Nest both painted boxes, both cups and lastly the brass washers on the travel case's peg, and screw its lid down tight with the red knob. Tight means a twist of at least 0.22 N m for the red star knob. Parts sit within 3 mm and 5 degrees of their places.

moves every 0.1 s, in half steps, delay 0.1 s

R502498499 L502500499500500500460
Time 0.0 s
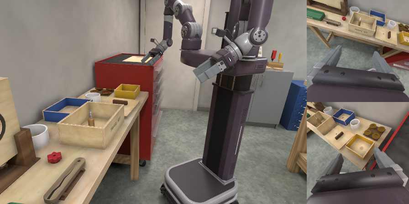C521 R488560592436560452441501581094e530457612 L544545425422562504504499600094e595443440

R502492499 L505502489500496500460
R500480500 L513504474500490500460
R502480499 L524508454500482497480
R500490497 L533512435500476497500
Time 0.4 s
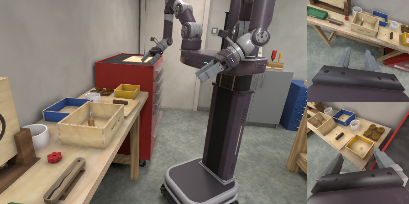C521 R488558592436560452441501581094e531456611 L546546421422562500498499600034e596443439

L539514424500470497500
L542516417500466497500
L545516415499464496500
L547516413499464496500
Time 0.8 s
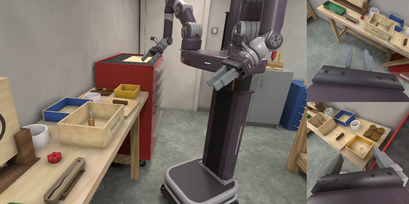C521 R488557592436560452441501581094e531455610 L554549404425564483476498597034e600446435

L548516412499464496500
L547516411500464497500
L548516412500464497500
L547516413499464496500
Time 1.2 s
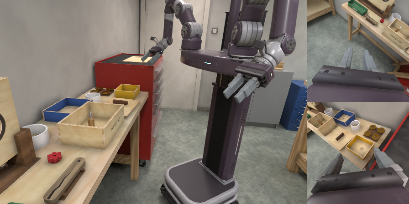C521 R488557592436560452441501581094e531455610 L564553385433565464451498587034e603449429

L548516412501462494500
L550516414502462496500
L549518417500464497500
L547522418500464497500
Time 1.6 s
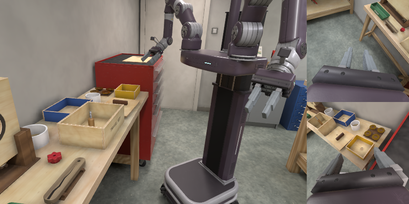C521 R488557592436560452441501581094e531455610 L574557366447568449430499571034e605454424

L544534423502464496500
L542550431502462496500
L534562447500464497500
L522566465500468497500
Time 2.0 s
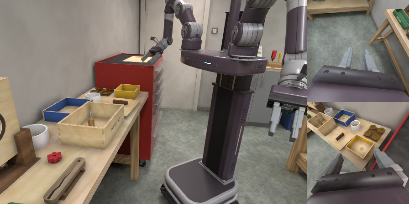C521 R488557592436560452441501581094e531455610 L583566350463570438414499551034e605462417

L513558481500474497500
L508544494500480497500
L504526499500488497500
hold
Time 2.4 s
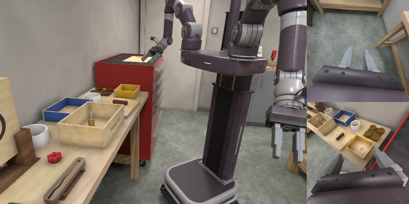C521 R488557592436560452441501581094e531455610 L586578347475571434406500535034e602473412

hold
L500500500
hold
B500500498
B501500492
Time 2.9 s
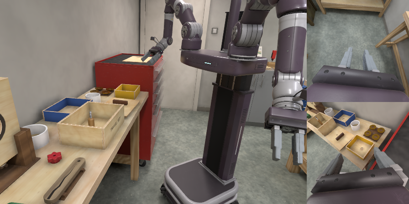C521 R488557592436560452441501581094e531455610 L586579347476571434406500534034e602474412

B502499485
B503498478
B504498470
B505498463
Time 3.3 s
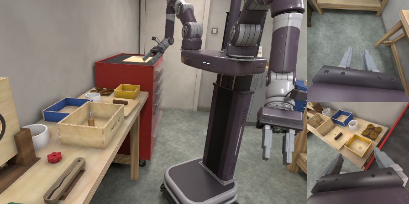C521 R490557596434560455444501583094e534455613 L578579347473571435408500538034e596474412

B506497456
B507496450
B507496444
B508496439
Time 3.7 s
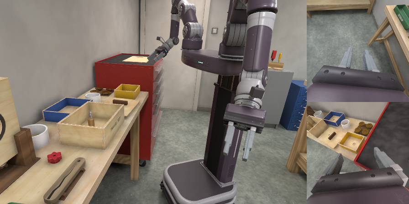C521 R498557609428560464456501590094e544455620 L552579351465571439413500550034e578474413

B509496433
B509495429
B510495427
B510495423
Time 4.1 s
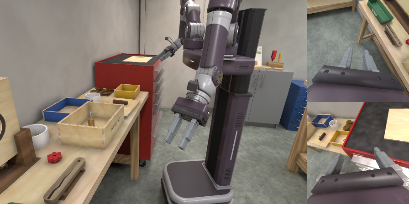C521 R513557627423560479475501597094e560455628 L514579363453571447425500566034e553474418

B510494420
B511494419
L501498502 B511494417
B511494418
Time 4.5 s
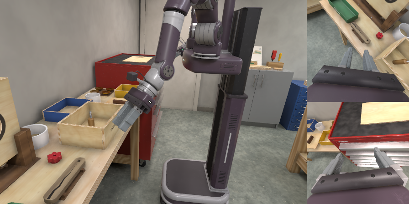C521 R536557644420560499499501600094e582455634 L473579387442571460444500583034e523474431

L501498502501500502500 B511494419
B510494419
B510495422
B510495424
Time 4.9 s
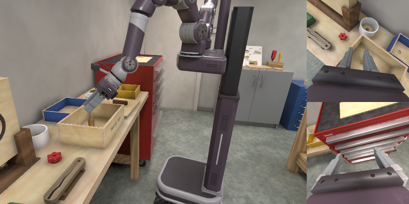C521 R563557655422560518524501597094e605455634 L437579422434571476466500594034e498474452

B510495427
B509495432
B508496437
B508496441
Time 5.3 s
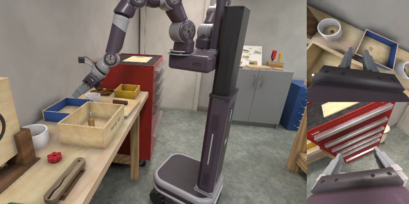C521 R588557659428560535545501589094e624455629 L414579460430571491488500599034e480474476

B507496447
B506497453
B505498460
R500498497 L500500497 B505498466
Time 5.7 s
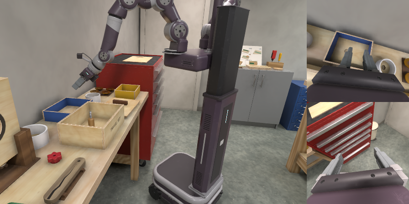C521 R608557658435560547559501581094e638455622 L403579491429571503504500600034e470474495

B504498473
B502498481
B501499489
hold
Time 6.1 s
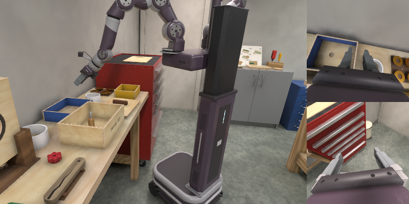C521 R617557656439560552566501575094e645455618 L399579507430571509513500599034e467474506

hold
hold
hold
hold
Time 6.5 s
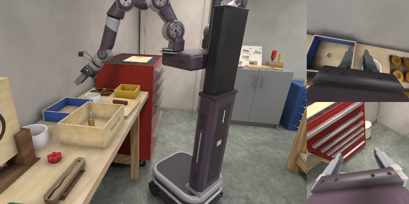C521 R618557655440560553566501575094e645455618 L399579508430571510514500599034e466474507

L498512497
L493528493
L490544492500498500500
L491554491
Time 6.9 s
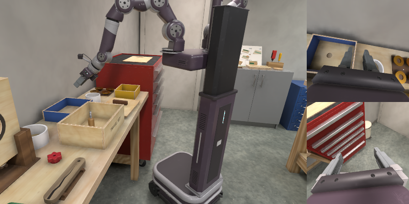C521 R618557656440560553566501575094e645455618 L398583507430571510513500599034e465477506

L494560495
L497560495
L499554498
L502544499
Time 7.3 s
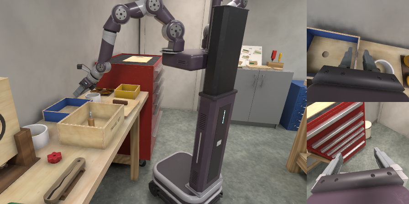C521 R618557656440560553566501575094e645455618 L397596506430571509513499599034e461489505

L503532500
L502522499
L500510500
hold
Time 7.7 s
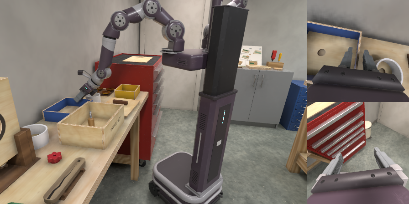C521 R618557656440560553566501575094e645455618 L397603506430571509513500599034e460496504

hold
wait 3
L500500500500500500466
hold
hold
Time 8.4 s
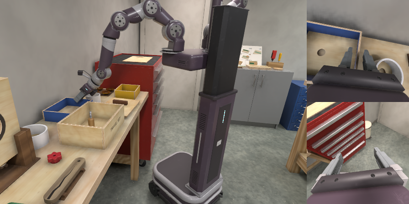C521 R618557656440560553566501575094e645455618 L397603506430571509513500599034e460497504

hold
hold
hold
L502488499
L502470499
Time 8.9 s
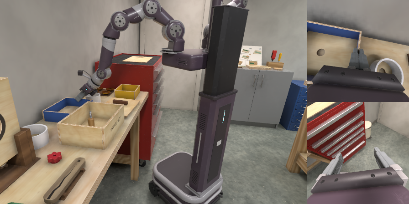C521 R618557656440560553566501575094e645455618 L397603506430571509513500599006e460497504

L500446500
L500422500
L502406499
L505398497
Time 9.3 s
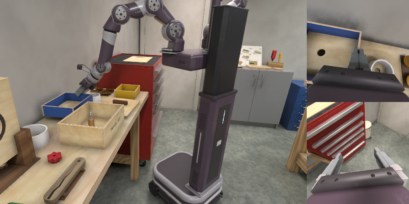C521 R618557656440560553566501575094e645455618 L397593506430571509512499599006e462487505

L516402484
L531410468
L546428451
L560454436
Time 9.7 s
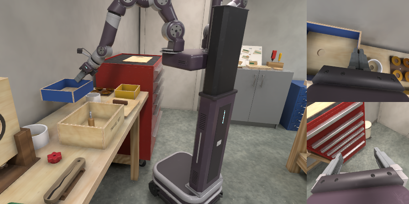C521 R618557656440560553566501575094e645455618 L401572503430571509512499599006e470468503

L569476427497502500500
L572490425
L572498425
L575500426
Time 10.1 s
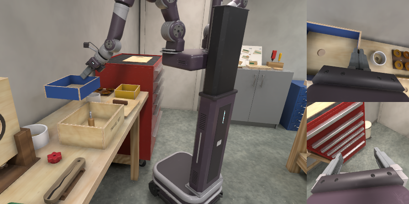C521 R618557655440560553566501575094e645455618 L415566488430571510514499599006e480461493

L576500424497500500500
L575500426
L570502429
L565510432
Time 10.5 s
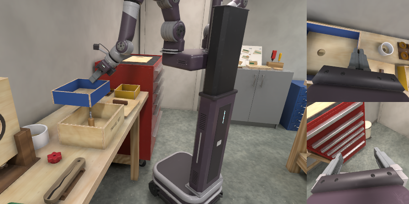C521 R618557655440560553566501575094e645455618 L432566472430570511514499599006e489460481

L551516447497500500500
L534522464
L517520483
L505508494
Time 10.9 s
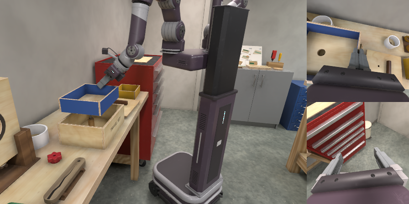C521 R618557655440560553566501575094e645455618 L443569461430570511515499599006e496463471

hold
hold
hold
hold
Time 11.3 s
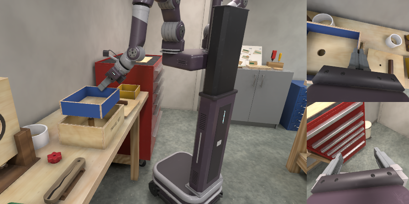C521 R618557655440560553566501575094e645455618 L444571460430571511514499599006e496464470

hold
L498496501496500501500
hold
hold
hold
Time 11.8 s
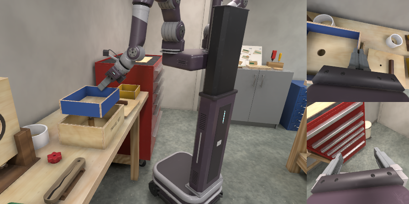C521 R618557655440560553566501575094e645455618 L443571460430571510514500599006e496463471

hold
L498512504
L496526505497500502500
L495534503
L500538503
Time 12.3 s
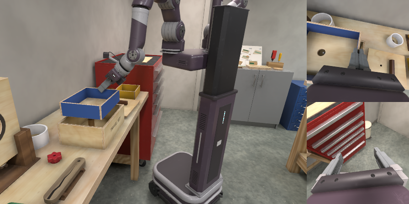C521 R618557655440560553566501575094e645455618 L443574461429570510515501599006e495466470

L501532502
L500526500
L500522500
L500522500
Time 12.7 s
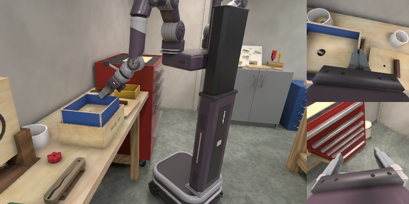C521 R618557655440560553566501575094e645455618 L443582461429570510514501599006e493473468

L501526502
L500532500498500501500
L500540500
L500546500
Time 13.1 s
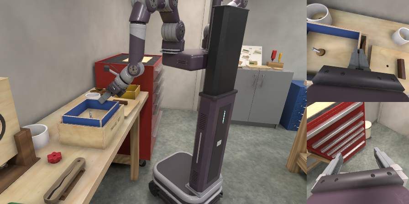C521 R618557655440560553566501575094e645455618 L443588461429570510514501599006e492480466

L500546500
L501542502e491540487
L501530502
L500518500
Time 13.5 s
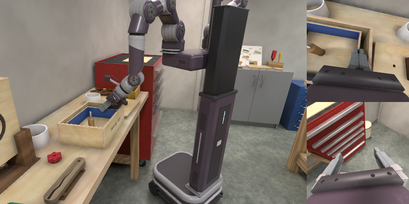C521 R618557655440560553566501575094e645455618 L443598461429570510515501599006e490490463

L498510501
hold
hold
L497500500498500501500
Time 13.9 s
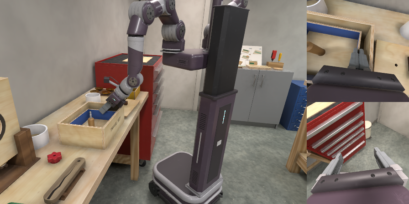C521 R618557656439560553566501575094e646455618 L443600461431572510515501599006e489490463

hold
hold
hold
L500498500498500501500
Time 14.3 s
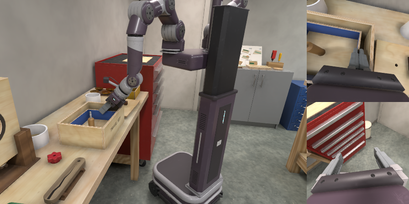C521 R618557655440560553566501575094e645455618 L443600461432572510515501599006e489490463

hold
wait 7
L498500501500500503510
L498504501501500504507
L498508501499498506500
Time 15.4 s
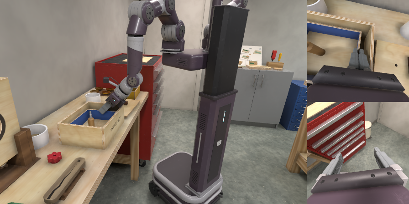C521 R618557655440560553566501575094e645455618 L443600461431572510515500599016e489490463

hold
hold
hold
L500498503
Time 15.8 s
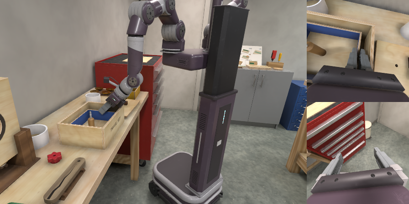C521 R618557656440560553566501575094e646455618 L443600461431572509514501599013e489490463

L500478503
L500450503500502507500
L502426506500504503500
L503416518500514500500
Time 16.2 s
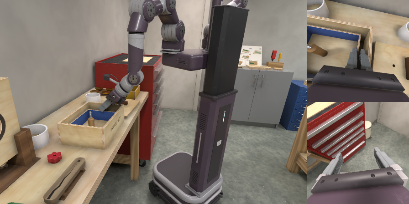C521 R618557655440560553566501575094e645455618 L443595461430570510515501599013e490486464

L504416537500528497500
L504430548499538496500
L503452554498544494500
L505472555497544495500
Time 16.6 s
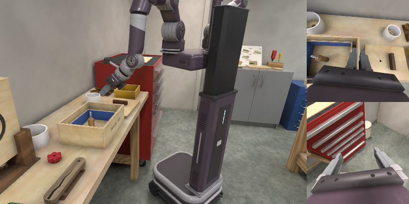C521 R618557655440560553566501575094e645455618 L444577467434572521532502595013e493469468

L506484557497544495500
L506490557498544494500
L506494557497544495500
L507498556498544497500
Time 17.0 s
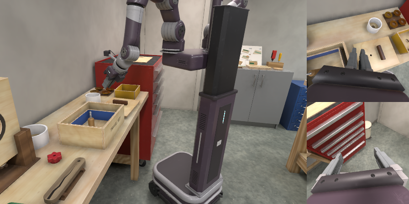C521 R618557655440560553566501575094e645455618 L446573479446575539561503579013e490463472

L509500555498544497500
L508500553495542496500
L506500554495542496500
L508500553495542496500
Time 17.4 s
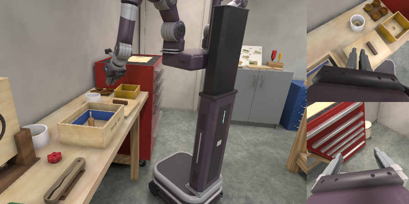C521 R618557655440560553566501575094e645455618 L447573491463577551583503555013e485462476

L508502553495542496500
L508500550494542499500
L508500550494544499500
L507500549494542499500
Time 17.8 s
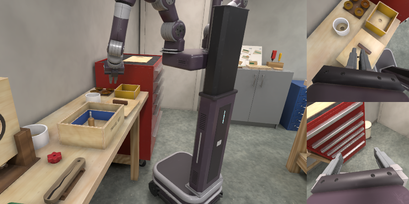C521 R618557655440560553566501575094e645455618 L450573502482580557597503526013e479461483

L507500549494542499500
L507500549494542499500
L507500549494540499500
L507500549494540502500
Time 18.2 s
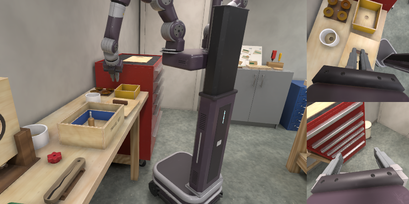C521 R618557656440560553566501575094e645455618 L451573513501583555600503493013e474461491

L509500548494542502500
L508500546496542501500
L506500547496542501500
L505498545494542502500
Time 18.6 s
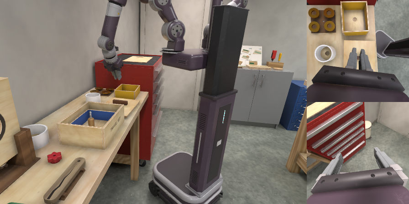C521 R618557656440560553566501575094e645455618 L453573524517586548592503462013e470460502

L505498545495542503500
L507500544495540503500
L507502544495540503500
L505506545496542505500
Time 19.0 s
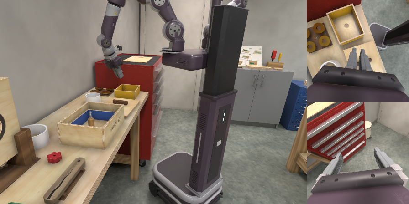C521 R618557656440560553566501575094e645455618 L455573534529588537575502434013e467460514

L504510544498542504500
L504514541497540502500
L504520537496540505500
L501528533497542507500
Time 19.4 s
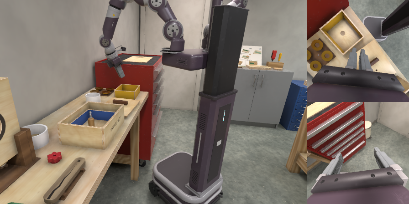C521 R618557656440560553566501575094e645455618 L456576543537590523551501414013e466462525

L501534529499542506500
L501538522498542504500
L500542514497542507500
L499542508497538507500
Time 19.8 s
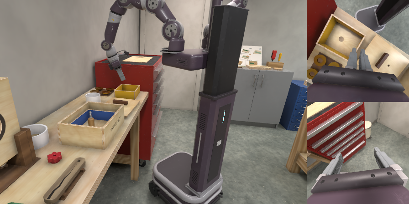C521 R618557656440560553566501575094e645455618 L456583550539592509520501402013e464468535

L498536504499532506500
L498530501501528504500
L499522498500520503500
L500514497500512503500
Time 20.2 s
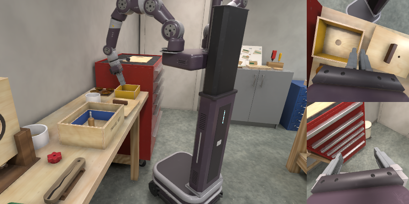C521 R618557656440560553566501575094e645455618 L456592551536593498494500400013e462475541

L500506497
hold
L499498498500500500500
hold
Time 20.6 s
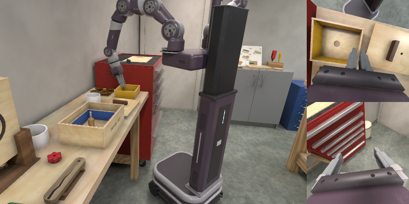C521 R618557656440560553566501575094e645455618 L456594551535594496488500401013e462477542

L502500499
L507504495500500500521
L518512490500500497500
L521522488499500496500
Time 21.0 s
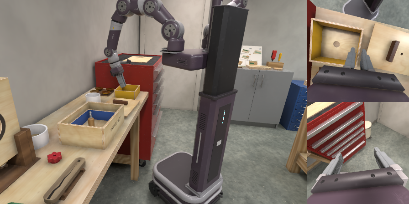C521 R618557656440560553566501575094e645455618 L457595550535594496488500401033e462477542

L513534491
L505538497
L502532499
L500520500
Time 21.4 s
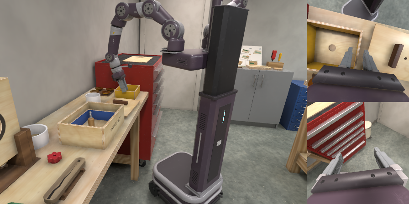C521 R618557656440560553566501575094e645455618 L459602549537593495488500401034e460483543

hold
hold
hold
hold
hold
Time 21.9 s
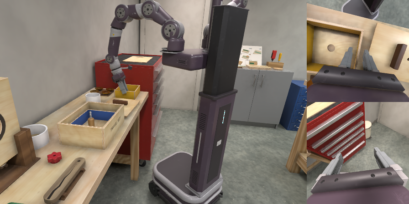C521 R618557656440560553566501575094e645455618 L459604549537593495488500401034e460485543

L500500497
hold
L500500497
hold
hold
L500498497500500500466
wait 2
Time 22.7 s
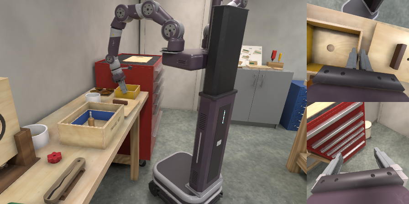C521 R618557656440560553566501575094e645455618 L459604549537593495488500401006e460485543

hold
L500498500
L500482500
L499460498
L500434497502500499500
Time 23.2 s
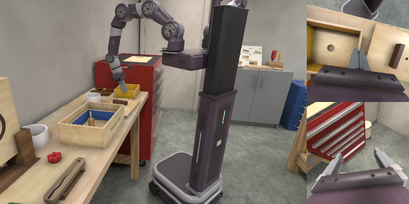C521 R618557656440560553566501575094e645455618 L459601549537593495488499401006e460484543

L500414497502498499500
L502406496502486499500
L500406493500472497500
L497420485500464497500
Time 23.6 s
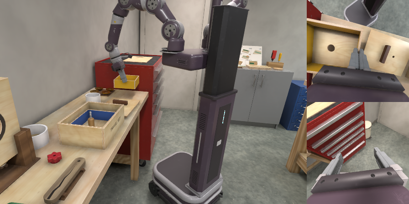C521 R618557656440560553566501575094e645455618 L459583549536593498496500400006e465469540

L497438475500462497500
L495454469502460499500
L493464466500460500500
L494474460500460500500
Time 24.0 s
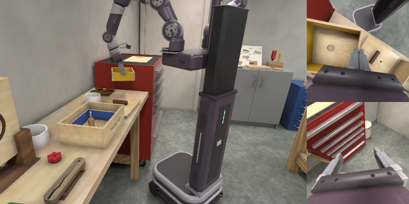C521 R618557656440560553566501575094e645455618 L458571543536593509525500403006e470457531

L493480459502460499500
L493486456502460499500
L492490454500460500500
L492494454500462500500
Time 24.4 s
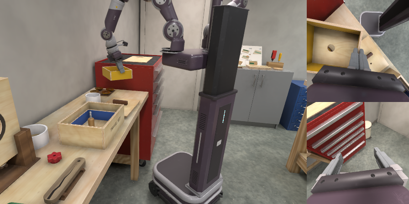C521 R618557656440560553566501575094e645455618 L457567534532593520554500416006e472453521

L492498454500462500500
L493498456500460500500
L492498454500460500500
L492498454500462500500
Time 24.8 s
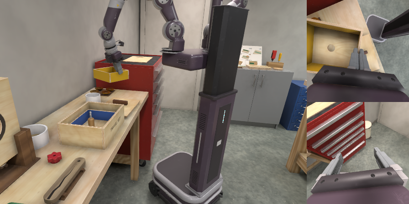C521 R618557656440560553566501575094e645455618 L455567524524593529577499437006e474452512

L491498455501460502500
L489498454501460502500
L491498452500462500500
L491498452498462501500
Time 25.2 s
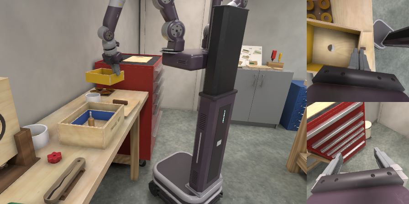C521 R618557656440560553566501575094e645455618 L453567514514592535593499464006e476452503

L491498452498460501500
L491498452500460500500
L491500452500460500500
L491500452498462501500
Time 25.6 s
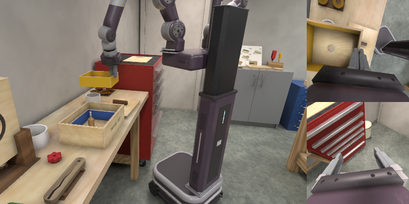C521 R618557656440560553566501575094e645455618 L451567504503593537600499494006e479452496

L491498452500462503500
L491496452500460503500
L491498452500460500500
L490498451500460500500
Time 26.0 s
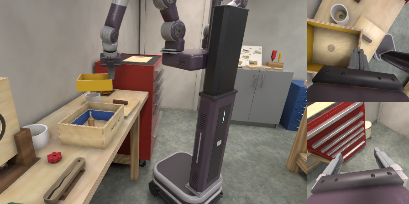C521 R618557655440560553566501575094e645455618 L449567493492593536597499525006e482452490

L490498451498460501500
L490498451498460501500
L491498452498462501500
L493498451500462503500
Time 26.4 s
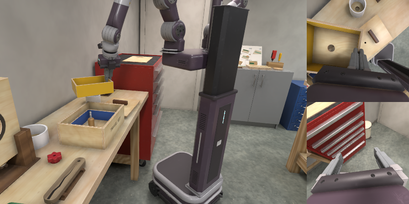C521 R618557655440560553566501575094e645455618 L447567482481593532584499554006e484453485

L493498451500460503500
L492498450498460501500
L492498450498460501500
L492500450498460501500
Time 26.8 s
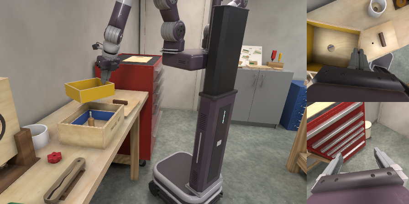C521 R618557655440560553566501575094e645455618 L445567471472593525564499577006e487453481

L492500450498460501500
L492502450498460501500
L493504451498462501500
L495508457498466501500
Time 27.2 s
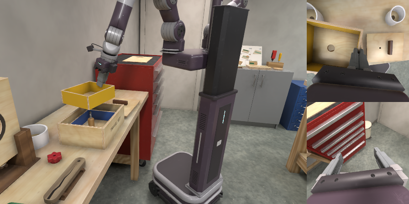C521 R618557655440560553566501575094e645455618 L443568460466593515537499593006e488454477

L495512465498468501500
L496514476498476501500
L499512488497484500500
L500506497
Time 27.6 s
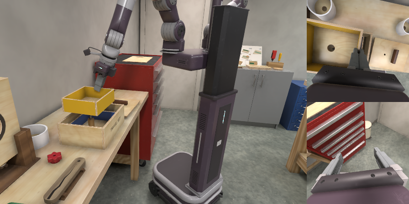C521 R618557655440560553566501575094e645455618 L442571453464593507517499599006e487457474

L500500500498498501500
hold
hold
hold
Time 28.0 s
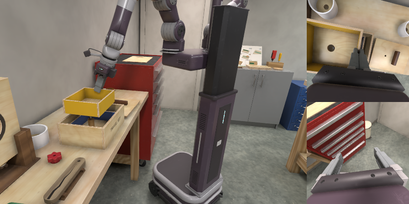C521 R618557655440560553566501575094e645455618 L442572453464593506514499599006e487458474

hold
L500498503
L498496504
hold
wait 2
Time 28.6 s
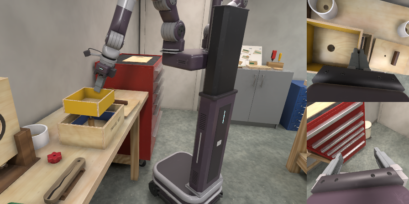C521 R618557655440560553566501575094e645455618 L442572453464593506514499599006e487458475

L500514500497498500500
L502530499494498499500
L500538500
L500538500497500500500
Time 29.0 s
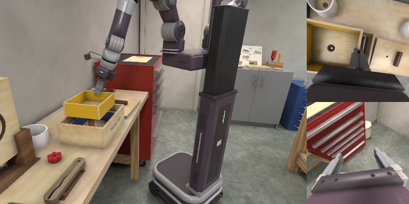C521 R618557655440560553566501575094e645455618 L442576453464593504514501599006e486460474

L500532500
L500526500
L501526502
L500526500
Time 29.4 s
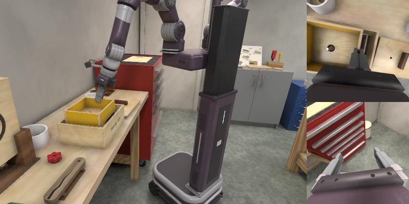C521 R618557655440560553566501575094e645455618 L442584453464593504514501599006e484467473

L500534500
L502544499
L502548499
L500546500
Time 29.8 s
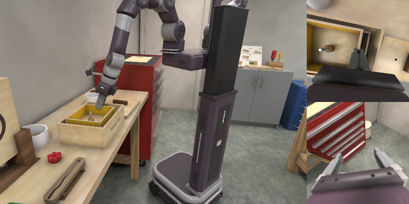C521 R618557655440560553566501575094e645455618 L442593453464593504514501599006e483475471

L500534500
L500522500
L500508500
hold
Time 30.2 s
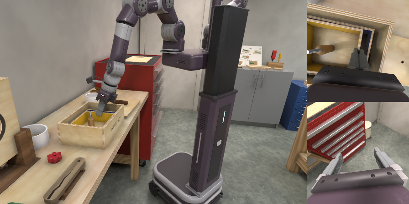C521 R618557655440560553566501575094e645455618 L442600453464593504514501599006e482482470

hold
L500502500500500500510
L500502500500500500507
hold
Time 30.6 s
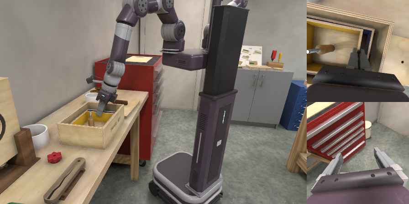C521 R618557655440560553566501575094e645455618 L443601453464593504514501599016e482483470

hold
hold
L498496501
L498492501
L498478501
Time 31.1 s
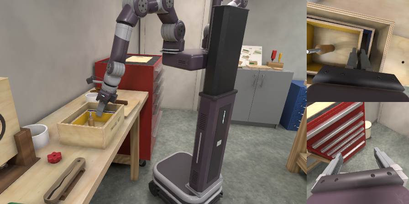C521 R618557655440560553566501575094e645455618 L442601453464593504514501599013e482483470

L494460499
L479440491500498503500
L460430482500494507500
L436440472502488513500
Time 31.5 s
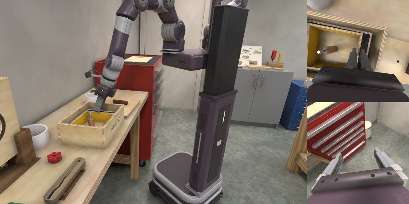C521 R618557655440560553566501575094e645455618 L440592452463593503513502599013e482476471

L414458460504484519500
L402476454502482523500
L398488452500482524500
L400492451500482524500
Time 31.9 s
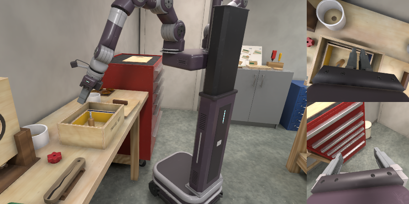C521 R618557655440560553566501575094e645455618 L423583444451587500502501600013e479474470

L398494449498480526500
L400498451497480527500
L404504450497480527500
L415520455496480525500
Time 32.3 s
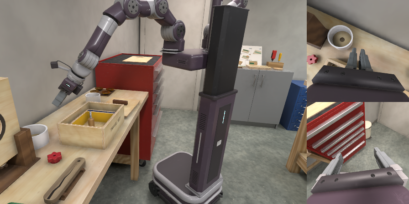C521 R618557655440560553566501575094e645455618 L401582433437578492487500599013e473486469

L430536463493482522500
L457540477494486519500
L480536489495490513500
L495520496
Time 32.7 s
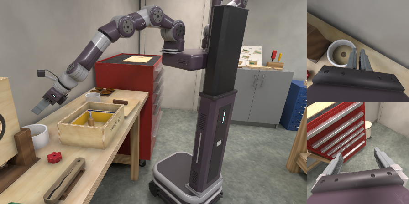C521 R618557655440560553566501575094e645455618 L386589425428567482475500597013e469505469

hold
hold
hold
hold
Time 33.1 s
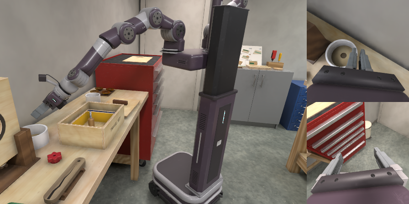C521 R618557655440560553566501575094e645455618 L385592425427565479473500596013e469510470

hold
hold
L503500500
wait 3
L490504500501500502521
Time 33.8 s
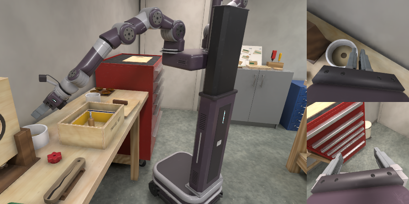C521 R618557655440560553566501575094e645455618 L385592425427565479473501596013e469510470

L482512495
L482524495
L486530498
L492532499
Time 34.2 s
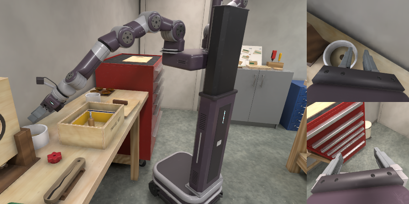C521 R618557655440560553566501575094e645455618 L383595424426564479473500596034e468515469

L499530498
L500522500
L501514502
L501508502
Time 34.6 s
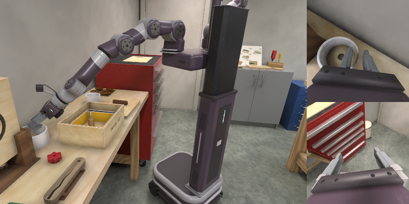C521 R618557655440560553566501575094e645455618 L382602424426564480473500596034e467522469

L500502500
hold
hold
L501498502500498500466
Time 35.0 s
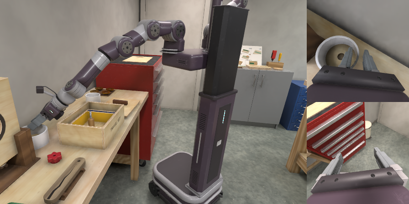C521 R618557655440560553566501575094e645455618 L381603423426564479473500596034e468524470

hold
hold
hold
L500496500
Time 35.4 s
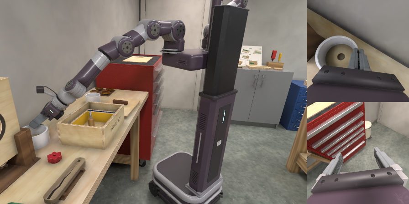C521 R618557655440560553566501575094e645455618 L382603424426564479472500596007e468524470

L500478500
L501456502
L501430502
L502410503
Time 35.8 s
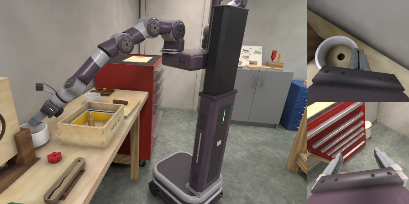C521 R618557655440560553566501575094e645455618 L382599423426564479472500596007e467519470

L505398504
L515396507
L534402513
Re500502500 L557416521e536398514
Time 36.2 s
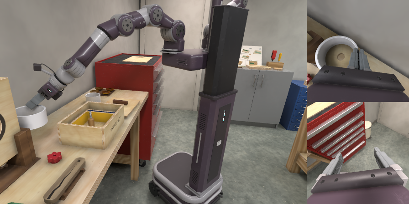C521 R618557655440560553566501575094e645455618 L383579424426564478472500596007e469499470

L577442529500502500500e548414516
L590468534
L599486536
L600496538
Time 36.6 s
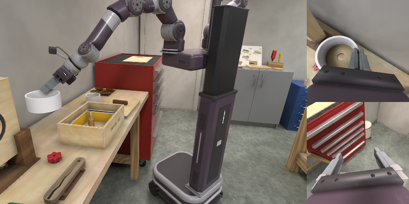C521 R618557655440560553566501575094e645455618 L399566429426564478472500596007e479480474

L599502536
L597504537
L590508534
L578514528
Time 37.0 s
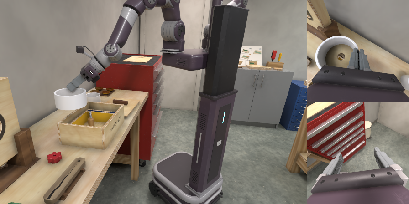C521 R618557655440560553566501575094e645455618 L421565437426564479472500596007e492473480

L558522520
L534526513
L513516505
L504504502
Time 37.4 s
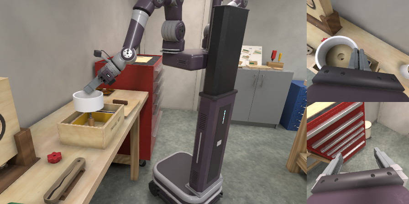C521 R618557655440560553566501575094e645455618 L434570442426564479472499596007e498473481

hold
hold
L497514500497500500500
L498530497496500501500
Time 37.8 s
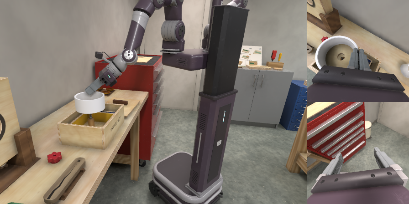C521 R618557655440560553566501575094e645455618 L434571442426564479472499596007e499473481

L499538498
L500538500
L500532500
L501528502
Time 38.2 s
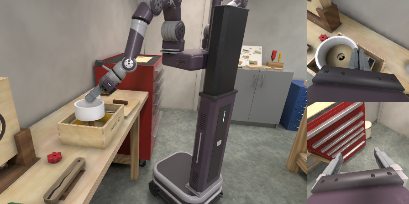C521 R618557655440560553566501575094e645455618 L434579441426563478473500596007e497480479

L501524502
L501524502
L500534500
L500540500
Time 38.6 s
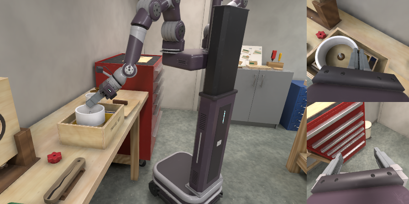C521 R618557655440560553566501575094e645455618 L434586441426563478472500596007e496485477

L500544500
L500544500
L500532500
L500520500
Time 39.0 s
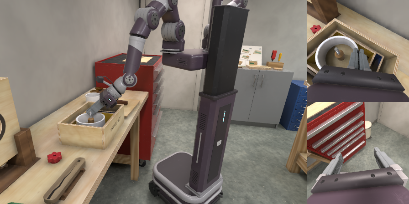C521 R618557655440560553566501575094e645455618 L434596441426563478472500596007e494494475

L501510502
L501502502
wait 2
L500498500
hold
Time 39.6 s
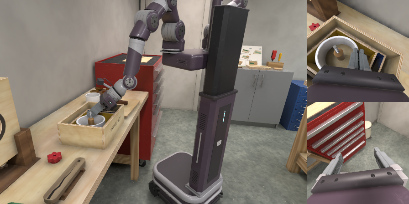C521 R618557655440560553566501575094e645455618 L434597441426563478472501596007e494497475

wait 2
L498500501498500501512
hold
L501502502
hold
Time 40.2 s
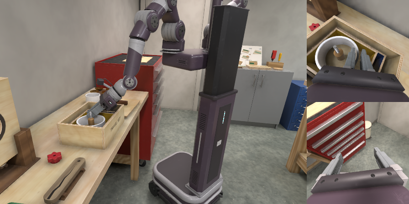C521 R618557655440560553566501575094e645455618 L434597441426563478472501596019e494497475

hold
hold
L498490501
L498472504
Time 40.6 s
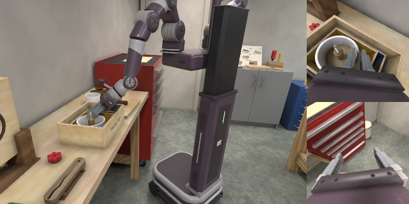C521 R618557655440560553566501575094e645455618 L434597441426563478472501596019e494497475

L496454515502504499500
L489440537502508499500
L482442561500514500500
L475458586500522500500
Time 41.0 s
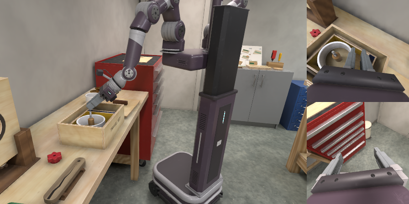C521 R618557655440560553566501575094e645455618 L433587447425563481476501597019e495488478

Re500502500 L472476603500528500500e479466529
L469490609502530499500
L469498609502532499500
L470502611502532499500
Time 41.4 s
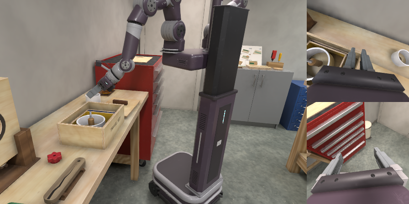C521 R618557656440560553566501575094e645455618 L427582468423564496495501600019e491481485

L472502613500534500500
L473500614501534502500
L473500614503534500500
L473500612502534499500
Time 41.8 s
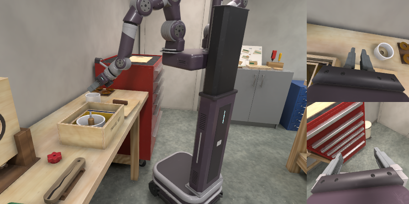C521 R618557656440560553566501575094e645455618 L421582493425564514520501598019e486480494

L473500612502532499500
L473506612503532500500
L477518604503530500500
L482532589500526500500
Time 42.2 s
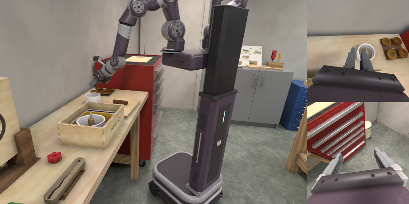C521 R618557656440560553566501575094e645455618 L416584517430564532542500591019e480481503

L485542566500520500500
L493544539502512499500
L499534516
L501518504500502500500
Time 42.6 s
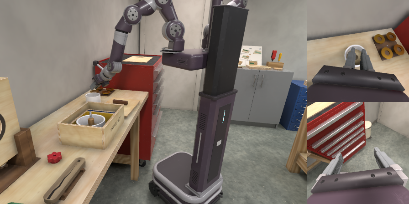C521 R618557656440560553566501575094e645455618 L413592529435565540553500585019e475489509

hold
hold
hold
L496502501501500502540
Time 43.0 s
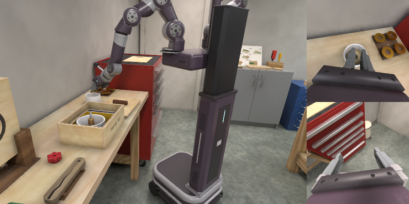C521 R618557656440560553566501575094e645455618 L413594529435565540553500585019e474491509

L490504502501500502540
L488506504500500500540
L490508502500500500540
L491508501
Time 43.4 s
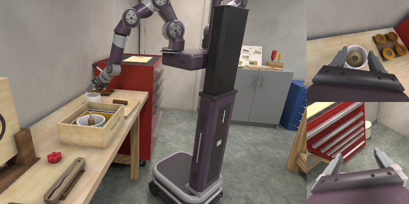C521 R618557656440560553566501575094e645455618 L411595530435564541553500585077e473493509

L494508502
L496510501
L497512500
L498512501
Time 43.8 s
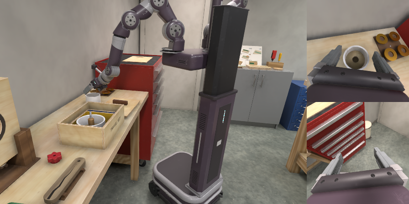C521 R618557656440560553566501575094e645455618 L410597530435564541553500585094e472495509

L500514500
L502516499
L499516498
L500510500
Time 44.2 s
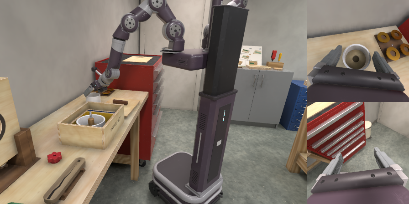C521 R618557656440560553566501575094e645455618 L410601530435564541553500585094e471498509

hold
hold
L500498500500500500460
L500500500500500500460
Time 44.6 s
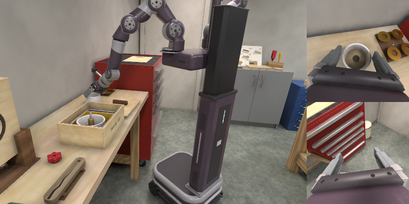C521 R618557656440560553566501575094e645455618 L410602530435564541553500585094e471500509

L500500500500500500460
L502500499500500500490
L502496499500500500490
L500480500500500500490
L499458498
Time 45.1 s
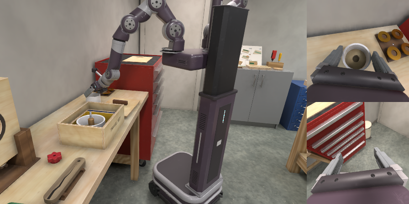C521 R618557656440560553566501575094e645455618 L410601530435564541553500585088e471499509

L500434500
L502416499
L501402494500498500500
L502398486500494500500
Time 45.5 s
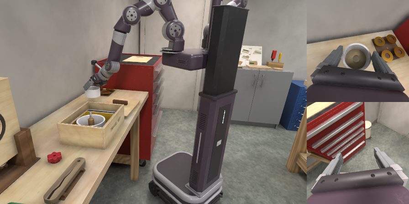C521 R618557656440560553566501575094e645455618 L410588530435564540553500585088e474487510

L509406464500490500500
L514420439501488502500
L520446417501486502500
L524470402500484500500
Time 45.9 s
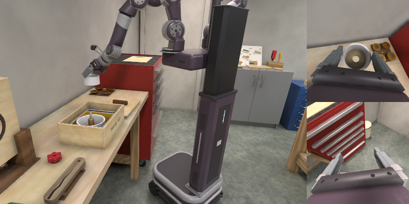C521 R618557656440560553566501575094e645455618 L412568523432564536547501588088e483470508

L527488396500482500500
L529496394500482500500
L529500394499482498500
L529500394499482498500
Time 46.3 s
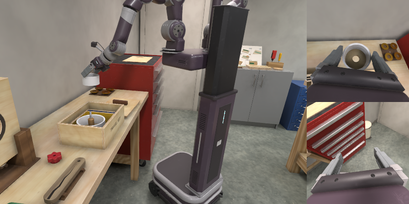C521 R618557656440560553566501575094e645455618 L418564501428563527535500594088e488466498

L529500392500482500500
L530500393500482500500
L530500393499482498500
L530500393497480500500
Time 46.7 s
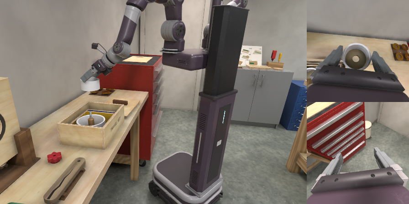C521 R618557655440560553566501575094e645455618 L424564478425564518523499597088e492466488

L530500393498480501500
L530498393500482500500
L531500395499482498500
L530502393499482498500
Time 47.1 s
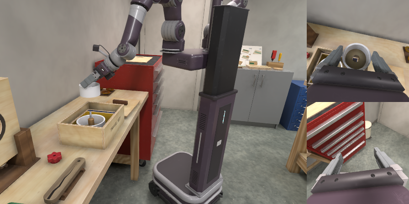C521 R618557655440560553566501575094e645455618 L431565455423564508510499599088e497468478

L529506402499482498500
L527512413497484500500
L518520439498488501500
L511522463500490500500
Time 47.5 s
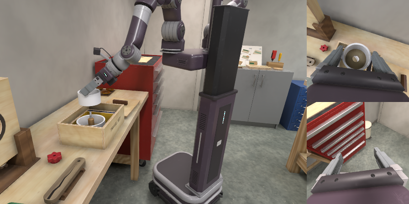C521 R618557655440560553566501575094e645455618 L437566434423564499498500600088e500472468

L506514484
hold
hold
L498498501
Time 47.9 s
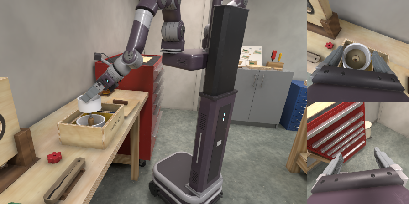C521 R618557655440560553566501575094e645455618 L438570429423564495494500600088e501475466

L498500501
L498512501498500501500
L498524504
L498534504498500501500
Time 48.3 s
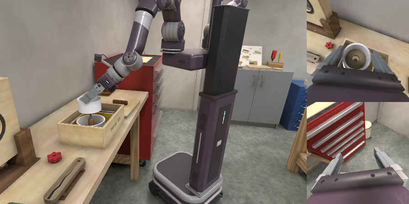C521 R618557655440560553566501575094e645455618 L438572429423564495494500600088e501476465

L500536503498500501500
L501532502
L501526502
L501522502
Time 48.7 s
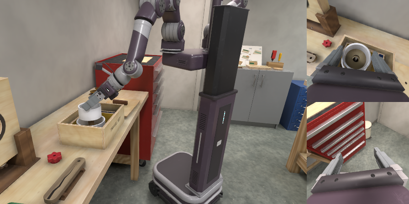C521 R618557655440560553566501575094e645455618 L438579429423563495494501600088e500483464

L500522500
L498528501
L498532501
L500536500
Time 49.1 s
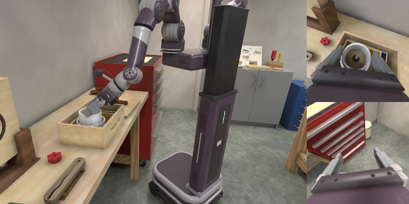C521 R618557655440560553566501575094e645455618 L438585429423563495494501600088e499488462

L500538500
L500530500
L500518500
L500508500
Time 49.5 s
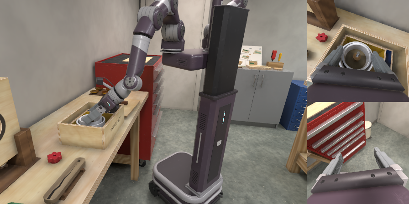C521 R618557655440560553566501575094e645455618 L438593429423563495494501600088e498495461

hold
hold
L498500501499500498510
hold
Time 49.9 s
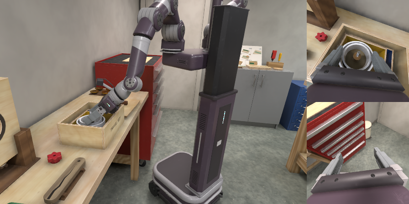C521 R618557655440560553566501575094e645455618 L438593429423563495494500600088e498496460

hold
L501498502498500501500
hold
L498498501
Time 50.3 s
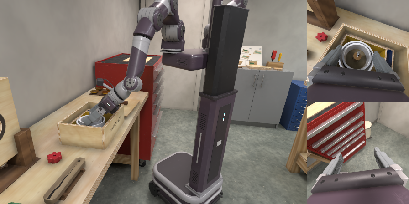C521 R618557655440560553566501575094e645455618 L438593429422563495494501600094e498496461

L495488503
L495472506
L482458520500506500500
L465452541500512500500
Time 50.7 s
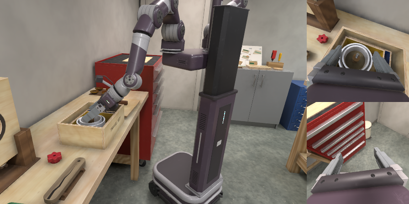C521 R618557655440560553566501575094e645455618 L437589430422563495494501600094e498493461

L448460558500516500500
L433476571502520499500
L427488578502522499500
L430496581500522500500
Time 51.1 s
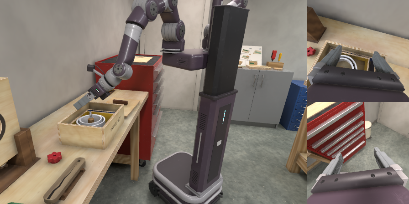C521 R618557655440560553566501575094e645455618 L425582443423563505507501600094e492486467

L435500585500522500500
Re500500500 L440500589500522500500e464508540
L446498594500522500500
L454498598501520502500
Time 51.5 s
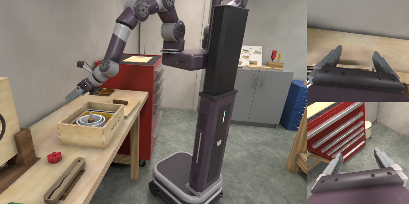C521 R618557655440560553566501575094e645455618 L411582462425564517523501597094e483486475

L460500599501520502500
L466500602500522500500
L470500604500522500500
L473500604500520500500
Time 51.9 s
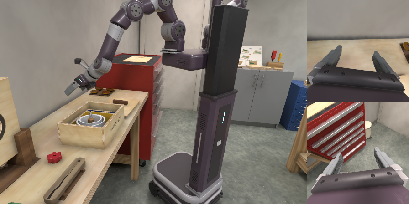C521 R618557655440560553566501575094e645455618 L403582484429564529538501592094e476486485

L473500604502520499500
L473500604502522499500
L476500605501522502500
L479500605501520502500
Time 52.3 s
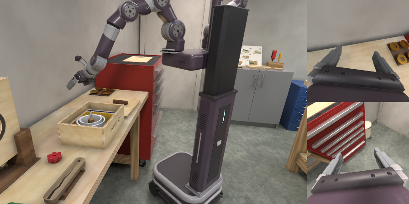C521 R618557656440560553566501575094e645455618 L397582507434564539552501585094e471487495

L481500606500520500500
L489498606500520500500
L497498607500520500500
L506500606502520499500
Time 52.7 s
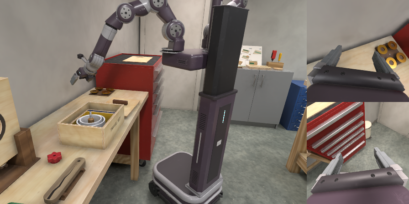C521 R618557656440560553566501575094e645455618 L394583530441564548564501577094e466487506

L515500605502518499500
L525502605500520500500
L527512601500520500500
L527528594503518500500
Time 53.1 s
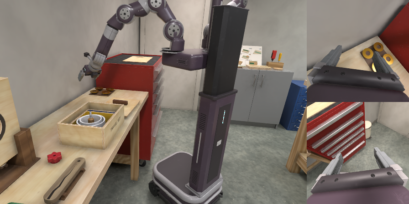C521 R618557656440560553566501575094e645455618 L398583554449565556574501567094e466488518

L522546577503514500500
L516564555500510500500
L511564529
L505552511
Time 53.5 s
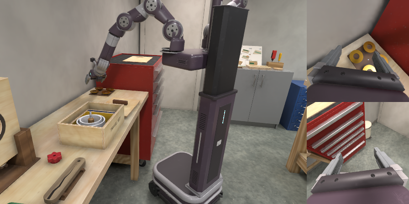C521 R618557656440560553566501575094e645455618 L402595569455565561580500559094e464497526

L503534500
hold
hold
hold
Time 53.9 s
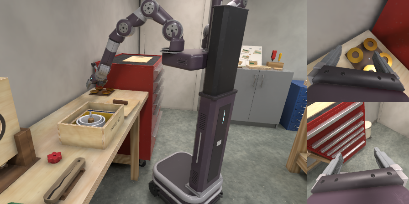C521 R618557656440560553566501575094e645455618 L403601570455565561580500559094e464504528

hold
L499500498
L497500500500500500482
L492506503
L487516509
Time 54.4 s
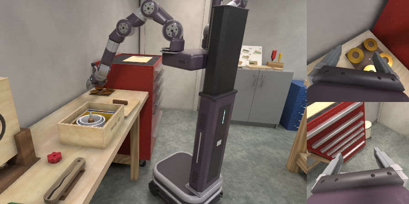C521 R618557656440560553566501575094e645455618 L402601570454565561580500560080e464504528

L487524509503500500500
L491530504
L497526500
L499516498
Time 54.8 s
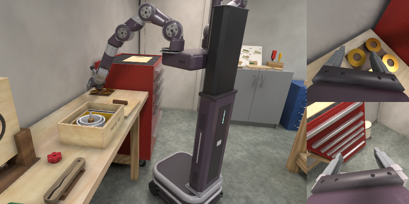C521 R618557656440560553566501575094e645455618 L400607572455564562581500559076e462510528

L502508499
hold
hold
hold
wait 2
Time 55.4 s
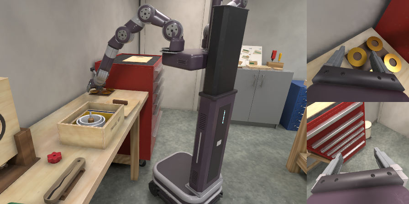C521 R618557656440560553566501575094e645455618 L400609571454564562580500560076e462513529

L500498497
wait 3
L502498499500500500460
L502498499500500500460
L502498499500500500460
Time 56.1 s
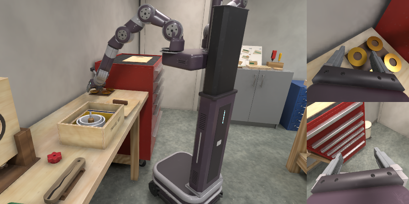C521 R618557656440560553566501575094e645455618 L400609571454564562580500560076e462513528

L499498498500500500490
L499488498500500500490
L500470500500500500490
L502444499
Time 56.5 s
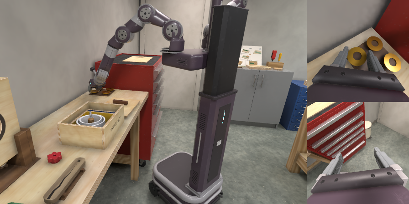C521 R618557656440560553566501575094e645455618 L400608571455564562580500559057e462512528

L502422499
L503406493500498500500
L505400482500494500500
L510408459502492499500
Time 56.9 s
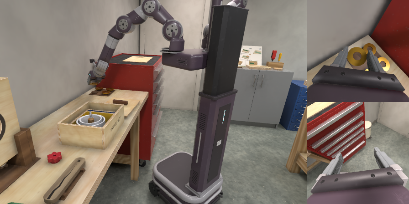C521 R618557656440560553566501575094e645455618 L400592571453564561580500561057e464497528

L517424434502488499500
L522448413502484499500
L526474401500480500500
L527492396499478498500
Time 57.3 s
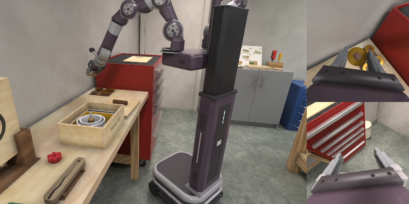C521 R618557656440560553566501575094e645455618 L404576557448564557573500568057e471481521

L527498393499478498500
L527500393500478500500
L529500392500478500500
L527500393500478500500
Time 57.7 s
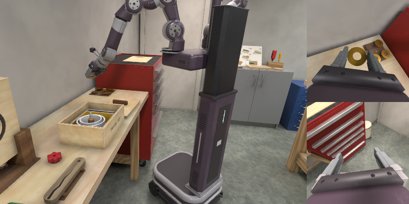C521 R618557656440560553566501575094e645455618 L410575534439564547561500579057e477477511

L527500393499476498500
L529502392499476498500
L529502392498478501500
L529500392498478501500
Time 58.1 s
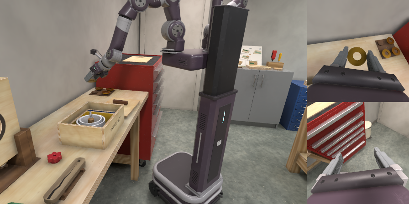C521 R618557656440560553566501575094e645455618 L416575511433564537547499588057e483475500

L529498392499476498500
L529500392499476498500
L529500392500476500500
L529500392500476500500
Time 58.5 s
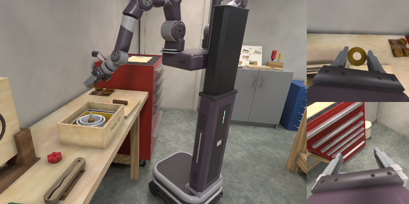C521 R618557656440560553566501575094e645455618 L422574488427564525532500595057e488475490

L531500391499476498500
L531500391499478498500
L531500391499476498500
L532500392497476500500
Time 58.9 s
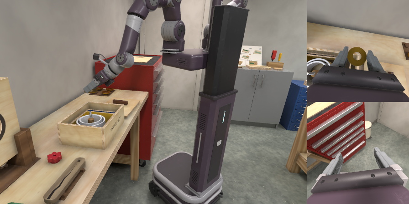C521 R618557655440560553566501575094e645455618 L429574464424564513516499599057e493475479

L532500392498476501500
L531502395500478500500
L527508403499478498500
L522516423499482498500
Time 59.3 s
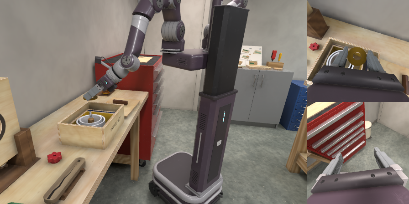C521 R618557655440560553566501575094e645455618 L435575441423564500499499600057e498478470

L515524448498486501500
L508520473498490501500
L503510490
hold
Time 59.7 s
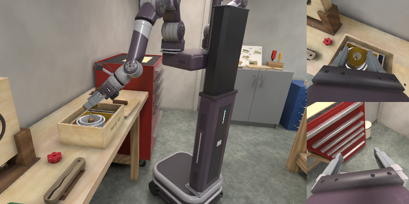C521 R618557655440560553566501575094e645455618 L439579429423564492489500599057e500483465

hold
hold
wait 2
L498498504
hold
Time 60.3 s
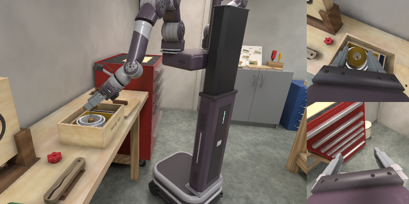C521 R618557655440560553566501575094e645455618 L439580429423564491488500599057e500483465

hold
hold
L498516501
L497532502
L497538502
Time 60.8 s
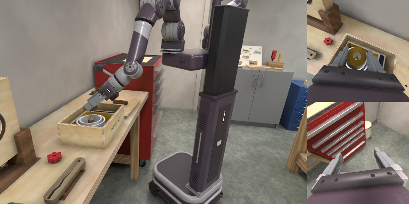C521 R618557655440560553566501575094e645455618 L439581429424564491488500599057e500484465

L497538502
L498530501
L501522502
L501516502
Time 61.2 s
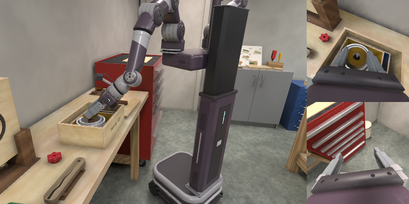C521 R618557655440560553566501575094e645455618 L438589429423564491488500599057e498492463

L498512501
L498506501
hold
hold
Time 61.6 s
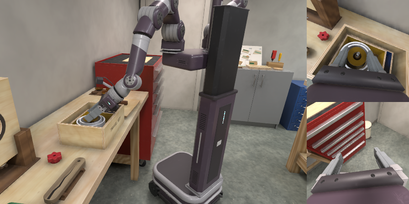C521 R618557655440560553566501575094e645455618 L438592429423564491488500599057e498494463

hold
L501500502499500498513
hold
L498498501500500500500
hold
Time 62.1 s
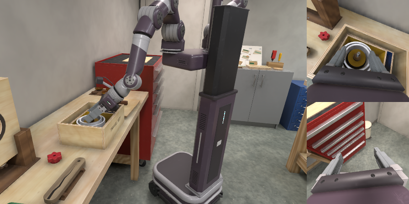C521 R618557655440560553566501575094e645455618 L438592429424564491488500599070e498494463

L498498501
hold
L501488504
L501470509
L504456527500504500500
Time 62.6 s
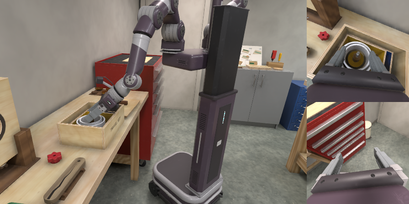C521 R618557655440560553566501575094e645455618 L438591429424564491488500599070e498493463

L508452553500508500500
L514460578500510500500
L517476598500512500500
L519490607501516502500
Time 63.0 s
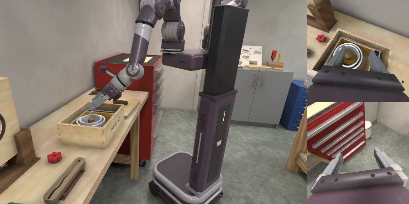C521 R618557655440560553566501575094e645455618 L441582440424564494492501600070e500483470

L514498610501518502500
L506502613503520500500
L499502613503522500500
Re498500501 L493502615501526502500e479492529
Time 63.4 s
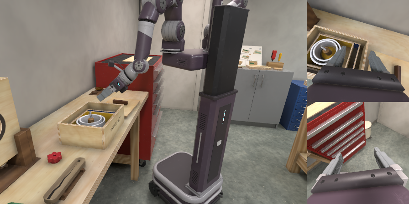C521 R618557655440560553566501575094e645455618 L444581463423564503504500600070e501478479

L487500614501528502500
L480500611501530502500e466496531
Re503500500 L476500612501532502500e457496530
L477500614503534500500
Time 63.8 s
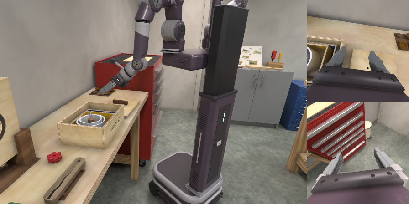C521 R618557656440560553566501575094e645455618 L442581487425563518523501597070e496476486

L476500612503532500500
L476500612501532502500
L478500611501532502500
L478500611501532502500
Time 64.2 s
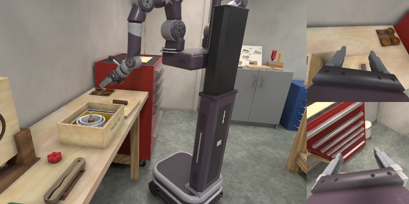C521 R618557656440560553566501575094e646455618 L437581512431563535545500589070e487476496

L478500611503530500500
L474498609503528500500
L470498607501526502500e480510558
Re496502498 L466498605501522502500e484512558
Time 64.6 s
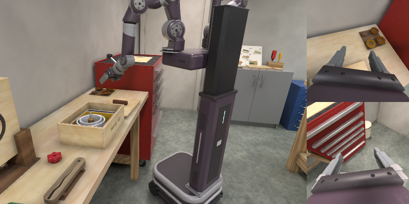C521 R618557656440560553566501575094e645455618 L432581535440563550564500577070e481477509

L461498601503520500500
L454498598503518500500
L450498596503514500500
L448498593501512502500
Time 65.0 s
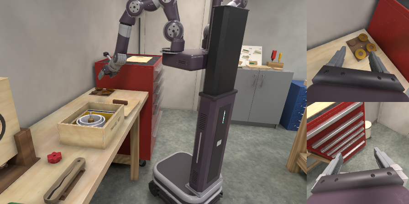C521 R618557656440560553566501575094e645455617 L423581558448562558574500567070e477480521

L444500591501510502500
L446512587501508502500
L448530583501506502500
L458550566
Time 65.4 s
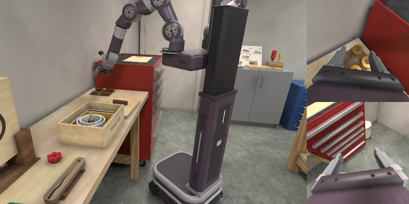C521 R618557656440560553566501575094e645455617 L411583578452561563579500561070e471486532

L471568545
L486568525
L494554509
L498532501501498502500
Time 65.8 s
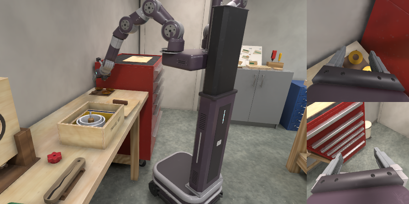C521 R618557656440560553566501575094e645455617 L405596589453561563580500560070e466501539

L502514499
hold
hold
L499498498
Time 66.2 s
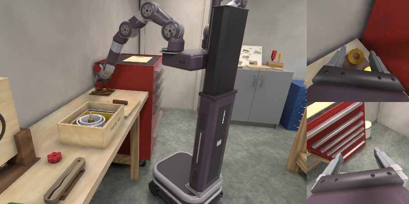C521 R618557656440560553566501575094e645455617 L405601589452561563580500560070e466506539

L496502501500500500506
L492512506503500500500
L491522509
L495528506
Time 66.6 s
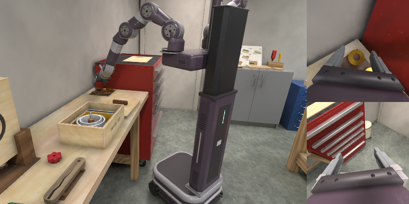C521 R618557656440560553566501575094e645455617 L404602590452560564580500560076e465508540

L498528501
L499522498
L500512497
hold
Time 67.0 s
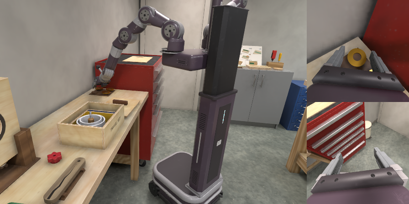C521 R618557656440560553566501575094e645455617 L403608591452560564580499560076e465514540

hold
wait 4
L502498496
hold
hold
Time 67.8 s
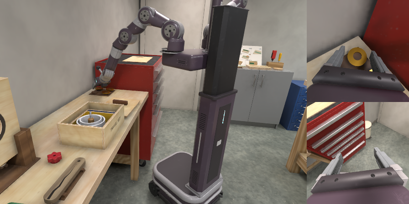C521 R618557656440560553566501575094e645455617 L403608591452560564580500560076e465515540

hold
L500500500500500500460
L500500500500500500460
L502498499500500500460
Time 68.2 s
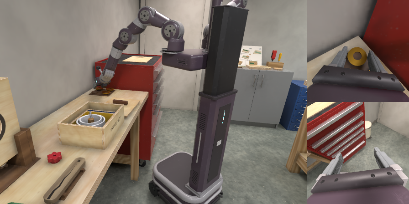C521 R618557656440560553566501575094e645455617 L403608591452560564580500560057e465515540

L500498497500500500490
L500488497500500500490
L501472494501500502490
L500454483
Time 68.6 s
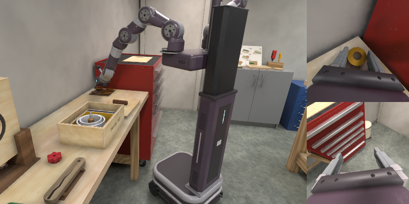C521 R618557656440560553566501575094e645455617 L403607590452560564580500560057e465514540

L498440465500500500500
L495442445499498498500
L492450423500494500500
L492462408500492500500
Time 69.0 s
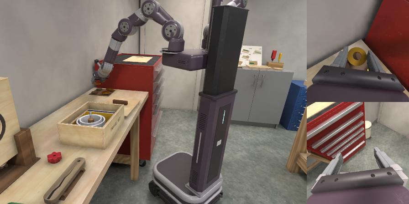C521 R618557656440560553566501575094e645455617 L402595581451560563579500562057e465503536

L490474402500490500500
L490482399500490500500
L490484399500490500500
L490484399500488500500
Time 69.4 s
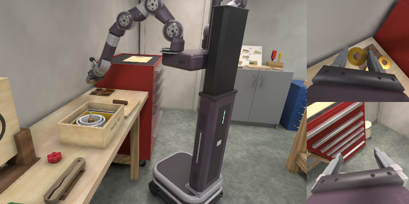C521 R618557656440560553566501575094e645455617 L400590560446560559574500567057e465495524

L491482396500488500500
L491484396500488500500
L489484398500488500500
L490484399499490498500
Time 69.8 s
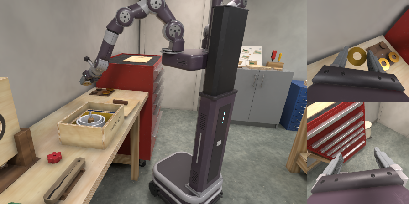C521 R618557656440560553566501575094e645455617 L398586538441559555568500573057e465492511

L492484398499490498500
L492484398500488500500
L489482398500488500500
L491484404500490500500
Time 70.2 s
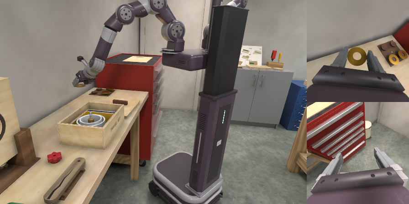C521 R618557656440560553566501575094e645455617 L396583516437560550562499579057e466489499

L492486413500490500500
L494488429498492501500
L495490447498494501500
L498494470
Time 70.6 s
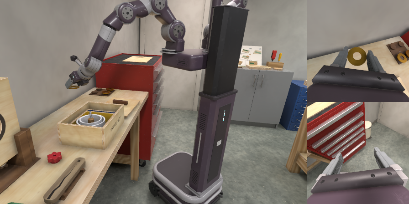C521 R618557655440560553566501575094e645455617 L394580498434559546557500582057e468489489

L501496487499498498500
hold
hold
hold
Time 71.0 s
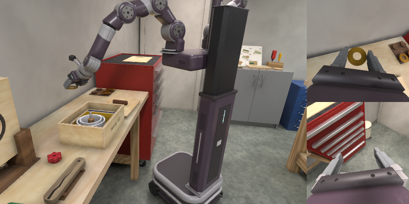C521 R618557655440560553566501575094e645455617 L394580496434560545556500583057e468488487

hold
hold
L500500503
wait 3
B500499503
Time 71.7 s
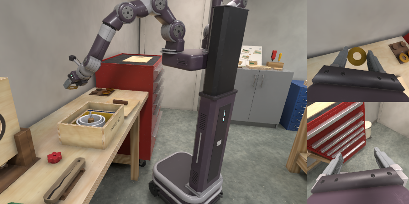C521 R618557655440560553566501575094e645455617 L394580496434560545556500583057e468489487

B501496511
B503492523
B504489535
B506485546
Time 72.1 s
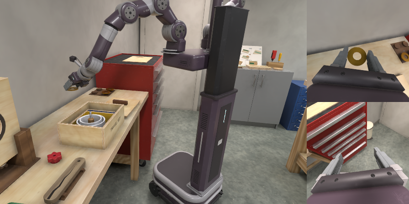C521 R613557659437560550562501578094e643455621 L397580489432560541552500586057e471489485

B507481555
B508479562
B509477569
B510476574
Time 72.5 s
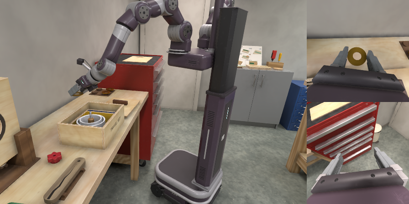C521 R595557673429560538548501588094e632455639 L412580468425560529536500593057e484489477

B510475577
B510475576
B510476574
B510477570
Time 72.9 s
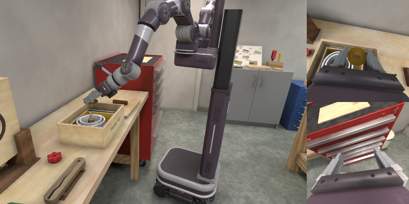C521 R568557686423560520526501597094e612455661 L438580443421560511513500599057e505489469

B508479564
B507481557
B506484548
B505488537
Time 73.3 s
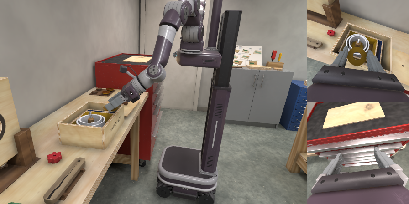C521 R544557691420560505507501600094e590455676 L462580428420560496494500600057e524489466

B503491526
B501495514
hold
hold
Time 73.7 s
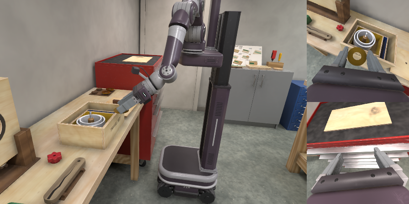C521 R535557692420560500501501600094e581455680 L471580424421560490488500599057e533489466

hold
hold
hold
hold
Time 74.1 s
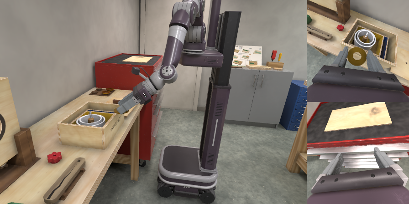C521 R535557691420560500501501600094e581455680 L471580424421560490488500599057e533489466

hold
hold
L482498503
L463500506
L445500509
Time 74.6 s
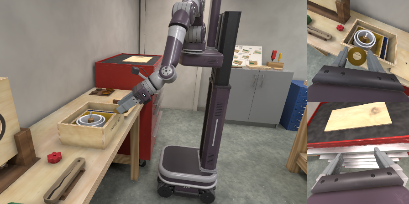C521 R535557691420560500501501600094e581455680 L469580424421560490488500599057e532489467

L429498511
L422500514
L422498514
L426500513
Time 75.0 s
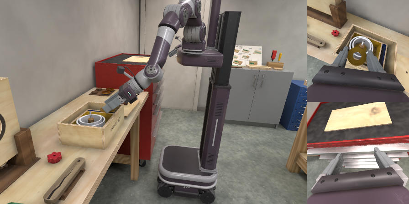C521 R535557691420560500501501600094e581455680 L455580427421560491488500599057e523491469

L434500510
L449500507
L466500507
L483498504500500503500
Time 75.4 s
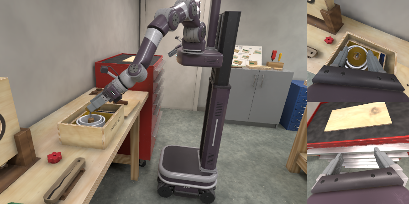C521 R535557692420560500501501600094e581455680 L440581429421560490488500599057e515495471

hold
hold
hold
hold
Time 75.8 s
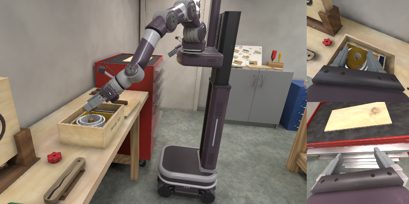C521 R535557691420560500501501600094e581455680 L438581429420560490488500599057e514496472

hold
L502498499
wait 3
L503512500
L503528500502500499500
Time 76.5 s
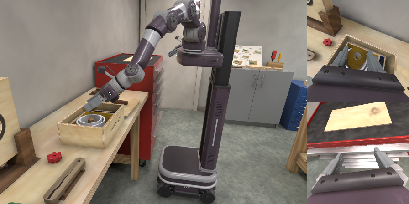C521 R535557691420560500501501600094e581455680 L438581429420560490488500599057e514496472

L502534499
L502532499
L501524502
L501518502
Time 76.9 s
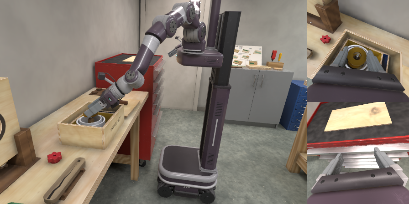C521 R535557691420560500501501600094e581455680 L438588429421560491488499599057e514502471

L501514502
L503512500
hold
L500500500
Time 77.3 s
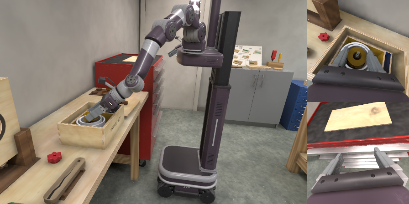C521 R535557692420560500501501600094e581455680 L439592429421560491488499599057e513506470

hold
hold
L501498502500500500513
hold
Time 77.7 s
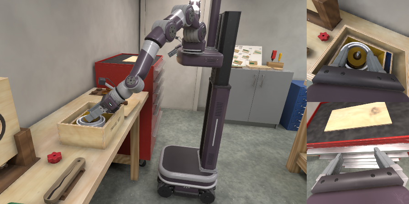C521 R535557691420560500501501600094e581455680 L438592429421560491488499599057e513506470

hold
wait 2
L502498499
L502494499
L503478505
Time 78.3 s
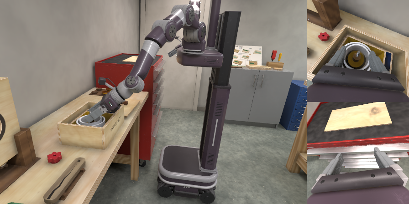C521 R535557692420560500501501600094e581455680 L439592429421560491488499599070e513506470

L505460514
L514452537500504500500
L523452560500508500500
L533468582500510500500
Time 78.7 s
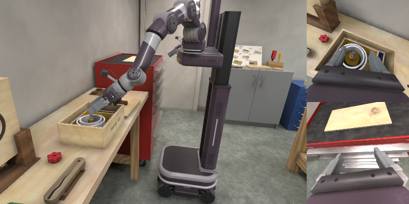C521 R535557691420560500501501600094e581455680 L441584434420560492489499599070e514498473

L536486597500512500500
L531496603500516500500
L523500606502518499500
L514502610502522499500
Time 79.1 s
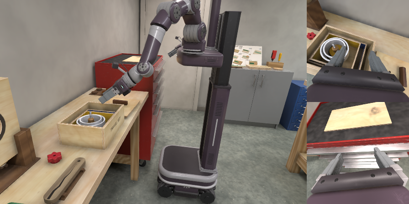C521 R535557692420560500501501600094e581455680 L448581455420560499499500600070e518487481

L506502613500524500500
L498502612501526502500
L490500612503528500500
L487500614502530499500
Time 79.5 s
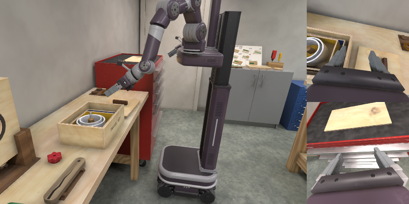C521 R535557692420560500501501600094e581455680 L449581479421560513516500599070e517483490

L489502613500530500500
L489500613500532500500
L487500614502532499500
L486500612503532500500
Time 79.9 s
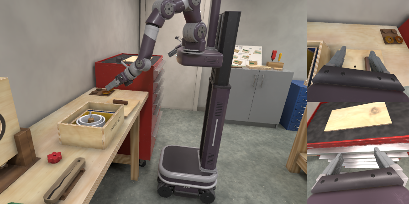C521 R535557692420560500501501600094e581455680 L446581504426561529537500593070e513482499

L482498610501532502500
L475498608500530500500
L473500607500530500500
L466500605501528502500
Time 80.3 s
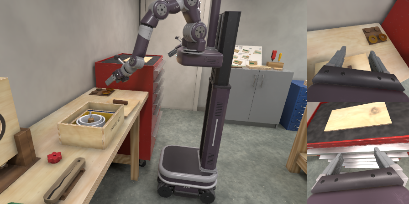C521 R535557692420560500501501600094e581455680 L441581528435561545557500582070e507482508

L461500601501526502500
L456500597502524499500
L452504592502522499500
L453522587500520500500
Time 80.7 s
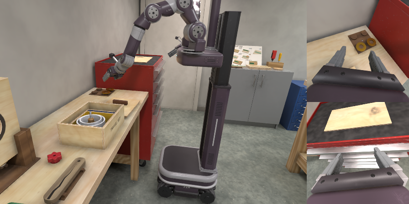C521 R535557692420560500501501600094e581455680 L432582550445561557571500570070e499485519

L456542577501518502500
L467560557501512502500
L481570535501508502500
L493560515
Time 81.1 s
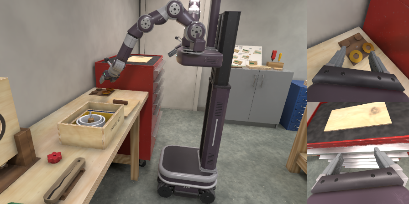C521 R535557692420560500501501600094e581455680 L424593565452561563579500561070e491498527

L500542503
L499522498498500501500
hold
L502500499
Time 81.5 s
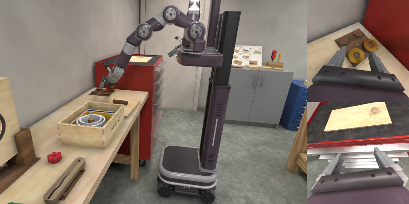C521 R535557692420560500501501600094e581455680 L423601567452561564580500560070e489508528

hold
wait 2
L502498496
hold
L502498496
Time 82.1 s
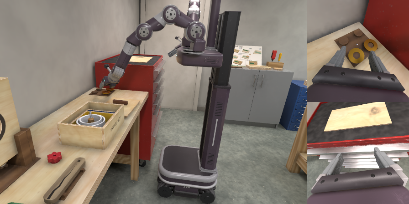C521 R535557692420560500501501600094e581455680 L423601566452561563580500560070e489508528

hold
hold
hold
L495506506501500502506
L490514514
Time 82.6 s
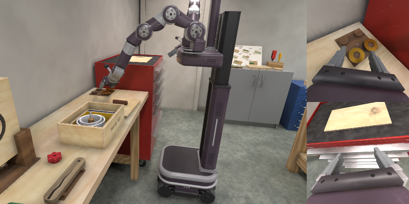C521 R535557692420560500501501600094e581455680 L423601566452561563580500560070e489508528

L492524513
L495528506502500499500
L498524501
L502518499
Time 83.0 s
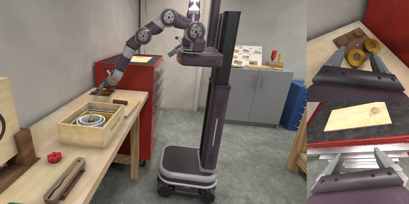C521 R535557692420560500501501600094e581455680 L421606569452560564580500560076e488514530

L502508499
hold
hold
L502498499501500502460
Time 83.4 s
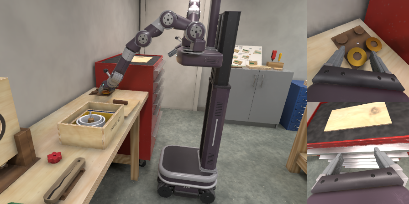C521 R535557692420560500501501600094e581455680 L421608569452560564580500560076e488517530

L502498499500500500460
L503498498500500500460
L502498499500500500490
L500488497500500500490
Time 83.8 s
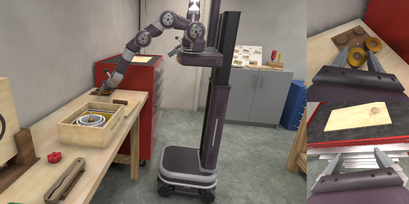C521 R535557692420560500501501600094e581455680 L421608569452560564580500560057e488517530

L502470499500500500490
L503448498
L502424499
L503410493500498500500
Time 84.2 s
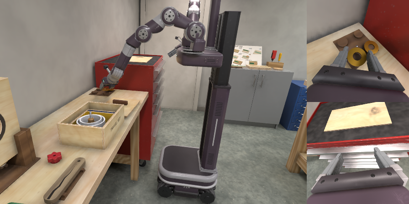C521 R535557692420560500501501600094e581455680 L421601569452560564580500560057e488511530

L503402483500496500500
L506408464503492500500
L509422440502488499500
L510444417500484500500
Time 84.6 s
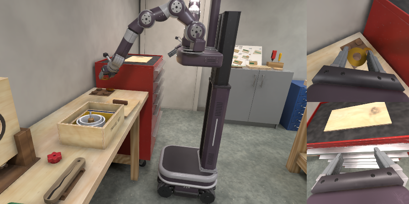C521 R535557692420560500501501600094e581455680 L422581563448560561576500565057e492492528

L512468402500482500500
L511486394500480500500
L512494392500478500500
L512498392500478500500
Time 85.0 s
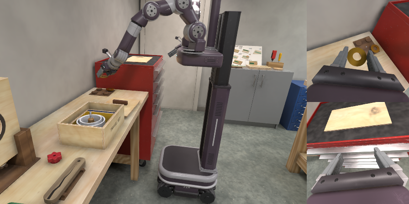C521 R535557692420560500501501600094e581455680 L424575542440560553566500575057e497483518

L515500392500476500500
L513498390500476500500
L515498389500478500500
L515498392500478500500
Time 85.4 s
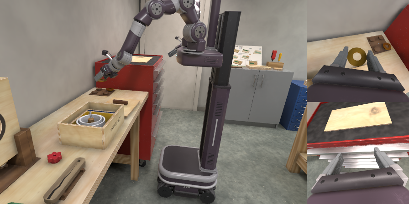C521 R535557692420560500501501600094e581455680 L427575519432560542553500585057e501482508

L515500392500476500500
L515500392500476500500
L515498389500476500500
L515498389498476501500
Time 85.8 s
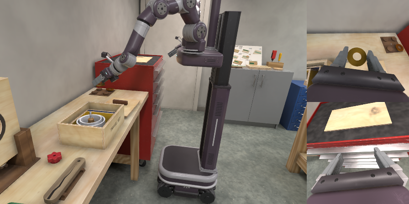C521 R535557692420560500501501600094e581455680 L430575496426560531537499593057e505482498

L516500391498476501500
L516498391500476500500
L516498391500478500500
L516498391499478498500
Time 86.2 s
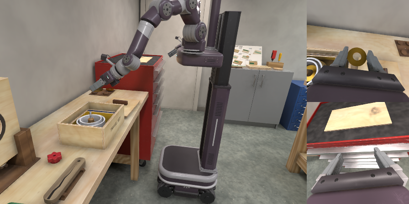C521 R535557692420560500501501600094e581455680 L433575472421559518521499598057e509484488

L516498391499476498500
L517498388498474501500
L516500391498476501500
L517502395500478500500
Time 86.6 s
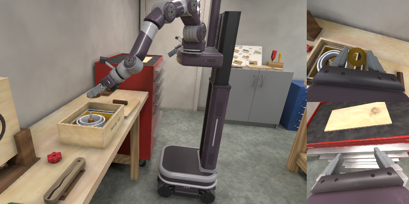C521 R535557692420560500501501600094e581455680 L436575449420560504504499600057e512487480

L515508404500478500500
L512516423498482501500
L509520450498486501500
L506518474
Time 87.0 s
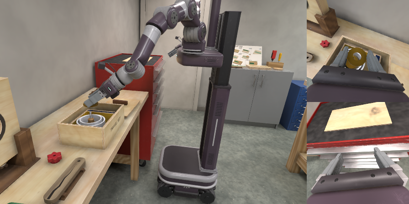C521 R535557691420560500501501600094e581455680 L438578431420560493491499600057e514492472

L503506490497496500500
hold
L500496500500498500500
hold
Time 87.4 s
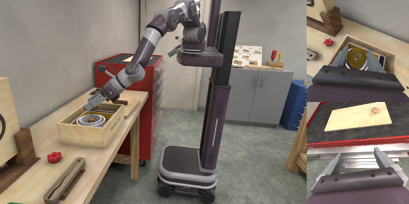C521 R535557692420560500501501600094e581455680 L439580429420560490488500599057e515495471

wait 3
L501498502
hold
hold
L498514504
L496530505
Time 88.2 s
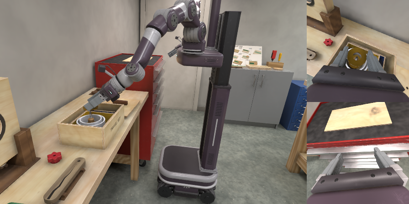C521 R535557692420560500501501600094e581455680 L439580429420560490487500599057e515495472

L497536502
L498536501
L501530502
L503520500
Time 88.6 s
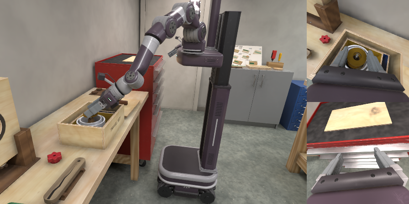C521 R535557691420560500501501600094e581455680 L438589429420560490488499599057e513502471

L503516500
L501512502
L501508502
hold
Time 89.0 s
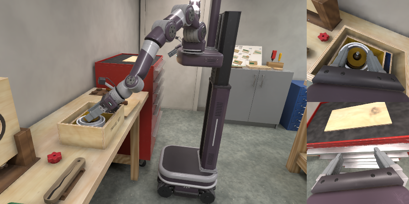C521 R535557691420560500501501600094e581455680 L438592430420560490487500599057e513506471

hold
L502498499
hold
L502498499
L502496499
hold
L502498499
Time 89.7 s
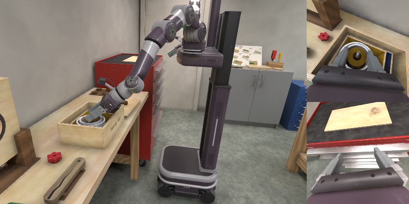C521 R535557691420560500501501600094e581455680 L438592429420560490487500599057e513506471

hold
hold
L501498502500500500513
hold
hold
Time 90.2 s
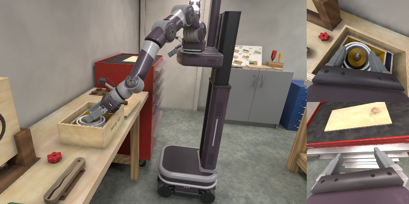C521 R535557691420560500501501600094e581455680 L438592429420560490487500599070e513506471

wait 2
L500496500
L501492502
L503478505
L506464513500502500500
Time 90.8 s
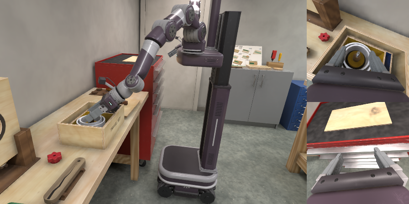C521 R535557691420560500501501600094e581455680 L438591429421560490487500599070e513506471

L512456535500504500500
L520454559500506500500
L527466581500510500500
L534482594500512500500
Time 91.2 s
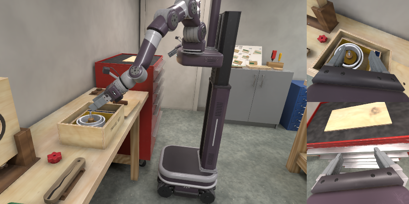C521 R535557691420560500501501600094e581455680 L442582438420560492490500600070e515495475

L533494599500514500500
L528500603502516499500
L520502605502516499500
L514502607502518499500
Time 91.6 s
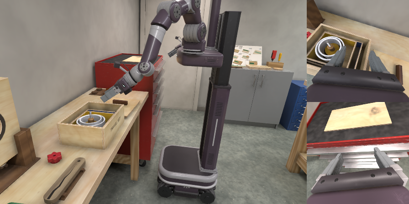C521 R535557692420560500501501600094e581455680 L449581460420560500500501600070e518486483

L508502609502522499500
L502502611501524502500
L495500608501526502500
L492500611502528499500
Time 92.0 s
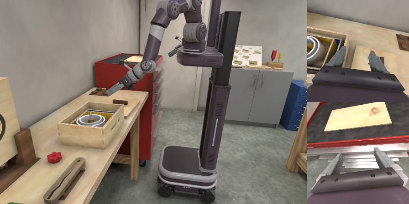C521 R535557692420560500501501600094e581455680 L450581484421560512515501599070e518483492

L491500609502528499500
L492500611501528502500
L492500611501528502500
L491500609502528499500
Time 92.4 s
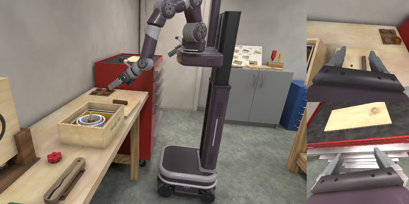C521 R535557692420560500501501600094e581455680 L448581508425560527535501594070e514481502

L493500608502528499500
L491500609501528502500
L487500607501528502500
L483500607502528499500
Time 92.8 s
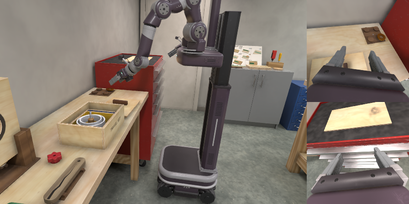C521 R535557692420560500501501600094e581455680 L446581531432560542553501585070e510481512

L479498605502526499500
L474498602501524502500
L467498599501522502500
L462500595502520499500
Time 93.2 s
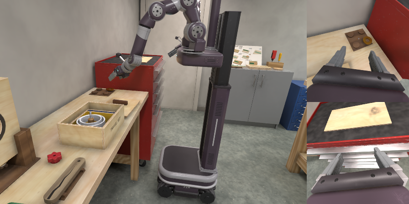C521 R535557692420560500501501600094e581455680 L441581554441560554568501574070e504483523

L458502593502518499500
L457506591500518500500
L459522585501514502500
L464542577501512502500
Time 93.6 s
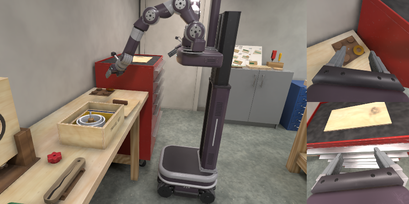C521 R535557692420560500501501600094e581455680 L431583575449561561577500564070e498488533

L474560557
L486566532500504500500
L493558515
L498542504
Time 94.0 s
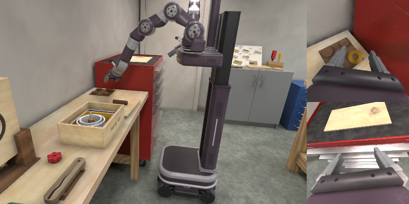C521 R535557692420560500501501600094e581455680 L426596586453561564580500560070e492502540

L502522499
hold
hold
hold
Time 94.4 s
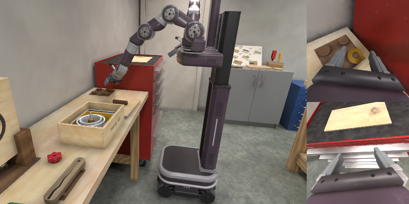C521 R535557692420560500501501600094e581455680 L426601586453561564580500560070e491508541

hold
hold
L502498496
L501498494
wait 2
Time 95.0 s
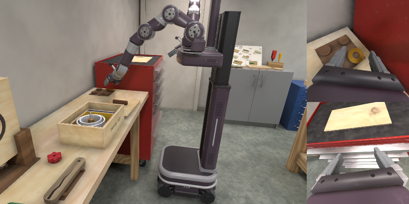C521 R535557692420560500501501600094e581455680 L426601586452561564580500560070e491508540

L502498499
hold
L498502501501500502506
L491510509
L491520511
L493528507
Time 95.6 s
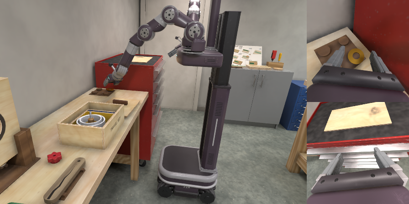C521 R535557692420560500501501600094e581455680 L425602587452560564580500560076e491510541

L495528503
L497520500
L500512497
L503504498
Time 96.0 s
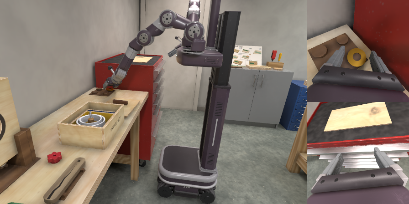C521 R535557692420560500501501600094e581455680 L423608588452560564580500560076e490516542

hold
hold
hold
L500498497501500502460
L500498497501500502460
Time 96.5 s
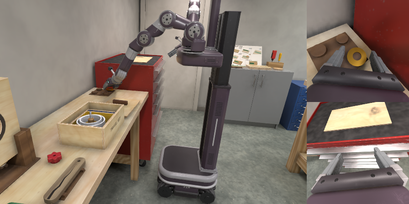C521 R535557692420560500501501600094e581455680 L424609588452560564580500560076e491517542

L502498499500500500460
L502498499500500500490
L502486499500500500490
L502468499500500500490
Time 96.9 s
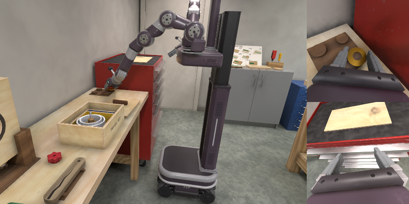C521 R535557692420560500501501600094e581455680 L424609588452560564580500560057e491517542

L500444497
L503422498
L503406490500498500500
L502400479500496500500
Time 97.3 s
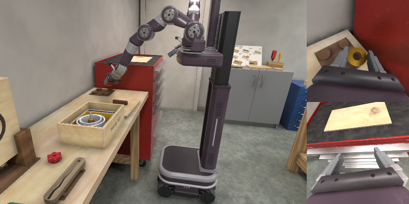C521 R535557692420560500501501600094e581455680 L424598588451560564580501560057e491506542

L505408458502492499500
L508426431502490499500
L507450409500486500500
L508474397500482500500
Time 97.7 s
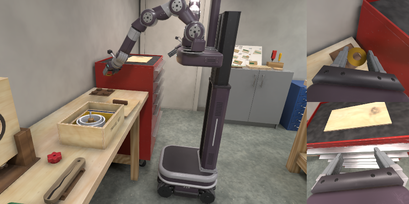C521 R535557692420560500501501600094e581455680 L425578579448560561576501565057e495488537

L509490391502480499500
L511498390500480500500
L511500387500480500500
L511500387500480500500
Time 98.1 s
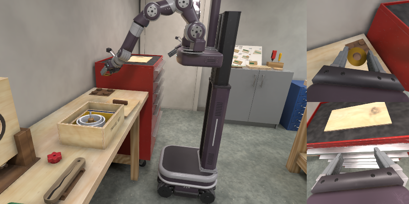C521 R535557692420560500501501600094e581455680 L426575556440560553566500575057e499483526

L511500387499478498500
L510500385499478498500
L511500387500478500500
L511500387500478500500
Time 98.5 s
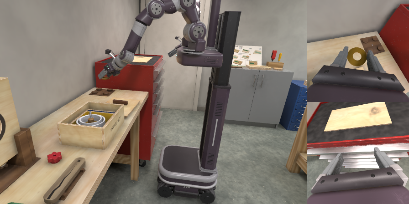C521 R535557692420560500501501600094e581455680 L428575532432560543554500584057e502481514

L513500386500478500500
L513500386500478500500
L511500387500478500500
L511500387497478500500
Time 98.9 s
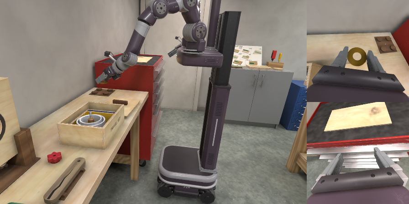C521 R535557692420560500501501600094e581455680 L431575508426560532540500592057e506481503

L511498387497478500500
L513500386500478500500
L513498386500478500500
L514498388500478500500
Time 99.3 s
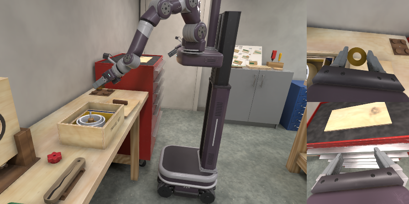C521 R535557692420560500501501600094e581455680 L433575484422560520525500597057e509483493

L514500388500478500500
L514500388497478500500
L514498388497478500500
L514500388500478500500
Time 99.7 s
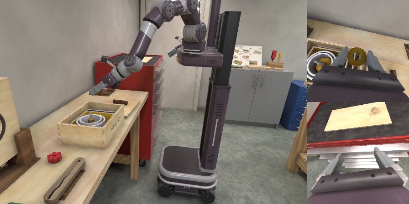C521 R535557692420560500501501600094e581455680 L435575460420560508509500600057e512485483

L513504390500478500500
L513508400500478500500
L511514419498482501500
L509522447498488501500
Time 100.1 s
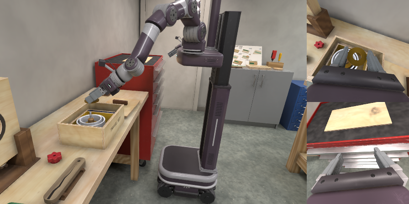C521 R535557691420560500501501600094e581455680 L438577437420560496494499600057e514491474

L507518471500492500500
L502508489
hold
L500498500498498501500
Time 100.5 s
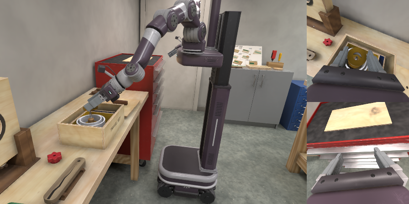C521 R535557691420560500501501600094e581455680 L439581429421560491488499599057e514496471

hold
L501498502
hold
L501506502
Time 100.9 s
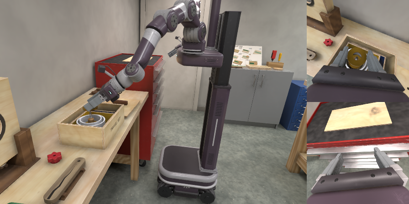C521 R535557692420560500501501600094e581455680 L439580429420560490487500599057e514496472

L501522502
L501532502499500498500
L500536500
L500532500500500500500
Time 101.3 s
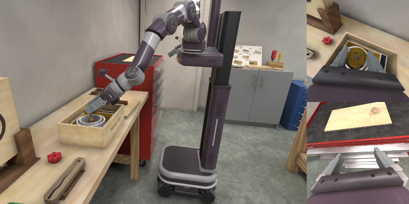C521 R535557692420560500501501600094e581455680 L439585429421560490488500599057e514499472

L501522502
L503516500
L503514500
L500508500
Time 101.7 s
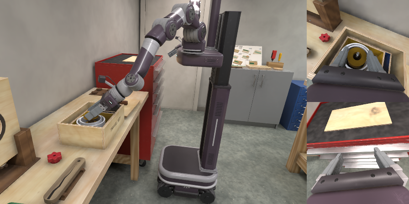C521 R535557691420560500501501600094e581455680 L439591429421560490488500599057e514505471

L501504502
hold
hold
hold
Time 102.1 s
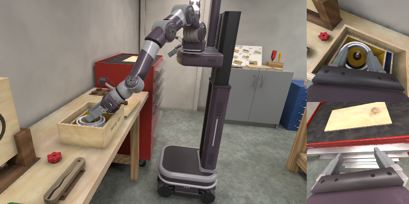C521 R535557691420560500501501600094e581455680 L439592429421560490487500599057e514506471

hold
hold
L501498502
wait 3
L501498502500500500513
hold
hold
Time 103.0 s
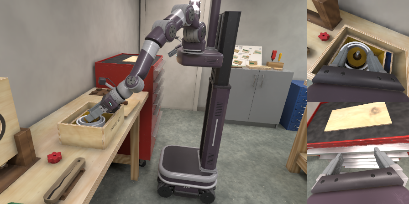C521 R535557691420560500501501600094e581455680 L439592429421560490488500599071e514506471

L500498500
hold
L500496500
L502486503
L503470508
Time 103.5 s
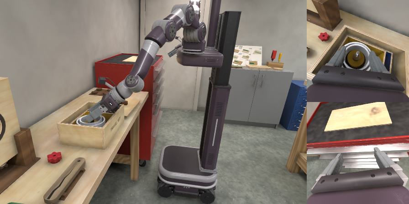C521 R535557691420560500501501600094e581455680 L438592429421560490487500599070e513506471

L506456525
L510452552500502500500
L514460576500506497500
L519476594500510497500
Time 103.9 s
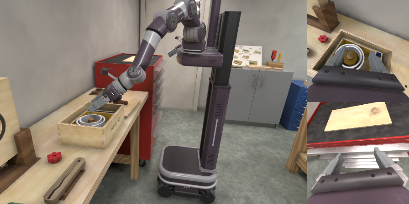C521 R535557691420560500501501600094e581455680 L440583437421560490488501599070e514496475

L521490603500512497500
L521498607502512496500
L520500605502512496500
L521500607502514496500
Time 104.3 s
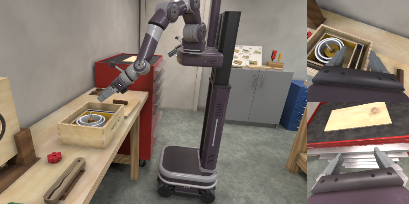C521 R535557692420560500501501600094e581455680 L445581460422563496496501600070e516486485

L521502607502514496500
L521502607500512497500
L521502607500512497500
L521502607502514496500
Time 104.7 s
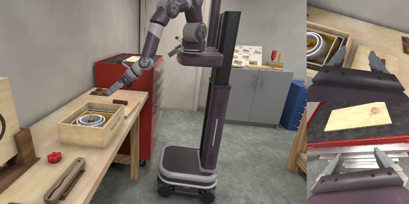C521 R535557692420560500501501600094e581455680 L450581483424565503504501600070e518481496

L520506605502514496500
Re502500499 L520514605500514497500e485494542
L519530594500512497500e473508531
L514550573502512496500
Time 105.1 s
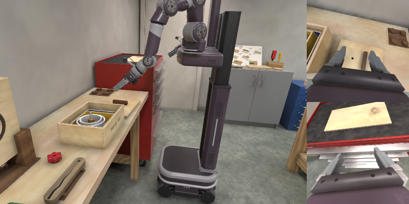C521 R535557692420560500501501600094e581455680 L455583506426567509514501599070e517478507

L510556549502510496500
L506548523502508499500
L505532507
L503514500
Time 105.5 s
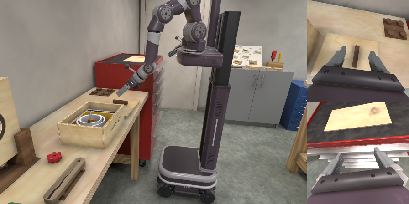C521 R535557692420560500501501600094e581455680 L457594515428568515520500598070e512486511

hold
hold
L493508500500500500480
L486518500
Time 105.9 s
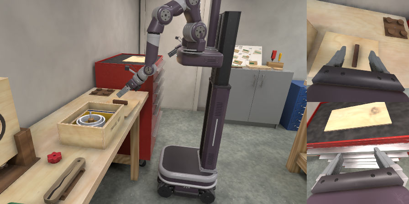C521 R535557692420560500501501600094e581455680 L457595515428568515520500598070e512488510

L486528500500502500500
L490534500
L496534498
L500532497
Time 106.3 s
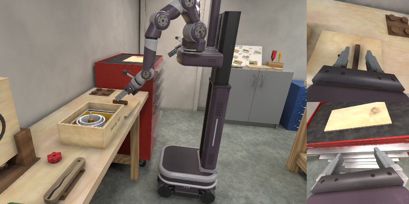C521 R535557692420560500501501600094e581455680 L454602515428568515521500598050e509494510

L502526499
L502516499
L502508499
hold
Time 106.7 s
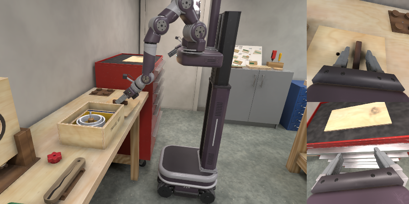C521 R535557692420560500501501600094e581455680 L454607515428568515521500598050e508500510

hold
L502498499500500500460
L502500499500500500460
L500500500500500500464
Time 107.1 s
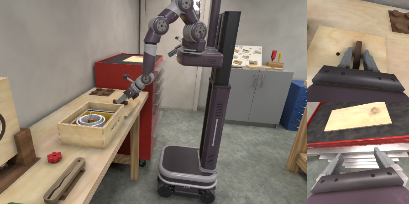C521 R535557692420560500501501600094e581455680 L454607515428568515521500598023e508500510

hold
L500500500
L500486500
L500464500
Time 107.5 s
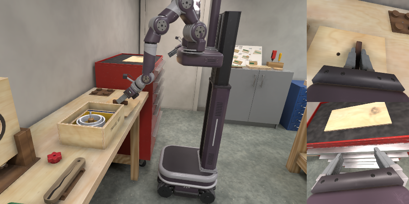C521 R535557692420560500501501600094e581455680 L454607515428568515521500598018e508500510

L500438500
L502418499
L499406496
L496404491
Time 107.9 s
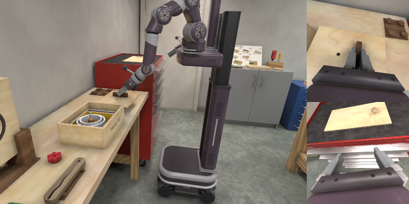C521 R535557692420560500501501600094e581455680 L454593515429569515521500598018e511488511

L493406473
L488416452498498501500
L485436430498496501500
L482456412
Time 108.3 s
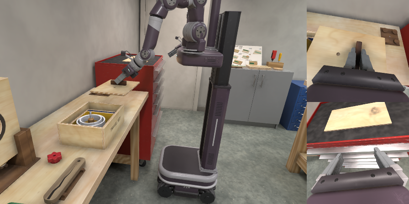C521 R535557692420560500501501600094e581455680 L453574508429569514520500598018e517471510

L480476402
L480490399498496501500
L482494398498494501500
L483494399
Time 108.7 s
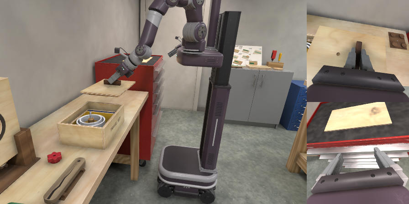C521 R535557692420560500501501600094e581455680 L448570487428568514519500598018e516469499

L483496399498496501500
L483496402
L482496401498496501500
L483498402
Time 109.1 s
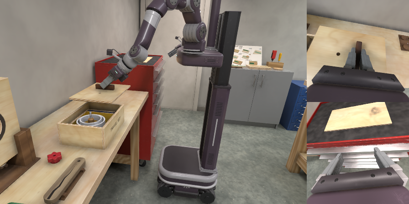C521 R535557692420560500501501600094e581455680 L444570465428568513517499598018e514473486

L486502410498496501500
L488508423
L490514448498496501500
L494516470
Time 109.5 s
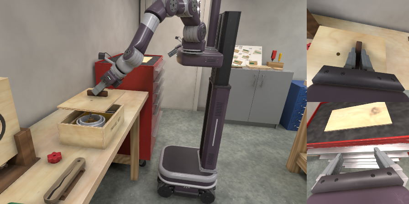C521 R535557691420560500501501600094e581455680 L441573447428568512516499599018e513480476

L498508487
hold
hold
hold
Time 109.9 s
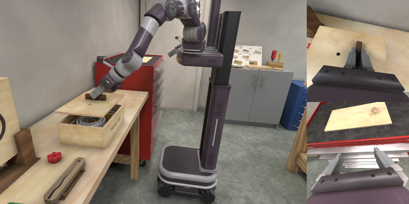C521 R535557691420560500501501600094e581455680 L440575444428568511514500599018e513484473

L501498502498500501500
L500504500
L501514502500500503500
L503518500498500504500
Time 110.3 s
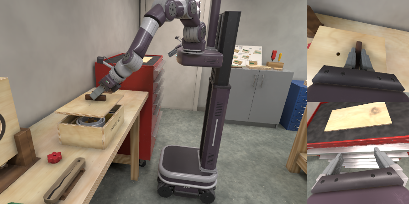C521 R535557691420560500501501600094e581455680 L440576444427568511515500599018e512485474

L503516500
L503512500
L501510502
L501512502
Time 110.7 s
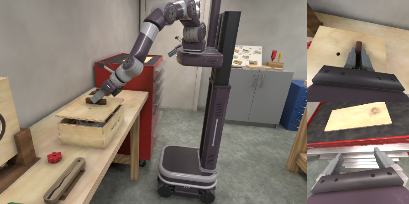C521 R535557691420560500501501600094e581455680 L440580444427567510514501599018e512489473

L503516500
L502518499
L502518499
L501512502
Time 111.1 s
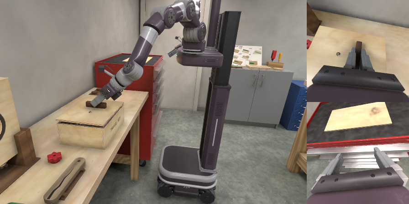C521 R535557691420560500501501600094e581455680 L440585444427567510515501599018e512492472

L501502502
hold
hold
L502500499498500501526
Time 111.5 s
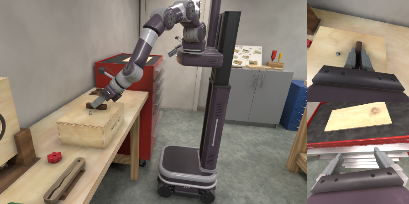C521 R535557691420560500501501600094e581455680 L440586445427567510514501599018e512494472

hold
L500498500
hold
hold
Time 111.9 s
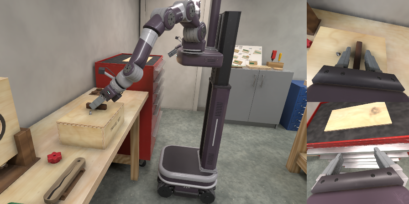C521 R535557692420560500501501600094e581455680 L440586444426567510514501599044e512494472

hold
L503494500
L503478500
L506460501500502497500
L514454502499508488500
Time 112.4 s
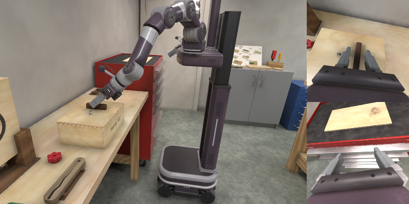C521 R535557691420560500501501600094e581455680 L440583444427567510515501599044e512492472

L525456504495514479500
L532464504493516473500
L535474505494518470500
L539484504493520469500
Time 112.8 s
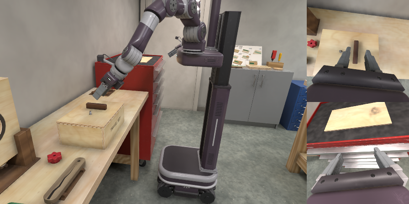C521 R535557692420560500501501600094e581455680 L446574445439578514524502597044e513481473

L544492503491520467500
L547496501490520468500
L547500501488520469500
L547502501488520469500
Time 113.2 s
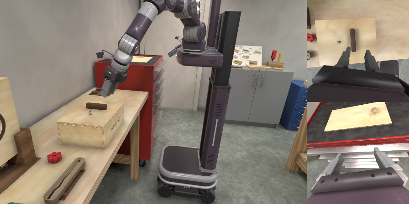C521 R535557692420560500501501600094e581455680 L455573446461591515539501592044e512474475

L547504501487520470500
L546506499485518472500
L545508498483518473500
L540514498484518474500
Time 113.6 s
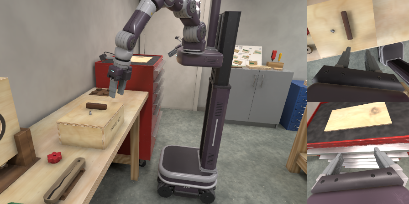C521 R535557692420560500501501600094e581455680 L465574446482598509552501585044e511471477

L533518499486518476500
L520518498487514482500
L510514498491508487500
hold
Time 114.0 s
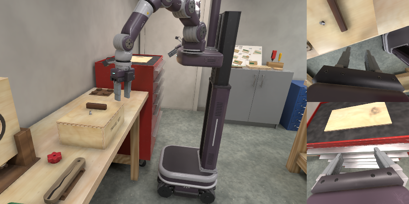C521 R535557692420560500501501600094e581455680 L471578445497600501562501578044e509471479

hold
hold
L503500500
B499505498
B496513494
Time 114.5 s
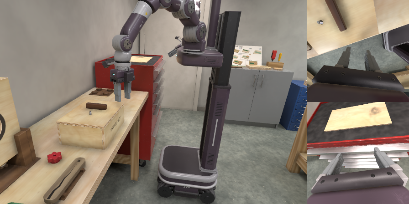C521 R535557692420560500501501600094e581455680 L472578445499600500563501578044e508472479

B494522489
B491530485
L501502492500500500500 B489538481
B487546477
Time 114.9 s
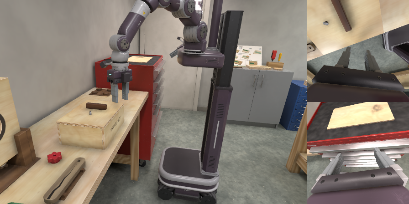C521 R540557684420560502504501600094e585455671 L469578440500600499565501576044e506472472

B486552474
B485557471
B484561469
B483565468
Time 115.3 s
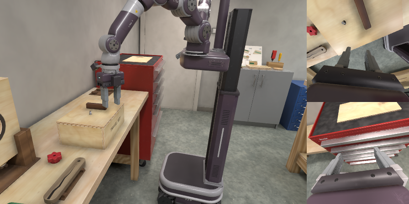C521 R552557664420560509512501599094e596455647 L462578426499600499571501571044e501472455

B482566467
B482565467
B483565467
B484563469
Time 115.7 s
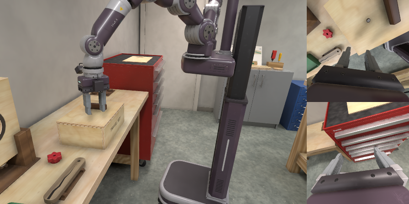C521 R564557636422560517522501598094e607455616 L451579408499600499577501563044e493472434

B484559471
B485554473
B487548476
B489540480
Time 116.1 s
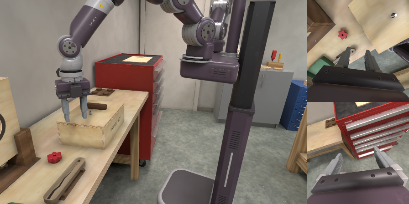C521 R573557610424560524530501595094e613455586 L439579393499600499583501556044e484472416

B491533483
B493524487
B496515492
B498507497
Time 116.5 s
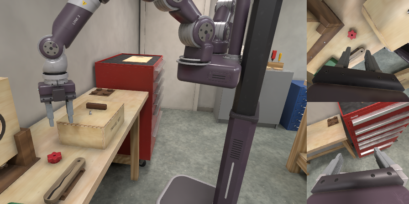C521 R577557594425560528535501593094e616455569 L432579385499600500586501551044e478472406

hold
hold
hold
hold
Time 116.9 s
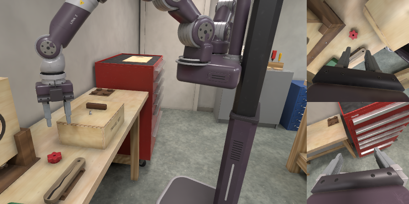C521 R577557593425560528536501593094e616455567 L431578385499600499586501551044e477472404

hold
L493512500500500500512
L484526501
L477540502
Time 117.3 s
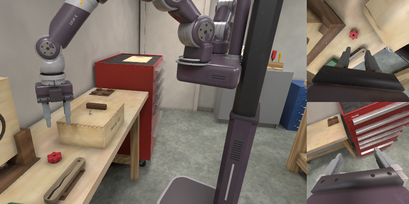C521 R577557593425560528536501593094e616455567 L431580385499600499586501551055e476473404

L474554501
L474566501
L477574502501500502500
L484576501
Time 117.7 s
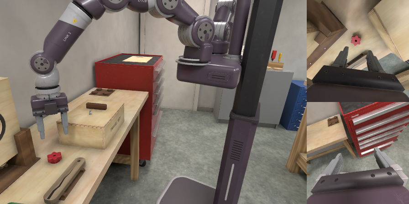C521 R577557593425560528536501593094e616455567 L425591385500600499586500551056e471485404

L488572501500500500500
L493560500
L500550500
L500536500
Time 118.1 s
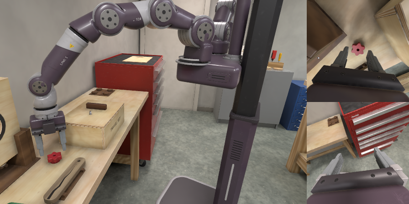C521 R577557593425560528536501593094e616455567 L422607386501600500586499551056e468501403

L501524502
L503512500
hold
hold
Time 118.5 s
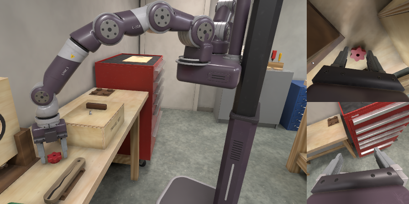C521 R577557593425560528536501593094e616455567 L422613386500600500586500551056e468506403

L500498500
L500498500501500502460
L500498500500500500460
L502498499500500500460
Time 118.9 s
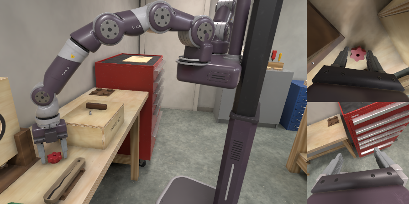C521 R577557593425560528536501593094e616455567 L422613386500600500586500551042e468506403

L500498500500500500490
L502496499500500500490
L502482499500500500490
L500464500
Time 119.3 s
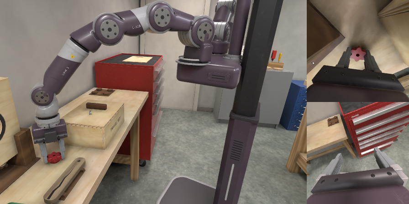C521 R577557593425560528536501593094e616455567 L422613386500600500586500551042e468506403

L500442500
L503424500
L504412502
L506406508502498499500
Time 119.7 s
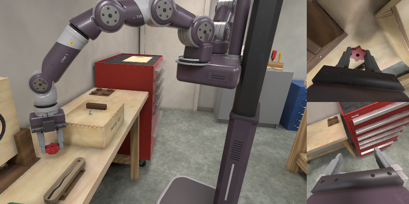C521 R577557593425560528536501593094e616455567 L422601386499600500586501551042e469495403

L511406522502496499500
L518416539502494499500
L527436559500494497500
L533456575500496497500
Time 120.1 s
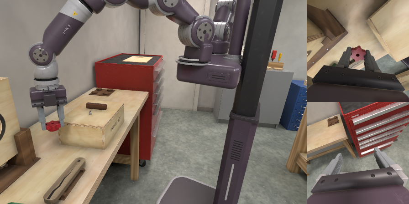C521 R577557593425560528536501593094e616455567 L424582390499600500585501553042e473477407

L538476586502496499500
L539490590502494499500
L539498590502494499500
L538502588502496499500
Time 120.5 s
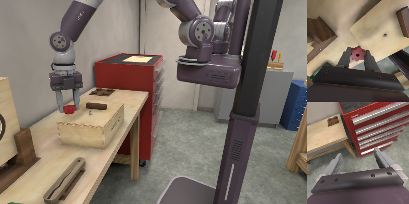C521 R577557593425560528536501593094e616455567 L432576408499600500582501557042e477466418

L536508582502496499500
L529514570502496499500
L520520549
L512522528502498499500
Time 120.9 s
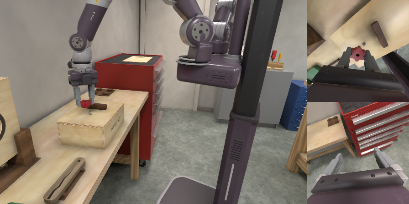C521 R577557593425560528536501593094e616455567 L439577425500600499580501559042e479463428

L508516511
hold
hold
hold
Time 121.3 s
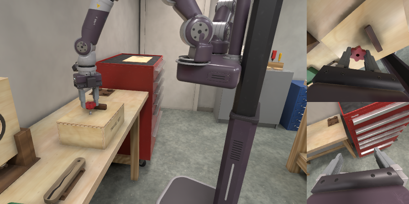C521 R577557593425560528536501593094e616455567 L441581429500600500580500560042e478464430

L500506500
L499514498
L500516497
L500512497501500502500
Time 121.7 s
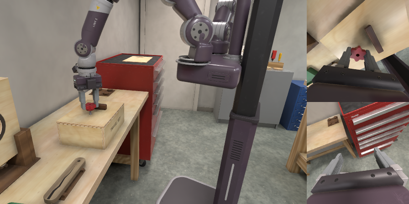C521 R577557593425560528536501593094e616455567 L441583429500600500580500560042e477466430

L502510499
L502510499
L500510500
L500510500
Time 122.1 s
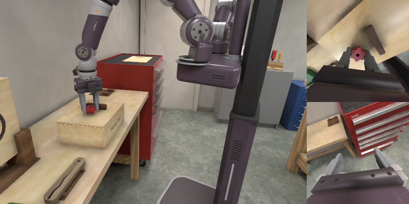C521 R577557593425560528536501593094e616455567 L441585429500600500580500560042e476467429

L502506499
L502502499
hold
hold
L502502499500544500500
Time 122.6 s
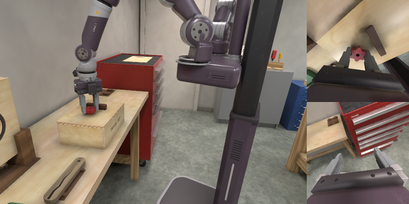C521 R577557593425560528536501593094e616455567 L441586429500600500580500560042e476469430

L502502499500588500500
L500502497498600501500
L500502497498602501500
L499502498498604501500
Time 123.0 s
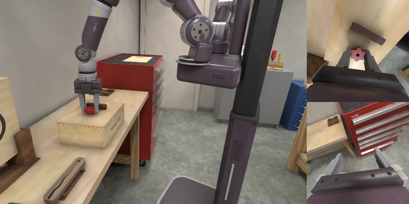C521 R577557593425560528536501593094e616455567 L441586429500600501600500503042e476469429

L499502498498604501500
L499502498497602502500
L497502500497604502500
L497502500497606502500
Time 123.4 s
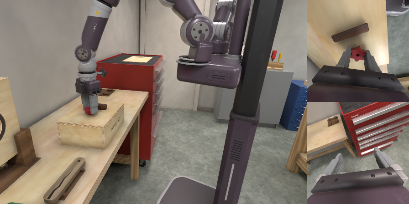C521 R577557593425560528536501593094e616455567 L441586429500600501573500432042e476469429

L497502500498604501500
L497502500498604501500
L496502501500604503500
L496502501498604504500
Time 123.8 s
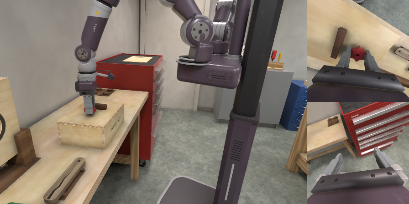C521 R578557593425560528536501593094e616455567 L441587429501600501503501400042e476469429

L497502502498602504500
L497502502500604503500
L497502502498604501500
L498502504498604504500
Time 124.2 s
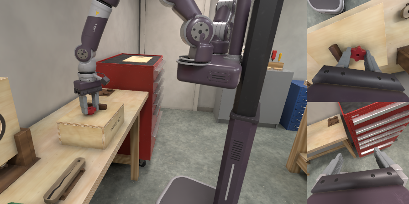C521 R578557593425560528536501593094e616455567 L441587429501600501432501427042e476469429

L498502504498604504500
L498502504500604503500
L498502504500604503500
L500502503498604504500
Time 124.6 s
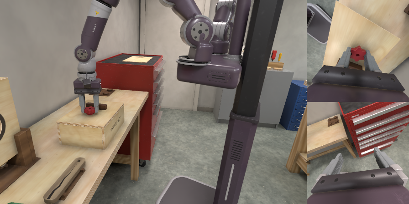C521 R577557593425560528536501593094e616455567 L441587429501600501400501497042e476469429

L501502504498604504500
L501502504500604503500
L501502504500602503500
L502502503500604503500
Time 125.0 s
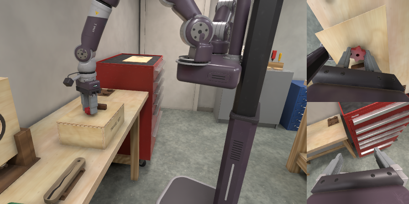C521 R577557593425560528536501593094e616455567 L441587429501600500427500569042e476469430

L502502503500596503500
L502502503500560503500
L502502503501522502500
hold
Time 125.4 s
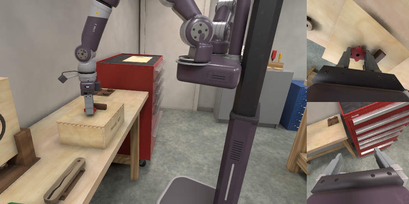C521 R577557593425560528536501593094e616455567 L441587429500600500474500597042e476469430

hold
L500498500500500500500
hold
hold
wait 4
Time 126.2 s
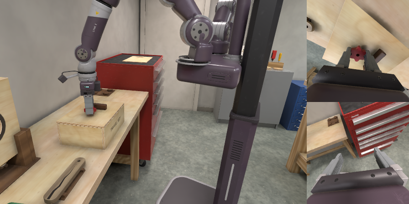C521 R577557593425560528536501593094e616455567 L441587429500600500475500597042e476469430

hold
L502498499500500500516
L503500500500498500500
L503502500500488500500
L501502502501452502500
L500500500501416502500
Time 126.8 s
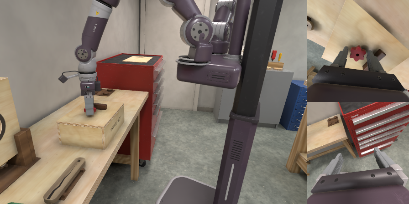C521 R577557593425560528536501593094e616455567 L441587429500600500471500596058e476469430

L502498499502398499500
L500498497502396499500
L500500497500396500500
L502500499500396500500
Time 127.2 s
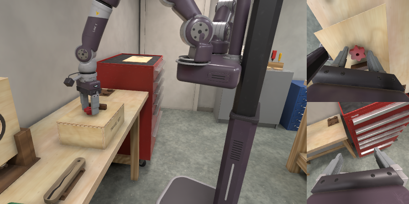C521 R577557593425560528536501593094e616455567 L441587429500600500415500553058e476469430

L502498499503396500500
L500498500503396500500
L500498500502396499500
L499498498502396499500
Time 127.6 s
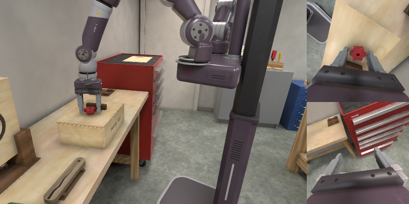C521 R577557593425560528536501593094e616455567 L441587429500600500403500476058e476469430

L500500497502398499500
L502500499502396499500
L502498499500396500500
L502498499500396500500
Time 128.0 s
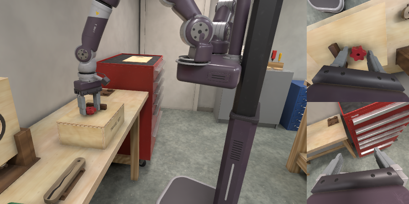C521 R577557593425560528536501593094e616455567 L441587429500600500449500414058e476469429

L502500499503396500500
L500500500503396500500
L499498498502396499500
L500498497502396499500
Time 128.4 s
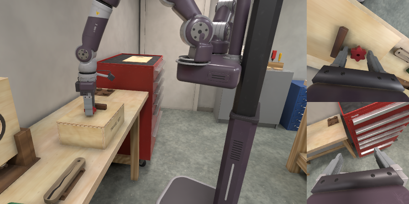C521 R577557593425560528536501593094e616455567 L441587429500600500527500404058e476469430

L502498499500396500500
L502498499500396500500
L502498499503396500500
L502500499503394500500
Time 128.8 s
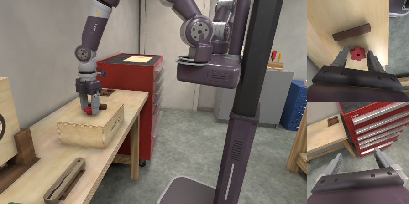C521 R577557593425560528536501593094e616455567 L441587429500600500588500452058e476469430

L499500498500394500500
L499498498500396500500
L502498499503398500500
L502500499503404500500
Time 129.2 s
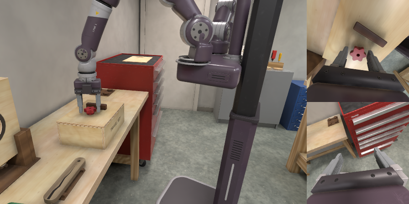C521 R577557593425560528536501593094e616455567 L441587429500600500595500530058e476469430

L502500499500440500500
hold
L500498500500498500500
hold
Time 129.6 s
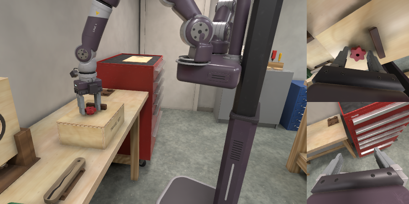C521 R577557593425560528536501593094e616455567 L441587429500600500571500570058e476469429

L500498497500500500460
L500500497500500500460
L502500499500500500460
L500500500500500500490
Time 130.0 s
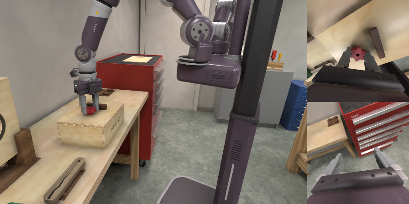C521 R577557593425560528536501593094e616455567 L441587429500600500571500570042e476469429

L500500500500508500490
L500500500500546500490
L499500498498584501500
L499500498498602501500
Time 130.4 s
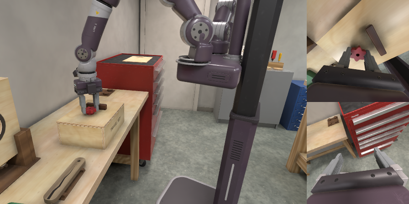C521 R577557593425560528536501593094e616455567 L441587429500600500586500551042e476469430

L498500497498604501500
L496500498498606501500
L496500498498606501500
L496500498498604501500
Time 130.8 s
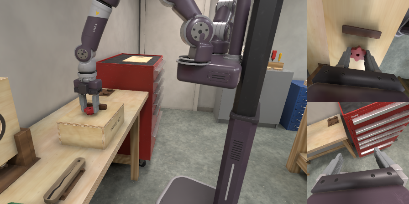C521 R578557593425560528536501593094e616455567 L441587429501600501596500474042e476469429

L494500499497604502500
L494500499498606504500
L494500499500606503500
L493500500500606503500
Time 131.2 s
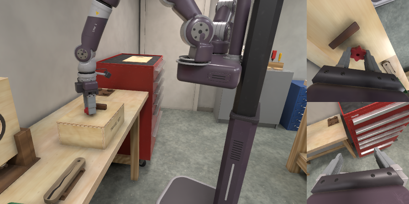C521 R578557593425560528536501593094e616455567 L441587429501600501548500412042e476469429

L493500500498606504500
L494500502498604504500
L494500502500604503500
L494500502500606503500
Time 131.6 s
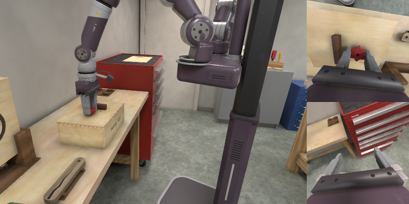C521 R578557593425560528536501593094e616455567 L441587429501600500470501405042e476469430

L495500503500606503500
L495500503500606503500
L495500503500604503500
L495500503500604503500
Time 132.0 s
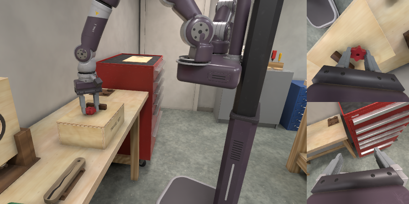C521 R577557593425560528536501593094e616455567 L441587429501600500410501456042e476469430

L496500505500604503500
L498500504500606503500
L498500504500606503500
L498500504500606503500
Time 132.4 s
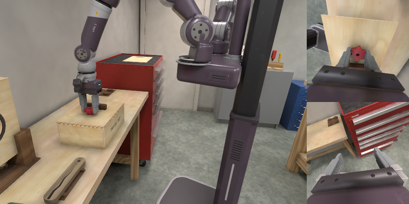C521 R577557593425560528536501593094e616455567 L441587429501600500406501534042e476469430

L500500503500604503500
L500500503500606503500
L500500503501600502500
L501500502501562502500
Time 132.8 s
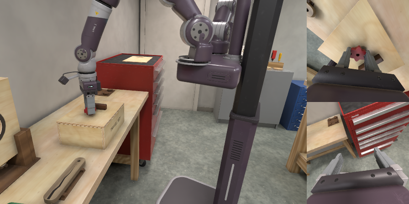C521 R577557593425560528536501593094e616455567 L441587429501600500459501591042e476469430

hold
hold
hold
L502498499500500500500
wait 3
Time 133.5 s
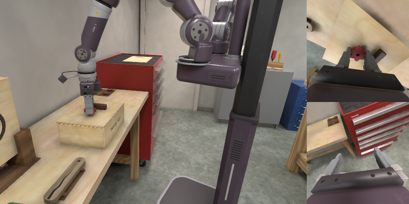C521 R577557593425560528536501593094e616455567 L441587429501600500476500597042e476469430

L501500502501496502516
L501500502501488502500
L501500502501452502500
L500498500501414502500
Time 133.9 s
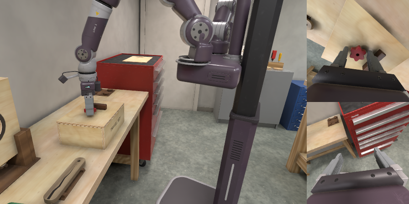C521 R577557593425560528536501593094e616455567 L441587429500600500467500594058e476469430

L499498498502400499500
L500498497502396499500
L502500499500396500500
L502500499500396500500
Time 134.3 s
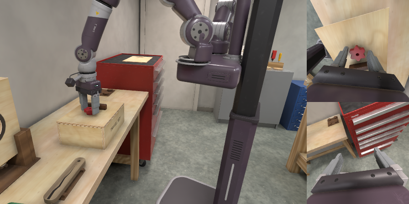C521 R577557593425560528536501593094e616455567 L441587429500600500411500545058e476469430

L500498500503394500500
L499498498503394500500
L500500497502396499500
L502500499502398499500
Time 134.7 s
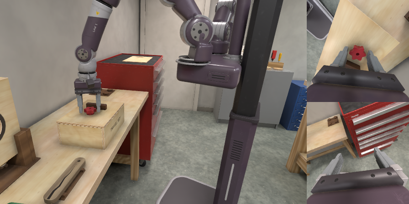C521 R577557593425560528536501593094e616455567 L441587429500600501406500467058e476469430

L502498499500396500500
L502498499500396500500
L500498500502396499500
L500500500503396500500
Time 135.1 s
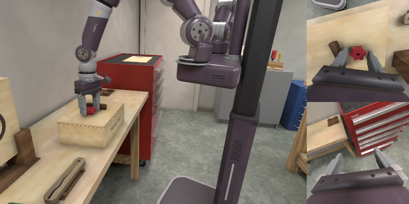C521 R577557593425560528536501593094e616455567 L441587429500600500458500409058e476469430

L500500497503394500500
L500498497502396499500
L502498499502398499500
L502500499500396500500
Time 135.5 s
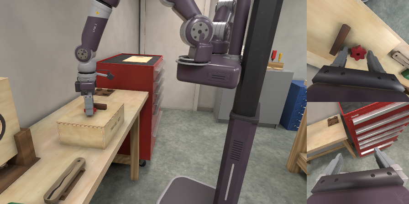C521 R577557593425560528536501593094e616455567 L441587429500600500536500407058e476469429

L500500500500396500500
L500498500503396500500
L500498497503396500500
L500498497501396502500
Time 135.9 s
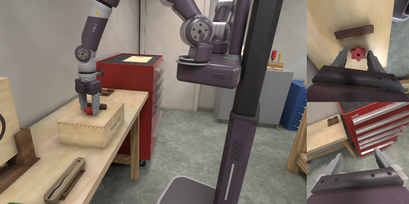C521 R577557593425560528536501593094e616455567 L441587429500600500592500461058e476469430

L500500500500396500500
L500500500502396499500
L502498499503396500500
L502498499501404502500
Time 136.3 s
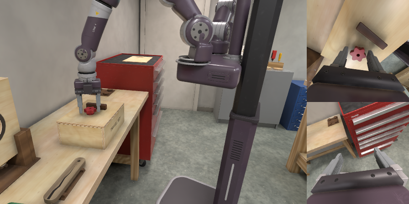C521 R577557593425560528536501593094e616455567 L441587429500600500592500539058e476469430

L502498499500440500500
hold
L499500498
hold
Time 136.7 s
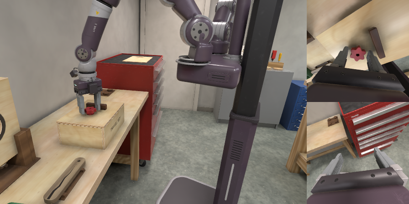C521 R577557593425560528536501593094e616455567 L441587429500600500572500570058e476469430

L502500499500500500460
L502498499500500500460
L500498497500500500460
L500498497500500500490
L500498497500508500490
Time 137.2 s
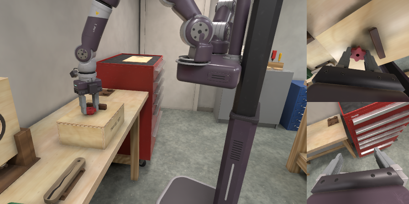C521 R577557593425560528536501593094e616455567 L441587429500600500572500570042e476469430

L500498497500544500490
L499498498500584500500
L499498498498602501500
L498498497498606501500
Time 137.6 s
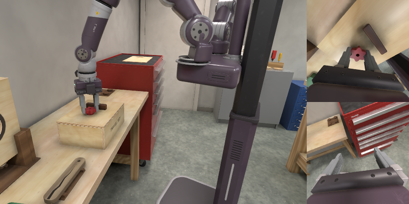C521 R577557594425560528536501593094e616455567 L441587429500600500590500543042e476469430

L498498497498606501500
L498498497498608501500
L496498498498606501500
L495498496498606501500
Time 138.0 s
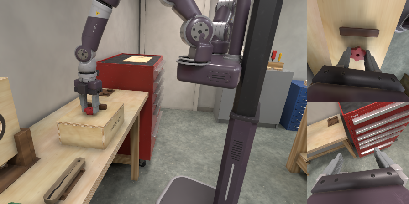C521 R577557594425560528536501593094e616455567 L441587429500600501593500464042e476469429

L495498496497606502500
L493498497498606504500
L494498499498606504500
L494498499498606504500
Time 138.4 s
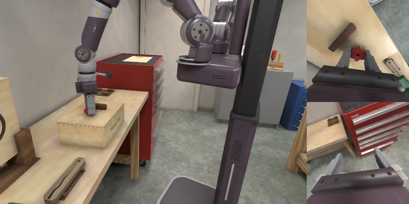C521 R578557593425560528536501593094e616455567 L441587429501600501538500408042e476469429

L493498500498606504500
L493498500498606504500
L494498502500606503500
L494498502500606503500
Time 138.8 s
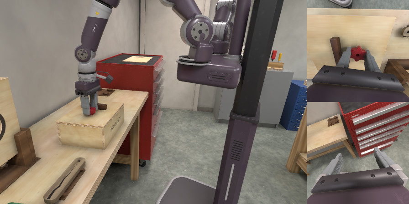C521 R577557593425560528536501593094e616455567 L441587429501600500460501408042e476469429

L494498502500606503500
L495498503500604503500
L495498503501606504500
L495498503501606504500
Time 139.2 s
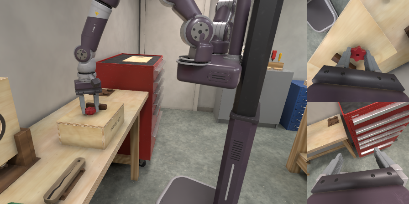C521 R577557593425560528536501593094e616455567 L441587428501600500406501465042e476470429

L497498502500606503500
L498498504501606504500
L498498504501606504500
L500498503500606503500
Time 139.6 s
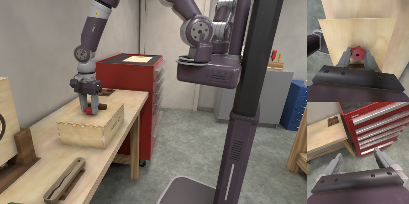C521 R577557593425560528536501593094e616455567 L441587429501600500410501543042e476470429

L500498503500606503500
L500498503500598503500
L501498502501560502500
L501498502501522502500
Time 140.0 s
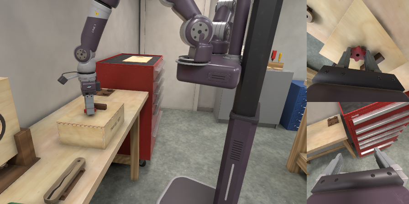C521 R577557593425560528536501593094e616455567 L441587429501600500467501594042e476470430

hold
hold
L501498502501498502516
L501498502501488502500
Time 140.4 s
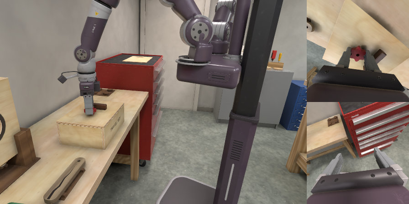C521 R577557593425560528536501593094e616455567 L441587429501600500476500597042e476470430

L500498500502452503500
L500498500501414502500
L502500499500398500500
L500500497502396499500
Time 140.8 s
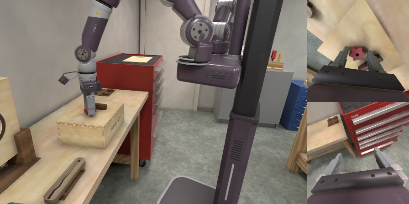C521 R577557593425560528536501593094e616455567 L441587429500600500443500582058e476469430

L500498497503396500500
L500498500501396502500
L502500499500396500500
L502500499502396499500
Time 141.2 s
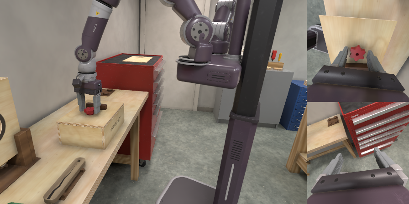C521 R577557593425560528536501593094e616455567 L441587429499600500401499517058e476469430

L500498500502398499500
L500498500502396499500
L502500499502396499500
L500500497503396500500
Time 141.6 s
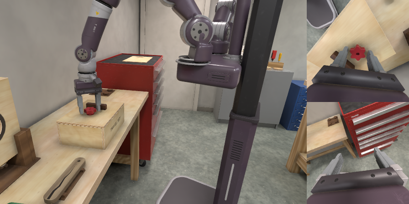C521 R577557593425560528536501593094e616455567 L441587429500600500419500441058e476469430

L500498497501396502500
L502498499500396500500
L500498500502396499500
L500498500502396499500
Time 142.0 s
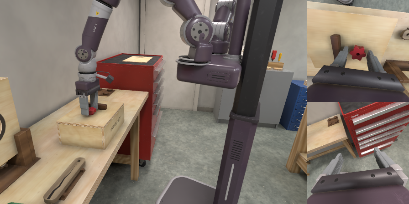C521 R577557593425560528536501593094e616455567 L441587429500600500486500401058e476469430

L502500499503396500500
L500500497503396500500
L500498497502396499500
L502498499500396500500
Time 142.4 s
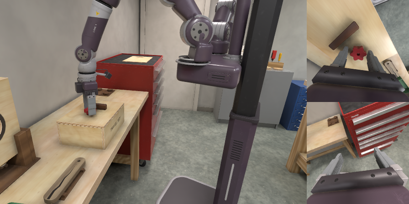C521 R577557593425560528536501593094e616455567 L441587429500600500562500421058e476469429

L500498500501396502500
L500500500503396500500
L502500499502396499500
L500498497502396499500
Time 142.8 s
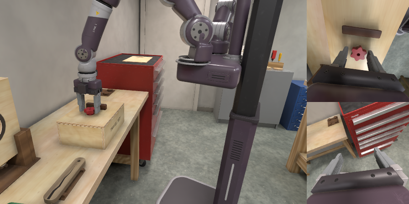C521 R577557593425560528536501593094e616455567 L441587429500600500599500490058e476469429

L499498498501396502500
L500498500500402500500
L502500499500440500500
L502500499500480500500
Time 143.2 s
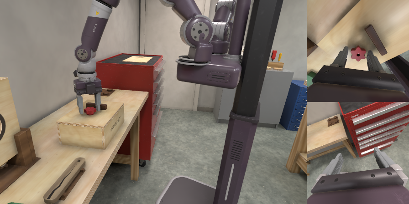C521 R577557593425560528536501593094e616455567 L441587429500600500578500563058e476469430

hold
hold
L500498497500502500460
L500498497501502502460
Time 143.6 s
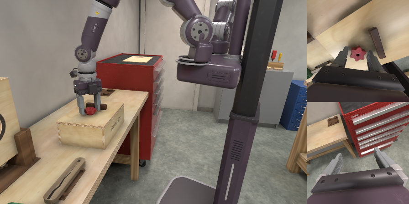C521 R577557593425560528536501593094e616455567 L441587429500600500572500570058e476469430

L500498500501500502460
L500500500500500500490
L500500500500508500490
L499500498500544500490
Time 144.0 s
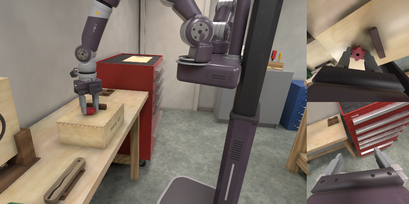C521 R577557593425560528536501593094e616455567 L441587429500600500573500569042e476469429

L499500498498584501500
L499500498498602501500
L499500498498604501500
L499500498498604501500
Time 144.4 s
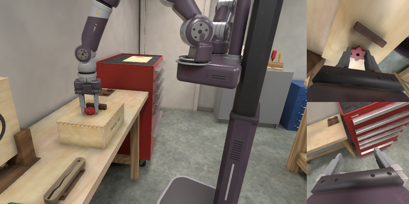C521 R577557593425560528536501593094e616455567 L441587429500600501599500513042e476469429

L499500498497606502500
L497500500497606502500
L497500500497606502500
L497500500497606502500
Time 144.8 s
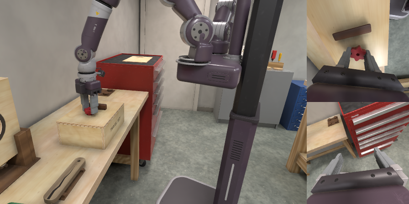C521 R577557593425560528536501593094e616455567 L441587429501600501578500438042e476469429

L497500500498606504500
L497500500500604503500
L496500501498604501500
L496500501500606503500
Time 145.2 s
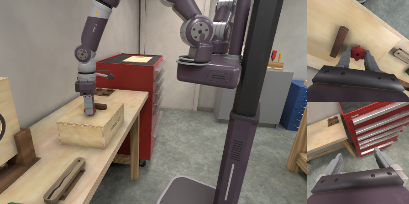C521 R577557593425560528536501593094e616455567 L441587429501600501509501400042e476469429

L497500502500606503500
L497500502498604504500
L497500502498606504500
L497500502500606503500
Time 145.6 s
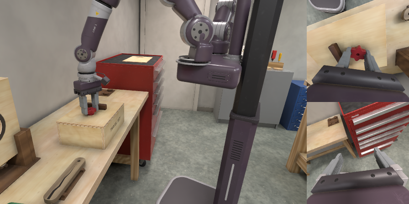C521 R577557593425560528536501593094e616455567 L441587429501600501434501425042e476469429

L497500502500606503500
L498500504498604504500
L498500504498604504500
L500500503500604503500
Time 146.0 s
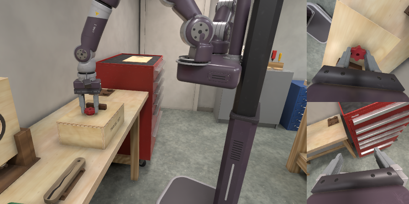C521 R577557593425560528536501593094e616455567 L441587429501600500400501496042e476470429

L500500503500604503500
L500500503500606503500
L500500503500606503500
L500500503500606503500
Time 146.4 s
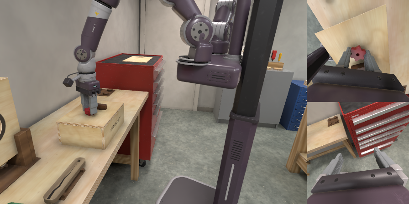C521 R577557593425560528536501593094e616455567 L441587429501600500428501569042e476470430

L500500503500598503500
L501500502500560503500
L501500502501520502500
hold
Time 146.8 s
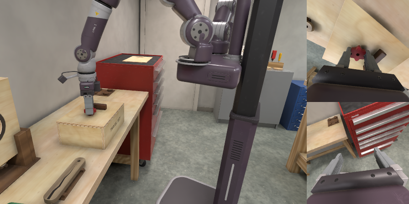C521 R577557593425560528536501593094e616455567 L441587429501600500476500597042e476470430

L501500502501500502500
hold
L501500502501498502516
hold
L501500502501488502500
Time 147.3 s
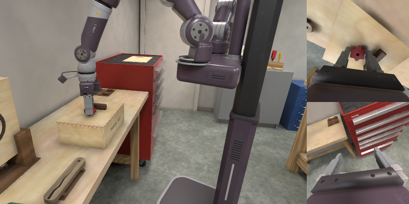C521 R577557593425560528536501593094e616455567 L441587429501600500477500597058e476470430

L500498500501452502500
L502498499501414502500
L502500499500398500500
L500500497502396499500
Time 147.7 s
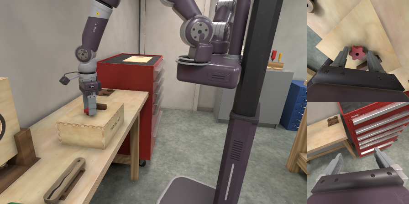C521 R577557593425560528536501593094e616455567 L441587429500600500436500577058e476469430

L500498497503396500500
L502498499502396499500
L502500499502396499500
L500500500500396500500
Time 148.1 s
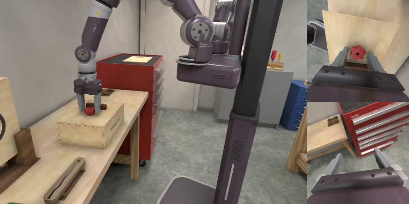C521 R577557593425560528536501593094e616455567 L441587429500600501400500508058e476469429

L500500500500396500500
L502498499502396499500
L500498497503396500500
L499500498503396500500
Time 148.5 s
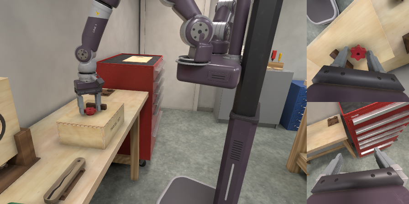C521 R577557593425560528536501593094e616455567 L441587429500600500425500433058e476469430

L502500499502396499500
L502498499502396499500
L500498500500396500500
L499500498500396500500
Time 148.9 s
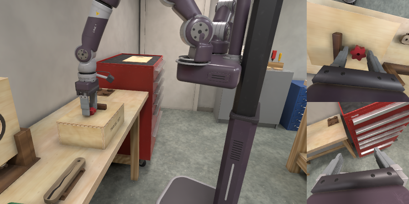C521 R577557593425560528536501593094e616455567 L441587429500600500496500400058e476469430

L502500499503396500500
L502500499503396500500
L500498497502396499500
L499498498502396499500
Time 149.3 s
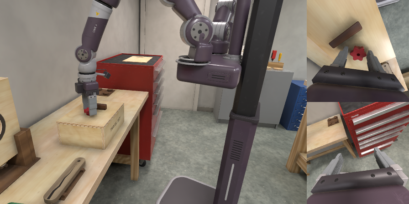C521 R577557593425560528536501593094e616455567 L441587429500600500569500427058e476469430

L500500500501396502500
L502500499501396502500
L502498499502396499500
L502498499502396499500
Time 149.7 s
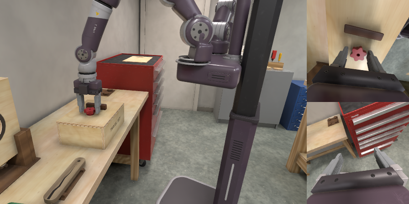C521 R577557593425560528536501593094e616455567 L441587429500600500600500499058e476469430

L499500498501396502500
L499500498501404502500
L502498499502440499500
L502498499
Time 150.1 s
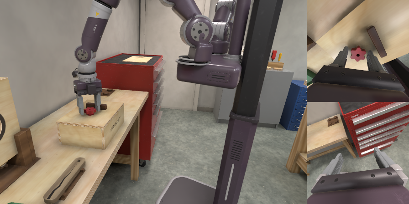C521 R577557593425560528536501593094e616455567 L441587429500600500575500566058e476470430

L502500499500498500500
hold
L500498500
L499498498500500500460
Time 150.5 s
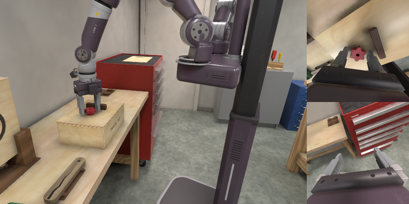C521 R577557593425560528536501593094e616455567 L441587429500600500572500569058e476470429

L500498497500500500460
L502500499500500500460
L502498499500500500490
L500498497500508500490
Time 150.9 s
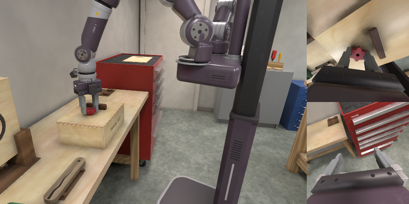C521 R577557593425560528536501593094e616455567 L441587429500600500572500569042e476470429

L500500497498546501490
L500500497498588501500
L499500498498604501500
L499500498498608501500
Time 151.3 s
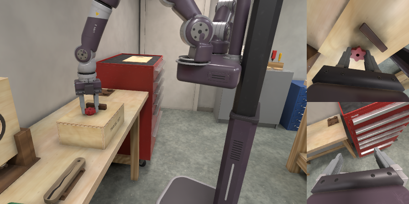C521 R577557594425560528536501593094e616455567 L441587429500600501595499531042e476470429

L498500497498608501500
L498500497498608501500
L496500498498608504500
L496500498498608504500
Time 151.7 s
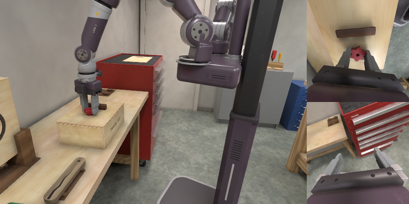C521 R578557594425560528536501593094e616455567 L441587429501600501587500451042e476470429

L496500498498610504500
L494500499498608504500
L494500499498608504500
L494500499500608503500
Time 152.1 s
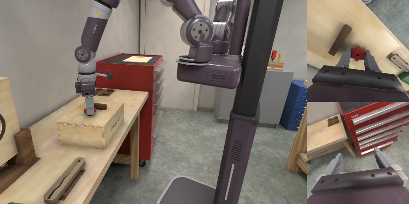C521 R578557593425560528536501593094e616455567 L441587429501600500523500403042e476470429

L493500500500608503500
L494500502500608503500
L494500502500608503500
L495500503500608503500
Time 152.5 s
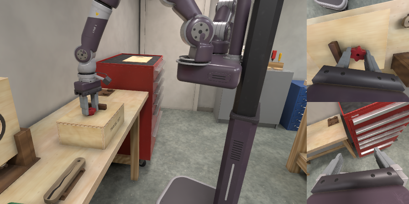C521 R578557593425560528536501593094e616455567 L441587429501600500444501417042e476470429

L495500503500608503500
L495500503500608503500
L497500502500610503500
L498500504500604503500
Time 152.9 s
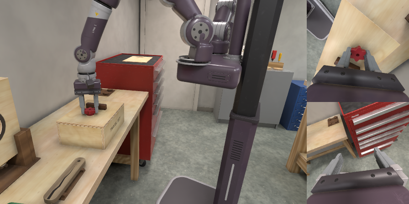C521 R577557593425560528536501593094e616455567 L441587428501600500401501486042e476470429

L498500504500578503500
L498500504500554503500
L498500504500542503500
L500500503500540503500
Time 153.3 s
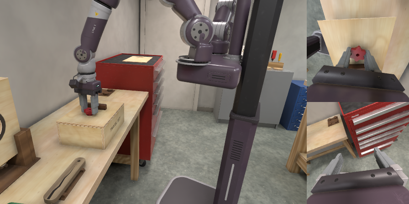C521 R577557593425560528536501593094e616455567 L441587428501600500408501540042e476470430

L500500503500540503500
L500498503501538502500
L501498504501530502500
L501498504501520502500
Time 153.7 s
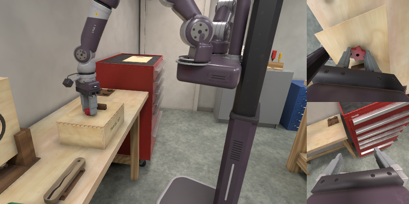C521 R577557593425560528536501593094e616455567 L441587428501600500423501564042e476470430

L501498504501516502500
L500498500500498500500
hold
hold
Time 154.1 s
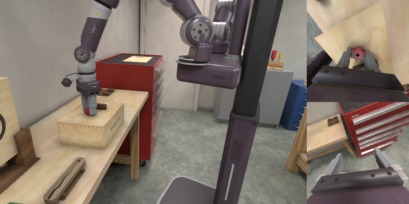C521 R577557593425560528536501593094e616455567 L441587429501600500426501568042e476470430

hold
L501498502500496500500
L500498500500500500500
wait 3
L502498499500500500516
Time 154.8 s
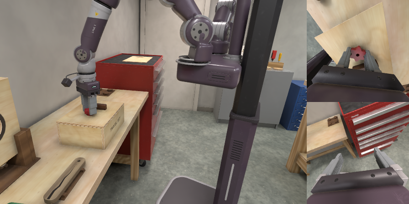C521 R577557593425560528536501593094e616455567 L441587429501600500426501567042e476470429

L502498499500498500500
L500498500500496500500
hold
hold
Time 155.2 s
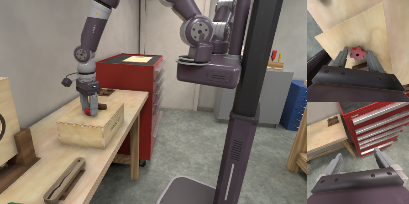C521 R577557593425560528536501593094e616455567 L441587429501600500425501566058e476470430

L502498499
L502496499
L502484499
L502468499
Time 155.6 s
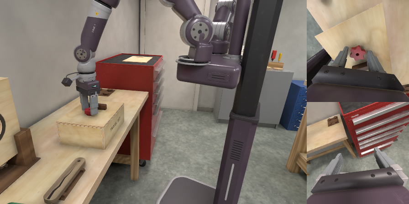C521 R577557593425560528536501593094e616455567 L441587429501600500425501566058e476470430

L504448499
L509434499
L527428500
L547430501
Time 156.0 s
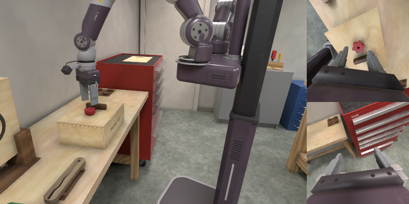C521 R577557593425560528536501593094e616455567 L442575429500600500425501566058e481462430

L560446502
L563468502
L553482502
L537490501
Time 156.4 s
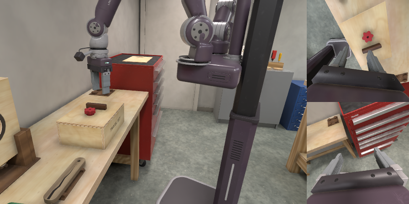C521 R578557593425560528536501593094e616455567 L455564429500600500425500566058e492450430

L522496499
hold
hold
hold
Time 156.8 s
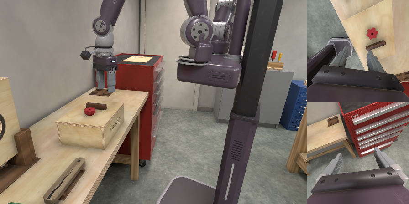C521 R577557593425560528536501593094e616455567 L458564430501600500425501566058e496447430

hold
hold
L499500498
hold
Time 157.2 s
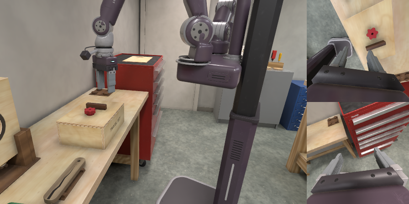C521 R577557593425560528536501593094e616455567 L458564430501600500425501566058e495448430

hold
hold
hold
hold
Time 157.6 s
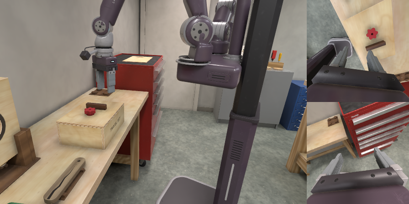C521 R577557593425560528536501593094e616455567 L458564429501600500425501566058e495448430

done
